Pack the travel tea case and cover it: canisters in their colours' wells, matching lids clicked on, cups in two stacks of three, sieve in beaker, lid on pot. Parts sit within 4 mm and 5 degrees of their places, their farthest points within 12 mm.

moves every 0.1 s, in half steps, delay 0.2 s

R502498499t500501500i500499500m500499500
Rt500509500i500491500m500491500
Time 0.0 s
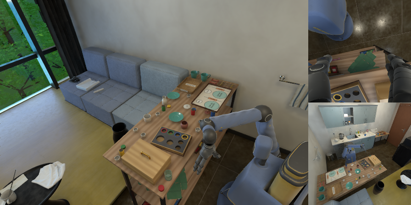C537 R559770425501600501420501440152t500408677i515590678m485590678e661719481

R502496499t500512500i500488500m500488500
R502494499t500511499i500489499m500489499
Rt500508499i500490499m500490499
Rt500507500i500489500m500489500
Rt500506500i500488500m500488500
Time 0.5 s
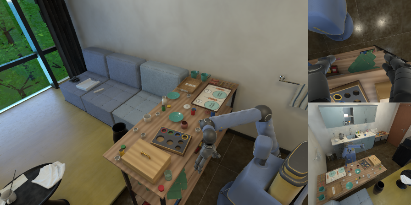C537 R559769425501600501420501440136t500420677i515578678m485578678e661719482

Rt500506500i500488500m500488500
Rt500507500i500488500m500488500
Rt500508500i500488500m500488500
R503498496t500508500i500488500m500488500
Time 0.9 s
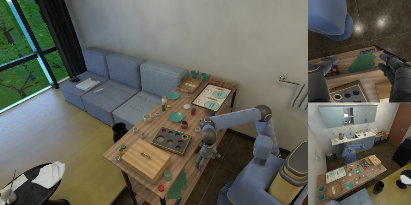C537 R559769426501600501420501440114t500428677i515565678m485565678e661719482

Rt500509500i500488500m500488500
Rt500509500i500488500m500488500
Rt500510500i500495500m500495500
Rt500510500i500495500m500495500
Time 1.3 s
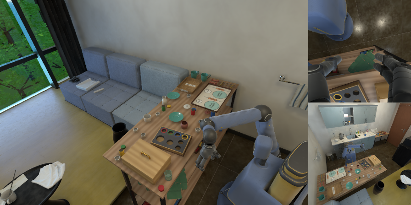C537 R559769425501600501420501440091t500437677i515550678m485550678e661719482

Rt500510500i500496500m500496500
Rt500511500
R502494499t500505499i500495499m500495499
R502488499t500503500i500499500m500499500e500492500
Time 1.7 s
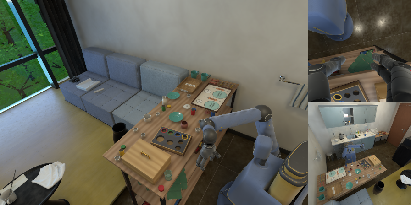C537 R559769425501600501420501440071t500449677i515543678m485543678e661719482

R502482499t500504500i500497500m500497500e501482497
R501472497t500511498i500493499m500493499e501472497
R501466497t500502500i500501500m500501500e499466498
R502456499e499460503
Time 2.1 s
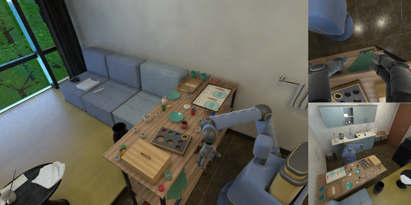C537 R559767425501600500420501440062t500456676i515540678m485540678e661717482

R502450499e497460506
R502446499e493460513
R502452499e496460505
R502454499e498458501
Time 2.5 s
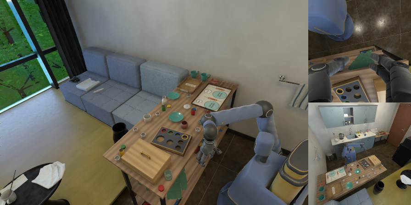C537 R559758425501600500420501440059t500459676i515540678m485540678e661709483

R501456497e500458500
R501458497e499458498
R502460499e499458498
R502456499e500458500
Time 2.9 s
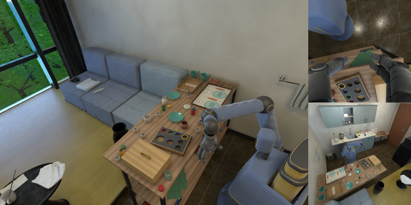C537 R559748425501600501420501440060t500458676i515540678m485540678e660700484

R504456498e500458500
R504454498e498458501
R502454499e498458501
R501456497e498458501
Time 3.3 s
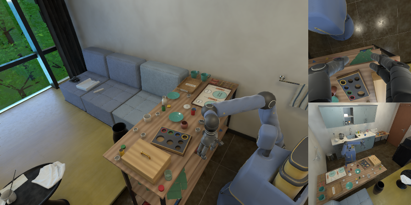C537 R559739425501600501420501440060t500458676i515541678m485541678e660691484

R501456497e498458501
R502458499e500458500
R502460499e501458497
R502456499e500458500
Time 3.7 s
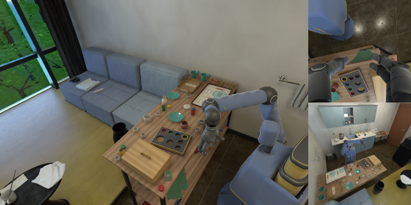C537 R559730425501600501420501440060t500458676i515541678m485541678e660682484

R502454499e498458501
R502456499e498458501
R501456497e500456500
R503456496e498458501
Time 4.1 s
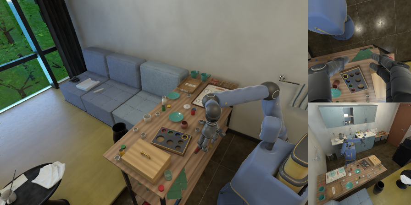C537 R559721425501600501420501440060t500458676i515541678m485541678e660673484

R504456498e500458500
R502454499e498458501
R502454499e498458501
R502458499e500458500
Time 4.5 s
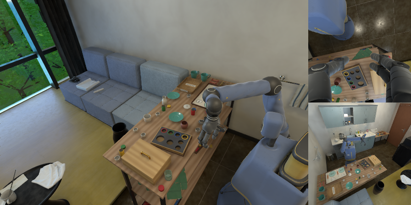C537 R559712425501600501420501440060t500458676i515541678m485541678e660663483

R502458499e500458500
R501460497e501458497
R501466497e504458491
R504476498e503466489
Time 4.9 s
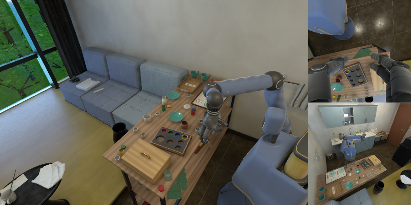C537 R559703425501600501420501440060t500458676i515541678m485541678e660654484

R504484498e502480495
hold
hold
hold
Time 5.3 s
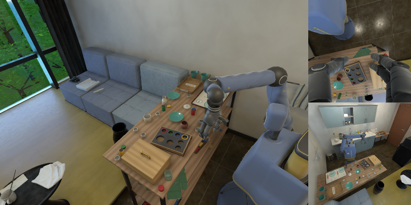C537 R559698425500600501420501440060t500458676i515541678m485541678e661647481

hold
hold
R502494499
R502488499e498492501
R502480499e499482498
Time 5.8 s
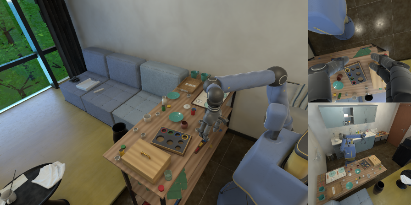C537 R559697425501600501420501440060t500458676i515541678m485541678e661647482

R503472496e501472497
R503464496e499466498
R502456499e496460502
R502450499e497456506
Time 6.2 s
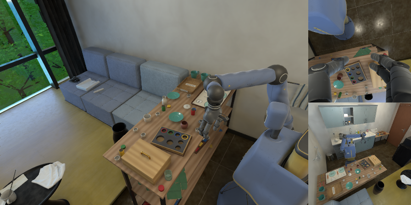C537 R559694425501600501420501440060t500458676i515541678m485541678e661644482

R502444499e495460512
R502448499e496460509
R502456499e498460501
R503460496e499458498
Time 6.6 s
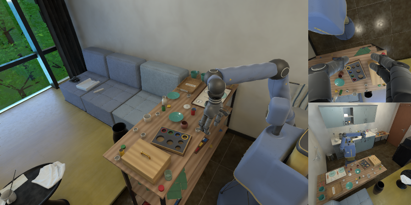C537 R559683425501600501420501440060t500458676i515541678m485541678e660635483

R503456496e498458501
R501454497e498458501
R502454499e499458503
R504456498e500458500
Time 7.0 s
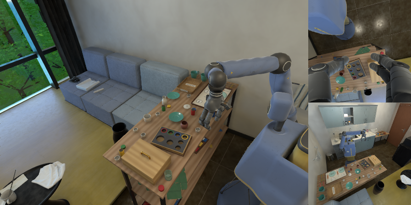C537 R559674425501600501420501440060t500458676i515541678m485541678e660626483

R504456498e498458501
R501458497e498458501
R501456497e498458501
R502456499e500458500
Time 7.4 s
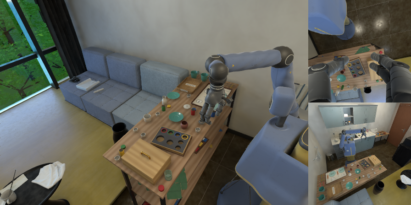C537 R559665425500600501420501440060t500458676i515541678m485541678e660617484

R504458498e500458500
R504456498e498458501
R502454499e498456501
R502454499e498456501
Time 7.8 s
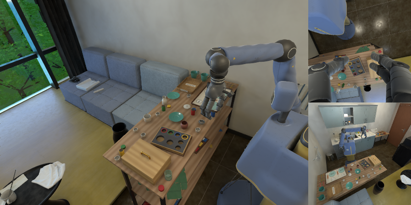C537 R559656425501600501420501440060t500458676i515541678m485541678e660608483

R503454496e500456500
R503454496e499458503
R502454499e499460503
R502458499e498460501
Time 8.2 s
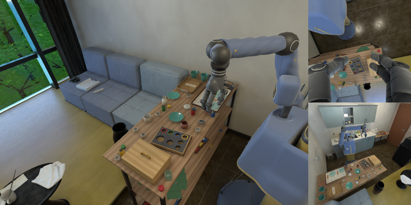C537 R559647425501600501420501440060t500458676i515541678m485541678e660598483

R504460498e499458498
R503458496e499456498
R501454497e500456500
R502456499e500458500
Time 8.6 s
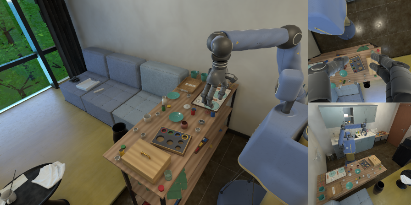C537 R559638425501600500420501440060t500458676i515541678m485541678e660589483

R504460498e501458497
R504468498e503458489
R503476496e503468492
R501484497e501484497
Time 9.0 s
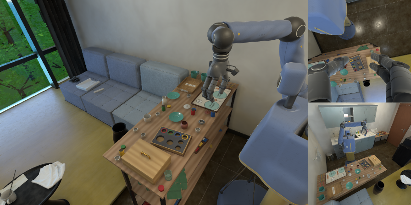C537 R559629425501600500420501440060t500458676i515541678m485541678e660580483

Re497498504
hold
hold
hold
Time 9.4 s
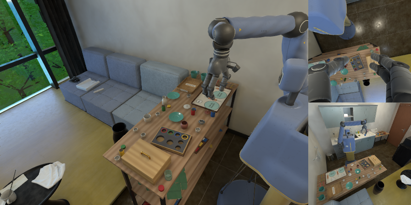C537 R559626425501600501420501440060t500458676i515541678m485541678e661575482

hold
hold
R504492498e498494501
R504484498e498486501
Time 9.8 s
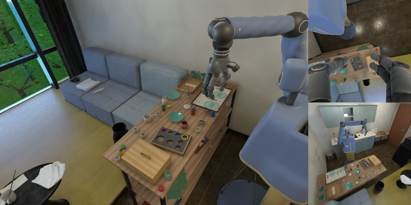C537 R559626425501600501420501440060t500458676i515541678m485541678e661575482

R504474498e498476501
R504468498e498470501
R501460497e498462501
R501452497e497458504
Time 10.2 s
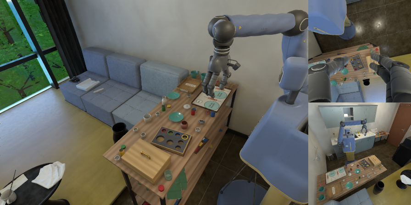C537 R559623425501600501420501440060t500458676i515541678m485541678e661572482

R504444498e494458510
R504446498e494458510
R502448499e497458506
R503454496e499458503
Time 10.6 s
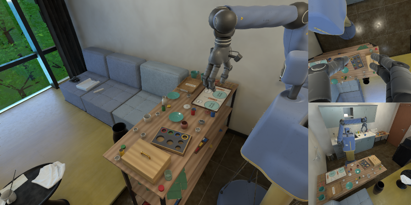C537 R559613425501600501420501440060t500458676i515541678m485541678e660564483

R503458496e499458498
R503456496e498458501
R504456498e498458501
R502454499e499458503
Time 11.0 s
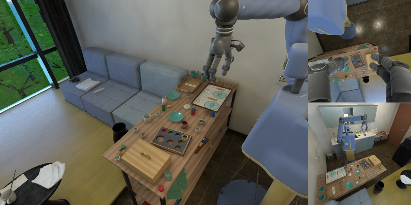C537 R559603425501600501420501440060t500458676i515541678m485541678e660555484

R502456499e500458500
R504460498e499458498
R503458496e499458498
R503452496e497458504
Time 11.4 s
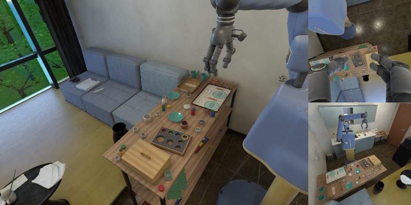C537 R559594425501600501420501440060t500458676i515541678m485541678e660546484

R503454496e499458503
R502456499e498458501
R504458498e499458498
R504456498e500458500
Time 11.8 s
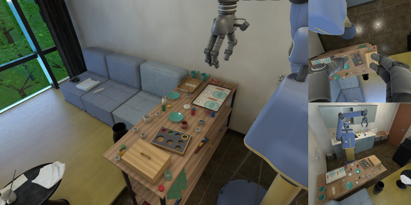C537 R559584425501600501420501440060t500458676i515541678m485541678e660536484

R503456496e498458501
R503456496e498460501
R504456498e498460501
R504458498e500460500
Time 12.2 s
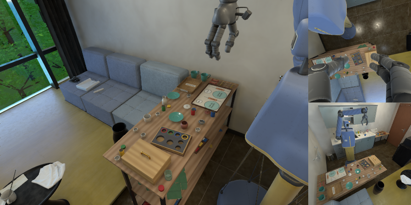C537 R559576425501600501420501440060t500458676i515541678m485541678e660527483

R502458499e498460501
R502458499e498460501
R503458496e498458501
R503456496e498458501
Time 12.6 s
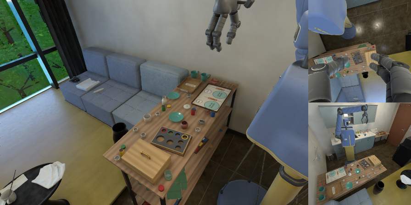C537 R559567425501600501420501440060t500458676i515541678m485541678e660518483

R503458496e499458498
R504464498e503456494
R504472498e505460488
R504480498e502474495
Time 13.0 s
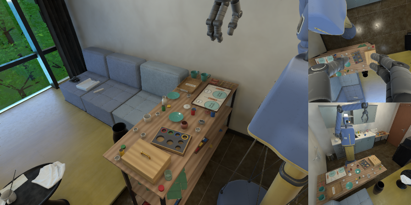C537 R559558425501600500420501440060t500458676i515541678m485541678e660509483

R503490496e498492501
hold
R502496499
hold
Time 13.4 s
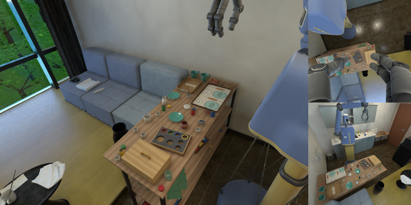C537 R559554425501600501420501440060t500458676i515541678m485541678e661503481

hold
hold
E493511
E478537
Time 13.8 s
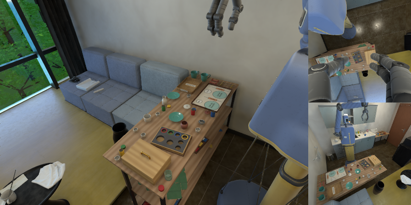C537 R559554426501600500420501440060t500458676i515541678m485541678e661504482

E458571
E440603
E427625
E424630
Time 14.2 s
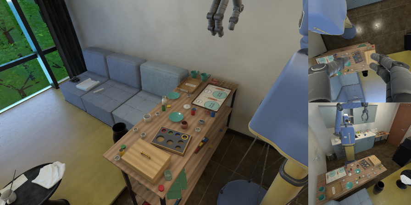C537 R559554425501600501420501440060t500458676i515541678m485541678e661504482

E430618
E446591
E468555
hold
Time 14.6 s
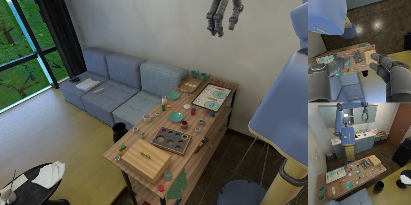C537 R559554425501600501420501440060t500458676i515541678m485541678e661504482

hold
hold
hold
hold
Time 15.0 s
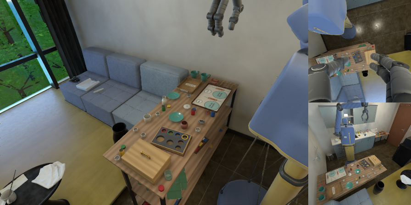C537 R559554425501600501420501440060t500458676i515541678m485541678e661504482

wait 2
B501505502
B504513506
B506522511
B508530515
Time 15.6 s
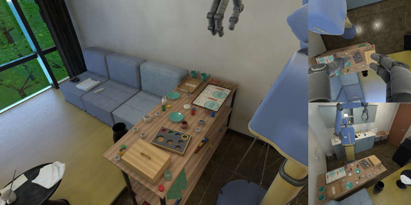C537 R559553425500600500420500439060t500458676i515541678m485541678e660504481

B510538518
B513545521
B514550524
B515555527
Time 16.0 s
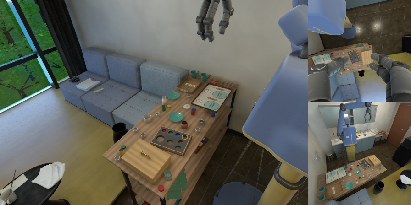C537 R545554413500600500423501436060t500458676i515541678m485541678e645504476

B515558528
B516561529
B516562530
B516561530
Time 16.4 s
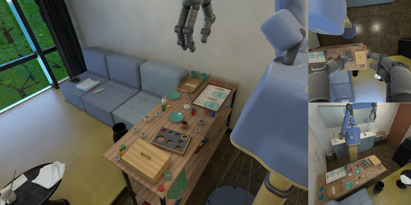C537 R525554394500600500429501430060t500458676i515541678m485541678e622503464

B516560529
B515556526
B514551524
B512545522
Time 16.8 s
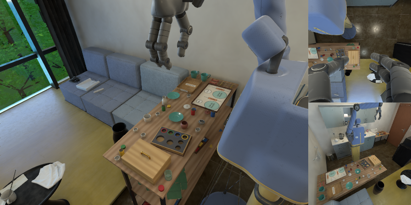C537 R504554369501600501435501424060t500458676i515541678m485541678e595504449

B510539519
B508532515
B507524511
B505515507
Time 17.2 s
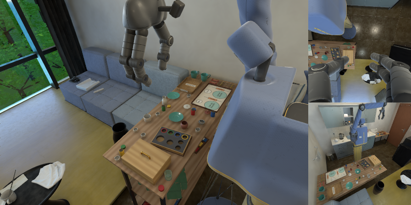C537 R491554351500600501440501420060t500458676i515541678m485541678e576503435

hold
hold
hold
hold
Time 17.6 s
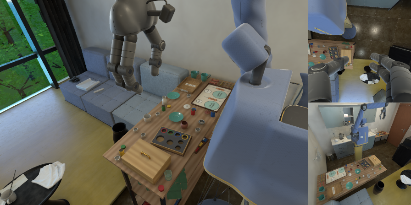C537 R487554346501600501441501419060t500458676i515541678m485541678e569503431

hold
hold
hold
hold
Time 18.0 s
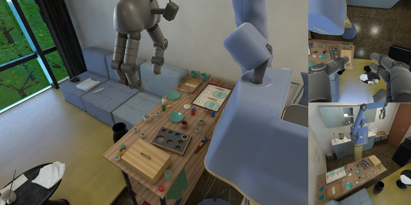C537 R488554347500600501441501419060t500458676i515541678m485541678e568504430

hold
hold
hold
R502500499500502500500
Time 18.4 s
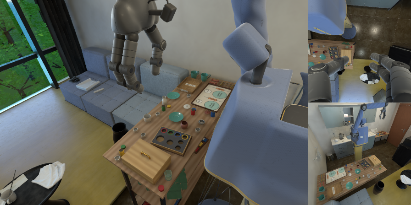C537 R488554346500600501441501419060t500458676i515541678m485541678e568504430

R497502497499504498500
R495502497497508497500
R492504499495510497500
R490504500493512495500
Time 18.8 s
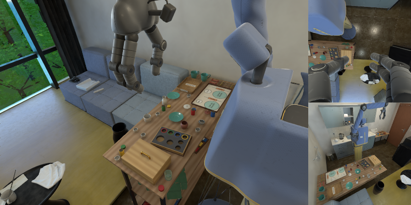C537 R487554346501600500440501420060t500458676i515541678m485541678e568504430

R487506500492516493500e485504517
R483508498491520492500e484504518
R480510498491524492500e482506519
R476512499491526492500e478508520
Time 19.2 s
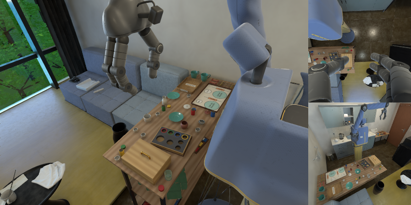C537 R484556346505600495431500427060t500458676i515541678m485541678e565505433

R469514500490528490500e473508524
R463516499488532489500e471508528
R458520503487536487500e471510531
R454522504487538487500e470514532
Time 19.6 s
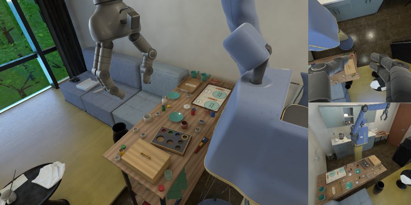C537 R478559346511598486418501442060t500458676i515541678m485541678e560506438

R450524505487540487500e468514534
R444526507489542486500e466516535
R439530511489544486500e463518537
R434536514487548484500e462522539
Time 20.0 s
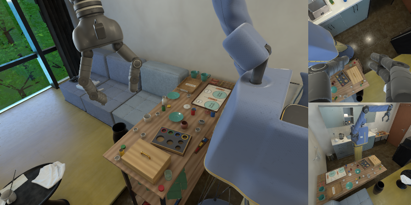C537 R467564347516595474406507468060t500458676i515541678m485541678e552510445

R428542519489550483500e461522541
R423548526492552483500e460526543
R420556531493554482500e460528543
R419562537495554484500e458532544
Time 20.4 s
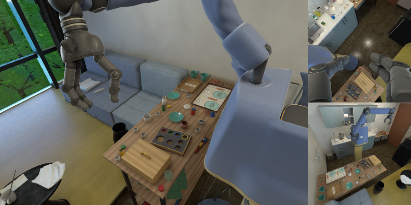C537 R451572350517590461402519502060t500458676i515541678m485541678e543514453

R416570545496556483500e458534547
R418578551498558481500e458536544
R420586557501558482500e458538544
R425596566503558482500e458542544
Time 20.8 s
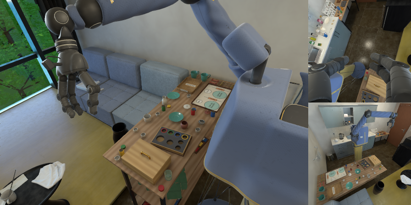C537 R433587359512586451414534539060t500458676i515541678m485541678e534522463

R430604572505558481500e458546544
R434610581508560481500e458550544
R439614587511560481500e456554544
R442616591511558481500e456558544
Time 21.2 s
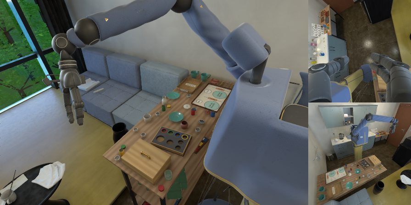C537 R416608373505586449444545570060t500458676i515541678m485541678e524531472

R445612588507554484500e457560542
R448608585506552485500e460562543
R451602583506548488500e461564541
R456602582506546488500e463566540
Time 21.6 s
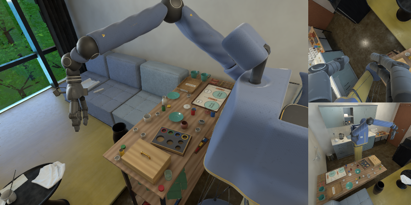C537 R403633392497588453484546588060t500458676i515541678m485541678e515543483

R462604580506544488500e463570540
R467608580508544488500e466570538
R476608581508542488500e468570534
R483610581508542488500e471572534
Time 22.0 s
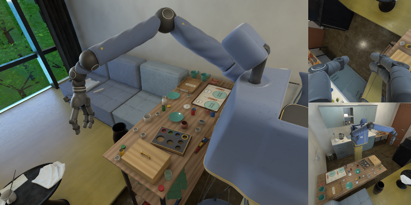C537 R393655410491590458519543588060t500458676i515541678m485541678e507557492

R489608578508540488500e471572531
R495608576511538488500e473572527
R502606573511536488500e476570524
R510606569511534488500e476572522
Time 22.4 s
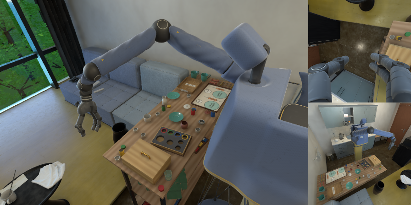C537 R389680428489593466549535580060t500458676i515541678m485541678e502572501

R513602567513532487500e479570519
R517598563513530487500e481568515
R521592561513528487500e484566515
R525588557512526490500e486564514
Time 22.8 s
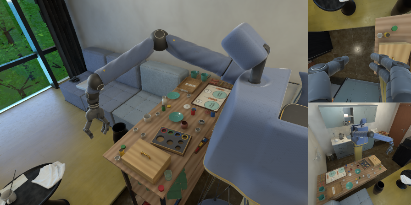C537 R390702444491597476570524567060t500458676i515541678m485541678e498586507

R527582553512524490500e489558512
R529578549512522490500e488558507
R526568545511520491500e488556507
R522562544512518493500e492548506
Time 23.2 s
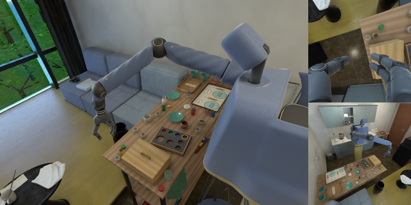C537 R395722457495599485583512554060t500458676i515541678m485541678e496599512

R521558545511518494500e493548508
R520552543509516495500e494542505
R515544544510516497500e498542510
R511536540509514498500e497536505
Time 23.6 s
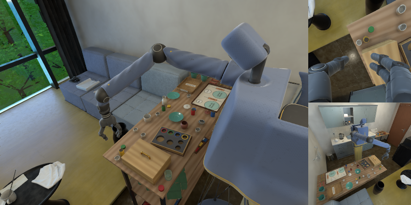C537 R400735467499600492590504543060t500458676i515541678m485541678e495609515

R510532535507512499500e497528503
R507524528507510499500e498528504
R505518522504508499500e498526504
R504514515503506500500
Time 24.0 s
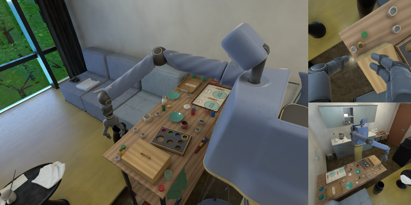C537 R402744476500600498594501534060t500458676i515541678m485541678e496615518

R505508509
R503500500503500500500
hold
hold
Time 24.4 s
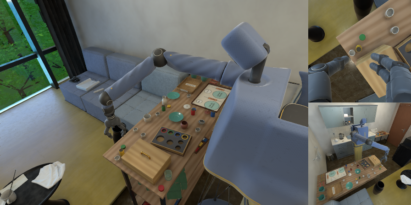C537 R402747480500600499595500530060t500458676i515541678m485541678e496618520

hold
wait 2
R499496496
hold
hold
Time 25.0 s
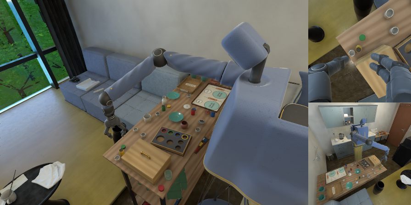C537 R402747480500600500595500530060t500458676i515541678m485541678e496618519

R502498496
hold
R500500497
R500516497
R500540497
R501568494
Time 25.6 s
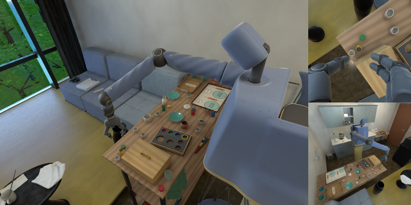C537 R402747479500600500595500530060t500458676i515541678m485541678e496618519

R499590496
R499598498
R500596497
R502576496
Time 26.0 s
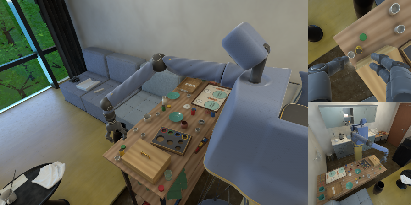C537 R402760479500600500595500530060t500458676i515541678m485541678e494627517

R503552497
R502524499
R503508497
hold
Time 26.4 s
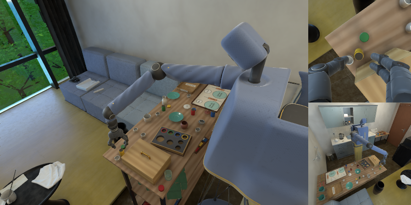C537 R402777479500600500595500530060t500458676i515541678m485541678e492639514

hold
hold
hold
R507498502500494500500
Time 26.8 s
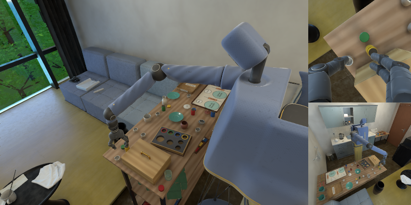C537 R402779479500600500595500530060t500458676i515541678m485541678e492640514

R516498507502484499500
R525498516502476499500
R534500519500470500500
R535502521499468498500
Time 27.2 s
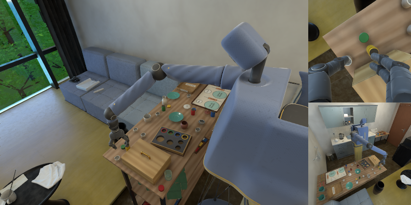C537 R403779480500600500594500535060t500458676i515541678m485541678e493639515

R532502520499470498500
R524506514500478500500
R515510509500486500500
R507508502
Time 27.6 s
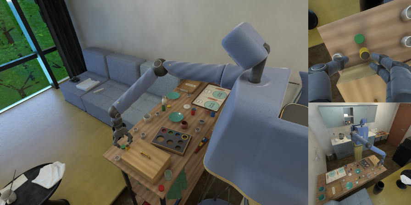C537 R410779485500600500583500555060t500458676i515541678m485541678e496635521

R502502499500498500500
hold
hold
R504514499t500504500i500496500m500496500
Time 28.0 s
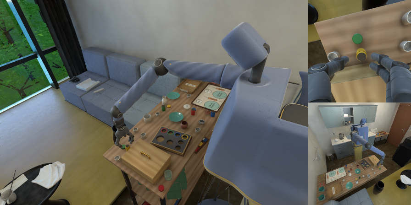C537 R412781486500600500579500561060t500458676i515541678m485541678e497635522

R507532502t500505500i500495500m500495500
R507544502
R503542500t500505500i500495500m500495500
R502532496t500505500i500495500m500495500
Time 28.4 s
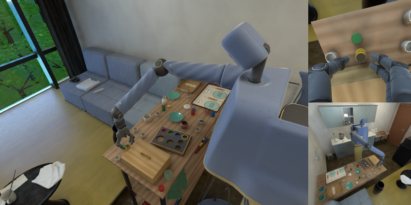C537 R413785487500600500579500561055t500461677i515538678m485538678e497638522

R500516497t500505500
Rt500505500i500495500m500496500
Rt500505500i500496500m500496500
Rt500505500i500496500m500496500
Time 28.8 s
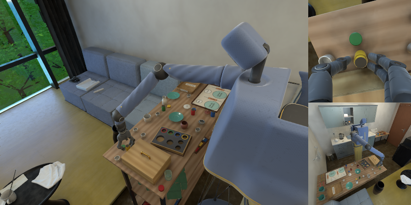C537 R413792487500600500579500561044t500467676i515533678m485533678e496643521

Rt500505500i500496500m500496500
Rt500505500i500496500m500496500
Rt500499500i500501500m500496500
Rt500502499i500498500m500499500
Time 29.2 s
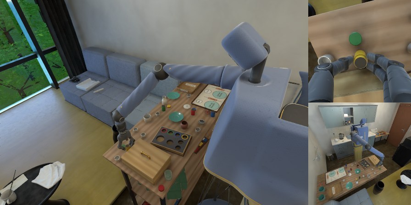C537 R413792487500600500579500561034t500472677i515529678m485528678e496643521

R500496497t500508497i500494498m500495498e495498491
R502476499t500514495i500490497m500492497
R503450497t500511497i500492498m500493498
R508422501
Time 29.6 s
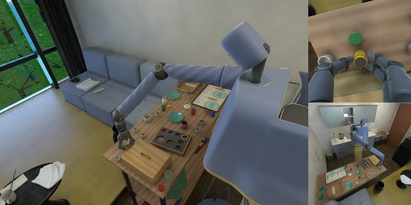C537 R413792487500600500579500561032t500473676i515528678m485527678e496642521

R520408499t500510497i500492498m500493498
R535402502t500511497i500491498m500492498
R552410507t500513496i500490497m500491497
R571428512499502498500t500514495i500489497m500490497
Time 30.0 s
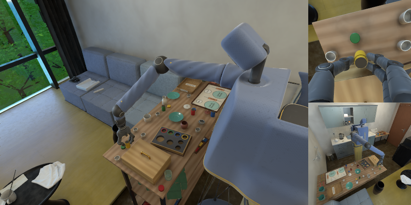C537 R415778487499600500579500561031t500474676i515528678m485527678e499631526

R587448512i500488497
R599470515500502497500
R602484515500502497500
R604500514e552490555
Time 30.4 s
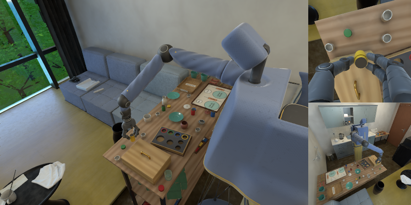C537 R429763490499600500580501560030t500475676i515528678m485527677e509618538

R604508514499502498500e553496553
R605516515e553502550
R605522515500502497500e554510551
R604522514500502497500e554522551
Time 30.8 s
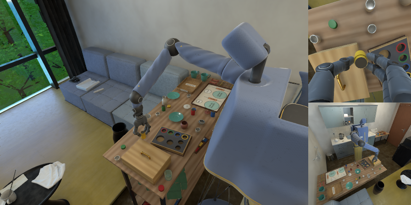C537 R451762494499600500581501559030t500475676i515528678m485527677e521614551

R602524515500504497500e569550563
R602524515e572552560
R605524515
R601520514500502500500
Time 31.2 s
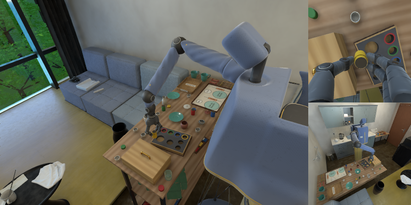C537 R473767498500600500582500557030t500475676i515528678m485527677e534619563

R603524512e583552551
R604524514500502497500e591560552
R603524517500502497500e584542543
R601522516e581530537
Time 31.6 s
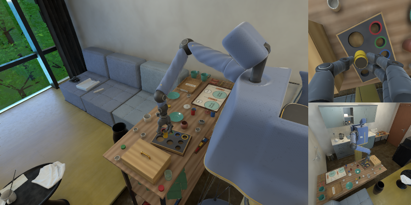C537 R495772502499600500583500556030t500475676i515528678m485527677e550627574

R601520514500502500500e601548539
R600522512e608554539
R593520513502502499500e592536531
R569514509
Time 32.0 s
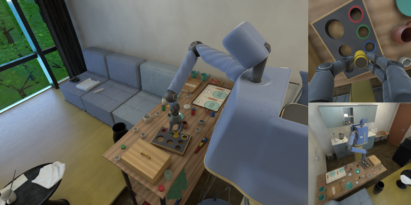C537 R517777506500600500584500555030t500475676i515528678m485527677e569636582

R545510505e555524514
R523504500499502498500e543522509
hold
hold
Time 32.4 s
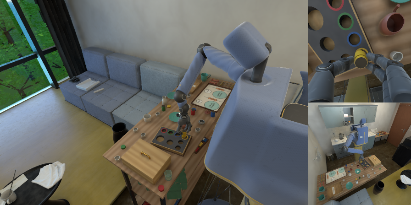C537 R532781508500600500584500554030t500475676i515528678m485527677e583643587

hold
R499508498503500497500
R497520500506500498500
R499526498
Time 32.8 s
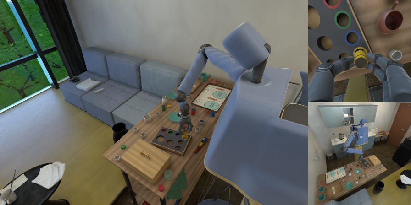C537 R533782508500600500584500553030t500475676i515528678m485527677e585644587

R500526497
R503524497
R502520499
R500512497
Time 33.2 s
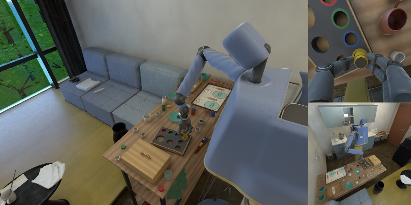C537 R533787509502600502584498553030t500475676i515528678m485527677e582648586

hold
hold
hold
hold
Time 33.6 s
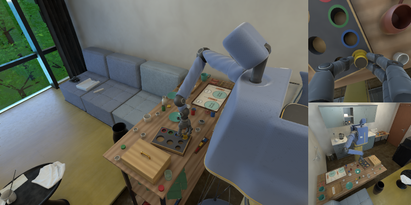C537 R533790509501600502585498553030t500475676i515527678m485527677e582650586

R500498497t500510497i500491497m500492498
R500500497t500503499i500497499m500497499
Rt500499500i500501500m500501500
Rt500498500i500502500m500502500
R500496497t500497500i500503500m500503500
R500490497t500496500i500504500m500504500
R501472502497500503500t500487500i500512500m500513500
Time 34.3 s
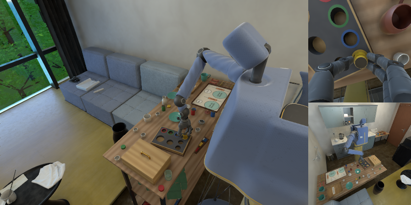C537 R533791509501600502584498553034t500473676i515529678m485528678e582650586

R506454511495500504500t500487500i500510500m500511500
R517450540e578458520
R531460570497502500500m500503500e600454519
R537476591499504498500
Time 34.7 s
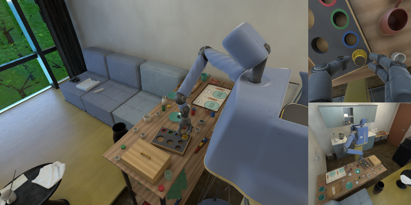C537 R534785510500600500585500553054t500462676i515538678m485538678e587647587

R540488597
R541494598500502500500e635508504
R540494601502504499500e629510501
R542494600502504499500e613500496
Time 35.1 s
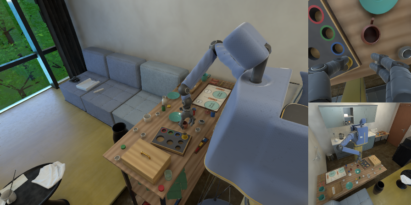C537 R541780528500600499585501552060t500458676i515541678m485541678e610639591

R539492599502504499500e595490493
R541494598e585488491
R539492599503504500500e581488489
R541494598e571494486
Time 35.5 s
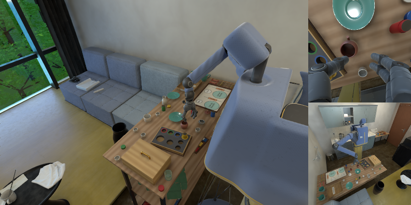C537 R549779550500600499587500550061t500458676i515541678m485541678e634640590

R541494598500504500500e564492487
R538494595
R533494586502504499500
R525504562
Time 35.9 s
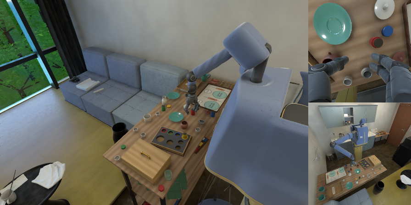C537 R558778573500600499588501548061t500458676i515541678m485541678e650637588

R515512537
R508510514
hold
R500496497
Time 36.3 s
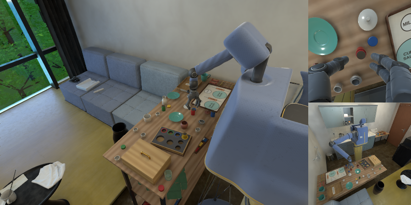C537 R563780587500600499589500546061t500458676i515541678m485541678e655637586

hold
hold
hold
hold
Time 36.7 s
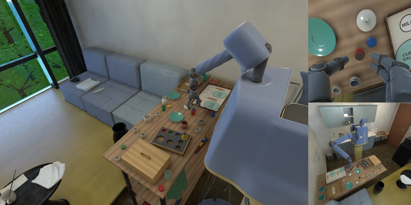C537 R563780588500600500589500546061t500458676i515541678m485541678e656637586

R497496497
hold
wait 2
R500516497t500505500i500495500m500495500
R500534497
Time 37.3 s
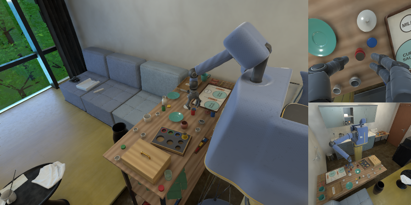C537 R563780588500600500589500546061t500458676i515541678m485541678e655637586

R500546497i500495500
R499544496t500504500i500495500m500495500
R500532497t500504500i500495500m500495500
R502516496t500504500i500495500
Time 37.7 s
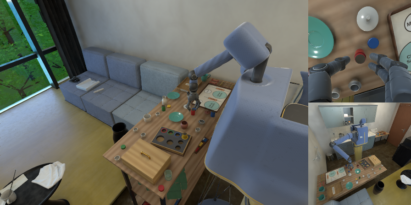C537 R563787588500600499589500546052t500462676i515537678m485536678e652640587

Rt500504500i500495500m500496500
R502498496t500504500i500495500m500496500
Rt500504500i500495500m500496500
Rt500504500i500495500m500496500
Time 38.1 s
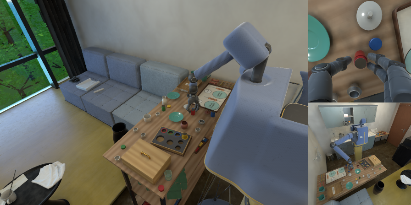C537 R563792588500600499589500546042t500467676i515531678m485532678e651642587

Rt500504500i500495500m500496500
Rt500501500i500495500m500496500
Rt500499500i500500499m500500501
R499492496t500505498i500496498m500497499
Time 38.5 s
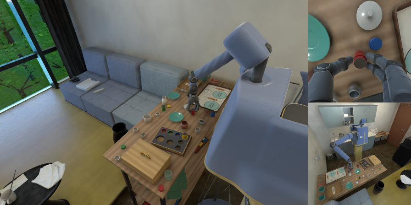C537 R563792588500600500589500546033t500471676i515526678m485527678e651642587

R498474494t500512497i500492498m500493498e517504496
R488452489t500516495i500489497m500490496
R467440472i500489497m500490497
R442436457i500488496m500489497
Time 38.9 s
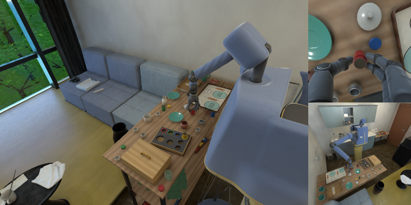C537 R563789587500600500589500546031t500472676i515525678m485526678e652642587

R425450442500500500500
R414462435e423490516
R413476434
R413480434
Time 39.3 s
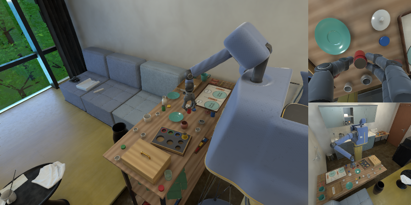C537 R550778578499600500589501546030t500473676i515525678m485525678e646640588

R415486433
R415488433
R413490431e398506500
R413494431e398502498
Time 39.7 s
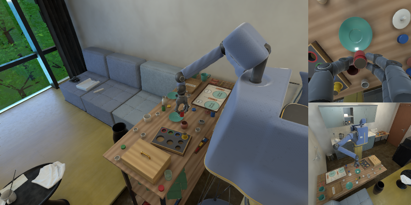C537 R531774564500600500589500546030t500473676i515525678m485525678e626640591

R411494431
R412496432
R413496431
R415502433e402514481
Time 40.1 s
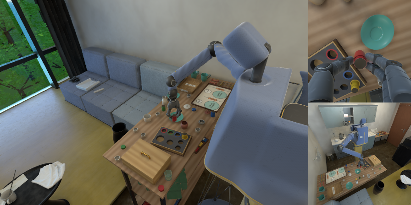C537 R512774550500600499589500546030t500473676i515525678m485525678e603641590

R419512437e404516477
R428522443e412524474
R452530459e444524481
R477532478e473528489
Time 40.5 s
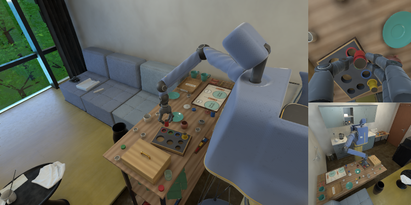C537 R494776536501600499589500546030t500473676i515525678m485525678e581644586

R494518492e495518497
R500504497500500503500
R500496497
hold
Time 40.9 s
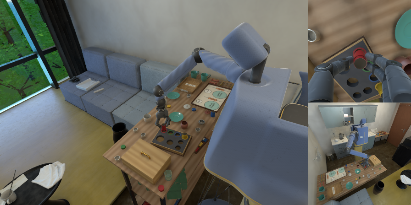C537 R489781532500600499589500546030t500473676i515525678m485525678e572648583

hold
hold
R500510497500500497500
R502522499498500494500
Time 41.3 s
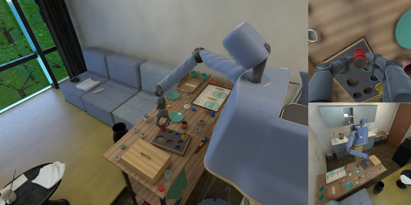C537 R489781532500600499589501546030t500473676i515525678m485525678e572648583

R500526497
R499524498
R500524497
R503520497
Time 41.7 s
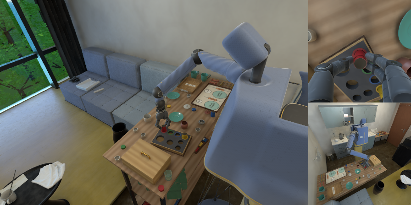C537 R489786532502600498589499546030t500473676i515525678m485525678e570650582

R503510497
R500502497
hold
hold
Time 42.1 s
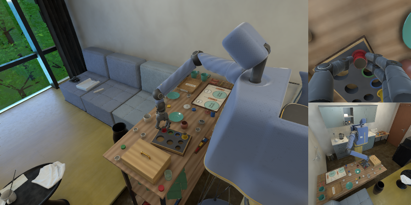C537 R489790532502600498589499546030t500473676i515525678m485525678e570653581

R500498497t500510497i500491498m500492497
Rt500503499i500497499m500497499
Rt500499500i500501500m500501500
Rt500498500i500502500m500502500
Rt500497500i500503500m500503500
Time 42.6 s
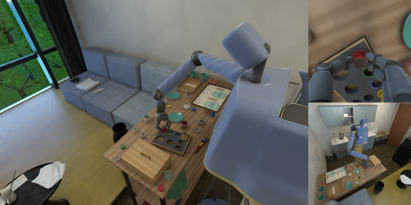C537 R489791532502600498589499546031t500472676i515525678m485526678e570654581

R500490497t500496500i500504500m500504500
R500472497503500503500t500488500i500514500m500513500
R501454504504500505500
R502452532503500503500
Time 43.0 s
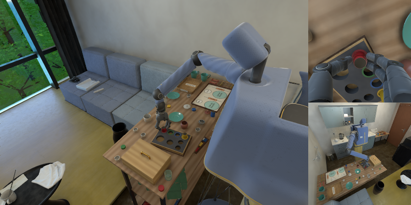C537 R489789532502600498589499546039t500468676i515529678m485530678e570653581

R503460562501500502500
R504474587e537476514
R502488598e536480512
R502494604e534488511
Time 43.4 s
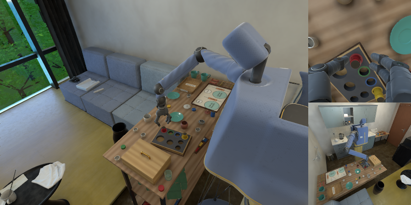C537 R490781542499600500589501546060t500458676i515541678m485540678e576648584

R502494604e530492509
R503494603e526494507
R505492601e519492505
R504492604
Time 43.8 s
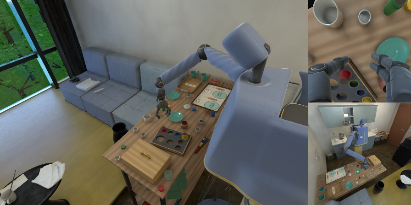C537 R490780565500600499589501546060t500458676i515541678m485541678e583644587

R504492604
R503494603
R503492603
R503492596
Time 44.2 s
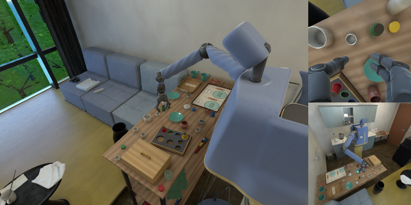C537 R490779588500600499589501546060t500458676i515541678m485541678e587642588

R501494587
R501504561
R502512534
R503508510
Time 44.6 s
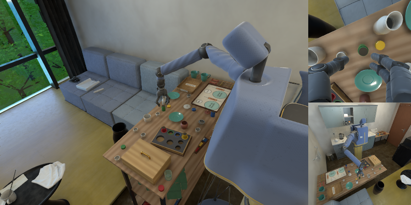C537 R490779608499600499589501546060t500458676i515541678m485541678e586642587

R502500499
hold
hold
R500498497
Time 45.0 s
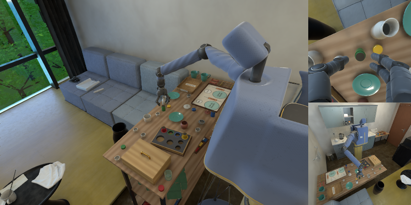C537 R491781611499600500589501546060t500458676i515541678m485541678e585643587

R500500497t500504500i500496500m500496500
R500514497i500495500m500495500
R502530496t500504500i500495500
R502542496t500504500i500495500m500495500
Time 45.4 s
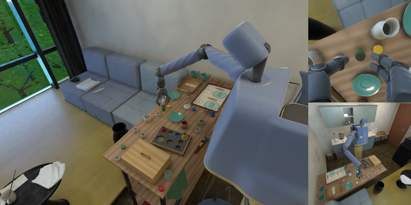C537 R491781611499600500589501546057t500460676i515540678m485539678e585643587

R500542497t500504500i500495500m500495500
R499532496500500500500t500504500i500495500m500495500
R500516497t500504500i500495500m500495500
Rt500504500i500495500m500495500
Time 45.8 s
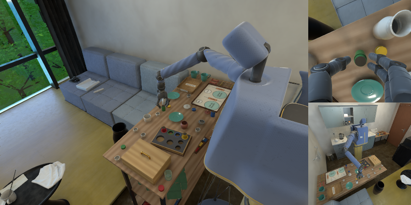C537 R491791611500600500589501546047t500464676i515534678m485533678e583648586

Rt500504500i500495500m500495500
R502496496t500504500i500495500m500495500
Rt500504500i500495500m500495500
Rt500504500i500495500m500495500
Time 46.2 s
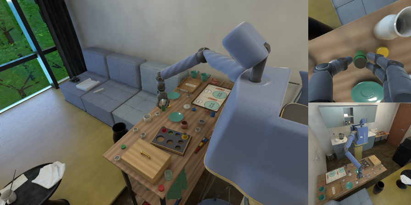C537 R491792611499600500589501546036t500469676i515528678m485528678e582650586

Rt500501500i500499500m500499500
Rt500505498i500496498m500496498
R502494496t500511496i500492497m500492497
R503480487t500515495i500489496m500489496
R504464473t500514496
R509462444i500489497m500489497e518478506
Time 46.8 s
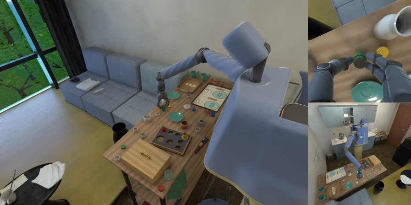C537 R491792611500600500589501546031t500472676i515525678m485525678e582650586

R511470414
R514474399
R514474396
R515476395
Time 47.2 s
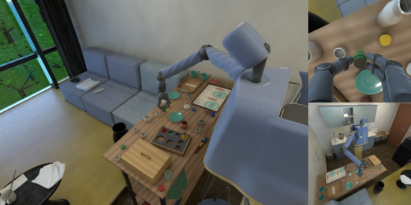C537 R493785598499600500589501546030t500472676i515524678m485525678e587645587

R515476395
R514474396
R513474395e494494499
R513476395e492492499
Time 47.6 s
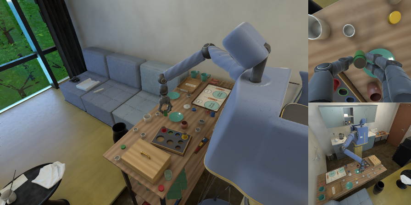C537 R496780576499600500589501546030t500472676i515524678m485525678e592643588

R514476396
R515474395
R515474395
R514478393
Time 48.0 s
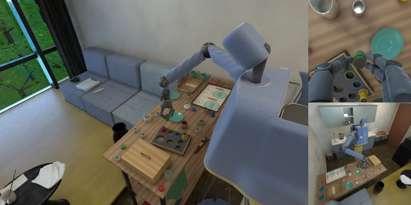C537 R499775554499600500589501546030t500472676i515524678m485525678e591642588

R514486396
R511510409e468516492
R511534427e468530490
R508544455e477532490
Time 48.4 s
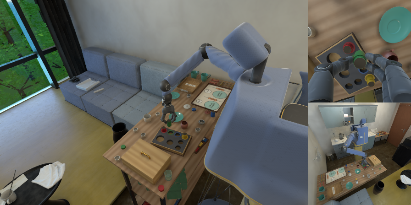C537 R503772532499600500589501546030t500472676i515524678m485525678e585642587

R504540479
R501520494
hold
R500496497
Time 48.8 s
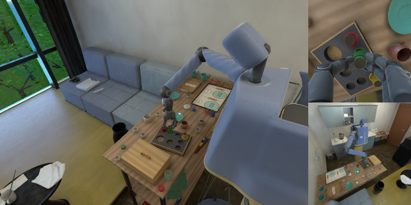C537 R504781524500600500589500546030t500472676i515524678m485525678e579648585

hold
R500500497
R502510499
R503520500
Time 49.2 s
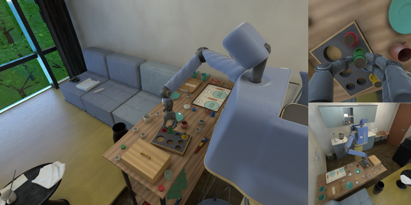C537 R504781524500600499589500546030t500472676i515524678m485525678e579649585

R503526500
R503526497500500500500
R502524496
R500520497
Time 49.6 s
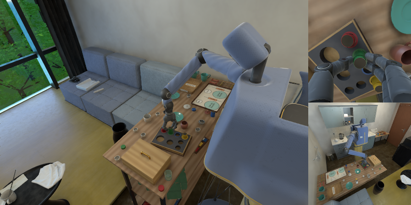C537 R504786525500600499589500546030t500472676i515524678m485525678e579651585

R500512497
hold
hold
R500496497
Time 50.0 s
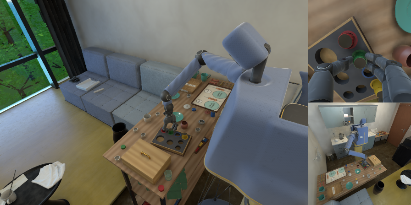C537 R504790525500600499589500546030t500472676i515524678m485525678e579654584

Rt500510497i500492498m500492498
R500498497t500503499i500497499m500497499
R500500497t500499500i500501500m500501500
Rt500498500i500502500m500502500
Rt500497500i500503500m500503500
R500496497t500496500i500504500m500504500
R500490497t500488500i500514500m500513500
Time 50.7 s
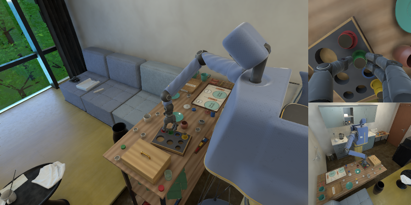C537 R504790524500600499589500546034t500470676i515526678m485527678e579654584

R500470497
R504450499501500502500m500510500
R525438508
R550440521e563456521
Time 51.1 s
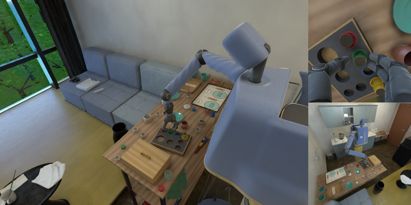C537 R504787525500600499589501546057t500459676i515538678m485538678e579653585

R577464535
R594488543
R602498546
R600498548
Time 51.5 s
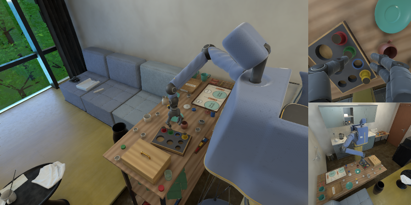C537 R516777531499600500589501546061t500458676i515541678m485541678e592645588

R600498548e621492503
R600500545e620486499
R600498545e627490492
R600498545e632496486
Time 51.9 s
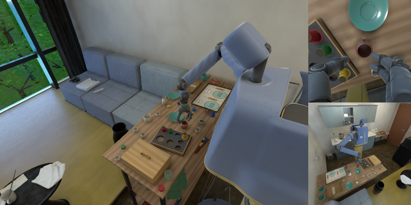C537 R538778541499600500589501546061t500458676i515541678m485541678e618644591

R602498546e630492480
R602500546
R602498546
R600498545500500497500
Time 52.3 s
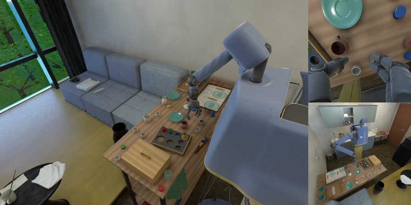C537 R559778552499600500589501546061t500458676i515541678m485541678e645642588

R600498545
R600498545
R600498545500500500500
R599498546
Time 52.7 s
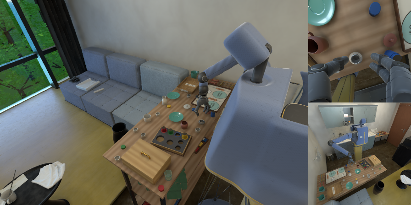C537 R581778563499600500589501546061t500458676i515541678m485541678e672641580

R596498546
R588500539
R565508527
R535514515
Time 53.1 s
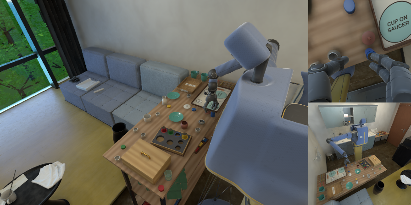C537 R602778573499600500589501546061t500458676i515541678m485541678e694639569

R512510506
R503502500
hold
hold
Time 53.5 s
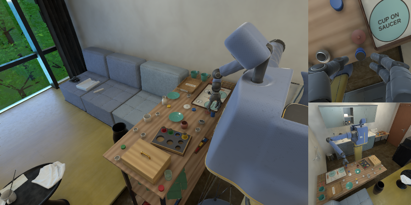C537 R609781576499600500589501546061t500458676i515541678m485541678e701638564

hold
R500514497t500503501i500496500m500496500
R499532498t500504501i500495500m500495500
R499544498t500505500i500495500
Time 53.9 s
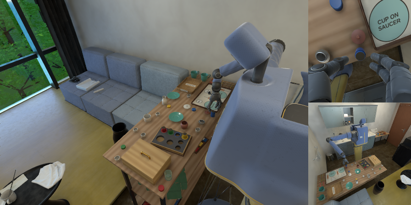C537 R609781576499600500589501546061t500458676i515541678m485541678e701638564

R500542497t500505500i500495500m500495500
R500530497t500505500i500495500m500495500
R500516497t500505500i500495500m500495500
Rt500505500i500495500m500495500
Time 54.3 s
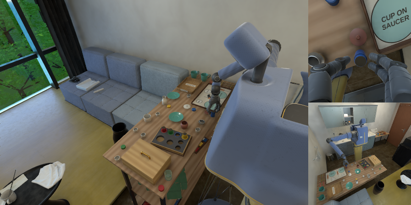C537 R609791577500600500589501546049t500463677i515535678m485535678e696640567

Rt500505500i500495500m500495500
Rt500505500i500495500m500495500
Rt500505500i500495500m500495500
Rt500505500i500495500m500495500
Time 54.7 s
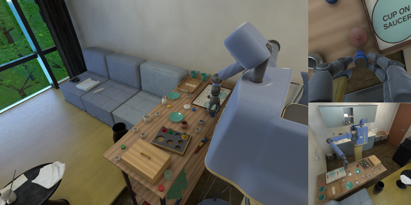C537 R609792577499600500589501546037t500469677i515529678m485529678e695640568

Rt500500499i500499500m500495500
Rt500505498i500496499m500497499
R500494497t500511496i500492497m500493497
R494476492m500494498
R483454485
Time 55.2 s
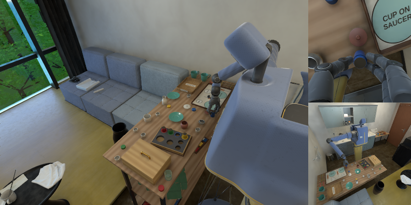C537 R608792577499600500589501546033t500471676i515527678m485526678e695640568

R456446468m500493498
R428452453t500511497i500492498
R411464441t500512496i500490497m500491497e431504545
R407474439t500513496i500489497m500490497
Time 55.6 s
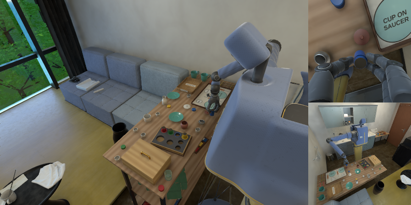C537 R604785574499600500589501546031t500473676i515526678m485526678e696639568

R399476432t500514496
R402480433m500490497
R409484435e393504543
R406482435e389502541
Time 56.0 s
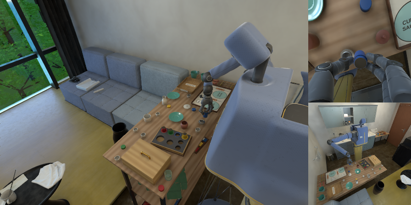C537 R585779561499600500589501546030t500473676i515526678m485526678e678640577

R406482435e385502536
R404484436e379502531
R404482436
R407482436
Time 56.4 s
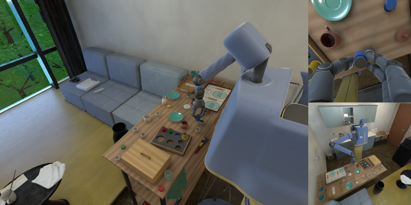C537 R565776548500600500589500546030t500473676i515526678m485526678e653641587

R407484436
R407488436
R407494436e372504498
R407500436
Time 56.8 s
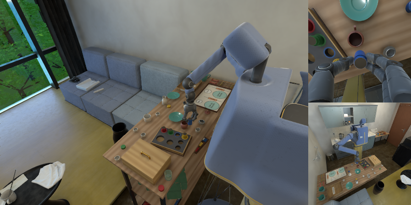C537 R545773534500600500589500546030t500473676i515526678m485526678e624642591

R413514439
R425528445
R453536464
R478534482500500503500
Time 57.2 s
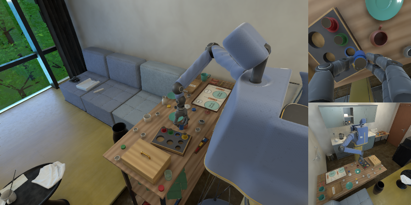C537 R525774521500600500589500546030t500473676i515526678m485526678e596644589

R495522494
hold
hold
hold
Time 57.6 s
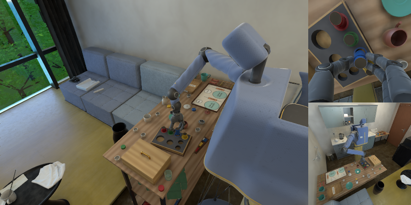C537 R518781516500600499589500546030t500473676i515526678m485526678e587650587

R500508497502500499500
R500518497500500497500e492506496
R502520499
R502518499
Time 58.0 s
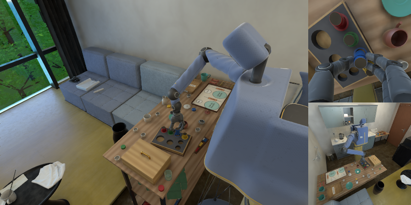C537 R518782517500600500589500546030t500473676i515526678m485526678e586651587

R503518497
R500516497
R499516496
R499516496
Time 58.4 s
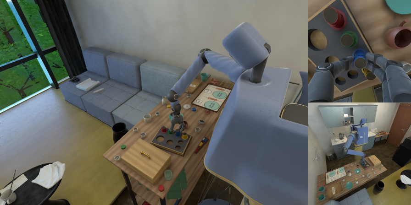C537 R519787517501600499589500546030t500473676i515526678m485526678e585653586

R500510497
hold
hold
hold
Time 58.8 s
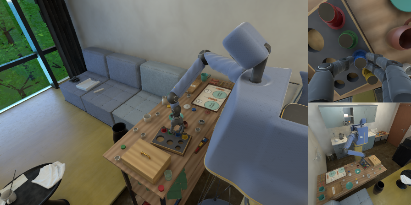C537 R518791517501600499589500546030t500473676i515526678m485526678e585655586

hold
R500498497t500510497i500491498m500492498
R500500497t500503499i500497499m500497499
Rt500499500i500501500m500501500
R500498497t500498500i500502500m500502500
R500496497t500497500i500503500m500503500
R500492497t500496500i500504500m500504500
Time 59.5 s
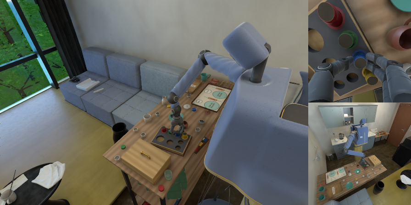C537 R519791517501600499589500546033t500472676i515527678m485527678e585655586

R500472497501500502500t500488500i500512500m500513500
R501448494t500488500i500512500
R496424483501502502500
R488416466e480454501
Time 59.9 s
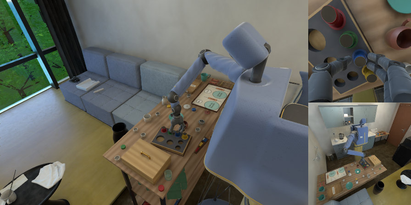C537 R519787517500600500589500546049t500464677i515535678m485535678e585654586

R476440435500506500500e440470487
R466474407500508500500
R462492395500508497500
R463494394500508497500
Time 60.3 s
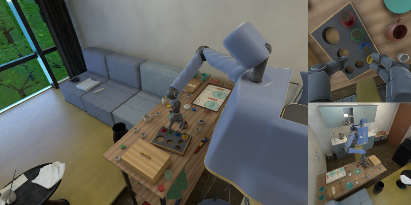C537 R515773507499600500590501543061t500458676i515541678m485541678e580646585

R465494392500510500500e398518454
R466494391498510501500e400516447
R465494392498508501500e402514443
R465494392500508500500
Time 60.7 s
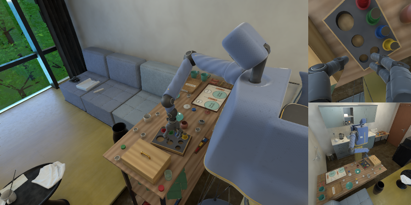C537 R507773485500600500593500537061t500458676i515541678m485541678e556650576

R463494394500510500500
R463494394500510500500
R464494395500508500500e407490423
R467494396501508502500e402470414
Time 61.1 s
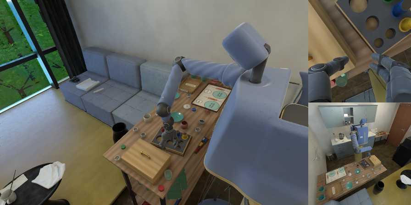C537 R500772462500600500595500530061t500458676i515541678m485541678e533653561

R466494397501508502500e414478415
R465494392498508501500e421480412
R464494395498510501500e423468405
R465494400500510500500e432478406
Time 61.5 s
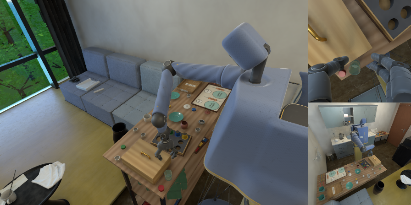C537 R492771440500600500597500525061t500458676i515541678m485541678e512650542

R464494398500508500500e439482405
R465496397498508501500e441466398
R469516404498508501500e452490405
R473544419498506501500
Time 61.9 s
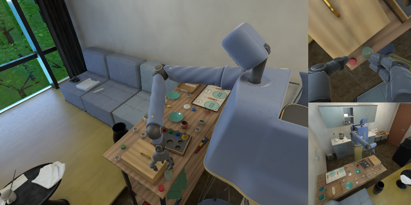C537 R485770418500600500598500518061t500458676i515541678m485541678e496645519

R482572443498504501500
R490586472
R500578490e508574491
R502556499e513562503
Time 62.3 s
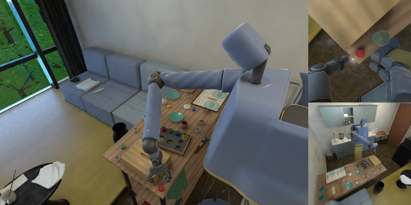C537 R479782403500600500599500514061t500458676i515541678m485541678e487649502

R504530499e509536505
Re505512506
R502498499501502502500
hold
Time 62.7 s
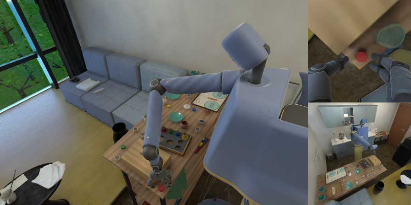C537 R479792403500600500599500514061t500458676i515541678m485541678e489661500

R502498499500500500500
hold
R500500500t500502500i500497500m500498500
R502508499t500505500i500495500m500495500
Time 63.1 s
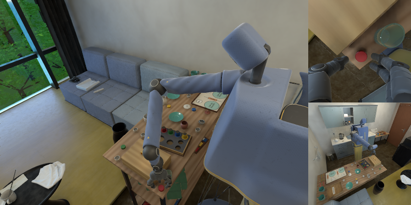C537 R479792403499600500599501513061t500458676i515541678m485541678e489661500

R504518499i500495500
R507526499t500505500i500495500m500495500
R504530499t500505500i500495500m500495500
R502524499t500505500i500495500m500495500
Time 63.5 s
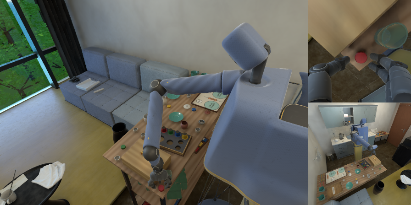C537 R480795403500600500599500513053t500462676i515537678m485537678e489662499

R502512499t500505500i500495500m500495500
Rt500505500i500495500m500495500
R502500499t500505500i500495500m500495500
Rt500505500i500495500m500495500
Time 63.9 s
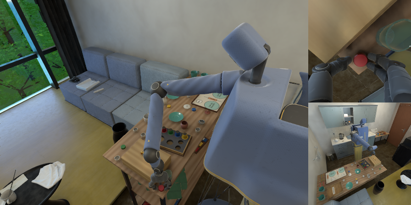C537 R480800403500600500599501513041t500468676i515531678m485531678e490666499

Rt500501500i500495500m500495500
Rt500505499i500496499m500496499
Rt500514496i500490497m500491497
Rt500522492i500485495m500486495
R502496499t500522492i500485495m500485495
R502478499t500522492i500483495m500484495
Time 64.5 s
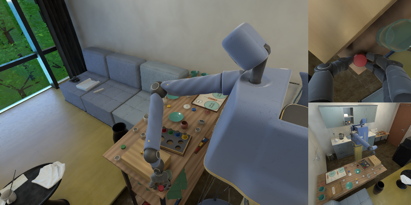C537 R480800403499600500599501513033t500472677i515527678m485527678e490666499

R500454500i500483494
R501428507
R503406516m500483495
R504400533500496500500
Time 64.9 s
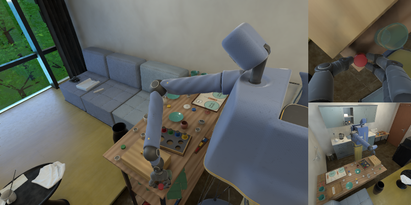C537 R480793403499600500599501513032t500473676i515527678m485527678e489663500

R505406550
R507422572500494497500
R508438586500492497500e538436585
R510460598502492499500
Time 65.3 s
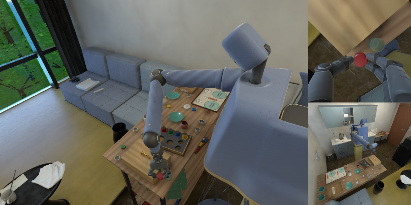C537 R481773412499600499599501515032t500473676i515527678m485527678e491649509

R509474606502492499500
R510490608502492499500
R510500608500492500500
R510510608500492500500
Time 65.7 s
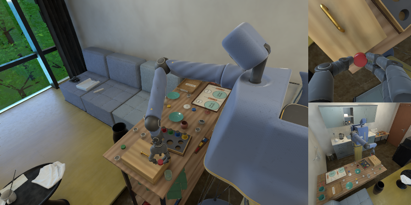C537 R482765434499600500598501522032t500473676i515527678m485527678e500638528

R509512606502492499500e568490581
R509514606502492499500e570488574
R507514605502492499500
R509514606502492499500
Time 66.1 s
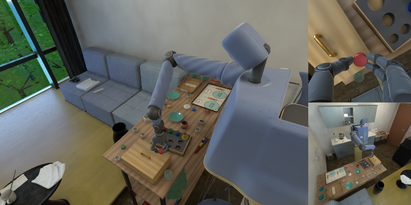C537 R484768458499600500596501528032t500473676i515527678m485527678e515635547

R511516606500492500500
R510514608501492502500
R511516606503492500500e572494555
R509514603500492500500e573494549
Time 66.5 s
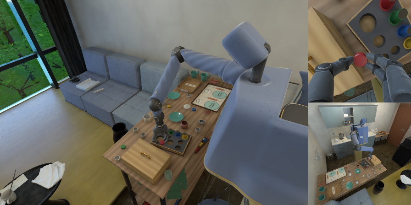C537 R486771481500600499594501533032t500473676i515527678m485527678e531634561

R507514605500492500500e572492545
R510514605500492500500
R509512606503492500500
R510514602502492499500
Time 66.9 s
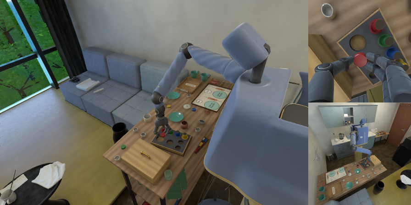C537 R487775504500600499592501539032t500473676i515527678m485527678e547632572

R509512598500492500500
R507510579501494502500e553512524
R504506553503496500500e545526520
R503502526e527526511
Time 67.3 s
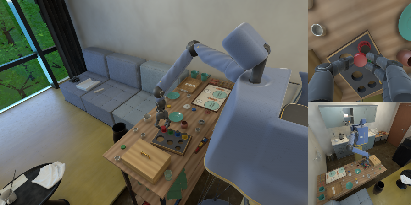C537 R489779527500600499589501545032t500473676i515527678m485527678e560632579

hold
hold
R499498496
R500498497500500500500
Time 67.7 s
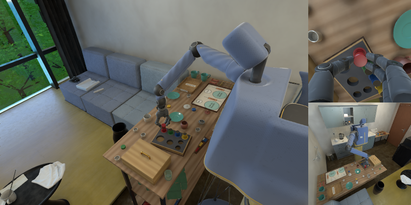C537 R489779532500600500589500546032t500473676i515527678m485527678e566635582

R500508497
R501520494
R499526493
R501522494
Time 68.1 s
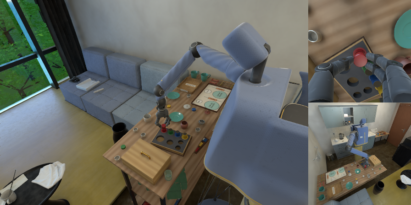C537 R489781532500600500589500546032t500473676i515527678m485527678e566636581

R502514496
R503504497498500501500
hold
hold
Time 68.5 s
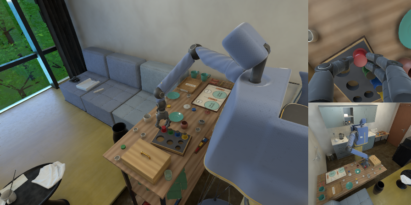C537 R489785532500600500589501546032t500473676i515527678m485527678e565639581

R499500496t500518494i500485496m500486496
Rt500508498i500494499m500494499
R500500497t500499500i500501500m500501500
Rt500498500i500502500m500502500
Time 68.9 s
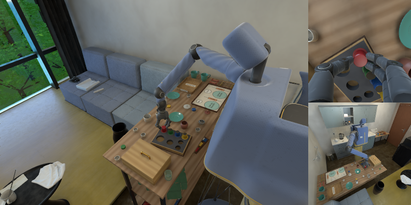C537 R489786531499600499589501546032t500473676i515527678m485527678e566640581

R500498497t500497500i500503500m500503500
R500492497t500496500i500504500m500504500
R493474495t500489500i500511500m500511500
R484456490502500499500t500489500i500511500m500511500
R454456478
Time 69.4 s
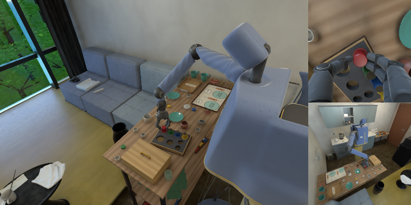C537 R489785532499600499589501546039t500469676i515530678m485530678e566640581

R423466465t500496500
R405484458e412498458
R398500456
R399510458
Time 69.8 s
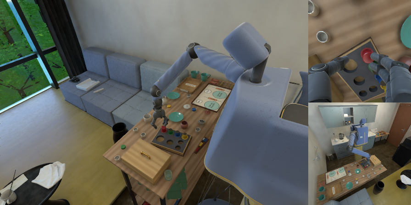C537 R480778528500600499589501546060t500458676i515541678m485540678e558636578

R402516458
R403518460
R405518459
R402516458
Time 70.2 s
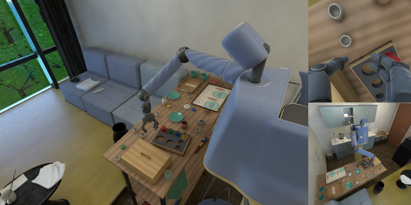C537 R458780519501600499589500546061t500458677i515541678m485541678e539639567

R401518457e421522428
R401520457e422524422
R402518458
R402518458
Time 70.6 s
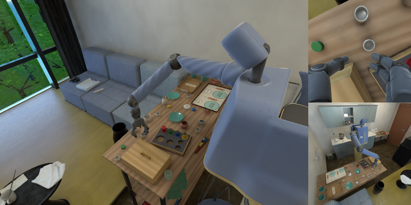C537 R437784511501600499589500546061t500458677i515541678m485541678e521644552

R405518459503500503500
R408518459
R413516462
R433512472
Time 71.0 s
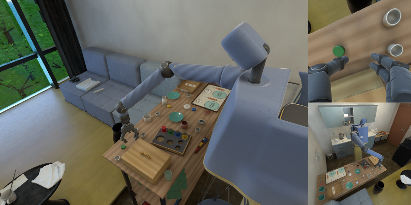C537 R416789502501600499589500546061t500458677i515541678m485541678e506650534

R455506480
R478502489
hold
hold
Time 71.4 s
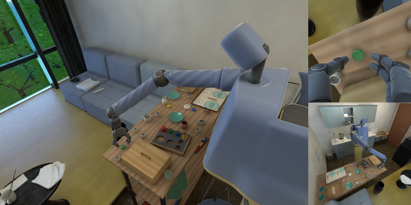C537 R401792496501600500589500546061t500458677i515541678m485541678e496655518

hold
hold
hold
hold
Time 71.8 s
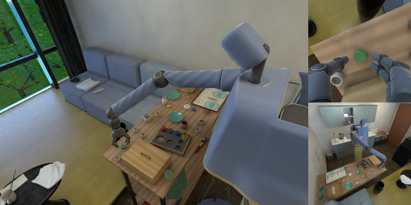C537 R400792496500600500589500546061t500458677i515541678m485541678e496656517

R503498497
hold
R502498499
hold
hold
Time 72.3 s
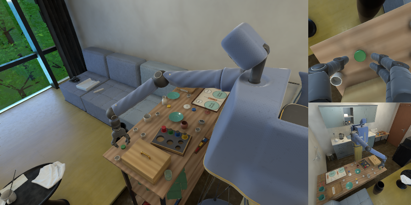C537 R400792496500600500589500546061t500458677i515541678m485541678e496656517

R500510497t500505500i500495500m500495500
R502522499
R502528499t500505500i500495500m500495500
R500526500t500505500i500494500m500495500
R500520497t500505500i500494500m500495500
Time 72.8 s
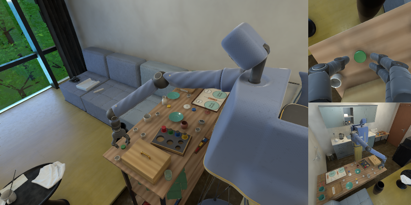C537 R400795496500600500589500546055t500461677i515538678m485538678e495658516

R500510497t500505500i500494500m500495500
Rt500505500i500494500m500495500
Rt500505500i500494500m500495500
Rt500505500i500494500m500495500
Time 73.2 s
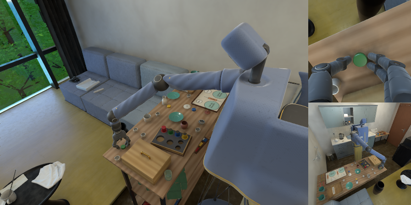C537 R400800496500600500589500546043t500467677i515532678m485532678e495661514

Rt500501500i500498500m500495500
Rm500499500
Rt500509497i500493497m500494498
Rt500518494i500487495m500489496
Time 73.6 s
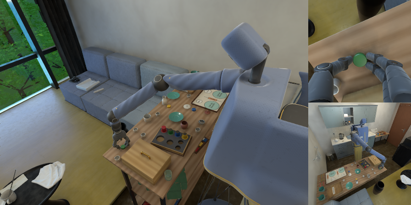C537 R400800496500600500589500546035t500470677i515527679m485527678e495661514

R502494496t500523491i500483494m500484494
R503476497t500522492i500483495m500485495
R507452499
R521428504t500520493
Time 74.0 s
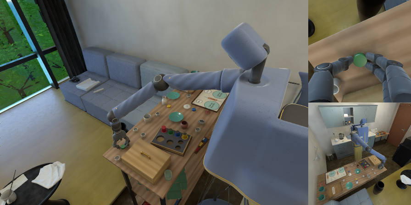C537 R400799496500600500589500546032t500472676i515526678m485526678e495661514

R540416509
R562418517
R579432518
R593450523
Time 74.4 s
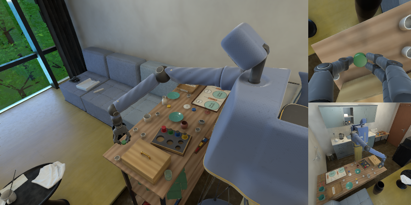C537 R406784497499600501589501546032t500472676i515526678m485526678e499651524

R600462525
R603474525
R604484524e567482570
R605490525e568482566
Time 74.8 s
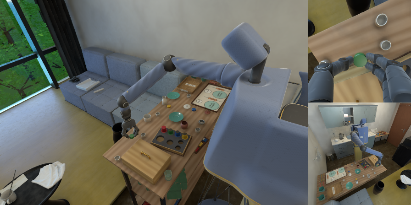C537 R425774503498600501589501546032t500472676i515526678m485526678e512640543

R605494525
R607498524
R605498525
R605502525
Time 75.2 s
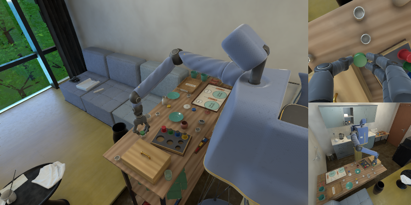C537 R448773509499600500589501546032t500472676i515526678m485526678e527636558

R607502527
R605500525499500498500
R604500524e579494544
R604502524
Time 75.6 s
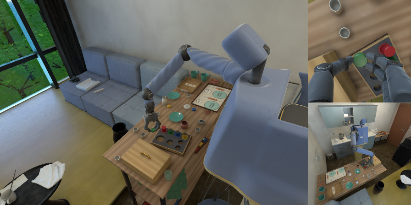C537 R470773515499600500589501546032t500472676i515526678m485526678e545635571

R604504524
R598510523
R588514519
R563524514
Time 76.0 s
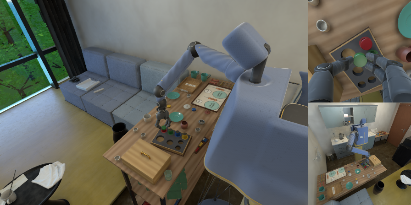C537 R493774521499600500589501546032t500472676i515526678m485526678e563634580

R536526507500500497500
R513516500
hold
hold
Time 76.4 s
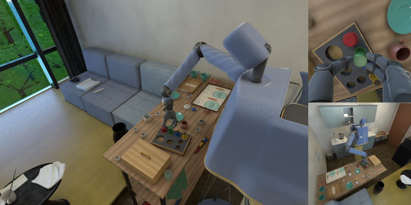C537 R504779524499600500589501546032t500472676i515526678m485526678e574637584

hold
hold
hold
R502506499500500497500
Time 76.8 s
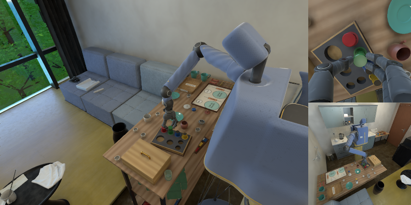C537 R504779524500600500589500546032t500472676i515526678m485526678e574638584

R500516500501500494500
R499520498
R500518497e497510500
R503514497e499510498
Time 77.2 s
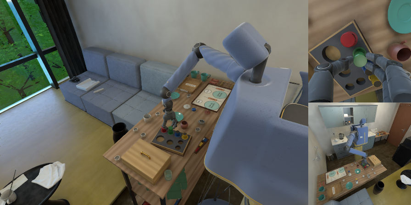C537 R504782524502600500589498546032t500472676i515526678m485526678e573639584

R502512499e499510498
Re504506502
R500500497
hold
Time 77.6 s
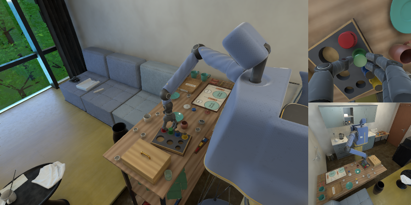C537 R504786524502600500589498546032t500472676i515526678m485526678e571641583

hold
R500500497t500515495i500487496m500488496
R500502497t500505499i500495499m500496499
Rt500499500i500501500m500501500
R500500497t500498500i500502500m500502500
R500498497t500497500i500503500m500503500
R500494497t500496500i500504500m500504500
R504474499500500503500t500487500i500514500m500513500
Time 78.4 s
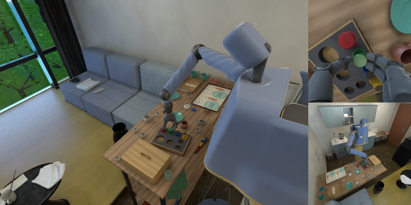C537 R504786524502600500589498546036t500470676i515528678m485528678e571641583

R511456507499500506500t500489500i500512500
R530456530i500508500m500508500
R548470556m500503500e581474524
R562490571e594484524
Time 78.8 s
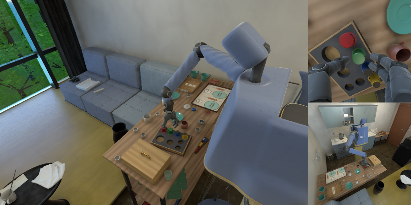C537 R506780526500600500589500546059t500459676i515540678m485540678e575638585

R564504577e596494520
R566512578e599504518
R566512578e614528514
R567510577e612530508
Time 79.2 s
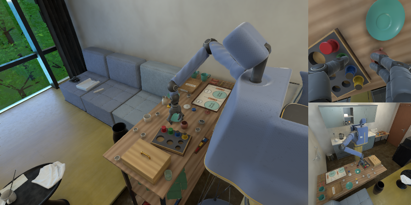C537 R518779542499600499589501546061t500458676i515541678m485541678e594635589

R568510578
R567512577
R566512575
R566510578
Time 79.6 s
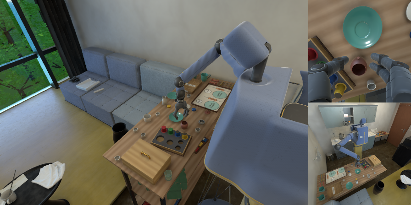C537 R532782560499600499589501546061t500458676i515541678m485541678e617638591

R566510578e588518491
R567510577
R567510577
R566510578
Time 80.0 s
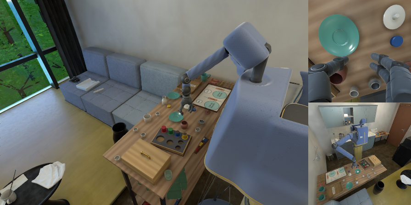C537 R547785577499600499589501546061t500458676i515541678m485541678e635640590

R566510575
R563510572
R556510566e532498492
R542514549502500499500
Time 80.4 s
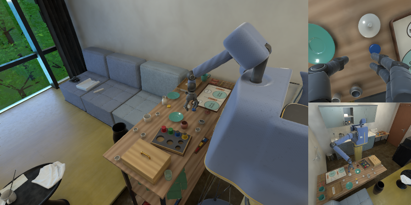C537 R561788594499600499589501546061t500458676i515541678m485541678e650641587

R523516528
R512512508
hold
hold
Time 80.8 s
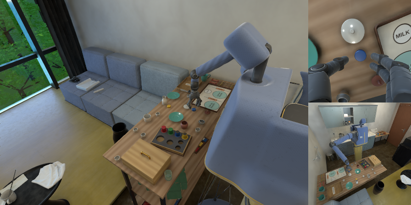C537 R568792604500600499589501546061t500458676i515541678m485541678e655641586

hold
hold
hold
R497496497
hold
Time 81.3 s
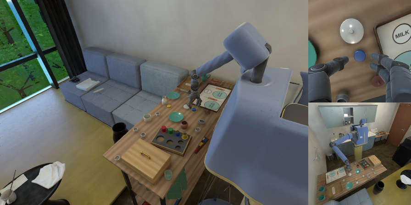C537 R568792604500600500589500546061t500458676i515541678m485541678e655641586

hold
hold
R500508497t500504501i500495500m500495501
R500520497
R500528497t500505500i500495500m500495500
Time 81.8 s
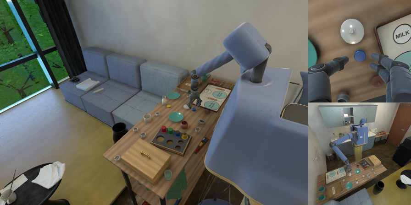C537 R568792604500600500589500546061t500458676i515541678m485541678e655641586

R500528497t500505500i500495500m500494500
R500520497t500505500i500495500m500494500
R500508497t500505500i500495500m500494500
R502500496t500505500i500495500m500494500
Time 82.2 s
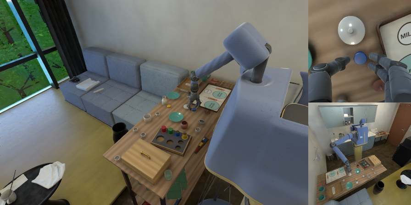C537 R568798604500600500589500546050t500463677i515535678m485535678e652644587

R502498496t500505500i500495500m500494500
Rt500505500i500495500m500494500
Rt500505500i500495500m500494500
Rt500500499i500499500m500499500
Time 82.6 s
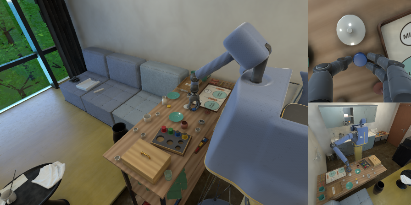C537 R568799604500600500589500546037t500469677i515529678m485528678e651644587

Rt500508497i500494498m500493497
Rt500517494i500488496m500487495
R499494496t500523492i500484494m500483494
R495478491
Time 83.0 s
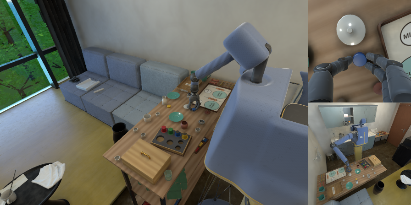C537 R568800604500600500589500546034t500470676i515527678m485525678e651644587

R489460480
R476454455
R462456431t500519494i500486496m500485496e485490504
R451464416t500516495i500489497m500488496e471490508
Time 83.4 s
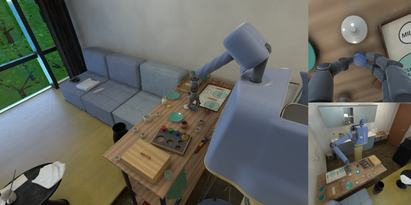C537 R566794601499600500589500546032t500472676i515526678m485525678e653643587

R448472411t500515495e459494510
R448476411t500516495
R448474411t500517495i500487497m500487496
R450476409t500518494i500487496m500486496
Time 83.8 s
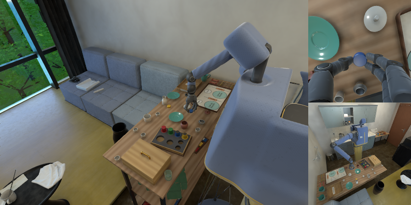C537 R556788583500600500589500546032t500471676i515526678m485525678e648641588

R450474409
R449474408t500519493i500486495m500485495e441500509
R449474408e435496509
R450474409e431498507
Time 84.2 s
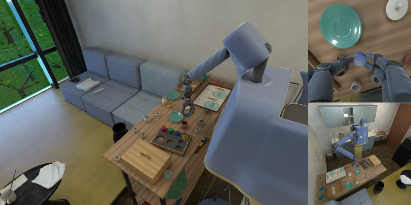C537 R546783564500600500589500546032t500472676i515526678m485525678e637642590

R448474411t500516495i500488496m500487496e427500505
R450476409t500514496i500489497m500488497e423500503
R451476411500500500500e420500500
R450478409e414506495
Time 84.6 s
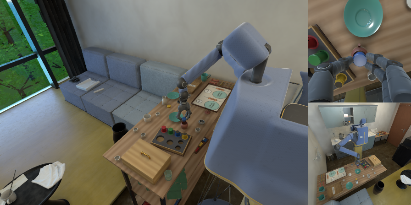C537 R534778545500600500589500546032t500472676i515526678m485525678e620641591

R449484408e408510492
R451496411e409512489
R457508421e416516485
R470518447
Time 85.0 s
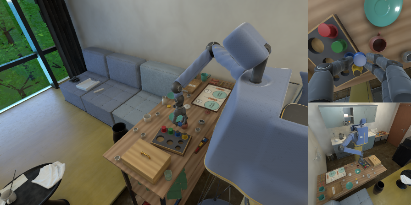C537 R524774526500600500589500546032t500471676i515526678m485525678e600642590

R486524473
R498518488
hold
hold
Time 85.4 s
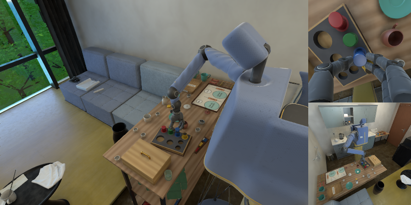C537 R518779517500600500589500546032t500471676i515526678m485525678e585646587

hold
R500508497498500501500
R502522499497500500500
R503528500497500500500
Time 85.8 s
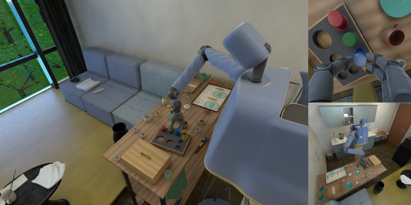C537 R519779516500600500589500546032t500471676i515526678m485525678e585647587

R503524500
R502512499
hold
Rt500516495m500487496
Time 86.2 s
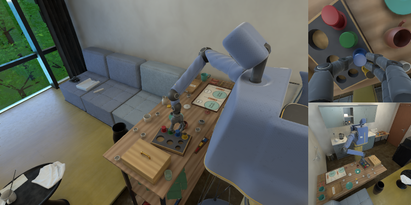C537 R519785517500600498589501546032t500471676i515526678m485525678e586650587

Rt500517494i500488496
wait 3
R502500496
hold
Rt500518494i500487496m500486495
Rt500520493i500485495m500484494
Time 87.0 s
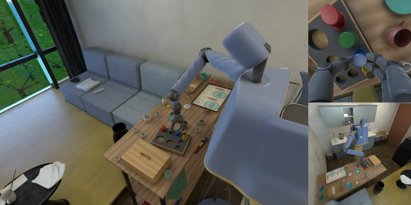C537 R519785517500600498589501546032t500472676i515526678m485525678e586651587

Rt500521492i500484495m500483494
Rt500511497i500492498m500492498
R502500499t500499500i500500501m500500501
R502502499t500498500i500502500m500502500
Rt500498500i500503500m500503500
R500500497t500497500i500504500m500504500
R500496497t500493500i500508500m500510500
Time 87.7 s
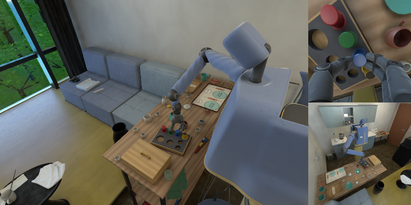C537 R519785517500600498589501546035t500469676i515527678m485526679e587651587

R500482500t500487500i500512500m500514500
R499462506503500500500t500491500m500511500
R497452528
R492456563503504500500e541458513
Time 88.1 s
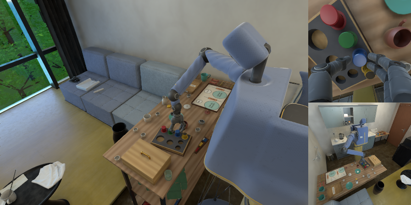C537 R519785517500600498589501546050t500462676i515535678m485535678e587650587

R489472591
R486488604500506500500
R486502607500506500500
R487506605500506500500
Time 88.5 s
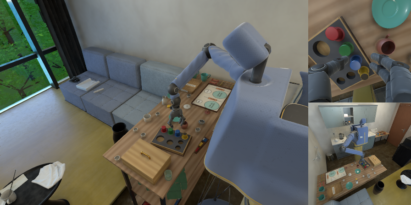C537 R518776529499600500589501545061t500458676i515541678m485541678e594643589

R487510605
R485512602503504500500e514496502
R486514604503506500500
R486512604503506500500
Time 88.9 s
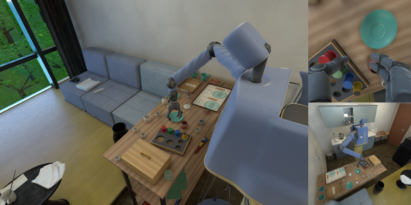C537 R514778553500600498591501541061t500458676i515541678m485541678e603642590

R490514606501506502500
R489514604501506502500
R489514604
R486512604503504500500e478506498
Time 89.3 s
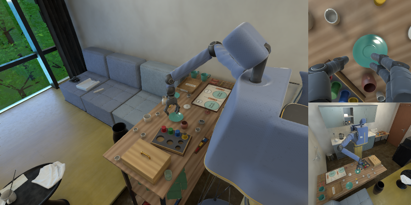C537 R511782576500600499593501537061t500458676i515541678m485541678e605642590

R486512604503506500500
R486512604503506500500
R488512600503504500500
R488512597503504500500
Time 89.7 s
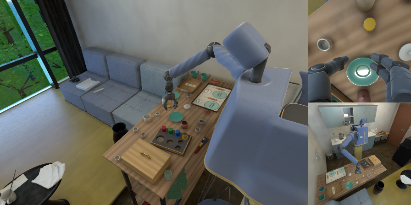C537 R508786600500600499594501534061t500458676i515541678m485541678e601643590

R493516580503504500500
R494518553
R497514525503502500500
R498504507
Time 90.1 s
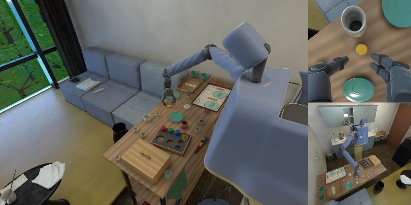C537 R506790620500600499595501531061t500458676i515541678m485541678e594646589

R500498497
hold
hold
R499510496t500505500i500495500m500494500
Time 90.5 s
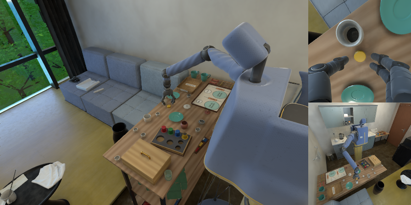C537 R505792624500600500595500530061t500458676i515541678m485541678e592648588

R499522496
R499530496t500505500i500495500
R500528497t500505500i500495500m500494500
R500520497t500505500i500495500m500494500
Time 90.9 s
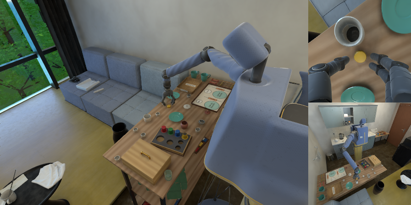C537 R505795624500600500595500530055t500461676i515538678m485537678e591650588

R500508497t500505500i500495500m500494500
R500500497t500505500i500495500m500494500
Rt500505500i500495500m500494500
Rt500505500i500495500m500494500
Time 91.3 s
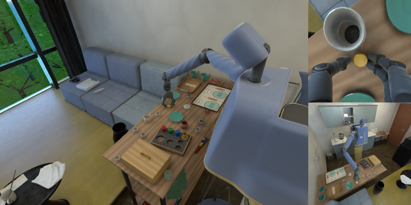C537 R505800624500600500595500530043t500466676i515532678m485531678e589653587

Rt500500501i500495500m500499499
Rt500499500i500499500m500499499
Rt500508498i500495499m500493498
Rt500517494i500489496m500486496
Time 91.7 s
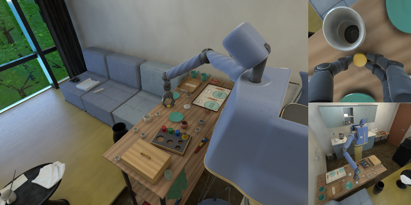C537 R505800624500600500595500530035t500470677i515528678m485527679e589653587

R501494494t500523492i500484495m500482495
R504474489
R506454479
R512446452500502500500m500482494e532470508
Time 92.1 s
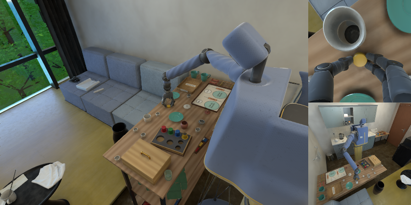C537 R505800624500600500595500530032t500472676i515526678m485526678e590653587

R520452420500504500500e539474510
R523462402500504500500e545480508
R525474395497504500500e538488505
R525480395497506500500
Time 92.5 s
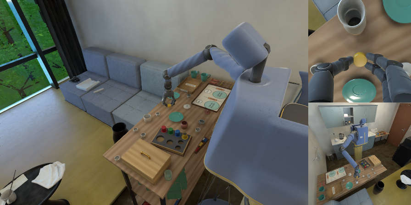C537 R507790614499600500596501529032t500472676i515526678m485526678e598646589

R526484392
R526484392499504498500
R525484390499504498500
R524482393499506498500
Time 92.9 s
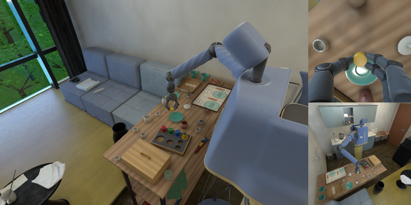C537 R513786592499600500597501526032t500472676i515526678m485526678e607643591

R526482392
R526484392497504500500e508500501
R526484392498504501500
R524484393500504500500
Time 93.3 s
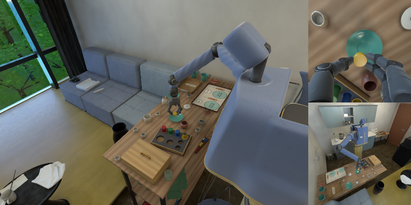C537 R518782569500600501597500522032t500472676i515526678m485526678e611644591

R526484392499506498500
R524484393e482504499
R524482393497504500500e478502498
R523482392499504498500
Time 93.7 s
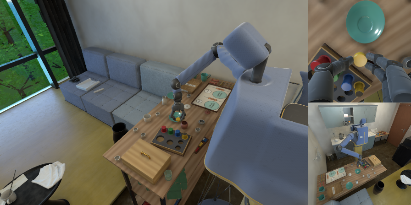C537 R524779547499600501598501519032t500472676i515526678m485526678e610644591

R524484393500504500500
R523490394500504500500
R523500404499504498500
R516514431499504498500
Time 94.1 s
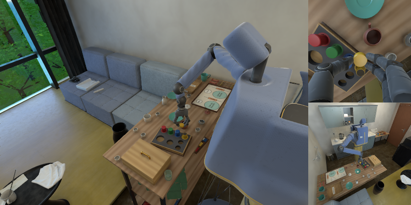C537 R529776524499600500599501516032t500472676i515526678m485526678e602646590

R509520460e481518495
R506514482
hold
hold
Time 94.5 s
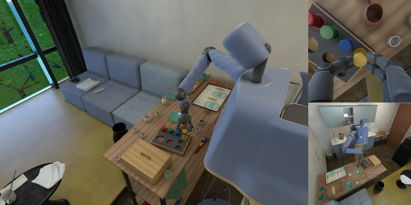C537 R533779510499600500599500513032t500472676i515526678m485526678e593651588

hold
R500506497499500496500
R500516497499500493500
R500518497
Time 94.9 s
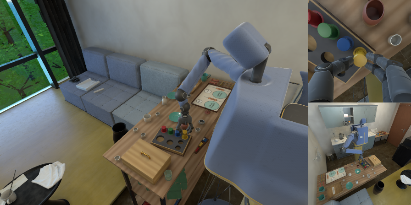C537 R533780509500600500599501513032t500472676i515526678m485526678e593651588

R500516500
R502516499
R503514497
R502508496
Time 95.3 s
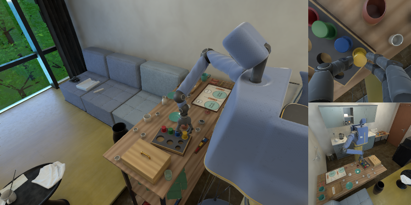C537 R533784509503600499599497513032t500472676i515526678m485526678e590653587

hold
hold
R500502497t500515495i500488496m500487496
Rt500505499i500496499m500495499
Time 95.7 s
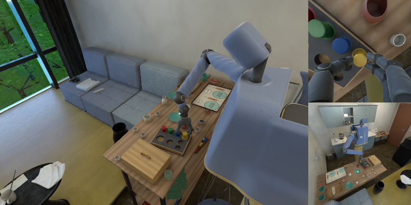C537 R533786509503600499599497513031t500472676i515526678m485526678e590655587

Rt500499500i500501500m500501500
Rt500498500i500502500m500502500
R500500497t500497500i500503500m500503500
R500494497t500497500i500504500m500504500
R500480497501500504500t500497500
R500466497501500507500t500499500m500503500
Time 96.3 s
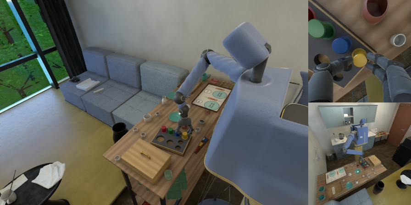C537 R533786509503600499599497513037t500469676i515529678m485528678e590655587

R503464497t500499500
R502468496
R497480497
R497492497
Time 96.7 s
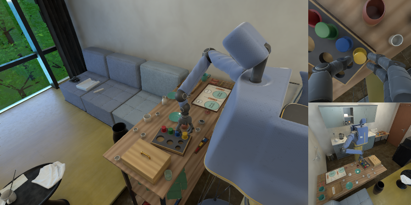C537 R534781509499600499599501513043t500467676i515532678m485532678e594652588

hold
hold
R500494497t500504500i500496500m500495500
Rm500494500
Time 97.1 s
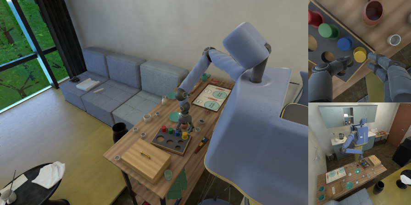C537 R533779509500600499599500513043t500467676i515532678m485532678e594651588

Rt500505500i500496500
Rt500504500i500496500m500494500
Rt500504500i500496500m500494500
Rt500504500i500496500m500494499
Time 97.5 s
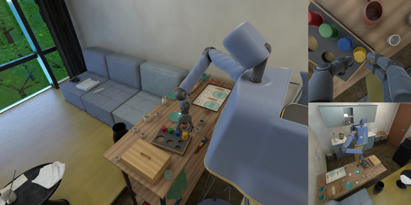C537 R533778509500600499599501513035t500470676i515528678m485527678e594651588

Rt500504500i500496500m500494499
Rt500504500i500496500m500495500
Rt500504500i500496500m500496500
Rt500504500i500496500m500496500
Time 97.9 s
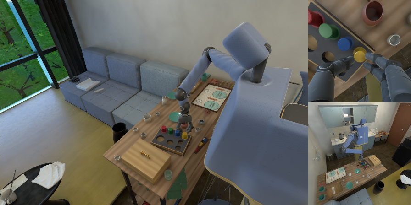C537 R533778509500600499599500513025t500475676i515524678m485521678e594651588

R500496497t500504500i500496500m500495500
Rt500504500i500496500e504492502
R499500496t500504500i500496500m500496500
R496506495t500504500i500496500m500495500
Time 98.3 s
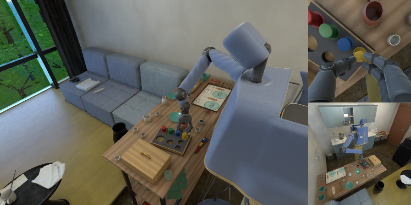C537 R533778509500600499599500513014t500481676i515519678m485515678e594651588

R497514497t500504500i500496500m500495500
R500520497t500504500i500496500m500495500
R503522497t500504500i500496500
R502522499t500504500i500496500
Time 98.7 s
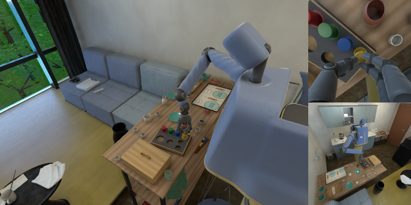C537 R533781509500600499599500513004t500485676i515514678m485510678e592651588

R502528499t500499500i500496500
R502538499
R502540499
R500534497
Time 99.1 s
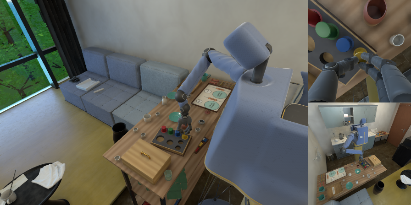C537 R533782509499600500599501513002t500485677i515512677m485507677e593653588

R499518498t500499500
R494500499
R478484508
R458472518i500497501m500503501e493472503
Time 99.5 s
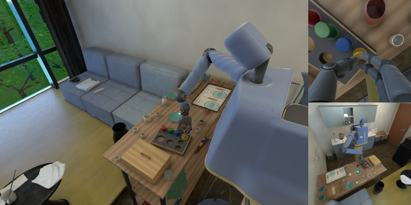C537 R533782509500600500599500513003t500483676i515511677m485506677e593653588

R445474524t500504499i500499499m500498499
R440488528t500512496i500493497m500492497
R455506521t500504500i500498500m500499500
R474516513t500502501
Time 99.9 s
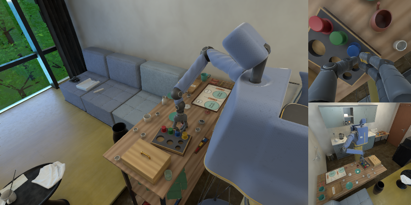C537 R523779514500600499599500513000t500485676i515508677m485507677e590649588

R491522505t500501502
R499524498t500503501
R502528496t500504498i500497499m500497499
R503538497t500511495i500490496m500490496
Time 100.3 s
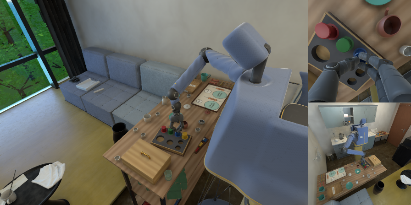C537 R518782517500600499599500513000t500489676i515506678m485506677e587651587

R504540499t500517491i500484493m500485493
R506534498t500517492i500485494m500486494
R509516498e499506498
R506498501e497492500
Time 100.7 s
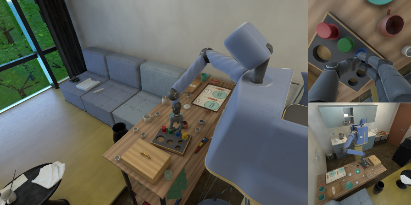C537 R517783517498600499599502513000t500493673i515503675m485503675e587652587

R486480508
R465468518
R446474523
R439490526
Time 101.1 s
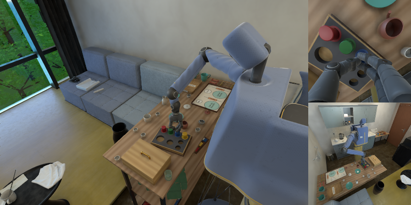C537 R515780519499600499599501513000t500493674i515502676m485502676e587650587

R452508521t500515492
R474516513
R491522505
R499524498
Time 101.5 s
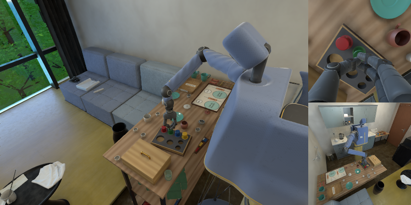C537 R504780524500600499599500513000t500493674i515502676m485502676e581648586

R502526496t500510495i500492496m500492496e499514498
R502534496t500515492i500488494m500488494
R503536497
R503532497m500488495
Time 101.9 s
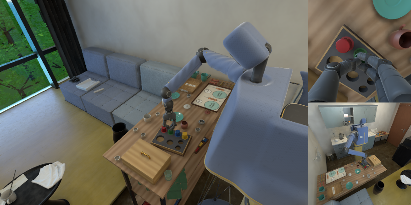C537 R504782525499600500599501513000t500494674i515503676m485503676e580650585

R503516497
R500498500
R482480507
R463468517
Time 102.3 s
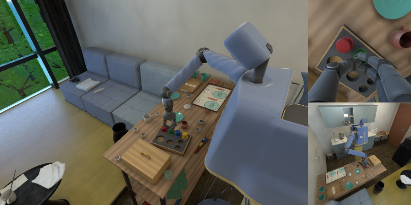C537 R503782525499600499599501513000t500494673i515503675m485503675e580650585

R445472524
R442490526e467488491
R455506521e472498491
R473516511
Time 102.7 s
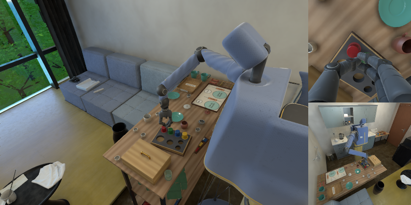C537 R494778530500600499599501513000t500493674i515502676m485502676e577647585

R490522503
R499524498
R502526499t500510496i500492497m500492497
R503534497t500515493i500488495m500488495
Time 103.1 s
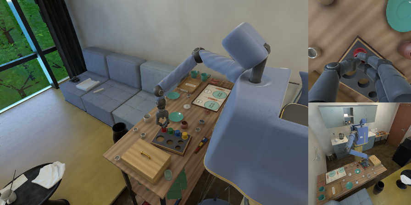C537 R489782532500600499599500513000t500493674i515502676m485502676e572648583

R503536497
R503532497
R503512497
R503488497
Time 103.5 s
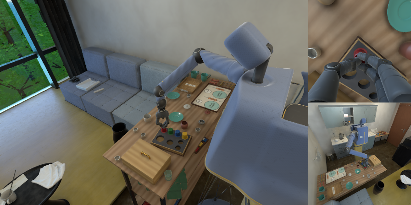C537 R489782532499600500599501513000t500494674i515502676m485502676e572649583

R503468497
R503454495t500515492
R504464492
hold
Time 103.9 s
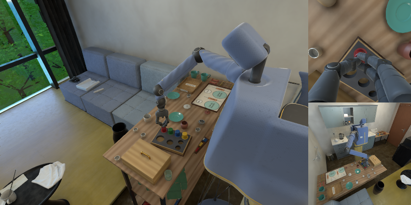C537 R489779533499600499599501513000t500493674i515502676m485502676e573648583

hold
hold
hold
Rt500513493i500490495m500490495
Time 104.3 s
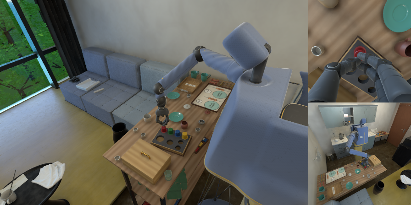C537 R489776532499600499599501513000t500493674i515502676m485502676e573645584

R489498496t500509495i500495497m500495497
R468496492500504500500t500490500i500513501m500513501
R440498487500506500500t500475502i500526502m500526502e448504480
R415498481500508500500t500468503i500532502m500532502e428504471
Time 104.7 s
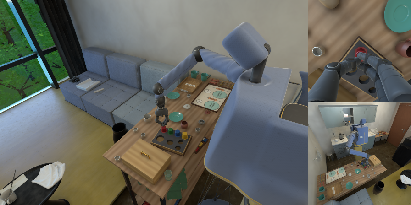C537 R487776532500600499599501513000t500493674i515503676m485503676e572645583

R401498479501510502500t500472502e416510463
R397500478503512500500t500483500i500519500m500519500e415512458
R397502478501512502500t500492500e418512456
R398508479501512502500
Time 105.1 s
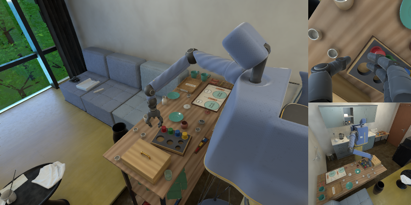C537 R469776529500600499600500506050t500461677i515533678m485533678e558646577

R408522482501510502500t500500501i500502500m500502500
R419542483501508502500t500501500
R443550487501506502500t500501500
R471544493
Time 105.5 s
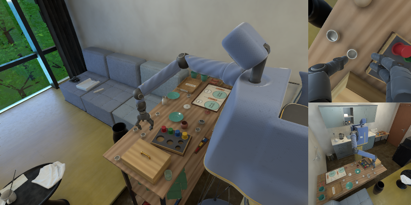C537 R448780525500600499600500498063t500456677i515542678m485542678e540649567

R492530496
R500512497
hold
hold
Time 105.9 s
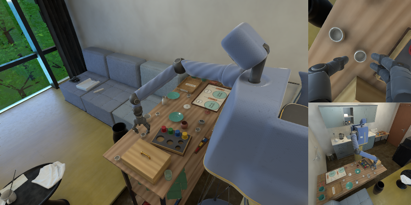C537 R442789524500600499600500496062t500457677i515542678m485542678e533656561

R500510497t500505500i500495500m500495500
R500520497
R502526496t500505500i500495500m500495500
R502526496t500505500i500495500m500495500
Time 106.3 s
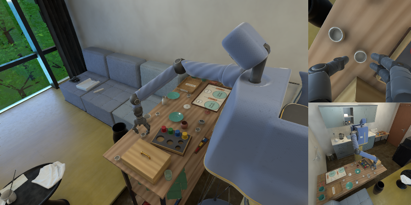C537 R442791524500600500600500496058t500459677i515540678m485540678e533657560

R503520497t500506500i500495500m500495500
R502508499t500506500i500494500m500495500
Rt500506500i500494500m500495500
Rt500506500i500494500m500495500
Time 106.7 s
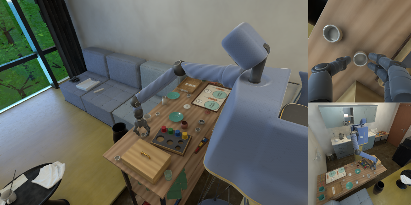C537 R442796524500600500600500496046t500466677i515534678m485534678e532660559

Rt500506500i500494500m500495500
Rt500501500i500499500m500495500
Rt500502499i500498499m500499499
Rt500506498i500495498m500497499
Rt500510497i500493498m500495498
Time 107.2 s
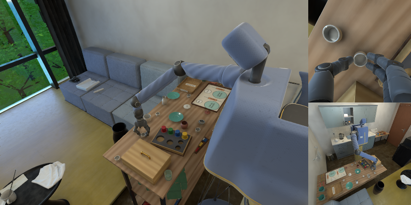C537 R442796524500600500600500496036t500471677i515529679m485529678e533661559

R500494497t500512496i500491498m500493498
R506474495t500511497
R517454492m500493498
R546444481500502500500
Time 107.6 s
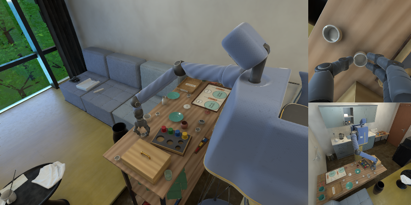C537 R442796524500600500600500496034t500472676i515529678m485528678e533661559

R576448470
R596460466500504500500e557482542
R602474464e557486539
R605484461499504498500
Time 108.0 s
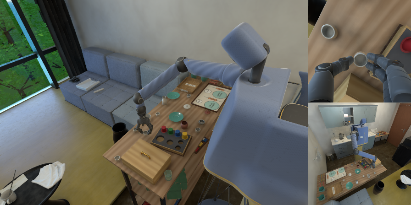C537 R451786521499600500600501495034t500472676i515529678m485528678e540655566

R605490459
R605494459499502498500
R605496459499504498500
R608494459e552504523
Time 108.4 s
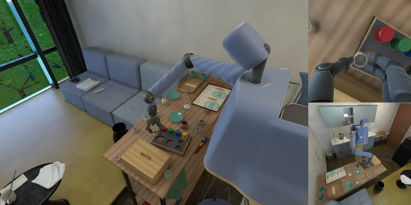C537 R474782513499600500600501492034t500472676i515529678m485528678e553653574

R607494460500502497500e548502521
R607494460500502497500e549508519
R605496461499504498500e551508518
R602502464499504498500
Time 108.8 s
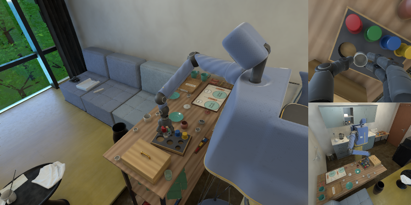C537 R496781505499600500599501490034t500472676i515529678m485528678e564654579

R592510464
R565520473500502497500
R539524484
R517518492
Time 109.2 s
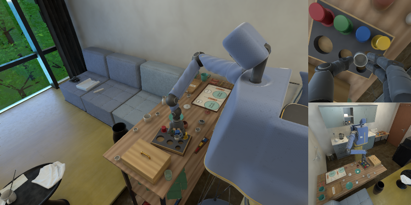C537 R518782498499600500599501488034t500472676i515529678m485528678e573657582

hold
hold
hold
R500506497
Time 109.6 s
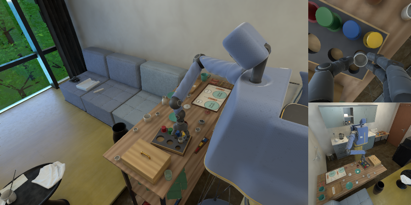C537 R523786496500600500599500487034t500472676i515529678m485528678e575661582

R499516496502500499500
R500520497
R500518497502500499500
R500518497
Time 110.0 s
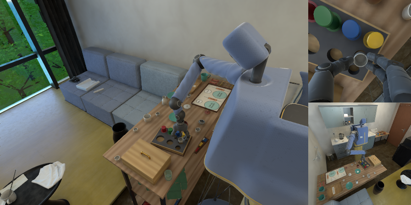C537 R523788496500600500599500487034t500472676i515529678m485528678e574662581

R500516497
R502508496
hold
R500498497
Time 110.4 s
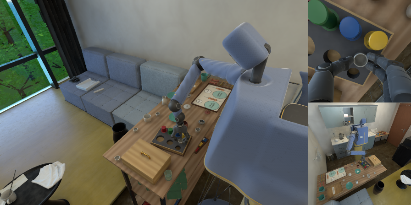C537 R523792496501600501599499487034t500472677i515529678m485528678e573665580

hold
Rt500507498i500493498m500495499
R500498497t500502500i500498500m500498500
R500500497t500499500i500501500m500501500
Rt500498500i500502500m500502500
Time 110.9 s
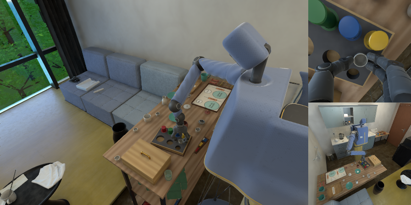C537 R523792496501600501599499487034t500472677i515529678m485528678e574665580

Rt500497500i500503500m500503500
R500496497t500496500i500504500m500504500
R500490497t500485500i500512500m500512500
R500472497498500501500i500510500m500510500e509476508
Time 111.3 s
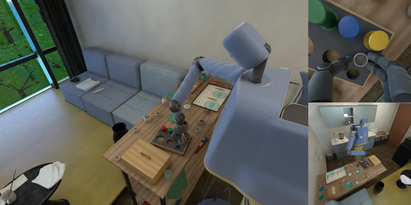C537 R523793496501600501599500487039t500470677i515532679m485531678e574665580

R504448499t500491500e517462515
R517424512498500501500e540452521
R537418527e565442530
R559438545
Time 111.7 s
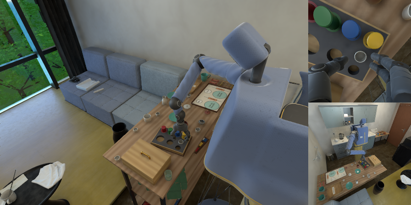C537 R524785497500600500599500487062t500457677i515541679m485541678e575661582

R578466558
R586496565
R585514567e645492517
R587524566e648496509
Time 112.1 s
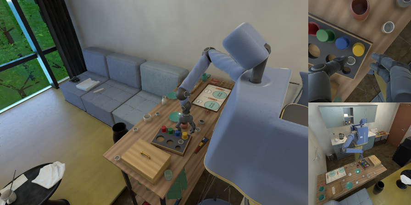C537 R537774507499600499599501487063t500457677i515542679m485541678e593651588

R586528565e646498500
R581536558e633500493
R570538552
R550538537
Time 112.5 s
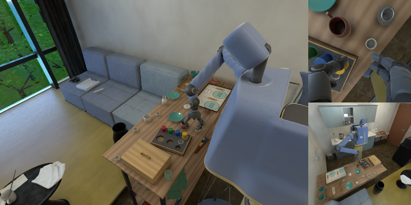C537 R555780522499600499599501487063t500457677i515542679m485541678e623650590

R529534520
R511520507
hold
R499498496
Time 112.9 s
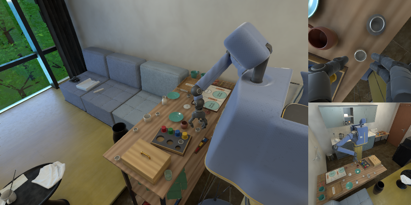C537 R564789530499600499599500487063t500457677i515542679m485541678e640652588

hold
hold
hold
R500508497t500505500i500494500m500495500
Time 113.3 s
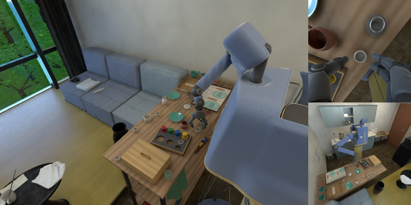C537 R564789530499600500599501487063t500457677i515542679m485541678e640652588

R500518497
R500526497t500505500m500495500
R500526497t500506500i500494500m500495500
R500518497t500506500i500494500m500495500
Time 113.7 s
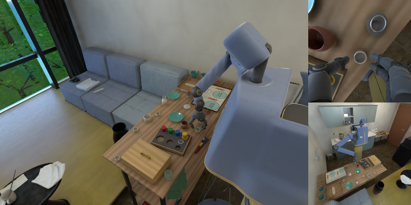C537 R564792529499600500599501487055t500461677i515537679m485538678e640653588

R502508496t500506500i500494500m500495500
R500502497t500506500i500494500m500495500
Rt500506500i500494500m500495500
Rt500506500i500494500m500495500
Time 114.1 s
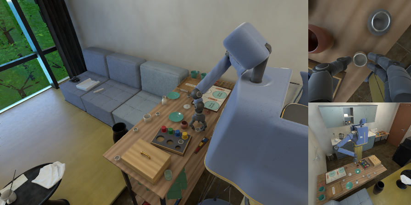C537 R564796529499600499599501487042t500467677i515531679m485532678e639656588

Rt500501500i500498500m500495500
Ri500499499m500495500
Rt500505498i500495498m500498499
Rt500510497i500493498m500497499
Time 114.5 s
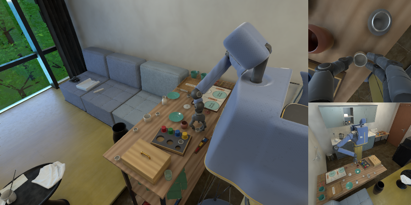C537 R564796529499600500599501487035t500470677i515528679m485528678e639656588

R500494497m500497498
R499476496m500495499
R497452493i500493498
R486430483m500495499e499468506
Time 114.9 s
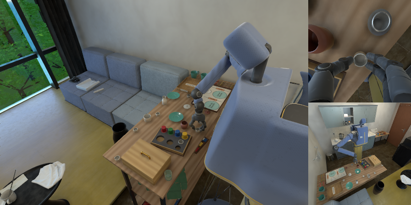C537 R564795530499600500599501487034t500472677i515528678m485528678e639656588

R475418472i500492498e475466507
R454422455t500509497i500491498m500494498e440472512
R439440441t500510497m500493498
R430458433t500511497i500490498
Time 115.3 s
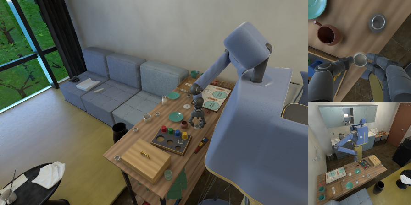C537 R560781526499600500599501487033t500472677i515528678m485528678e637650589

R427472428
R426484424t500509498i500492498e367506494
R426492424t500507498i500493498m500495499e368510486
R426498424e373514479
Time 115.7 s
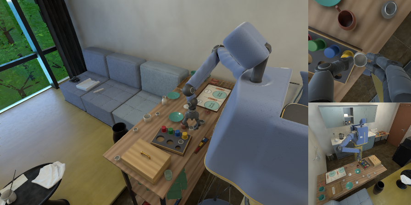C537 R546773512499600500599501487033t500472677i515527679m485527678e612649590

R426506424e378518473
R427512425e386524467
R429518428e392522461
R437532435e392502459
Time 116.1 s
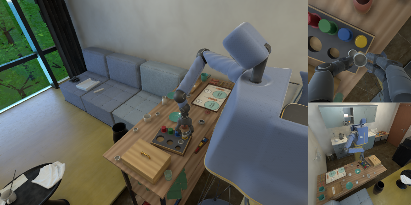C537 R530774496500600500599500487033t500472677i515527679m485528678e582652585

R449542446e412504461
R467542465t500509497i500492497m500494498e454518475
R486536483t500510497i500491497m500493498
R498520494t500511497
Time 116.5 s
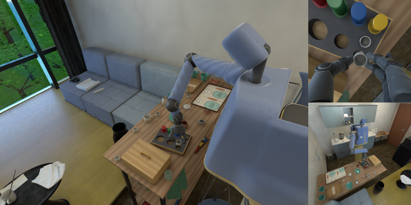C537 R517781483500600500599500487033t500472677i515527679m485527678e557654576

hold
hold
hold
hold
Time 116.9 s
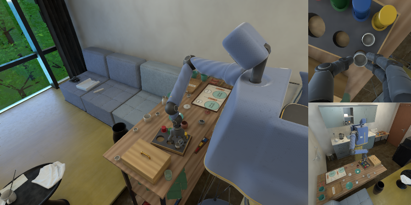C537 R516785482500600499599500487033t500472677i515527678m485527678e554658574

hold
R502508499
R504518499
R503520497498500501500
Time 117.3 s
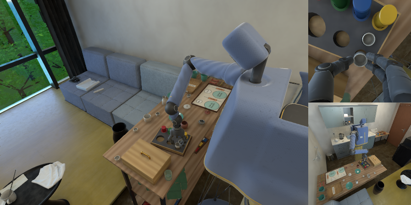C537 R516786482500600499599500487033t500472677i515527678m485527678e554658574

R500518497
R500518497500500500500
R500516497
R500508497
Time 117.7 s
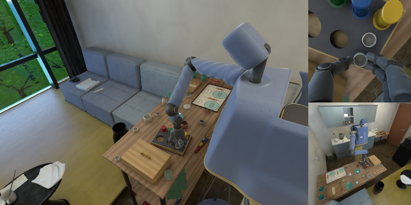C537 R516790482500600499599500487033t500472677i515527678m485527678e556661574

hold
R500498497
hold
Rt500508498i500493499m500495499
R500498497t500503499i500498499m500498499
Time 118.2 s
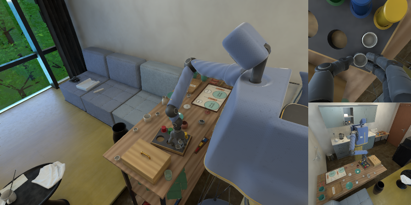C537 R516792482500600499599500487033t500472677i515527678m485527678e556663574

R500500497t500499500i500501500m500501500
Rt500498500i500502500m500502500
Rt500497500i500503500m500503500
R500496497t500496500i500504500m500504500
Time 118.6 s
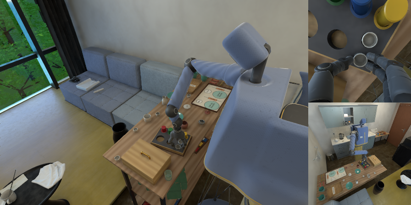C537 R516793482500600499599500487035t500471677i515528678m485528678e556663574

R499492498t500488500i500513500m500512500
R491476502t500488500i500513500
R478462510503500500500i500509500
R451466529
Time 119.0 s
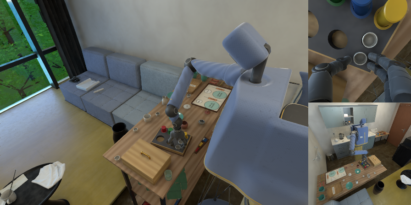C537 R516792483500600499599500487051t500463677i515536679m485536678e556663574

R428480545t500499500e499470506
R413490555e498474504
R409494556e493478501
R409498556e487482497
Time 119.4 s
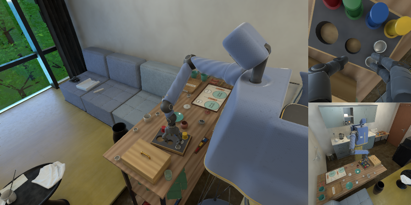C537 R504786490500600500599500487062t500457677i515542678m485541678e555657574

R409498556
R409498556
R410496554
R410498557
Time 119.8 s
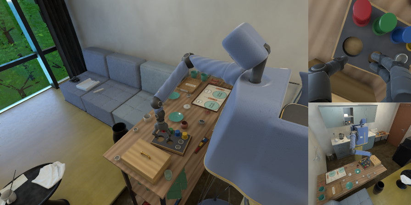C537 R484786503500600499599500487062t500457677i515542678m485541678e551653573

R410498557e466494481
R409498556e461492477
R409496556
R410496554
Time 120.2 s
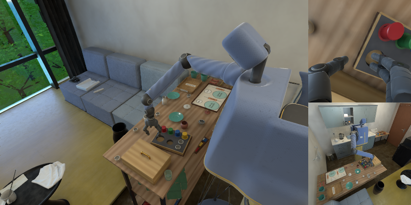C537 R464786515500600499599500487062t500457677i515542678m485541678e545652570

R409496556
R410498554
R410498554
R412498553
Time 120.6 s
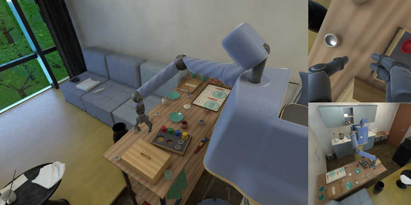C537 R444786528500600499599500487062t500457677i515542678m485541678e536651564

R420498547e444508450
R441506535e451510455
R464512522
R486510508
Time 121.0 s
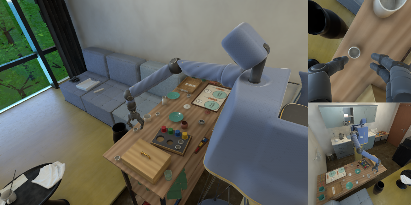C537 R426787539500600499599500487062t500457677i515542678m485541678e525652554

hold
hold
hold
R499510496t500505500i500495500m500496500
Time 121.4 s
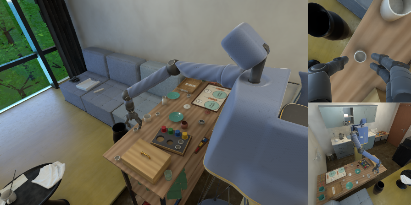C537 R423789542499600499599500487062t500457677i515542678m485541678e521653551

R501522494m500495500
R502532496t500505500i500495500m500495500
R502530496t500506500i500494500m500495500
R502522496500500500500t500506500i500494500m500495500
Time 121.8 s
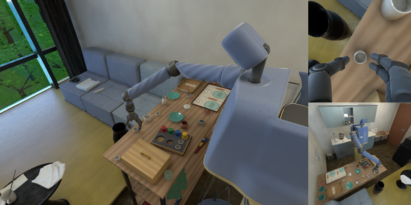C537 R423792541499600500599501487055t500461677i515538678m485538678e520655550

R500510497t500506500i500494500m500495500
Rt500506500i500494500m500495500
Rt500506500i500494500m500495500
Rt500506500i500494500m500495500
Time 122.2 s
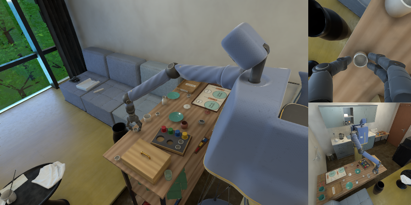C537 R423797541500600499599500487042t500467677i515532678m485532678e520659548

Rt500501500i500499500m500495500
Rm500495500
Rt500505498i500495498m500498499
Rt500510497i500493498m500496499
R503494497i500493498
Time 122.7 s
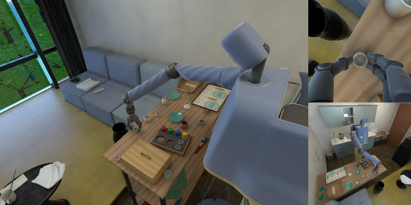C537 R423797541499600499599500487036t500470677i515529679m485528678e520659548

R512478493m500496499
R524460486m500495498
R551456474
R579464462i500493498
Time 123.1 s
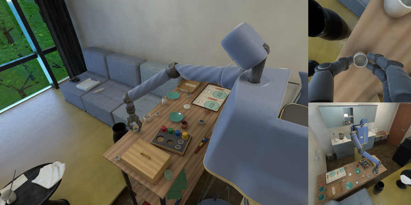C537 R424795541500600500599500487034t500472677i515528678m485528678e521657550

R597476455i500492498
R600482452t500510497m500494499
R600484452t500511497i500491498m500493499
R601484450e554488539
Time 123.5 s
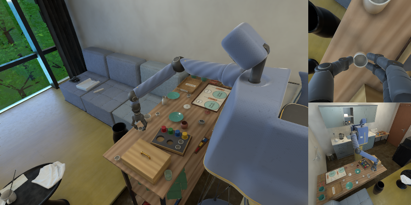C537 R439788534499600500599501487034t500472677i515528678m485528678e533652561

R601482450m500493498
R601482450
R602486451
R600486452
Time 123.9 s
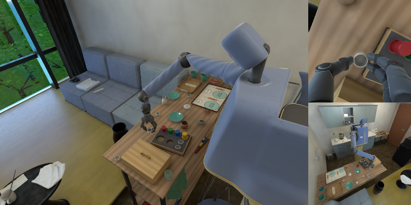C537 R460785524498600500599502487033t500473677i515528678m485528678e546649571

R600486452
R602484451e546498522
R602484451e541494519
R601484450e543500519
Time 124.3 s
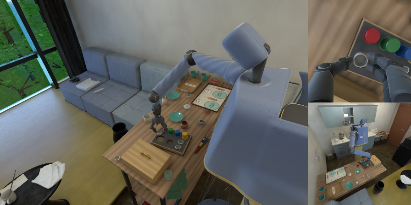C537 R482782515498600500599502487033t500472677i515528678m485528678e558649577

R601486450e542504517
R601492450t500509498m500494498e538506515
R594504455t500510497m500493498
R587514458t500509497i500492498m500494498
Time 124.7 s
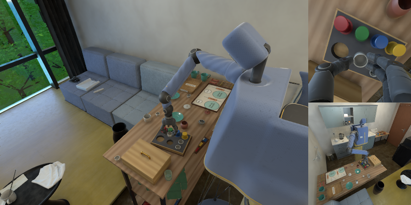C537 R504779505499600500599501487033t500472677i515528678m485528678e566648581

R560526469t500507498i500493498m500495499
R532530482
R512520493
hold
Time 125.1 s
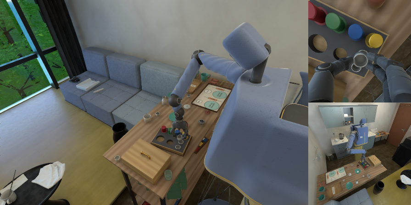C537 R522782497499600500599501487033t500472677i515528678m485528678e571653582

hold
hold
R500508497499500498500
R497518497
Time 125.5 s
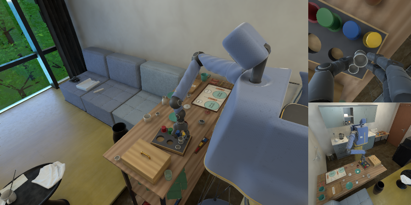C537 R523785496500600500599500487034t500472677i515528678m485528678e572655582

R499522498
R500518497
R500510497
hold
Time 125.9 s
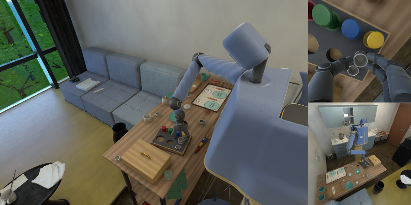C537 R523788496500600499599499487034t500472677i515528678m485528678e572658581

hold
R500498497502500499500t500506499i500495499m500496499
R500500497t500502500i500498500m500499500e497496500
Rt500499500i500501500m500501500e501496502
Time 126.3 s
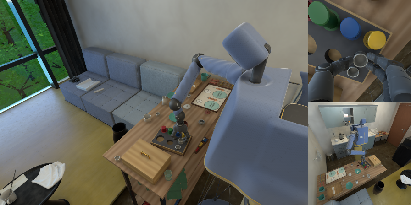C537 R523790496500600499599499487034t500472677i515528678m485528678e572659581

Rt500498500i500502500m500502500
R503498497t500497500i500503500m500503500
R502492499t500496500i500504500m500505500
R499472498500500503500t500488500i500511500m500512500
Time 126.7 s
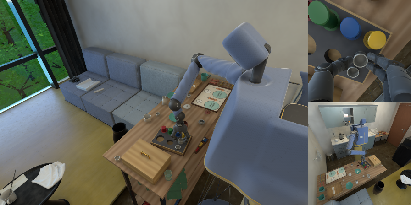C537 R523790496501600499599499487037t500470677i515530679m485529678e571658581

R497452503t500488500
R490432516
R481424534e527438517
R469440561e538440518
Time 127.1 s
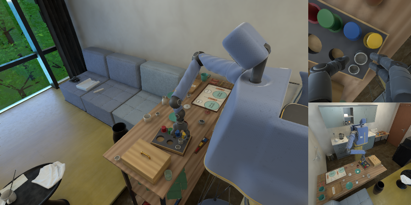C537 R523783497500600499599500487059t500459677i515540679m485540678e573655582

R460464578
R455488588
R455506590
R454512593e525494506
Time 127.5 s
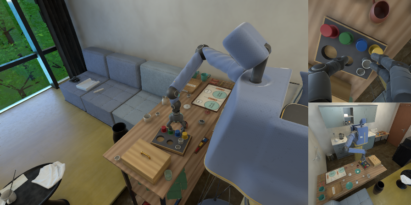C537 R516773511500600499599500487062t500457677i515541679m485542678e579644585

R455514590e519496505
R455512588e513498503
R456514589e510500502
R456512592
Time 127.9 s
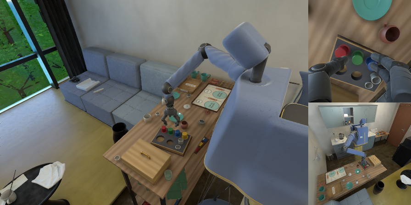C537 R505776531500600499599500487062t500457677i515541679m485542678e584642587

R456514589
R456514589
R455512590
R455512590e474504493
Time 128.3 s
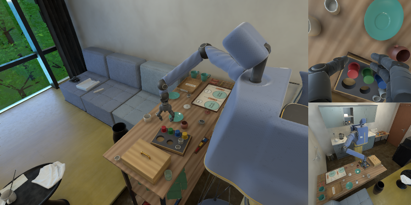C537 R496779551500600499599500487062t500457677i515541679m485542678e585642587

R454512589
R455512590
R456514589
R457512584
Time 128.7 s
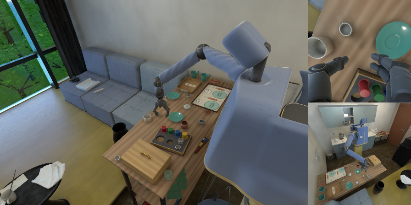C537 R485783572500600498599500487062t500457677i515541679m485542678e580643586

R463512576
R473516553
R485518530
R493510511
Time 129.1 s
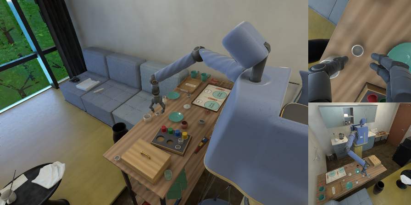C537 R477786590500600498599500487062t500457677i515541679m485542678e572646583

R498502501
hold
hold
R502508496t500505500i500495500m500496500
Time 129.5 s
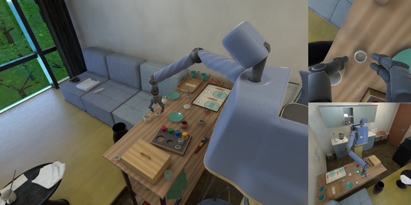C537 R475789592499600499599500487062t500457677i515541679m485542678e570648582

R502522496t500506500i500494500m500495500
R502530496m500495500
R500528497t500506500i500494500m500495500
R500520497t500506500i500494500m500495500
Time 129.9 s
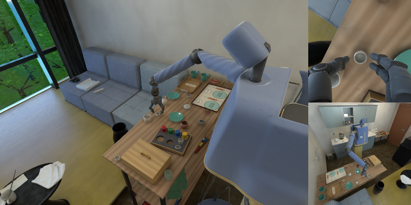C537 R475793592499600499599500487054t500461677i515537679m485538678e569649582

R502510496t500506500i500494500m500495500
R502502496t500506500i500494500m500495500
Rt500506500i500493500m500495500
Rt500506500i500493500m500495500
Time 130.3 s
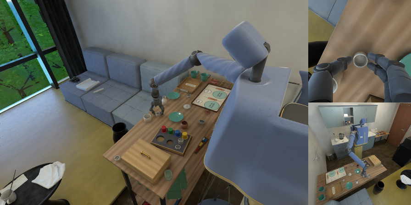C537 R475797592499600499599501487042t500468677i515531679m485533678e568653581

Rt500501499i500499499m500495500
Ri500499499m500495500
Rt500504499i500495499m500499500
Rt500509498i500492498m500497499
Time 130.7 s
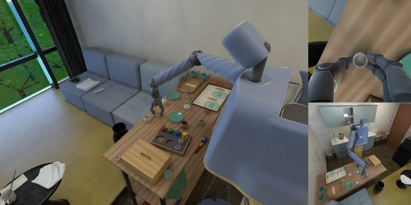C537 R475797592499600499599501487036t500470677i515528679m485528678e568653581

R500492497t500511497i500491498m500496498
R501474494e496484501
R502452490e502472506
R510432471m500495499
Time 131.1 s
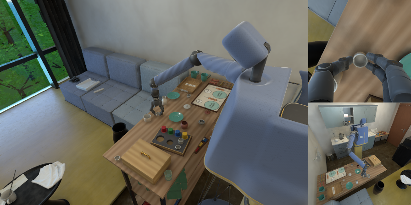C537 R475796592499600499599501487034t500472677i515528679m485528678e568652581

R518424449
R525430429t500510498i500491498m500494499
R532446415499498498500t500511497i500490497m500493498
R533460407499496498500t500512497i500489497m500492498
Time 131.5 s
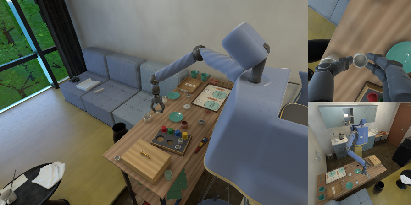C537 R478783585499600500599501487034t500472677i515528679m485528678e574644584

R533470401
R534478398499498498500e507492502
R535482397
R535488397499498498500
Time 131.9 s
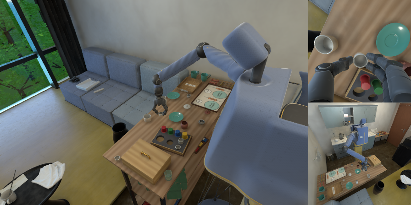C537 R485775565499600500599501489033t500472677i515528679m485528678e580640586

R538492397499498498500
R535492400499496498500t500510497i500490497m500493498
R536496399t500511497i500489497e490510498
R535498397t500510497i500490497e485506497
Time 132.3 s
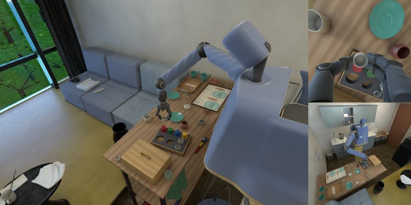C537 R493772544499600500600501491033t500472677i515528679m485528678e581639586

R536498399500498500500t500511497i500489497e479510494
R535496397m500492498e477514493
R537498396499498498500t500510497i500490497m500494498e468516490
R536500399499496498500t500509497i500491497e463518486
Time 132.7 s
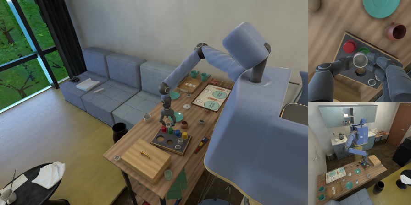C537 R501772523499600500600501492033t500472677i515528679m485528678e577640585

R536504399i500491498e458522483
R535510400t500508498m500495499e454526481
R535516403500498500500
R532530410
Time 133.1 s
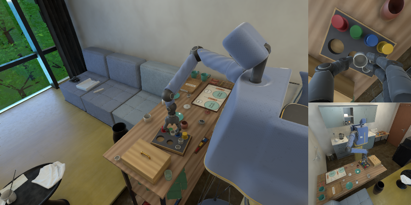C537 R509773501499600500600501494033t500472677i515528679m485527678e568644582

R528540423499498498500
R518542449
R508536475
R504520492
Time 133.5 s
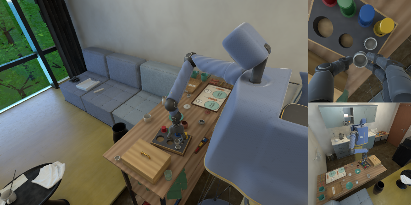C537 R515781484500600500600500495034t500472677i515528679m485528678e556653576

R502506496
hold
hold
R500496497
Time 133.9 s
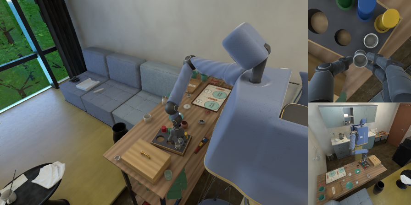C537 R516785482500600499600500495034t500472677i515528679m485528678e555658574

hold
R502504499
R503514497502498499500
R505520496
R502520496e500510497
R500514497
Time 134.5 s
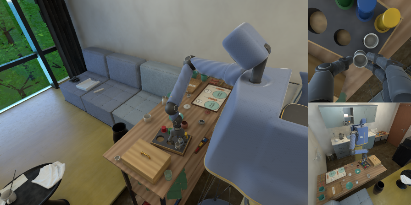C537 R516786482500600500600500496034t500472677i515528679m485528678e554659574

R500506497
hold
hold
R500498497t500507498i500494498m500496499
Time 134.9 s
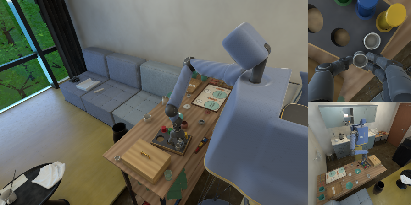C537 R516790482501600500600499496034t500472677i515528679m485528678e554661573

R500500497t500502500i500498500m500499500
Rt500499500i500501500m500501500
R500498497t500498500i500502500m500502500
R500498497t500497500i500503500m500504500
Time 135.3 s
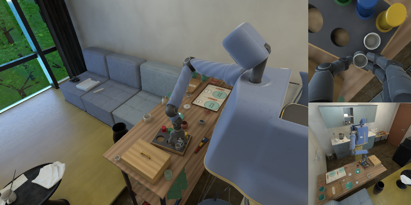C537 R516790482500600500600500496035t500471677i515528679m485528678e554661573

R500492497t500496500i500504500m500505500
R499472496t500488499i500511499m500512500
R492450496500500503500t500488499i500511499
R472432494500498503500
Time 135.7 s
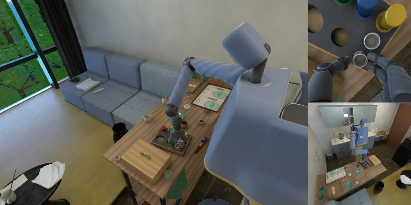C537 R516789482500600500600499496043t500467677i515532679m485532678e554661573

R448426490500496500500t500497500
R422440486499492498500e455448482
R405464484499490498500
R395480485500490500500
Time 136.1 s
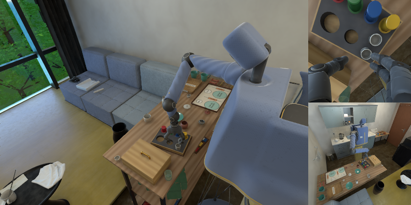C537 R509775481499600499600501498062t500457677i515542678m485541678e551652573

R392488484501490502500
R392492484501490502500
R394492483500490500500
R394492483501490502500
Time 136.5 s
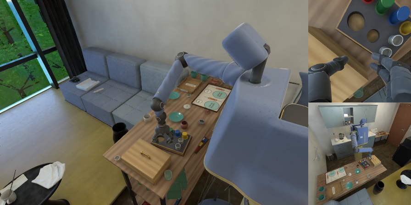C537 R486772478500600499600500506062t500457677i515542678m485542678e538647566

R394492483501488502500e442486454
R395492485501488502500
R395490485501490502500
R394490483500490503500
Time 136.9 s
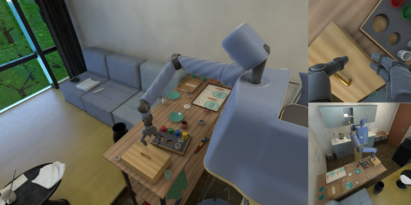C537 R463771475501600499599499515062t500457677i515542678m485542678e525645556

R394492483500490503500
R395492485501490502500
R395492485501490502500
R394492483501488502500
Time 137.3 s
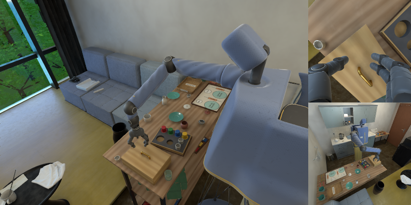C537 R440769472501600499598500522062t500457677i515542678m485542678e513643544

R392494484500488503500
R394498483501490504500
R398508485503490503500
R403526485501490502500
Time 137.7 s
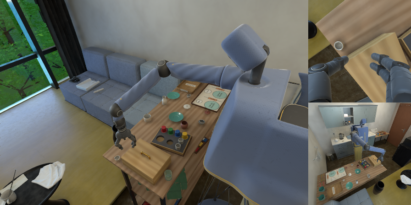C537 R416768469501600499595500530062t500457677i515542678m485542678e501643528

R411546485501490502500
R432566488
R457578491503496503500
R480568498
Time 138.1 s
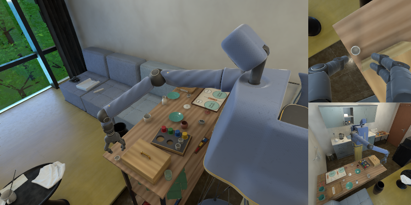C537 R396775466501600499593499537062t500457677i515542678m485542678e490647508

R494548499e496534467
R503526500
hold
hold
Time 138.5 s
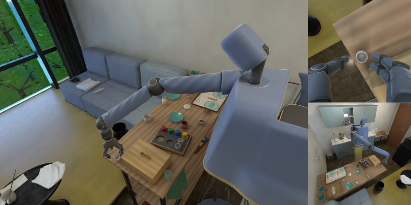C537 R391789466501600499592500538062t500457677i515542678m485542678e487657496

hold
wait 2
R503498500
hold
hold
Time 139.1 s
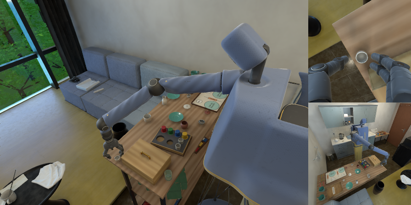C537 R392789466500600500592500538062t500457677i515542678m485542678e487657496

hold
R507508497t500505500i500495500m500495500
R512522496
R510530497t500505500i500495500m500495500
R506530498t500505500i500495500m500495500
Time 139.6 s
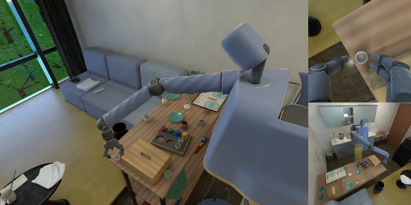C537 R392790466500600500592500538061t500458677i515541678m485541678e487658496

R505522496t500505500i500495500m500495500
R503510497t500505500i500495500m500495500
R502502499t500505500i500495500m500495500
Rt500505500i500495500m500495500
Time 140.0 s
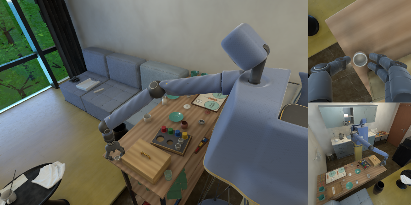C537 R393796465500600500592500538048t500464677i515535678m485535678e487662495

Rt500505500i500495500m500495500
Rt500505500i500495500m500495500
Rt500501500i500499500m500499500
Rt500504498i500497499m500497499
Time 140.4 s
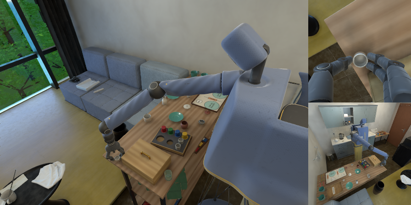C537 R393797465500600500592500538036t500470677i515529678m485529678e487663495

Rt500508497i500494498m500494498
R502492499t500511497i500492498m500492498
R503472497t500510497
R506446501t500510497i500492498
R515418503
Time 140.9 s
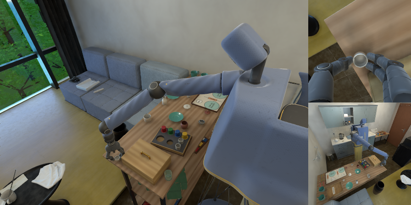C537 R393797465500600500592500538035t500471676i515529678m485528678e487662495

R529402505500502500500
R550402511500506500500
R571414515499508498500
R590436520499508498500
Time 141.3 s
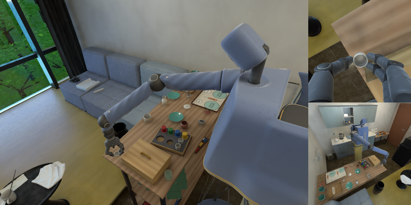C537 R396782466499600500593501538034t500472676i515529678m485528678e489651505

R600456522499508498500
R608476523499510498500
R611490523497512497500
R614500524499512496500
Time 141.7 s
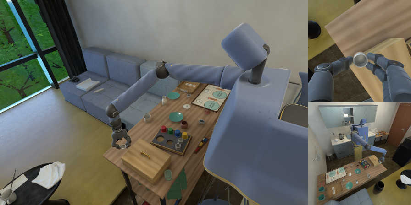C537 R414767470498600500595502532034t500472676i515529678m485528678e499641526

R613506522500510497500
R612510520499510498500e558506566
R613510522499510498500
R613508522500510497500
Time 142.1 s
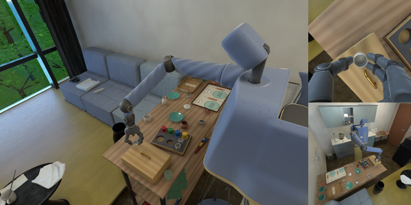C537 R437766476498600500597502524034t500472676i515529678m485528678e513641544

R613508522499510496500
R613510522499512496500
R611510523499512498500
R611508523499510498500
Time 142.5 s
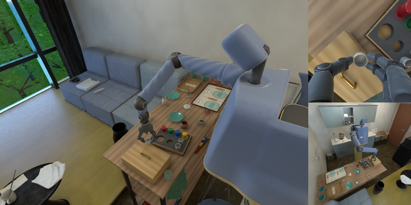C537 R461768482499600500599501517034t500472676i515529678m485528678e527642558

R611506523500510497500e574504551
R610506522502510499500
R610508522502510499500
R610508522500510497500
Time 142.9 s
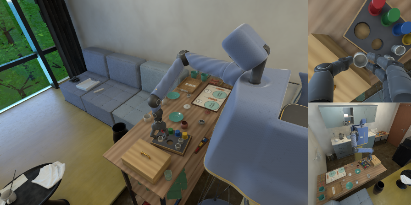C537 R485770487499600499600501509034t500472676i515529678m485528678e543644569

R608508523499510498500
R606512523499510498500e591512537
R596516520500510497500e583512533
R563526511e555518520
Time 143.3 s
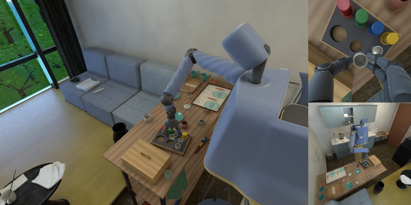C537 R509773493499600499600501501034t500472676i515529678m485528678e561647579

R532534502502504499500e529522510
R510520500e515518503
R502504499e510506502
R500498497
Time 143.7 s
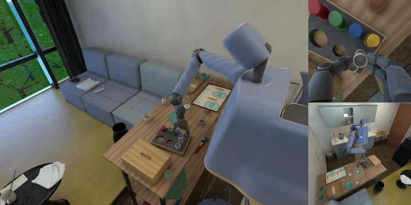C537 R524778496499600499600501496034t500472676i515529678m485528678e572650582

hold
hold
hold
R499496496
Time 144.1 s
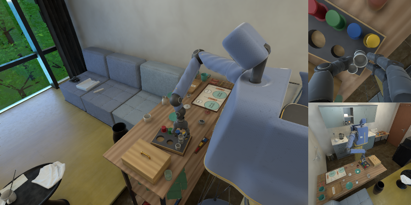C537 R524779496500600500600500495034t500472676i515529678m485528678e572651582

R496496495
hold
hold
hold
R502508496500500497500
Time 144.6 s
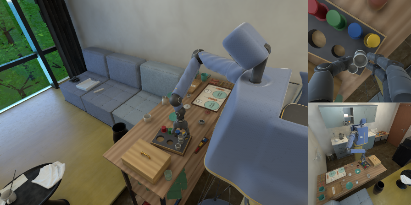C537 R523779496500600500600500495034t500472676i515529678m485528678e571651582

R502520496499500496500
R499524496
R500520497
hold
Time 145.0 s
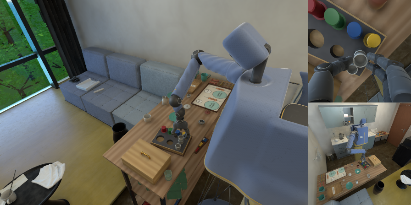C537 R523781496501600499600499495034t500472676i515529678m485528678e571653582

R502500499
hold
hold
R500500497t500507498i500494498m500494498
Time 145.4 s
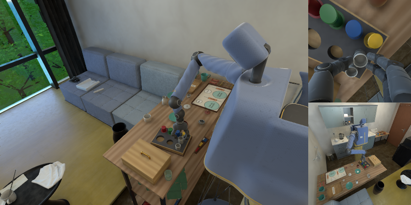C537 R523784496502600499600498495034t500472676i515529678m485528678e571655582

Rt500502499i500498499m500498499
Rt500499500i500501500m500501500
Rt500498500i500502500m500502500
R500496497t500497500i500503500m500503500
R500492497t500496500i500505500m500505500
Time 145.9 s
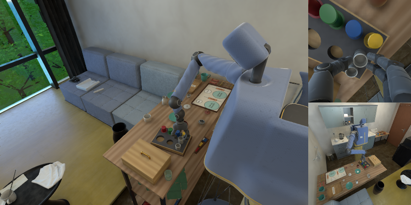C537 R523785496501600499600499495036t500470676i515529678m485529678e571655582

R501474504501500502500t500488500i500512500m500512500
R505458519501500504500i500510500
R515460550e575460529
R524472581m500503500e603458535
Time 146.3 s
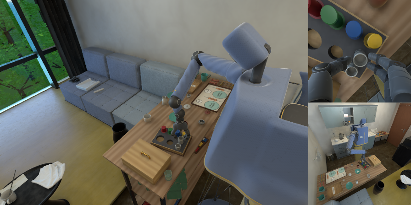C537 R523782497501600500600499495047t500465676i515535678m485534678e572653582

R526484600
R527496604
R527504604
R526506602
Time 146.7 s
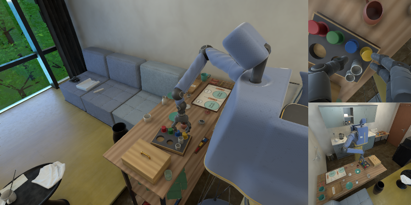C537 R527777512499600499600501495062t500457676i515542678m485541678e590646588

R528506601e593486507
R526506602e585486503
R526506602500500500500e580492500
R527506604e573494498
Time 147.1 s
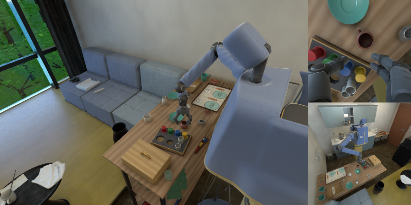C537 R533778535499600499600501496062t500457676i515542678m485541678e612643591

R527506604e567492497
R527506604e559492496
R527506604
R528506601
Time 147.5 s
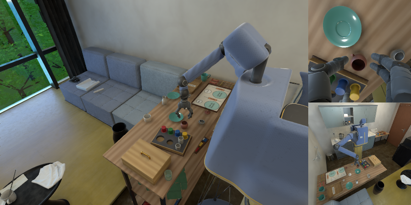C537 R538780558499600499600501496062t500457676i515542678m485541678e627641591

R526504602
R526504602e523496497
R527504604
R527504604
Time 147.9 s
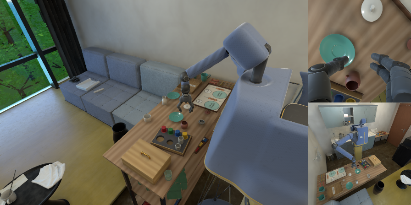C537 R544782581499600499600501496062t500457676i515542678m485541678e637640590

R529508603
R526506602
R526504602e487500503
R526504602e484500503
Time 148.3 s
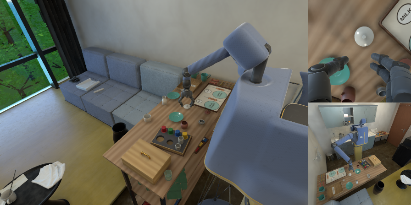C537 R550784604499600499600501496062t500457676i515542678m485541678e641640589

R524504604
R528504601
R527502604
R528504601
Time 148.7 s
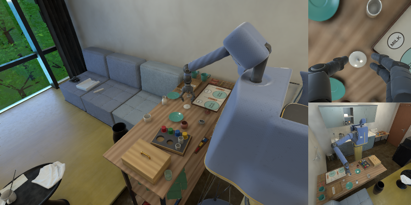C537 R555786627499600498600501496062t500457676i515542678m485541678e639640590

R525504598
R523504592
R518502570
R511500545e456512502
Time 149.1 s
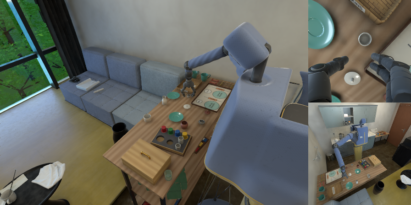C537 R561788650499600498600501496062t500457676i515542678m485541678e633642590

R506496521
hold
R502496496502500499500
hold
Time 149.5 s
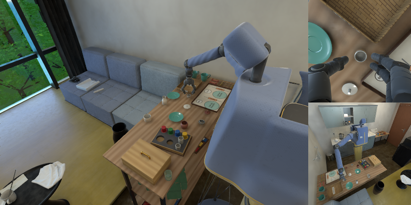C537 R563789662499600499600501496062t500457676i515542678m485541678e626644591

hold
R502510496t500504500i500496500m500496500
R502524496t500505500i500495500m500495500
R502532496i500495500m500495500
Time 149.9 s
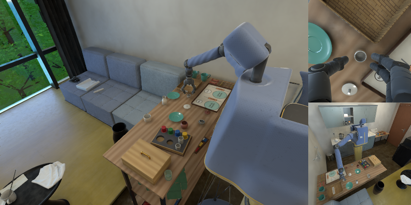C537 R563789662499600499600501496062t500457676i515542678m485541678e626644591

R500530497t500505500i500495500m500495500
R500520497t500505500i500495500m500495500
R499508496i500495500m500495500
Rt500505500i500495500m500495500
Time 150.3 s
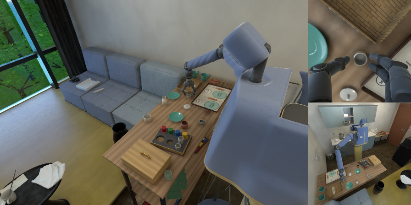C537 R564796662499600499600500496052t500462676i515537678m485536678e623648590

R502498496t500504500i500495500m500495500
Rt500504500i500495500m500495500
Rt500504500i500495500m500495500
Rt500504500i500495500m500495500
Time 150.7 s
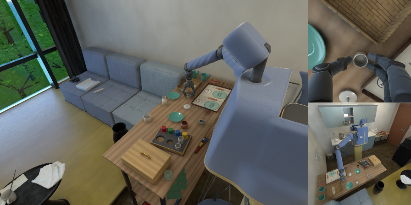C537 R564797662499600499600501496040t500468676i515531678m485530678e623649590

Rt500501500i500499500m500499500
Rt500504499i500497499m500497499
R501492494t500508498i500494498m500494498
R500474490t500510497i500493498m500493498
R496454480m500493498
R488448450t500510497i500492498m500492498
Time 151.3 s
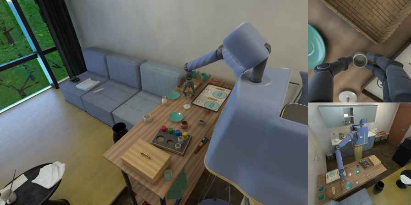C537 R564797661499600499600501496034t500470677i515527678m485527678e623648590

R480454418
R475464402
R473474396
R471482395
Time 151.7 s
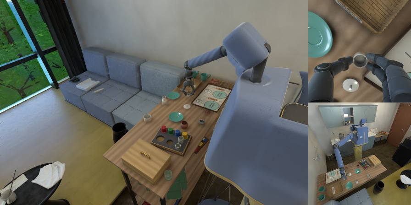C537 R561788652499600500600501496033t500471676i515527678m485527678e632642590

R470486393e512494498
R473486393e507494499
R472484392e504494499
R472486392
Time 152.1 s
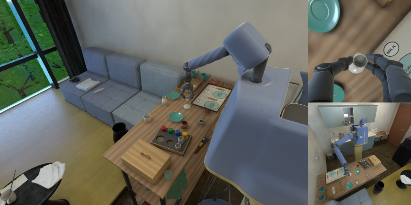C537 R555784630499600500600501496033t500471676i515527678m485527678e639639589

R472486392
R473486393
R470486393
R471486395e480500504
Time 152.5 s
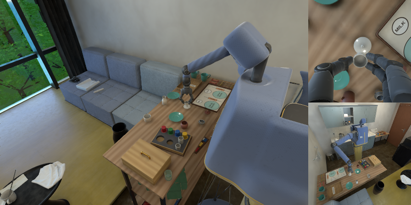C537 R549781607499600500600501496033t500471676i515527678m485527678e641638589

R472484392e473496504
R471484395
R471484395
R472486392
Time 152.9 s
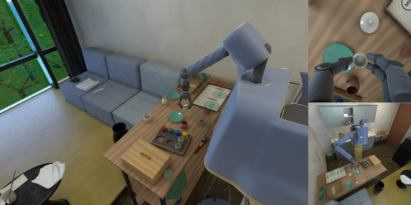C537 R543779585499600500600501496033t500471676i515527678m485527678e637638590

R471486395e455502505
R470486393e444502504
R471484395500500500500e443506502
R473484393e436506500
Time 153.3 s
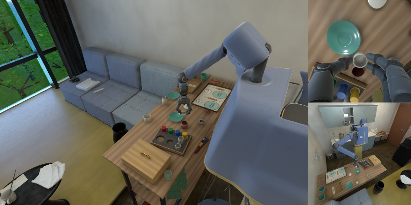C537 R537776562499600500600501496033t500471676i515527678m485527678e628639591

R471486395e433508500
R470484393e422508496
R470484393e418510494
R472486392e417512493
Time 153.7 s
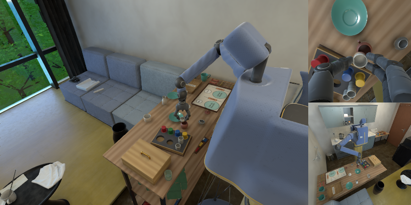C537 R531774540499600500600501496033t500471676i515527678m485527678e613640591

R472486392e410512488
R473488393e404508483
R472490392e399512476
R472496392e398518472
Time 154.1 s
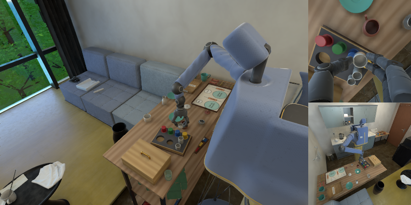C537 R525771518500600500600500496033t500471676i515527678m485527678e593642589

R471504395e396526463
R475518402e403534460
R479532414e420542462
R488538443e452540472
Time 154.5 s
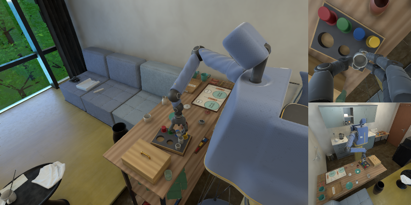C537 R519771495500600500600500496033t500471676i515527678m485527678e568645582

R495534471e483530488
R500520490
hold
hold
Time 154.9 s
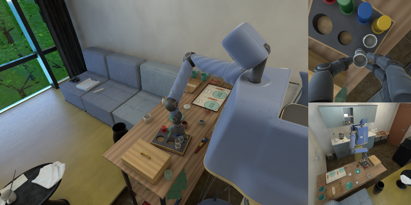C537 R516778483500600500600500496033t500471676i515527678m485527678e554653575

hold
R500510497
R503520497
R503522497
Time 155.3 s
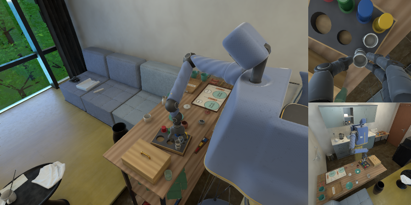C537 R516779482500600499600500496033t500471676i515527678m485527678e554654575

R502518499
R500510497
R500502497
hold
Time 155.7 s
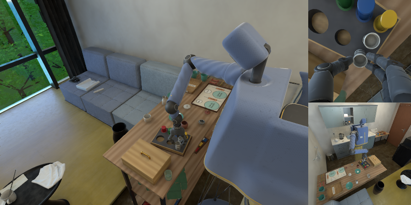C537 R516784482500600499600500496033t500471676i515527678m485527678e555657574

hold
R502500496t500505499i500496499m500496499
Rt500501500i500499500m500499500
R500500497t500498500i500502500m500502500
Rt500497500i500503500m500503500
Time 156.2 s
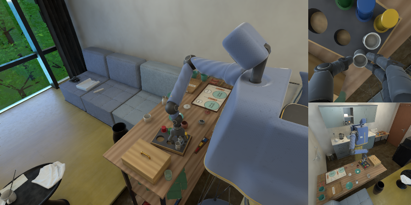C537 R516785482500600499600500496034t500471676i515527678m485527678e555658574

R500498497t500496500i500504500m500504500
R500492497t500492500i500508500m500509500
R499474493500498500500t500485500i500515500m500516500
R495456484501496502500t500485500i500516500m500516500
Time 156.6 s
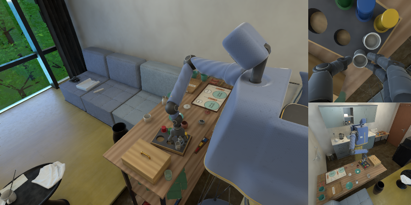C537 R516785482500600499600500496041t500467677i515531678m485530678e555658574

R485448459501492502500
R473450432500484500500e430472464
R465464412502480499500i500502500e409482450
R463478406502478499500e406498437
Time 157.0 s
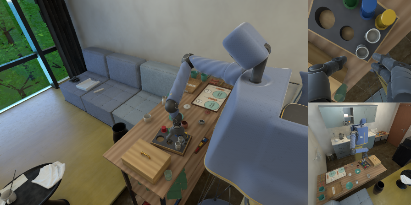C537 R514776477499600499600501500072t500452677i515546678m485546678e551654573

R464488401500476500500e409504432
R464492401500476500500
R465496402500476500500
R465498402500476500500
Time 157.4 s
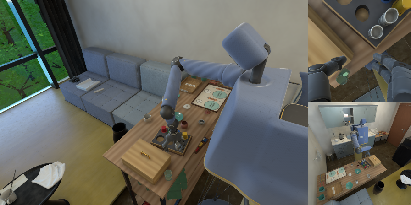C537 R507772457499600500598501517074t500451677i515547678m485547678e529652558

R463502404500476500500e427506420
R465508405498476501500e424474412
R467518411498478501500e431476412
R471528423501482502500e449506428
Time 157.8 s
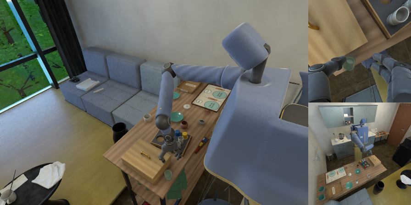C537 R499773437500600500594500535074t500451677i515547678m485547678e511653540

R480532447500488500500e475528456
R491532473498494501500e492528478
R498520491
hold
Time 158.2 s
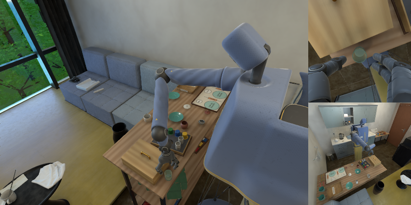C537 R493779423500600500589500546074t500451677i515547678m485547678e499653523

hold
hold
R500514497t500503500i500497500m500497500
R500530497t500505500i500495500m500495500
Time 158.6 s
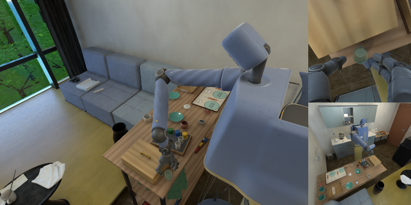C537 R493781422499600499589501546074t500451677i515547678m485547678e498655522

R502538499t500505500
R502538499t500505500i500495500m500495500
R503528497t500505500i500495500m500495500
R502514496500498500500t500505500i500495500m500495500
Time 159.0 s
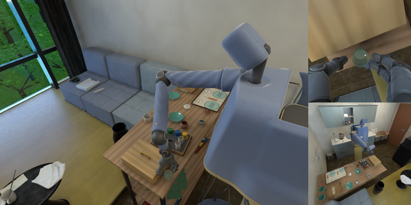C537 R493787422500600499589501546065t500455677i515543678m485543678e499659522

R500504497t500505500i500495500m500495500
Rt500505500i500495500m500495500
Rt500505500i500495500m500494500
Rt500505500i500494500m500494500
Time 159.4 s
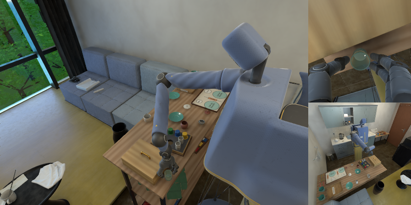C537 R494790422500600499589501547054t500461677i515538678m485538678e500662521

Rt500505500i500494500m500494500
Rt500503499i500498499m500498499
Rt500507498i500496499m500495499
R500494497t500512497i500492498m500492498
R500474497t500513497i500491498m500490498
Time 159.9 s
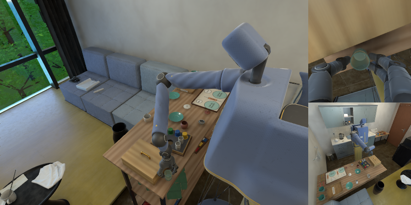C537 R494790422500600499589501546047t500464677i515534678m485534679e500662521

R500448500t500513497i500490498
R501422504m500489498
R504404515
R502398532
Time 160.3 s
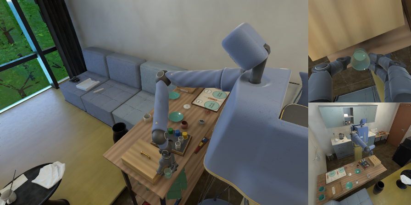C537 R493783423499600499589501546045t500466677i515534678m485534678e499659522

R505406550502498499500e528418557
R508428573e546430573
R509448591502498499500e560438587
R512476601500496500500e569448586
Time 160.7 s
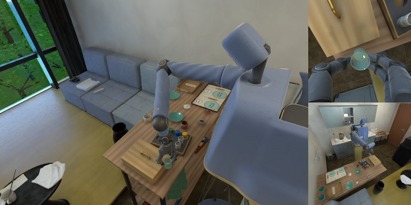C537 R494763431499600499588501547045t500466677i515533678m485533679e502643530

R513498605e576466585
R510512605500496497500e585488586
R511522606e587506582
R512526604502496499500
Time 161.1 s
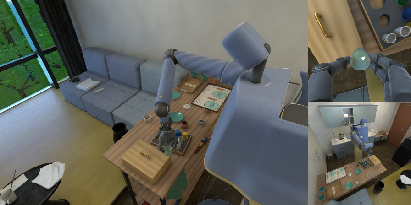C537 R497759454499600499587501549045t500466677i515533678m485533679e516631548

R512526604
R515536601500496500500e588514565
R512536598e586508559
R510542589503498500500
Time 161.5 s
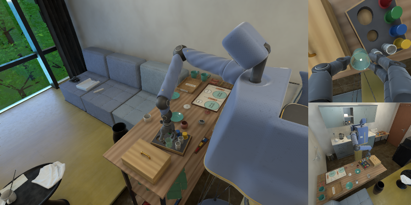C537 R499766477500600499586500552045t500466677i515533678m485533679e535633564

R510548576503498500500
R507546551
R503538526500498500500
R499520506
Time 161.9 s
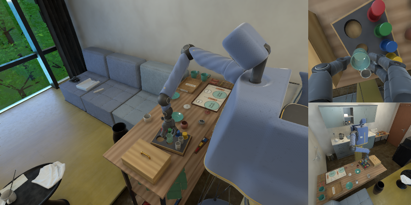C537 R501776495500600499585500553045t500466677i515533678m485533679e550636574

hold
R500498497
hold
R500500497
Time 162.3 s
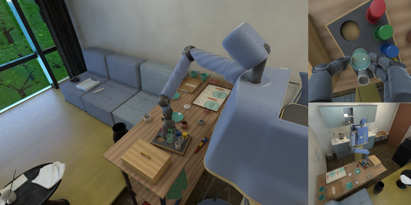C537 R501780497500600499584500554045t500466677i515533678m485533679e553640575

R501508494
R501520494
R502526496
R502526496
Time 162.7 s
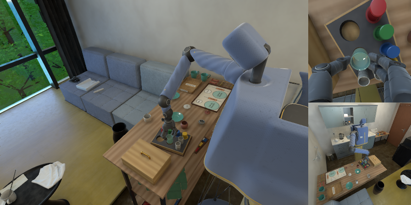C537 R501782497500600499584500554045t500466677i515533678m485533679e553641575

R500524497
R500520497500500500500
R500510497
hold
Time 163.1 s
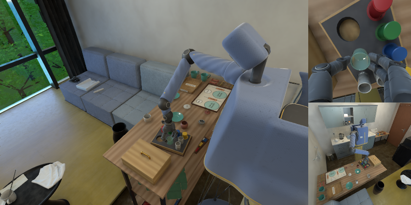C537 R501788497500600499584500554045t500466677i515533678m485533679e552645574

R500498497
hold
Rt500509498i500492498m500492498
R500498497t500503499i500497499m500497499
R500500497t500499500i500501500m500501500
Rt500498500i500502500m500502500
Rt500497500i500503500m500503500
R500498497t500496500i500504500m500504500
R500492497t500488500i500512500m500512500
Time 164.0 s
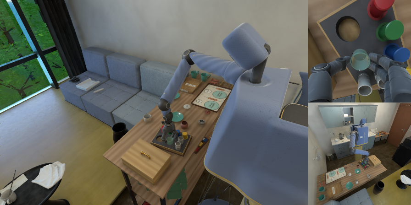C537 R501789497500600499584500554049t500464677i515535678m485535679e552647574

R504472499t500486500i500514500m500514500e507478505
R512452506501500502500
R537442524
R562446542
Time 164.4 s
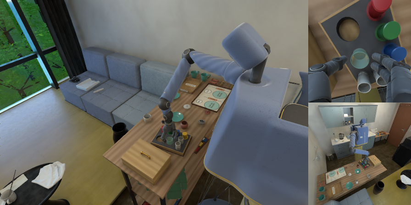C537 R502786497500600499584501554073t500452677i515547678m485547679e552645575

R580462554
R587478560e615478543
R589492562e617482539
R589498562
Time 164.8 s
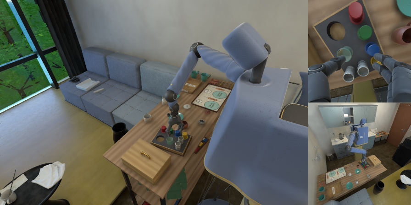C537 R515776507499600500584501554079t500448677i515550678m485550679e568637582

R590502561
R590504561
R590508561e635498517
R590510561
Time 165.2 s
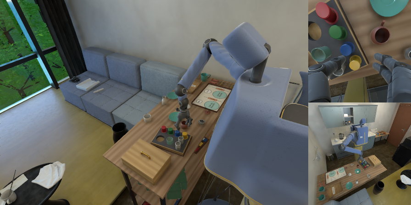C537 R534777522499600499584501554080t500448677i515550678m485550679e594635589

R589508562
R590508561500500497500
R590508561e636502488
R589510559
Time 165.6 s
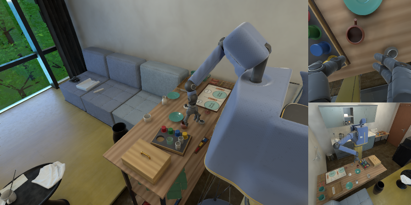C537 R553779536499600499584501554080t500448677i515550678m485550679e624635591

R584516556e640524472
R576522549e629540465
R556530537e590540471
R532530520e547530482
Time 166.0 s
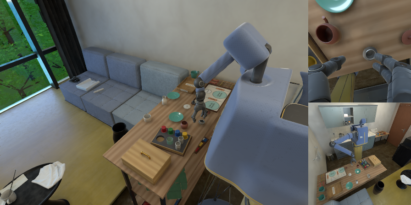C537 R572782549499600499584501554080t500448677i515550678m485550679e653637587

R509518505
hold
hold
R502496496
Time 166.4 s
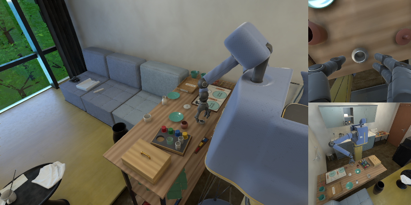C537 R578788553500600499584501554080t500448677i515550678m485550679e664643583

R503496497
hold
R500506497t500505500i500495500m500495500
R499520498
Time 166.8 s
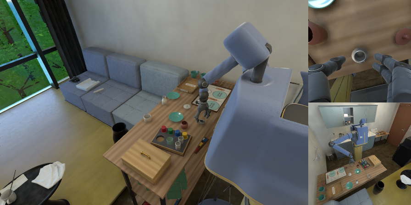C537 R578787553500600500584501554080t500448677i515550678m485550679e665643583

R499532498t500505500i500495500
R500538497t500505500i500495500m500495500
R500532497t500505500i500495500m500495500
R502520496t500505500i500495500m500495500
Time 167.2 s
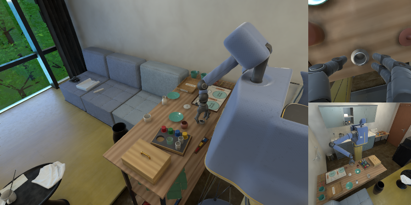C537 R578793553500600499584500554070t500453677i515546678m485546679e663645583

R500508497t500505500i500495500m500495500
R500500497t500505500i500495500m500494500
Rt500505500i500495500m500494500
Rt500505500i500495500m500494500
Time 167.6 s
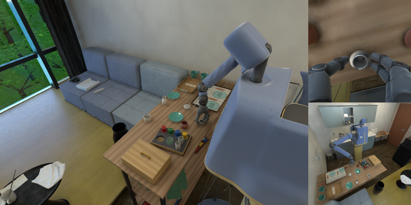C537 R578797553500600500584501554059t500459677i515540678m485540679e660647584

Rt500501500i500499500m500494500
Rt500503499i500498499m500498499
Rt500506499i500496499m500496499
Rt500510498i500493499m500494498
R499484496t500510498i500493499m500493498
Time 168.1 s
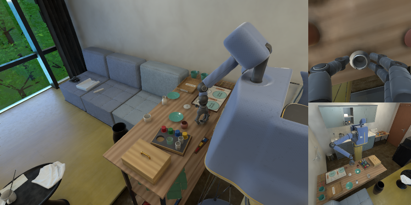C537 R578797553499600500584501554053t500461677i515537678m485536679e661647584

R495460494t500510498i500492499m500492498
R482438484
R459426469e482480509
R437430453e441482519
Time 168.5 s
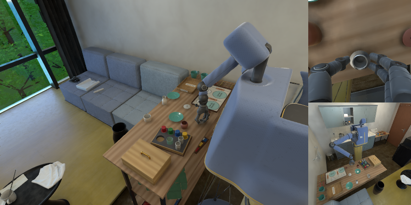C537 R577794553499600500584501554051t500463677i515536678m485535678e662646584

R421444443e412492525
R412458435e393496527
R409468432e380500523
R408476433e379504518
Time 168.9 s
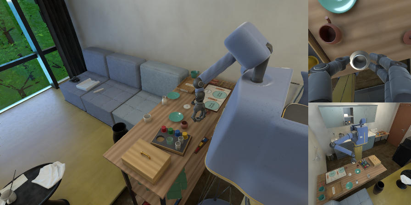C537 R565780544499600500584501554051t500463677i515536678m485535678e651643587

R409482432e374508509
R411486431e372506503
R408488430e372504498
R408490430e374504491
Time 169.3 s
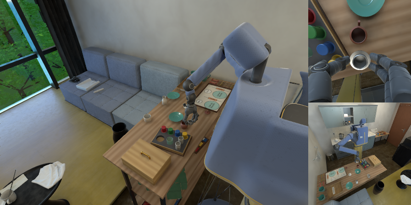C537 R546775530500600500584500554051t500463677i515536678m485535678e622643591

R408492430e377506484
R411492431e382508477
R409492432500500503500e389510471
R412494432e394508467
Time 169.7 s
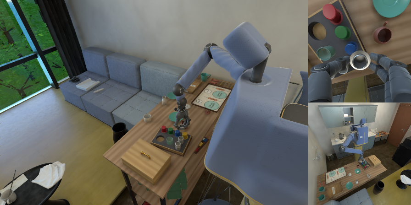C537 R526774516500600499584500554051t500463677i515536678m485535678e592644589

R415502433
R432510447
R455520467
R478522482
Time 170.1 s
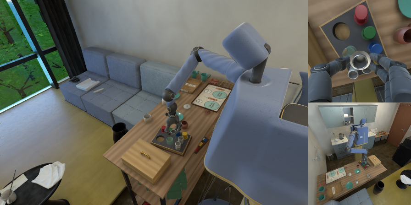C537 R507773502500600499584501554051t500463677i515536678m485535678e567646581

hold
hold
hold
hold
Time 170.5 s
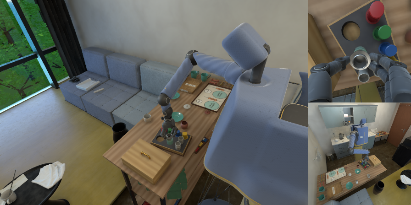C537 R501777497500600499584501554051t500463677i515536678m485535678e559650578

R500510497504500502500
R502522499505500503500
R503528497
R502526499
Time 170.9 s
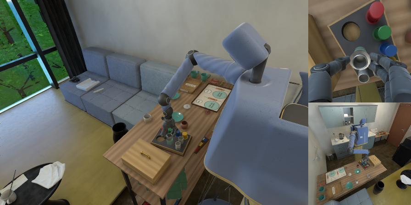C537 R501778497499600500584501554051t500463677i515536678m485535678e559650577

R502524496
R502520496
R500512497
hold
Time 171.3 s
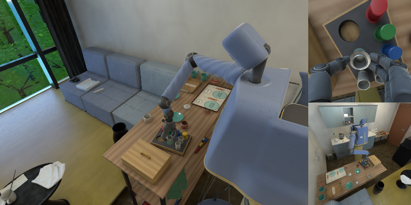C537 R501784498498600501584501554051t500463677i515536678m485535678e559655577

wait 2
R500498497t500505499i500496499m500496499
R500500497t500499500i500499500m500499500
Rt500498500i500502500m500502500
Rt500497500i500503500m500503500
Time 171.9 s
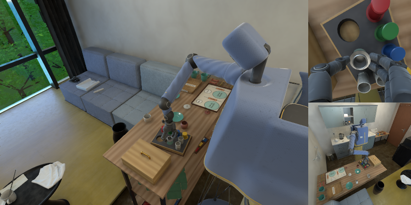C537 R501786498498600501584501554051t500463677i515536678m485535678e559656577

R500496497t500497500i500504500m500504500
R500492497t500493500i500508500m500508500
R502474499499502498500t500486500i500515500m500515500
R508456507497504497500t500485500i500515500m500516500e516464513
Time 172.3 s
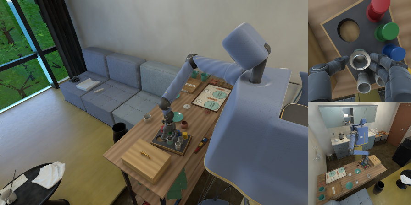C537 R501786498498600501584501554057t500459677i515539678m485538678e559656577

R523448528497514497500e547462526
R541454551499526498500e579466537
R553472568500534500500
R556488573499536498500
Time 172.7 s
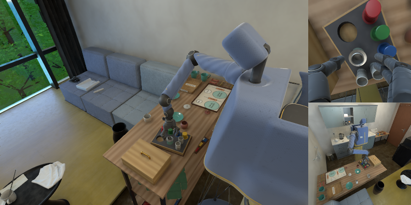C537 R503779500499600500587501550087t500444677i515554678m485554678e563650579

R557494574499536498500
R556494573500536500500
R556492573502536499500e606488523
R556492573502536499500e601484516
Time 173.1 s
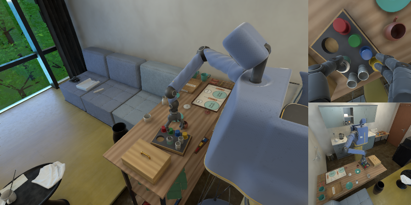C537 R515775516499600499597501526090t500443677i515555678m485555678e585647587

R556492573502534499500e603488512
R556496573500534500500e603492507
R554510567500532500500e592500503
R546524558502528499500e572508501
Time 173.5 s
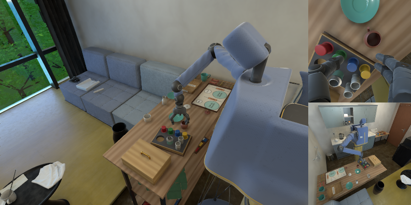C537 R527774533499600499600501499090t500443677i515555678m485555678e607644590

R529534536502518499500e543516499
R510534512500508500500e513518497
R503522500
hold
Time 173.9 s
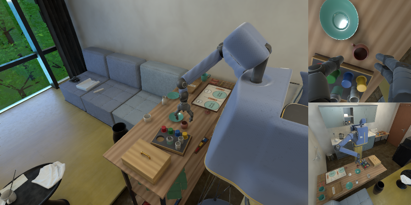C537 R536779545500600499598500480090t500443677i515555678m485555678e622645591

R500496497503500500500
hold
hold
R502514496t500504500i500496500m500496500
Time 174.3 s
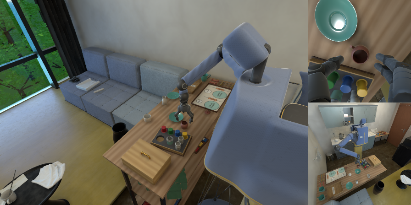C537 R536782546500600499598500478090t500443677i515555678m485555678e622647591

R503534497t500505500i500495500m500495500
R503546497m500495500
R502544499t500504500i500495500m500495500
R500532497t500505500i500495500m500495500
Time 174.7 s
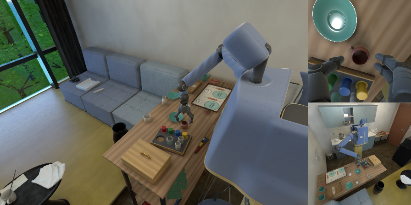C537 R537786546500600500598500478085t500446677i515553678m485553678e621649590

R500516497i500495500m500495500
R499504496t500505500i500495500m500495500
Rt500505500i500495500m500495500
Rt500505500i500495500m500495500
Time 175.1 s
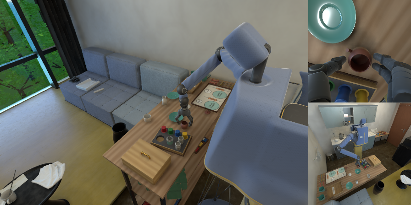C537 R537794546500600500598500478074t500451677i515547678m485547678e619653590

Rt500505500i500495500m500495500
Rt500505500i500495500m500495500
Rt500501500i500500499m500495500
Rt500507498i500495499m500495499
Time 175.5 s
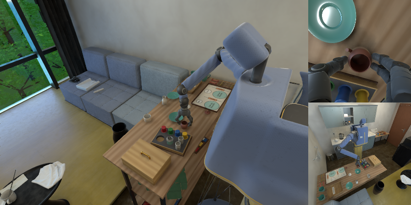C537 R537794546500600500598500478063t500457677i515542678m485541678e619653590

R500494497t500515497i500489498m500490498
R499476496t500522495i500484497m500485497e507486502
R495452494500498500500i500484497e508474504
R480430485500494500500t500521495i500483497m500484497e493468503
R463420473500492500500e471466503
R441426462500486500500
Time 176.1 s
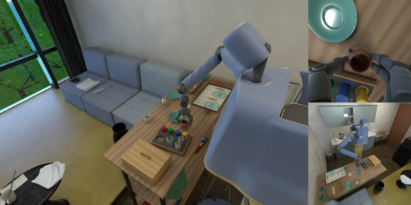C537 R536789546499600499598501479060t500459676i515541678m485540678e620650590

R427438451500482500500
R419456444502480499500
R415466443502478499500e397488490
R412474442500478500500e395488485
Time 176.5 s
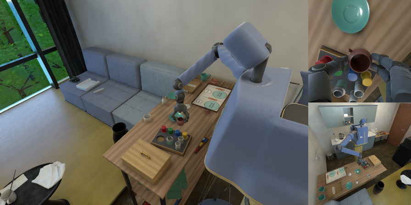C537 R525775538499600499599501488059t500459676i515541678m485540678e609644591

R414480441500478500500
R415488443500478500500
R414494441500478500500
R414506441498478501500
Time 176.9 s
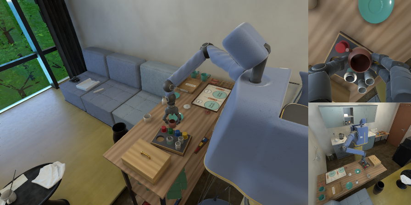C537 R507769527500600500600500505059t500459676i515541678m485540678e585642587

R418520443500478503500e409516463
R431540453501482502500
R449552462501486502500
R472552479
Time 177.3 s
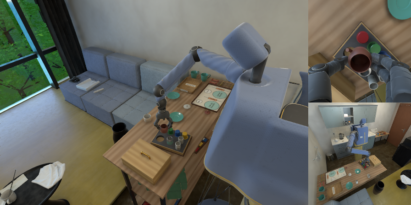C537 R489771515500600499598500521059t500459676i515541678m485540678e564644580

R490540490
R502520496498498501500
R503504497
hold
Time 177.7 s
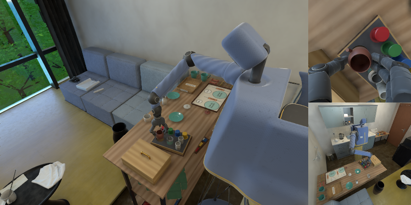C537 R481782509500600500596500527059t500459676i515541678m485540678e554651575

hold
R499510496502502499500
R499522496
R500526497502500499500
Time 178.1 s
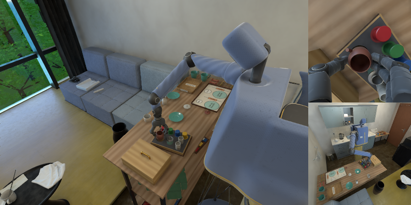C537 R481783509499600499596501528059t500459676i515541678m485540678e554652575

R502524499
R500522497
R500520497
R500512497
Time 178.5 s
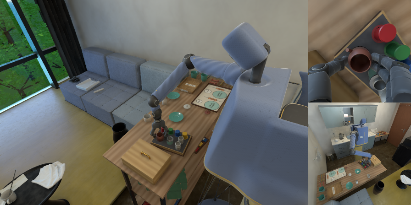C537 R481789509501600500596499528059t500459676i515541678m485540678e553655573

hold
hold
hold
R500498497t500510498i500491499m500492499
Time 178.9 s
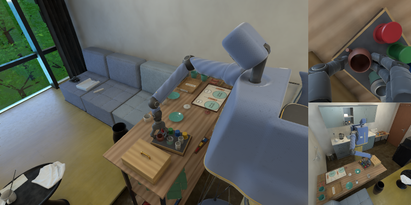C537 R481792509500600500596500528059t500459676i515541678m485540678e553658573

R500500497t500501500i500499500m500499500
Rt500498500i500501500m500501500
Rt500498500i500503500m500503500
R500498497t500497500i500504500m500504500
R500492497t500497500m500504500
R500470497
R500450497500500503500t500498500e508468509
R500446497
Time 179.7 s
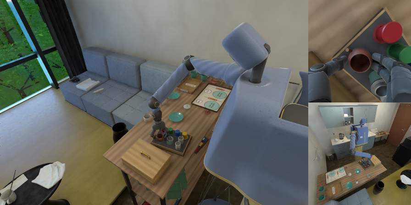C537 R481792509500600500596500528068t500455677i515545678m485544678e553658573

R500454497
R500472497
hold
hold
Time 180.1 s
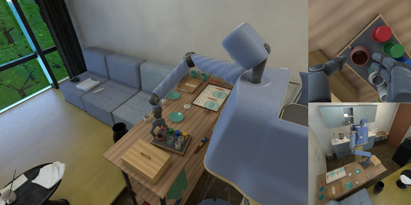C537 R481782509499600500596501528070t500453677i515546678m485546678e554651575

hold
R510476502t500504500i500496500m500496500
R523458510500502500500t500512500i500488500m500488500
R547458526500504500500t500512500i500488500m500488500
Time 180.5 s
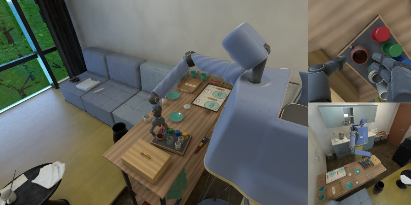C537 R481781509499600499596501528070t500453677i515546678m485546678e554650575

R571470543499506498500t500512500i500488500m500488500
R584482553499508498500t500502500i500498500m500498500
R589494556500508500500t500509498i500493499m500493499e600488535
R589504556502506499500t500501500i500499500m500499500
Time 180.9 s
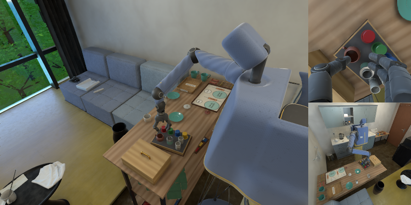C537 R490774515499600499597501525047t500465677i515534678m485534678e565646581

R588508555502506499500t500508498i500494498m500493498
R590512554499508498500t500501501i500498500m500497500
R590512554499508498500t500505499i500496499m500496499
R589512556502508499500t500499501i500499501m500500501e609496515
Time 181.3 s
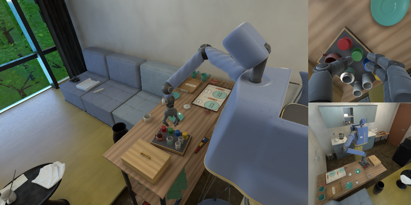C537 R509774528499600500598501520038t500470676i515530678m485530678e587644588

R589512556502508499500t500504499i500498500m500497500
R587510553500508500500t500498501i500500501m500501501
R590512554500508500500
R589512556500508500500
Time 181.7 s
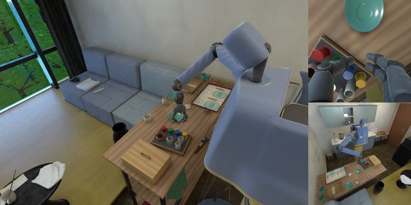C537 R528777541499600499599501514032t500473676i515527678m485527678e611644591

R589512556502506499500e609494492
R591512555502506499500e608492487
R588510555500508500500e603492481
R588510555500508500500
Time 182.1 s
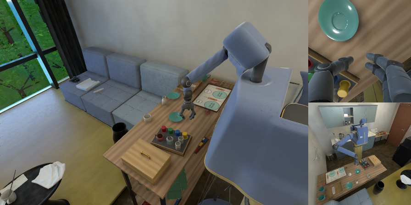C537 R547781553499600499600501509034t500471677i515527678m485527678e636644590

R588510555502508499500
R591512555502508499500
R588512555500508500500
R590512554500508500500
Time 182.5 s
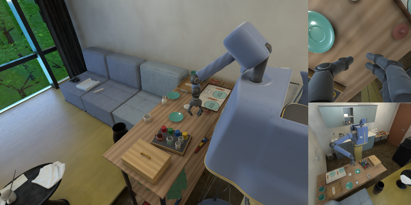C537 R566784566499600499600501503034t500471677i515527678m485528678e657642585

R590510554502506499500
R584508553502506499500
R577508548500506500500
R560508536500506500500
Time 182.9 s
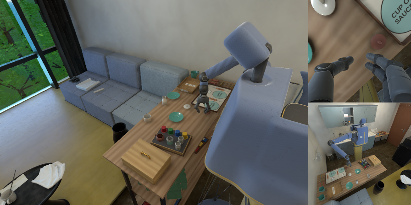C537 R585787579499600499600501498034t500471677i515527678m485528678e676641578

R540504524
R520500509502502499500
hold
hold
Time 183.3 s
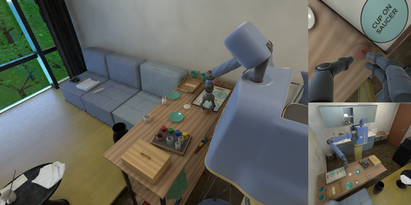C537 R598789587499600499600501494034t500471677i515527678m485528678e686641573

hold
R499508498t500505500i500495500m500495500
R499520498
R499528498t500505500i500495500m500495500
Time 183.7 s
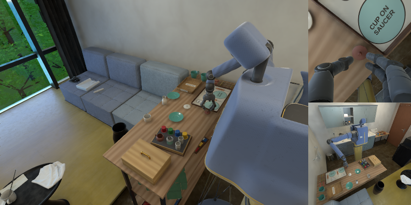C537 R599789588500600499600500493034t500471677i515527678m485528678e687641573

R499528498t500505500i500495500m500495500
R500520497t500505500i500495500m500495500
R500508497t500505500i500495500m500495500
R500500497t500505500i500495500m500495500
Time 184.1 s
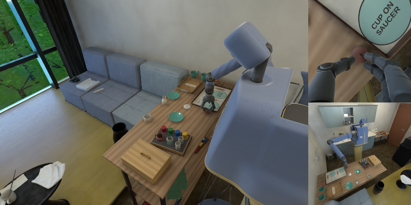C537 R599795588500600499600500493023t500477677i515522678m485522678e683642575

Rt500505500i500495500m500495500
Rt500505500i500495500m500495500
Rt500505500i500495500m500495500
Rt500499500i500499500m500495500
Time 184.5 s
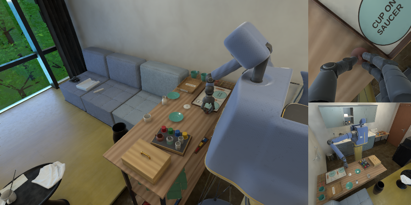C537 R599797588500600499600500493010t500483677i515516678m485516678e683642575

Rt500499500m500494500
Rt500502499i500497499m500498500
Rt500506499i500496499m500499499
hold
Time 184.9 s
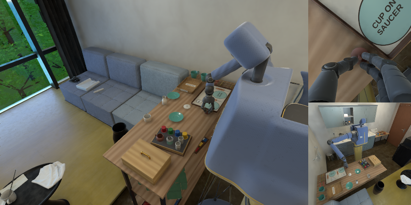C537 R599797588500600499600500493006t500484677i515515679m485510678e683642575

Ri500496498
Ri500495498
Rt500503498
hold
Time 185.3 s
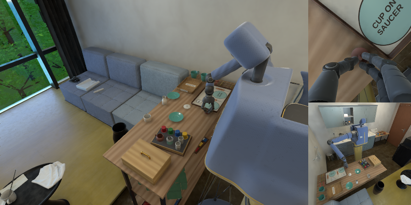C537 R599797588500600499600500493003t500486677i515515679m485509677e683642575

R499494496
R490480490500498500500
R475466482
R450464463500494500500e474492516
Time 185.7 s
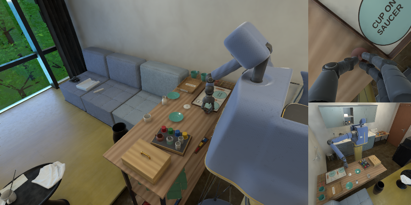C537 R599797588500600499600500493004t500486677i515515679m485509677e683642575

R426470447500490500500
R410474439500488500500
R410478436500488500500
R411478438500488500500
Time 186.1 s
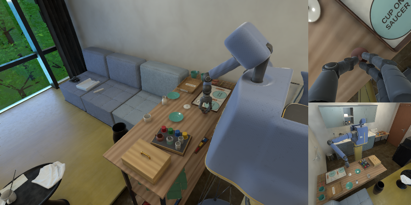C537 R589790581499600499600501498004t500486677i515515679m485509677e678641578

R410476436500488500500e414502531
R413476437500490500500e410498529
R410474436500488500500
R411476438500488500500
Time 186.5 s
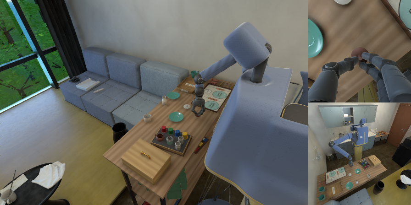C537 R570786568500600500600500507004t500486677i515515679m485509677e660643584

R410478436498488501500
R411478438498490501500e400502514
R410476436500490500500e394500511
R410474436500488500500e393498507
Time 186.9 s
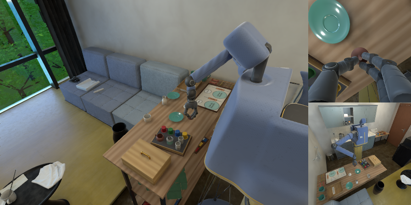C537 R550782555500600499599501515004t500486677i515515679m485509677e639643589

R413476437500488500500e393500501
R411476438500488500500e396498499
R411476438500488500500e394498493
R410476436500488500500e392500487
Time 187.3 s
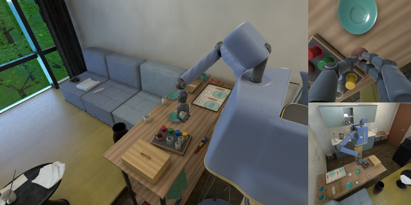C537 R531777542500600499597500523004t500486677i515515679m485509677e614643591

R410478436500490500500e394500483
R410478436500490503500e397496478
R410480436500488503500
R410486436500488500500
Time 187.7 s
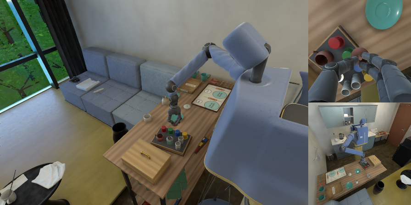C537 R512773529500600499595500532004t500486677i515515679m485509677e590642588

R412494435500488500500
R415508440501490502500
R426522447501490502500e419520463
R453534464e443522471
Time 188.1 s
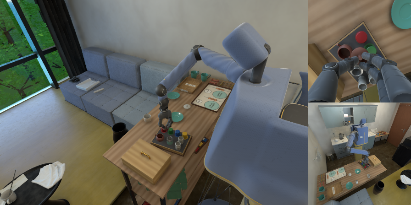C537 R493770516500600499592500540004t500486677i515515679m485509677e567642581

R479534481
R497522493498498501500
hold
hold
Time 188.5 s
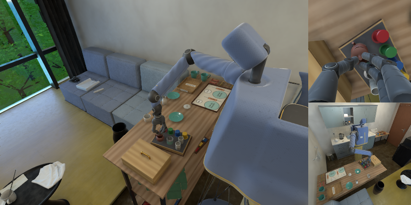C537 R482777508500600500590500544004t500486677i515515679m485509677e553647575

hold
R499508496506500498500
R499520496509500495500
R499524496
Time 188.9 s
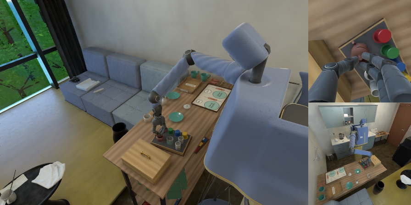C537 R482778508500600499590501545004t500486677i515515679m485509677e553647575

R500520497
hold
hold
hold
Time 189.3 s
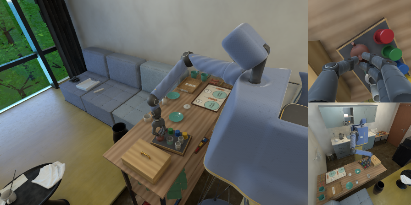C537 R481783508502600503589497545004t500486677i515515679m485509677e549650572

R499498496
hold
R500498497
Rt500501500i500497499
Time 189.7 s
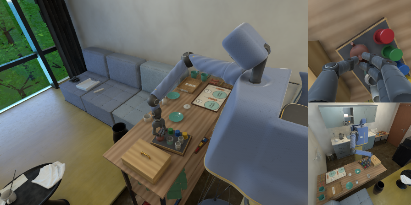C537 R481783508502600503590497545004t500486677i515515679m485509677e549650572

R502500499t500501500i500499500
Rt500498500i500502500m500502500
Rt500497500i500503500m500503500
Rt500496500i500504500m500505500
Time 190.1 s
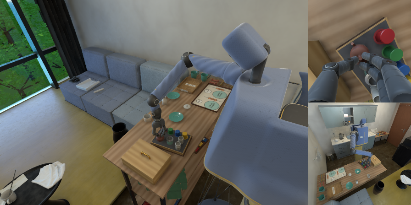C537 R481783508502600503590497545004t500486677i515515679m485509677e549650572

Rt500491500i500508499m500510500
R500498497t500481500i500514499m500518500
R500496497t500479500i500511500m500516501
R499484493t500481500i500507500
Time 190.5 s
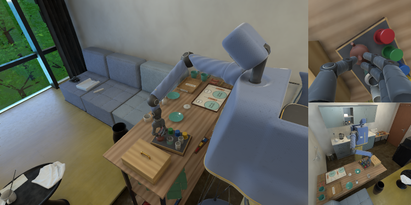C537 R481783508502600503590497545016t500481676i515521678m485516677e550650572

R496462488498498501500t500496500
R485448469495494504500t500503500
R472446440494486502500t500506500
R459452417497480503500t500504500
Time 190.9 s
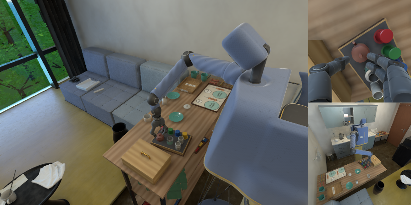C537 R481779506501600502589499545045t500462676i515530678m485530678e550649573

R450462406500478500500e424482453
R449470402500476500500e415482443
R449474402500476500500
R451476401500476500500
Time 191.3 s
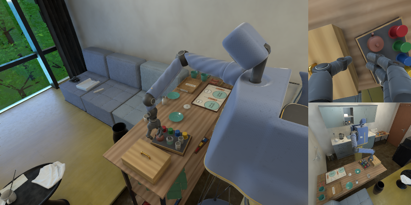C537 R472770489499600500582501558040t500468676i515530678m485530678e539644567

R452476402500476500500
R453478404500476500500e425472429
R453478407500478500500
R461486423500482500500
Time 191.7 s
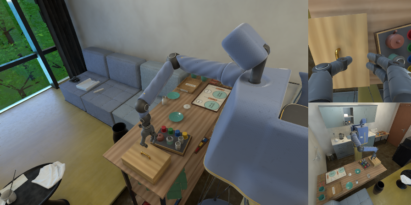C537 R461765469500600500570500572040t500468676i515530678m485530678e521642553

R474502446498486501500e462482456
R486506470498492501500e476484473
hold
hold
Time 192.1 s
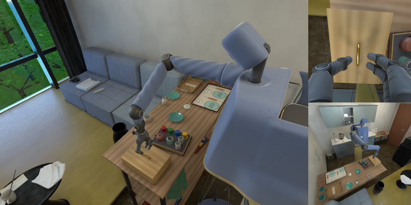C537 R454764454500600500560500580040t500468676i515530678m485530678e508636539

hold
hold
hold
R507488512500506500500t500496500i500505500m500505500
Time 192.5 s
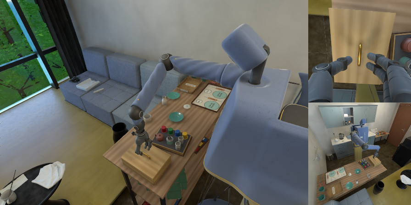C537 R454764454500600499560501580040t500468676i515530678m485530678e507635537

R518480532500512500500t500488500i500513500m500513500
R532488559500520500500t500480500i500521500m500521500
R544506580500528500500t500479500i500521500m500521500
R547520593500532500500
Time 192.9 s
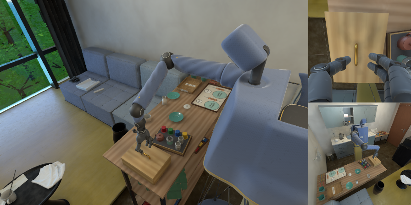C537 R456762459500600499564501576055t500461676i515538678m485537678e510634541

R548526595500532500500
R549526592502532499500e571514563
R547524590502532499500
R546524589500532500500
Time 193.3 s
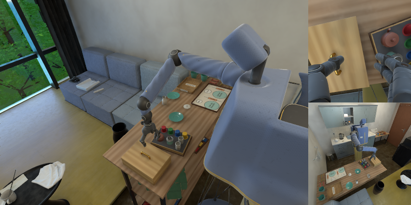C537 R466766479499600499580501559089t500443676i515555678m485555678e525637556

R547526590500530500500
R546534586502528499500
R539536577502526499500e563520537
R527536553500518500500
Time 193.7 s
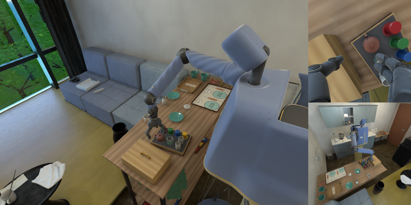C537 R476772499499600499592501539090t500443676i515555678m485555678e542640569

R513532526501510502500
R506520508
R502504499502502499500
hold
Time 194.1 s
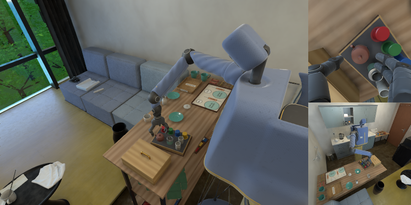C537 R481780509499600499596501528090t500443676i515555678m485555678e552645574

hold
R502514499t500505500i500496500m500496500
R500534497i500495500
R502546496t500505500m500495500
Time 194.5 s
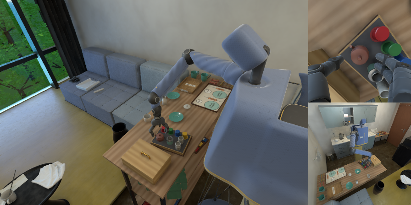C537 R481781509500600499596500527090t500443676i515555678m485555678e552645574

R500544497t500505500i500495500m500495500
R500532497t500505500i500495500m500495500
R502518496t500505500i500495500m500495500
Rt500505500i500495500m500495500
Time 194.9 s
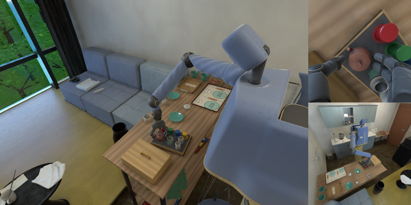C537 R481790509500600499596500528078t500449676i515550678m485550678e551651573

R500498497t500505500i500495500m500495500
Rt500505500i500495500m500495500
Rt500505500i500495500m500495500
Rt500505500i500495500m500495500
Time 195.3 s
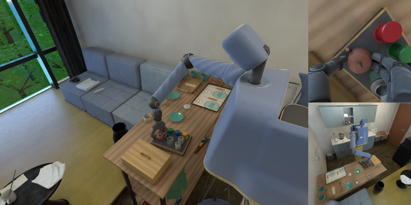C537 R481792509500600499596500528066t500455676i515544678m485544678e550653573

Rt500501500i500499500m500499500
Rt500507499i500494499m500494499
Rt500515497i500488498m500489498
R500494497t500521495i500484496m500484496
R500490497501498502500i500484497m500485497
R500488497501492502500t500521495i500483497m500484497
R500488497500484500500
R500490497500474500500e493482498
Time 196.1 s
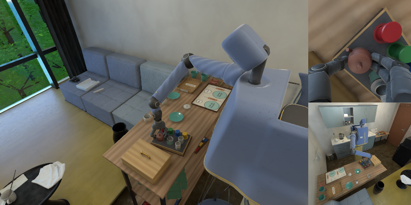C537 R481792509499600500596501528059t500459676i515541678m485540678e551653573

R500492497500466500500e493482498
R500494497500462500500
R500496497500462500500
R502496499500464500500
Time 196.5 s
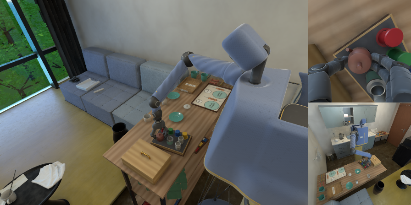C537 R481790509499600500589501545059t500459676i515541678m485540678e549649573

R502496499500464500500
R500496497502462499500
R502496496502462499500
R502496496500464500500
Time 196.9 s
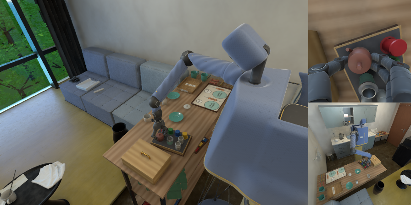C537 R481790509499600499574501568059t500459676i515541678m485540678e549647572

R500496497500464500500
R500496497500462500500
R500496497500462500500e492486496
R500496497500464500500
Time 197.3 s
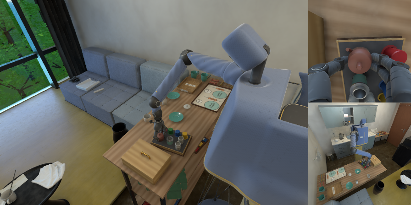C537 R481790509500600500552501585059t500459676i515541678m485540678e547645572

R500496497500464500500
R500496497500462500500
R502496499500462500500
R502496499500464500500
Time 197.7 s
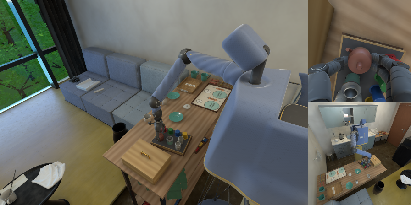C537 R481790509499600499526501597059t500459676i515541678m485540678e545642571

R500496497500464500500
R501498494500462500500e489488493
R502500496500464500500
R500500497502468499500
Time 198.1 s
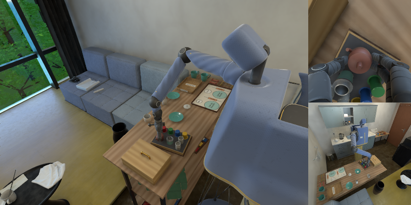C537 R481790509499600499498501600059t500459676i515541678m485540678e544640570

R500502497500476500500
R500500497500484500500
R502502499500490500500
R502502499
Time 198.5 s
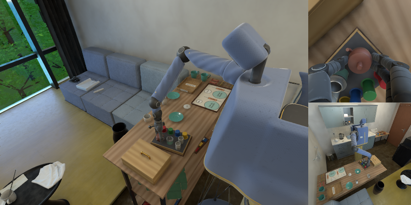C537 R481791509500600499475501597059t500459676i515541678m485540678e542637569

hold
R500498497
hold
hold
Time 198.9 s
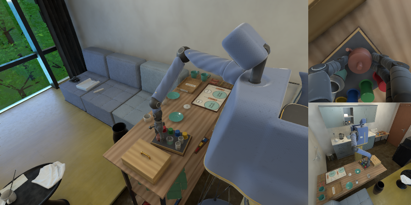C537 R481792509500600499471501596059t500459676i515541678m485540678e542638569

hold
R500498497t500511498i500492499m500492499
R500500497t500501500i500499500m500499500
Rt500498500i500501500m500501500
Rt500497500i500503500m500503500
R500496497t500497500i500504500m500504500
R500492497t500497500
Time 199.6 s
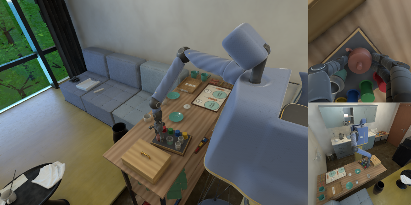C537 R481792509500600499471501596063t500457677i515542678m485542678e541638569

R500478497m500503500
R500460497
R500444497t500499500
R500438497
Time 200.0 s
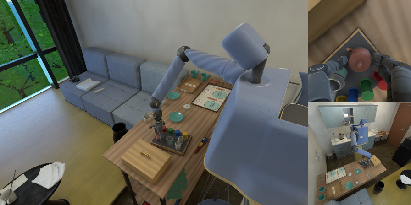C537 R481789509499600499471501596069t500454676i515546678m485545678e542637569

R500444497
R500460497e503468500
R500478497e503484500
Re499496498
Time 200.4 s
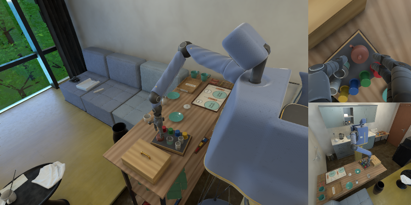C537 R481778509499600499471500596070t500453676i515546678m485546678e544629570

hold
hold
hold
hold
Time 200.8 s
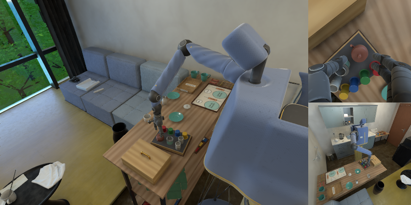C537 R481776509500600499471501596070t500453676i515546678m485546678e544626570

R493484482500506500500t500508500i500492500m500492500
R484472464500516500500t500512500i500488500m500488500
R472468443501526502500t500512500i500488500m500488500
R466474430501532502500t500502500i500498500m500498500
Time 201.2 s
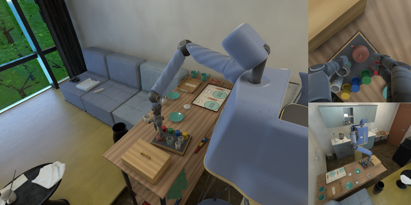C537 R480775507500600499474501596064t500457677i515543678m485543678e543626570

R462476421500536500500t500508499i500493499m500494499
R462478421500538500500t500502500i500498500m500498500
R462478421500538500500t500509498i500492498m500492498
R462476421500538500500t500501500i500498500m500498500
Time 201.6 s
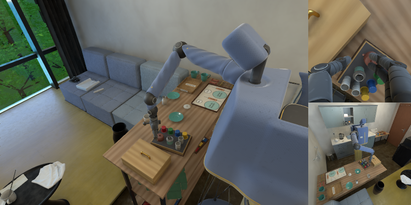C537 R473769492499600499498501600045t500466676i515534678m485534678e534626564

R463476419500538500500t500505499i500496499m500496499e445508452
R463476419500538500500t500498501i500501501m500501501e446506449
R462476421500536500500e449508449
R462478421500536500500t500497501m500501501e451512449
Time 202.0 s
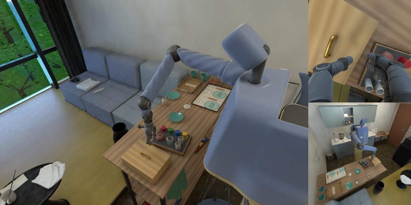C537 R465765476500600500526500596036t500471676i515529677m485530677e522628554

R463486422498536501500e454514450
R465494428498534501500e458520451
R474504446501524502500e468526464
R488520466501516502500e481530479
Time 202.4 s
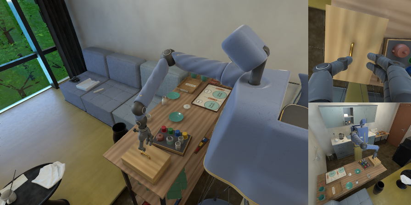C537 R456761460500600499551501586040t500468676i515531678m485531678e512630543

R493512485
hold
hold
R502498496500500500500
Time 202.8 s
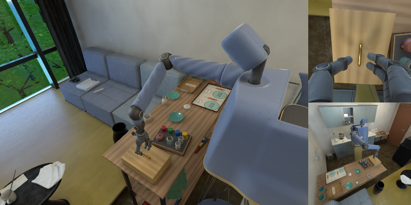C537 R453764454499600500560501580040t500468677i515531678m485531678e507633537

R502502496t500504500i500496500m500496500
R502518496t500505500i500495500m500495500
R502534499t500505500i500495500m500495500
R502544499t500505500i500495500m500495500
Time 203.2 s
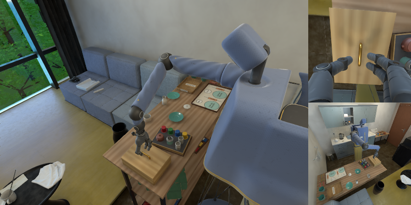C537 R454765454499600500560501580037t500470677i515529678m485529678e506634537

R502546499t500505500i500495500m500495500
R503534497t500505500i500495500m500495500
R500516497t500505500i500495500m500495500
R500504497t500505500i500495500m500495500
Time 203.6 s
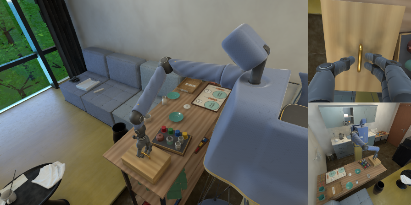C537 R454775454500600499560501580024t500476676i515523678m485523678e506640536

Rt500505500i500495500m500495500
Rt500505500i500495500m500495500
Rt500505500i500495500m500495500
Rt500505500i500495500m500495500
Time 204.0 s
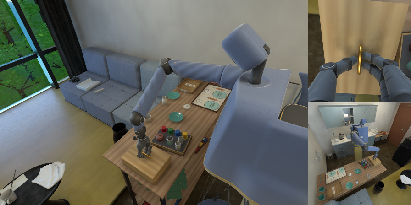C537 R454776454499600500560501580013t500482676i515517678m485517678e506642535

Rt500505500i500495500m500495500
Rt500499500i500495500m500495500
Rt500501500i500499500m500499500
Rt500508496i500494497m500494497
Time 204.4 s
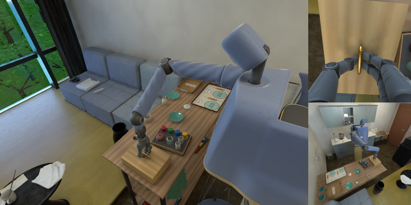C537 R454776454499600499560501580003t500487677i515512679m485512679e506642536

Rt500517492i500489494m500489494
Rt500522489i500485492m500484492
R500492497t500520490i500486493
R503472497t500516492i500487494
R506450501
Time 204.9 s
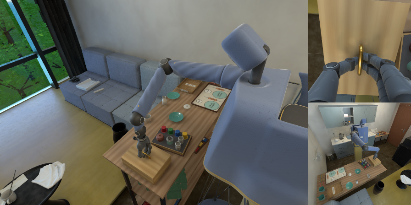C537 R454776454499600499560501580000t500492675i515509677m485509677e506642535

R514426511
R524410524500498500500t500515493
R542416543500496500500
R555432556500494497500e555446558
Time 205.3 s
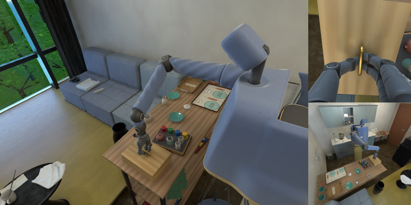C537 R455767455499600500560501580000t500492674i515509677m485509677e508636538

R566450565500494497500e566458565
R570462567500494497500e571468566
R573476572502494499500e579478570
R573484572500494500500e584484566
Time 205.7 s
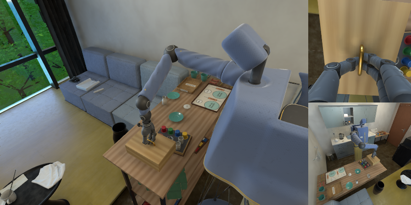C537 R466753467499600499557501582000t500492674i515509677m485509677e519625551

R572486573500494500500e590486566
R573488572500494497500e591488562
R575490573500492497500e591490555
R573492572502492499500e598492555
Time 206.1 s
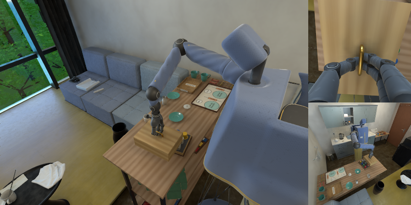C537 R482750483498600499553502585000t500492674i515509677m485509677e537621565

R569490570502494499500e596492549
R566496562500496497500e591500542
R545498546502496499500e568504530
R530510527e543510519
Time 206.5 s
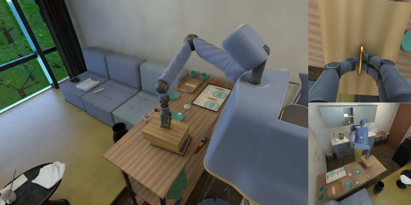C537 R498749499499600499548501588000t500492674i515509677m485509677e558619577

R513506510e519504508
hold
hold
hold
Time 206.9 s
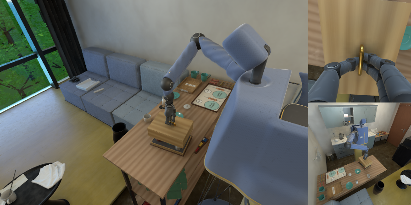C537 R505751507499600499547501588000t500492675i515509677m485509677e567619581

R500516503496498498500
R498538507493496498500
R498550504
R498548501
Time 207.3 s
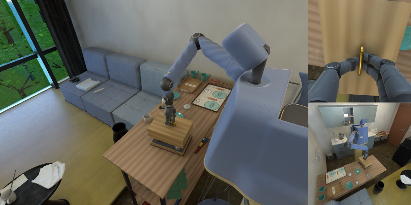C537 R504752507500600499546501589000t500492675i515509677m485509677e568621581

R502546496500500500500
R501542494
R501528494e501520502
R500512497e500508500
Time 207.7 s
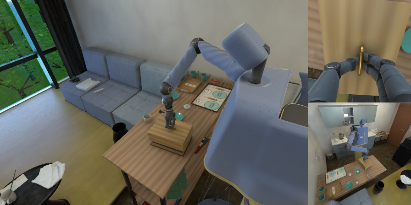C537 R504764508501600496545503589000t500492675i515509677m485509677e567629582

R502502493e501504504
R504500486e500506500
R503502487501500502500e493506498
R501506492503500500500
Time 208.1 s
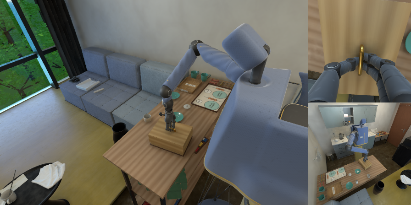C537 R504769507501600496545503589000t500492675i515509677m485509677e566632581

R501512494504500502500
R500518497504500502500
R500516497
R500512497
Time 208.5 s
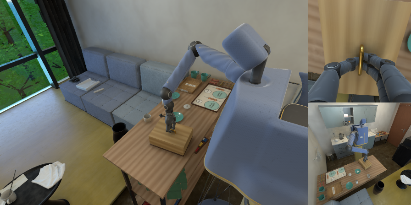C537 R504772506500600498545502589000t500492675i515509677m485509677e564634580

R500504497
hold
hold
hold
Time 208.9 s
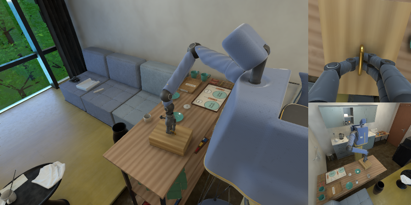C537 R504776506500600499545501589000t500492675i515509677m485509677e563637580

R502500496t500507497i500493497m500492497
Rt500499500i500499500m500499500
Rt500498500i500501500m500501500
Rt500497500i500503500m500503500
Rt500496500i500504500m500504500
Rt500490501i500510501m500510501
Rt500479502i500521501m500518501
Rt500473502i500525501m500529501
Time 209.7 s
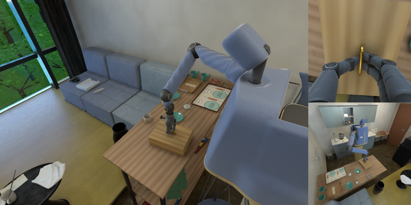C537 R504776506499600499545501589000t500490674i515511676m485511676e563637580

Rt500464501i500533501m500537500
R500494497t500462498i500535499m500534499
R500476497t500469497i500531498m500529498
R500450497t500495500i500512499m500506500
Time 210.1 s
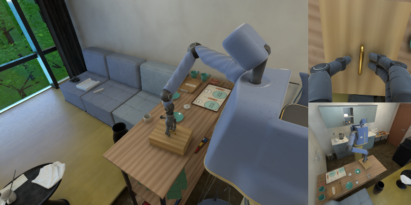C537 R504775506500600499545501589061t500457676i515539677m485542677e563637580

R500422497t500510502i500493501m500492501
R500404497t500515503i500486502m500487502e519432505
R500396497m500490501
R499400496502500499500i500493501
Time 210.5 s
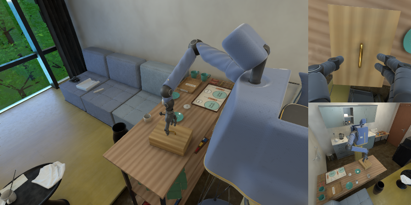C537 R505764506499600499545501589085t500446676i515555677m485553677e565631581

R499422496i500497500
R497448497
R500474497
R500490497
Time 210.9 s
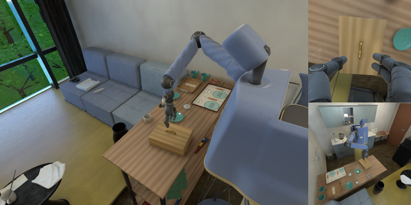C537 R505745506499600500545501589071t500452677i515546678m485546678e568617581

hold
hold
hold
hold
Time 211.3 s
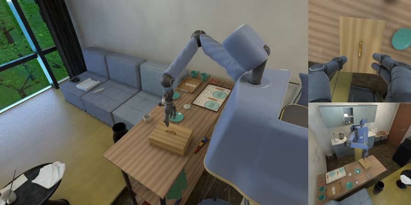C537 R504743506500600500545501589071t500453677i515546678m485546678e569615581

hold
hold
hold
hold
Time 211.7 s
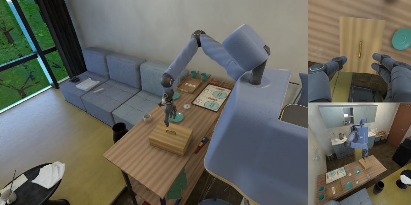C537 R505743506500600500545500589071t500453677i515546678m485546678e569615581

R500496497
hold
hold
hold
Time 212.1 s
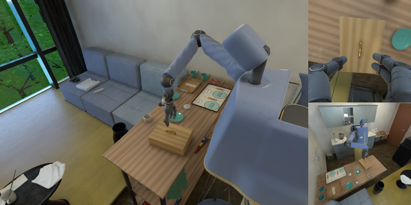C537 R505743506500600500545500589071t500453677i515546678m485546678e569615581

done
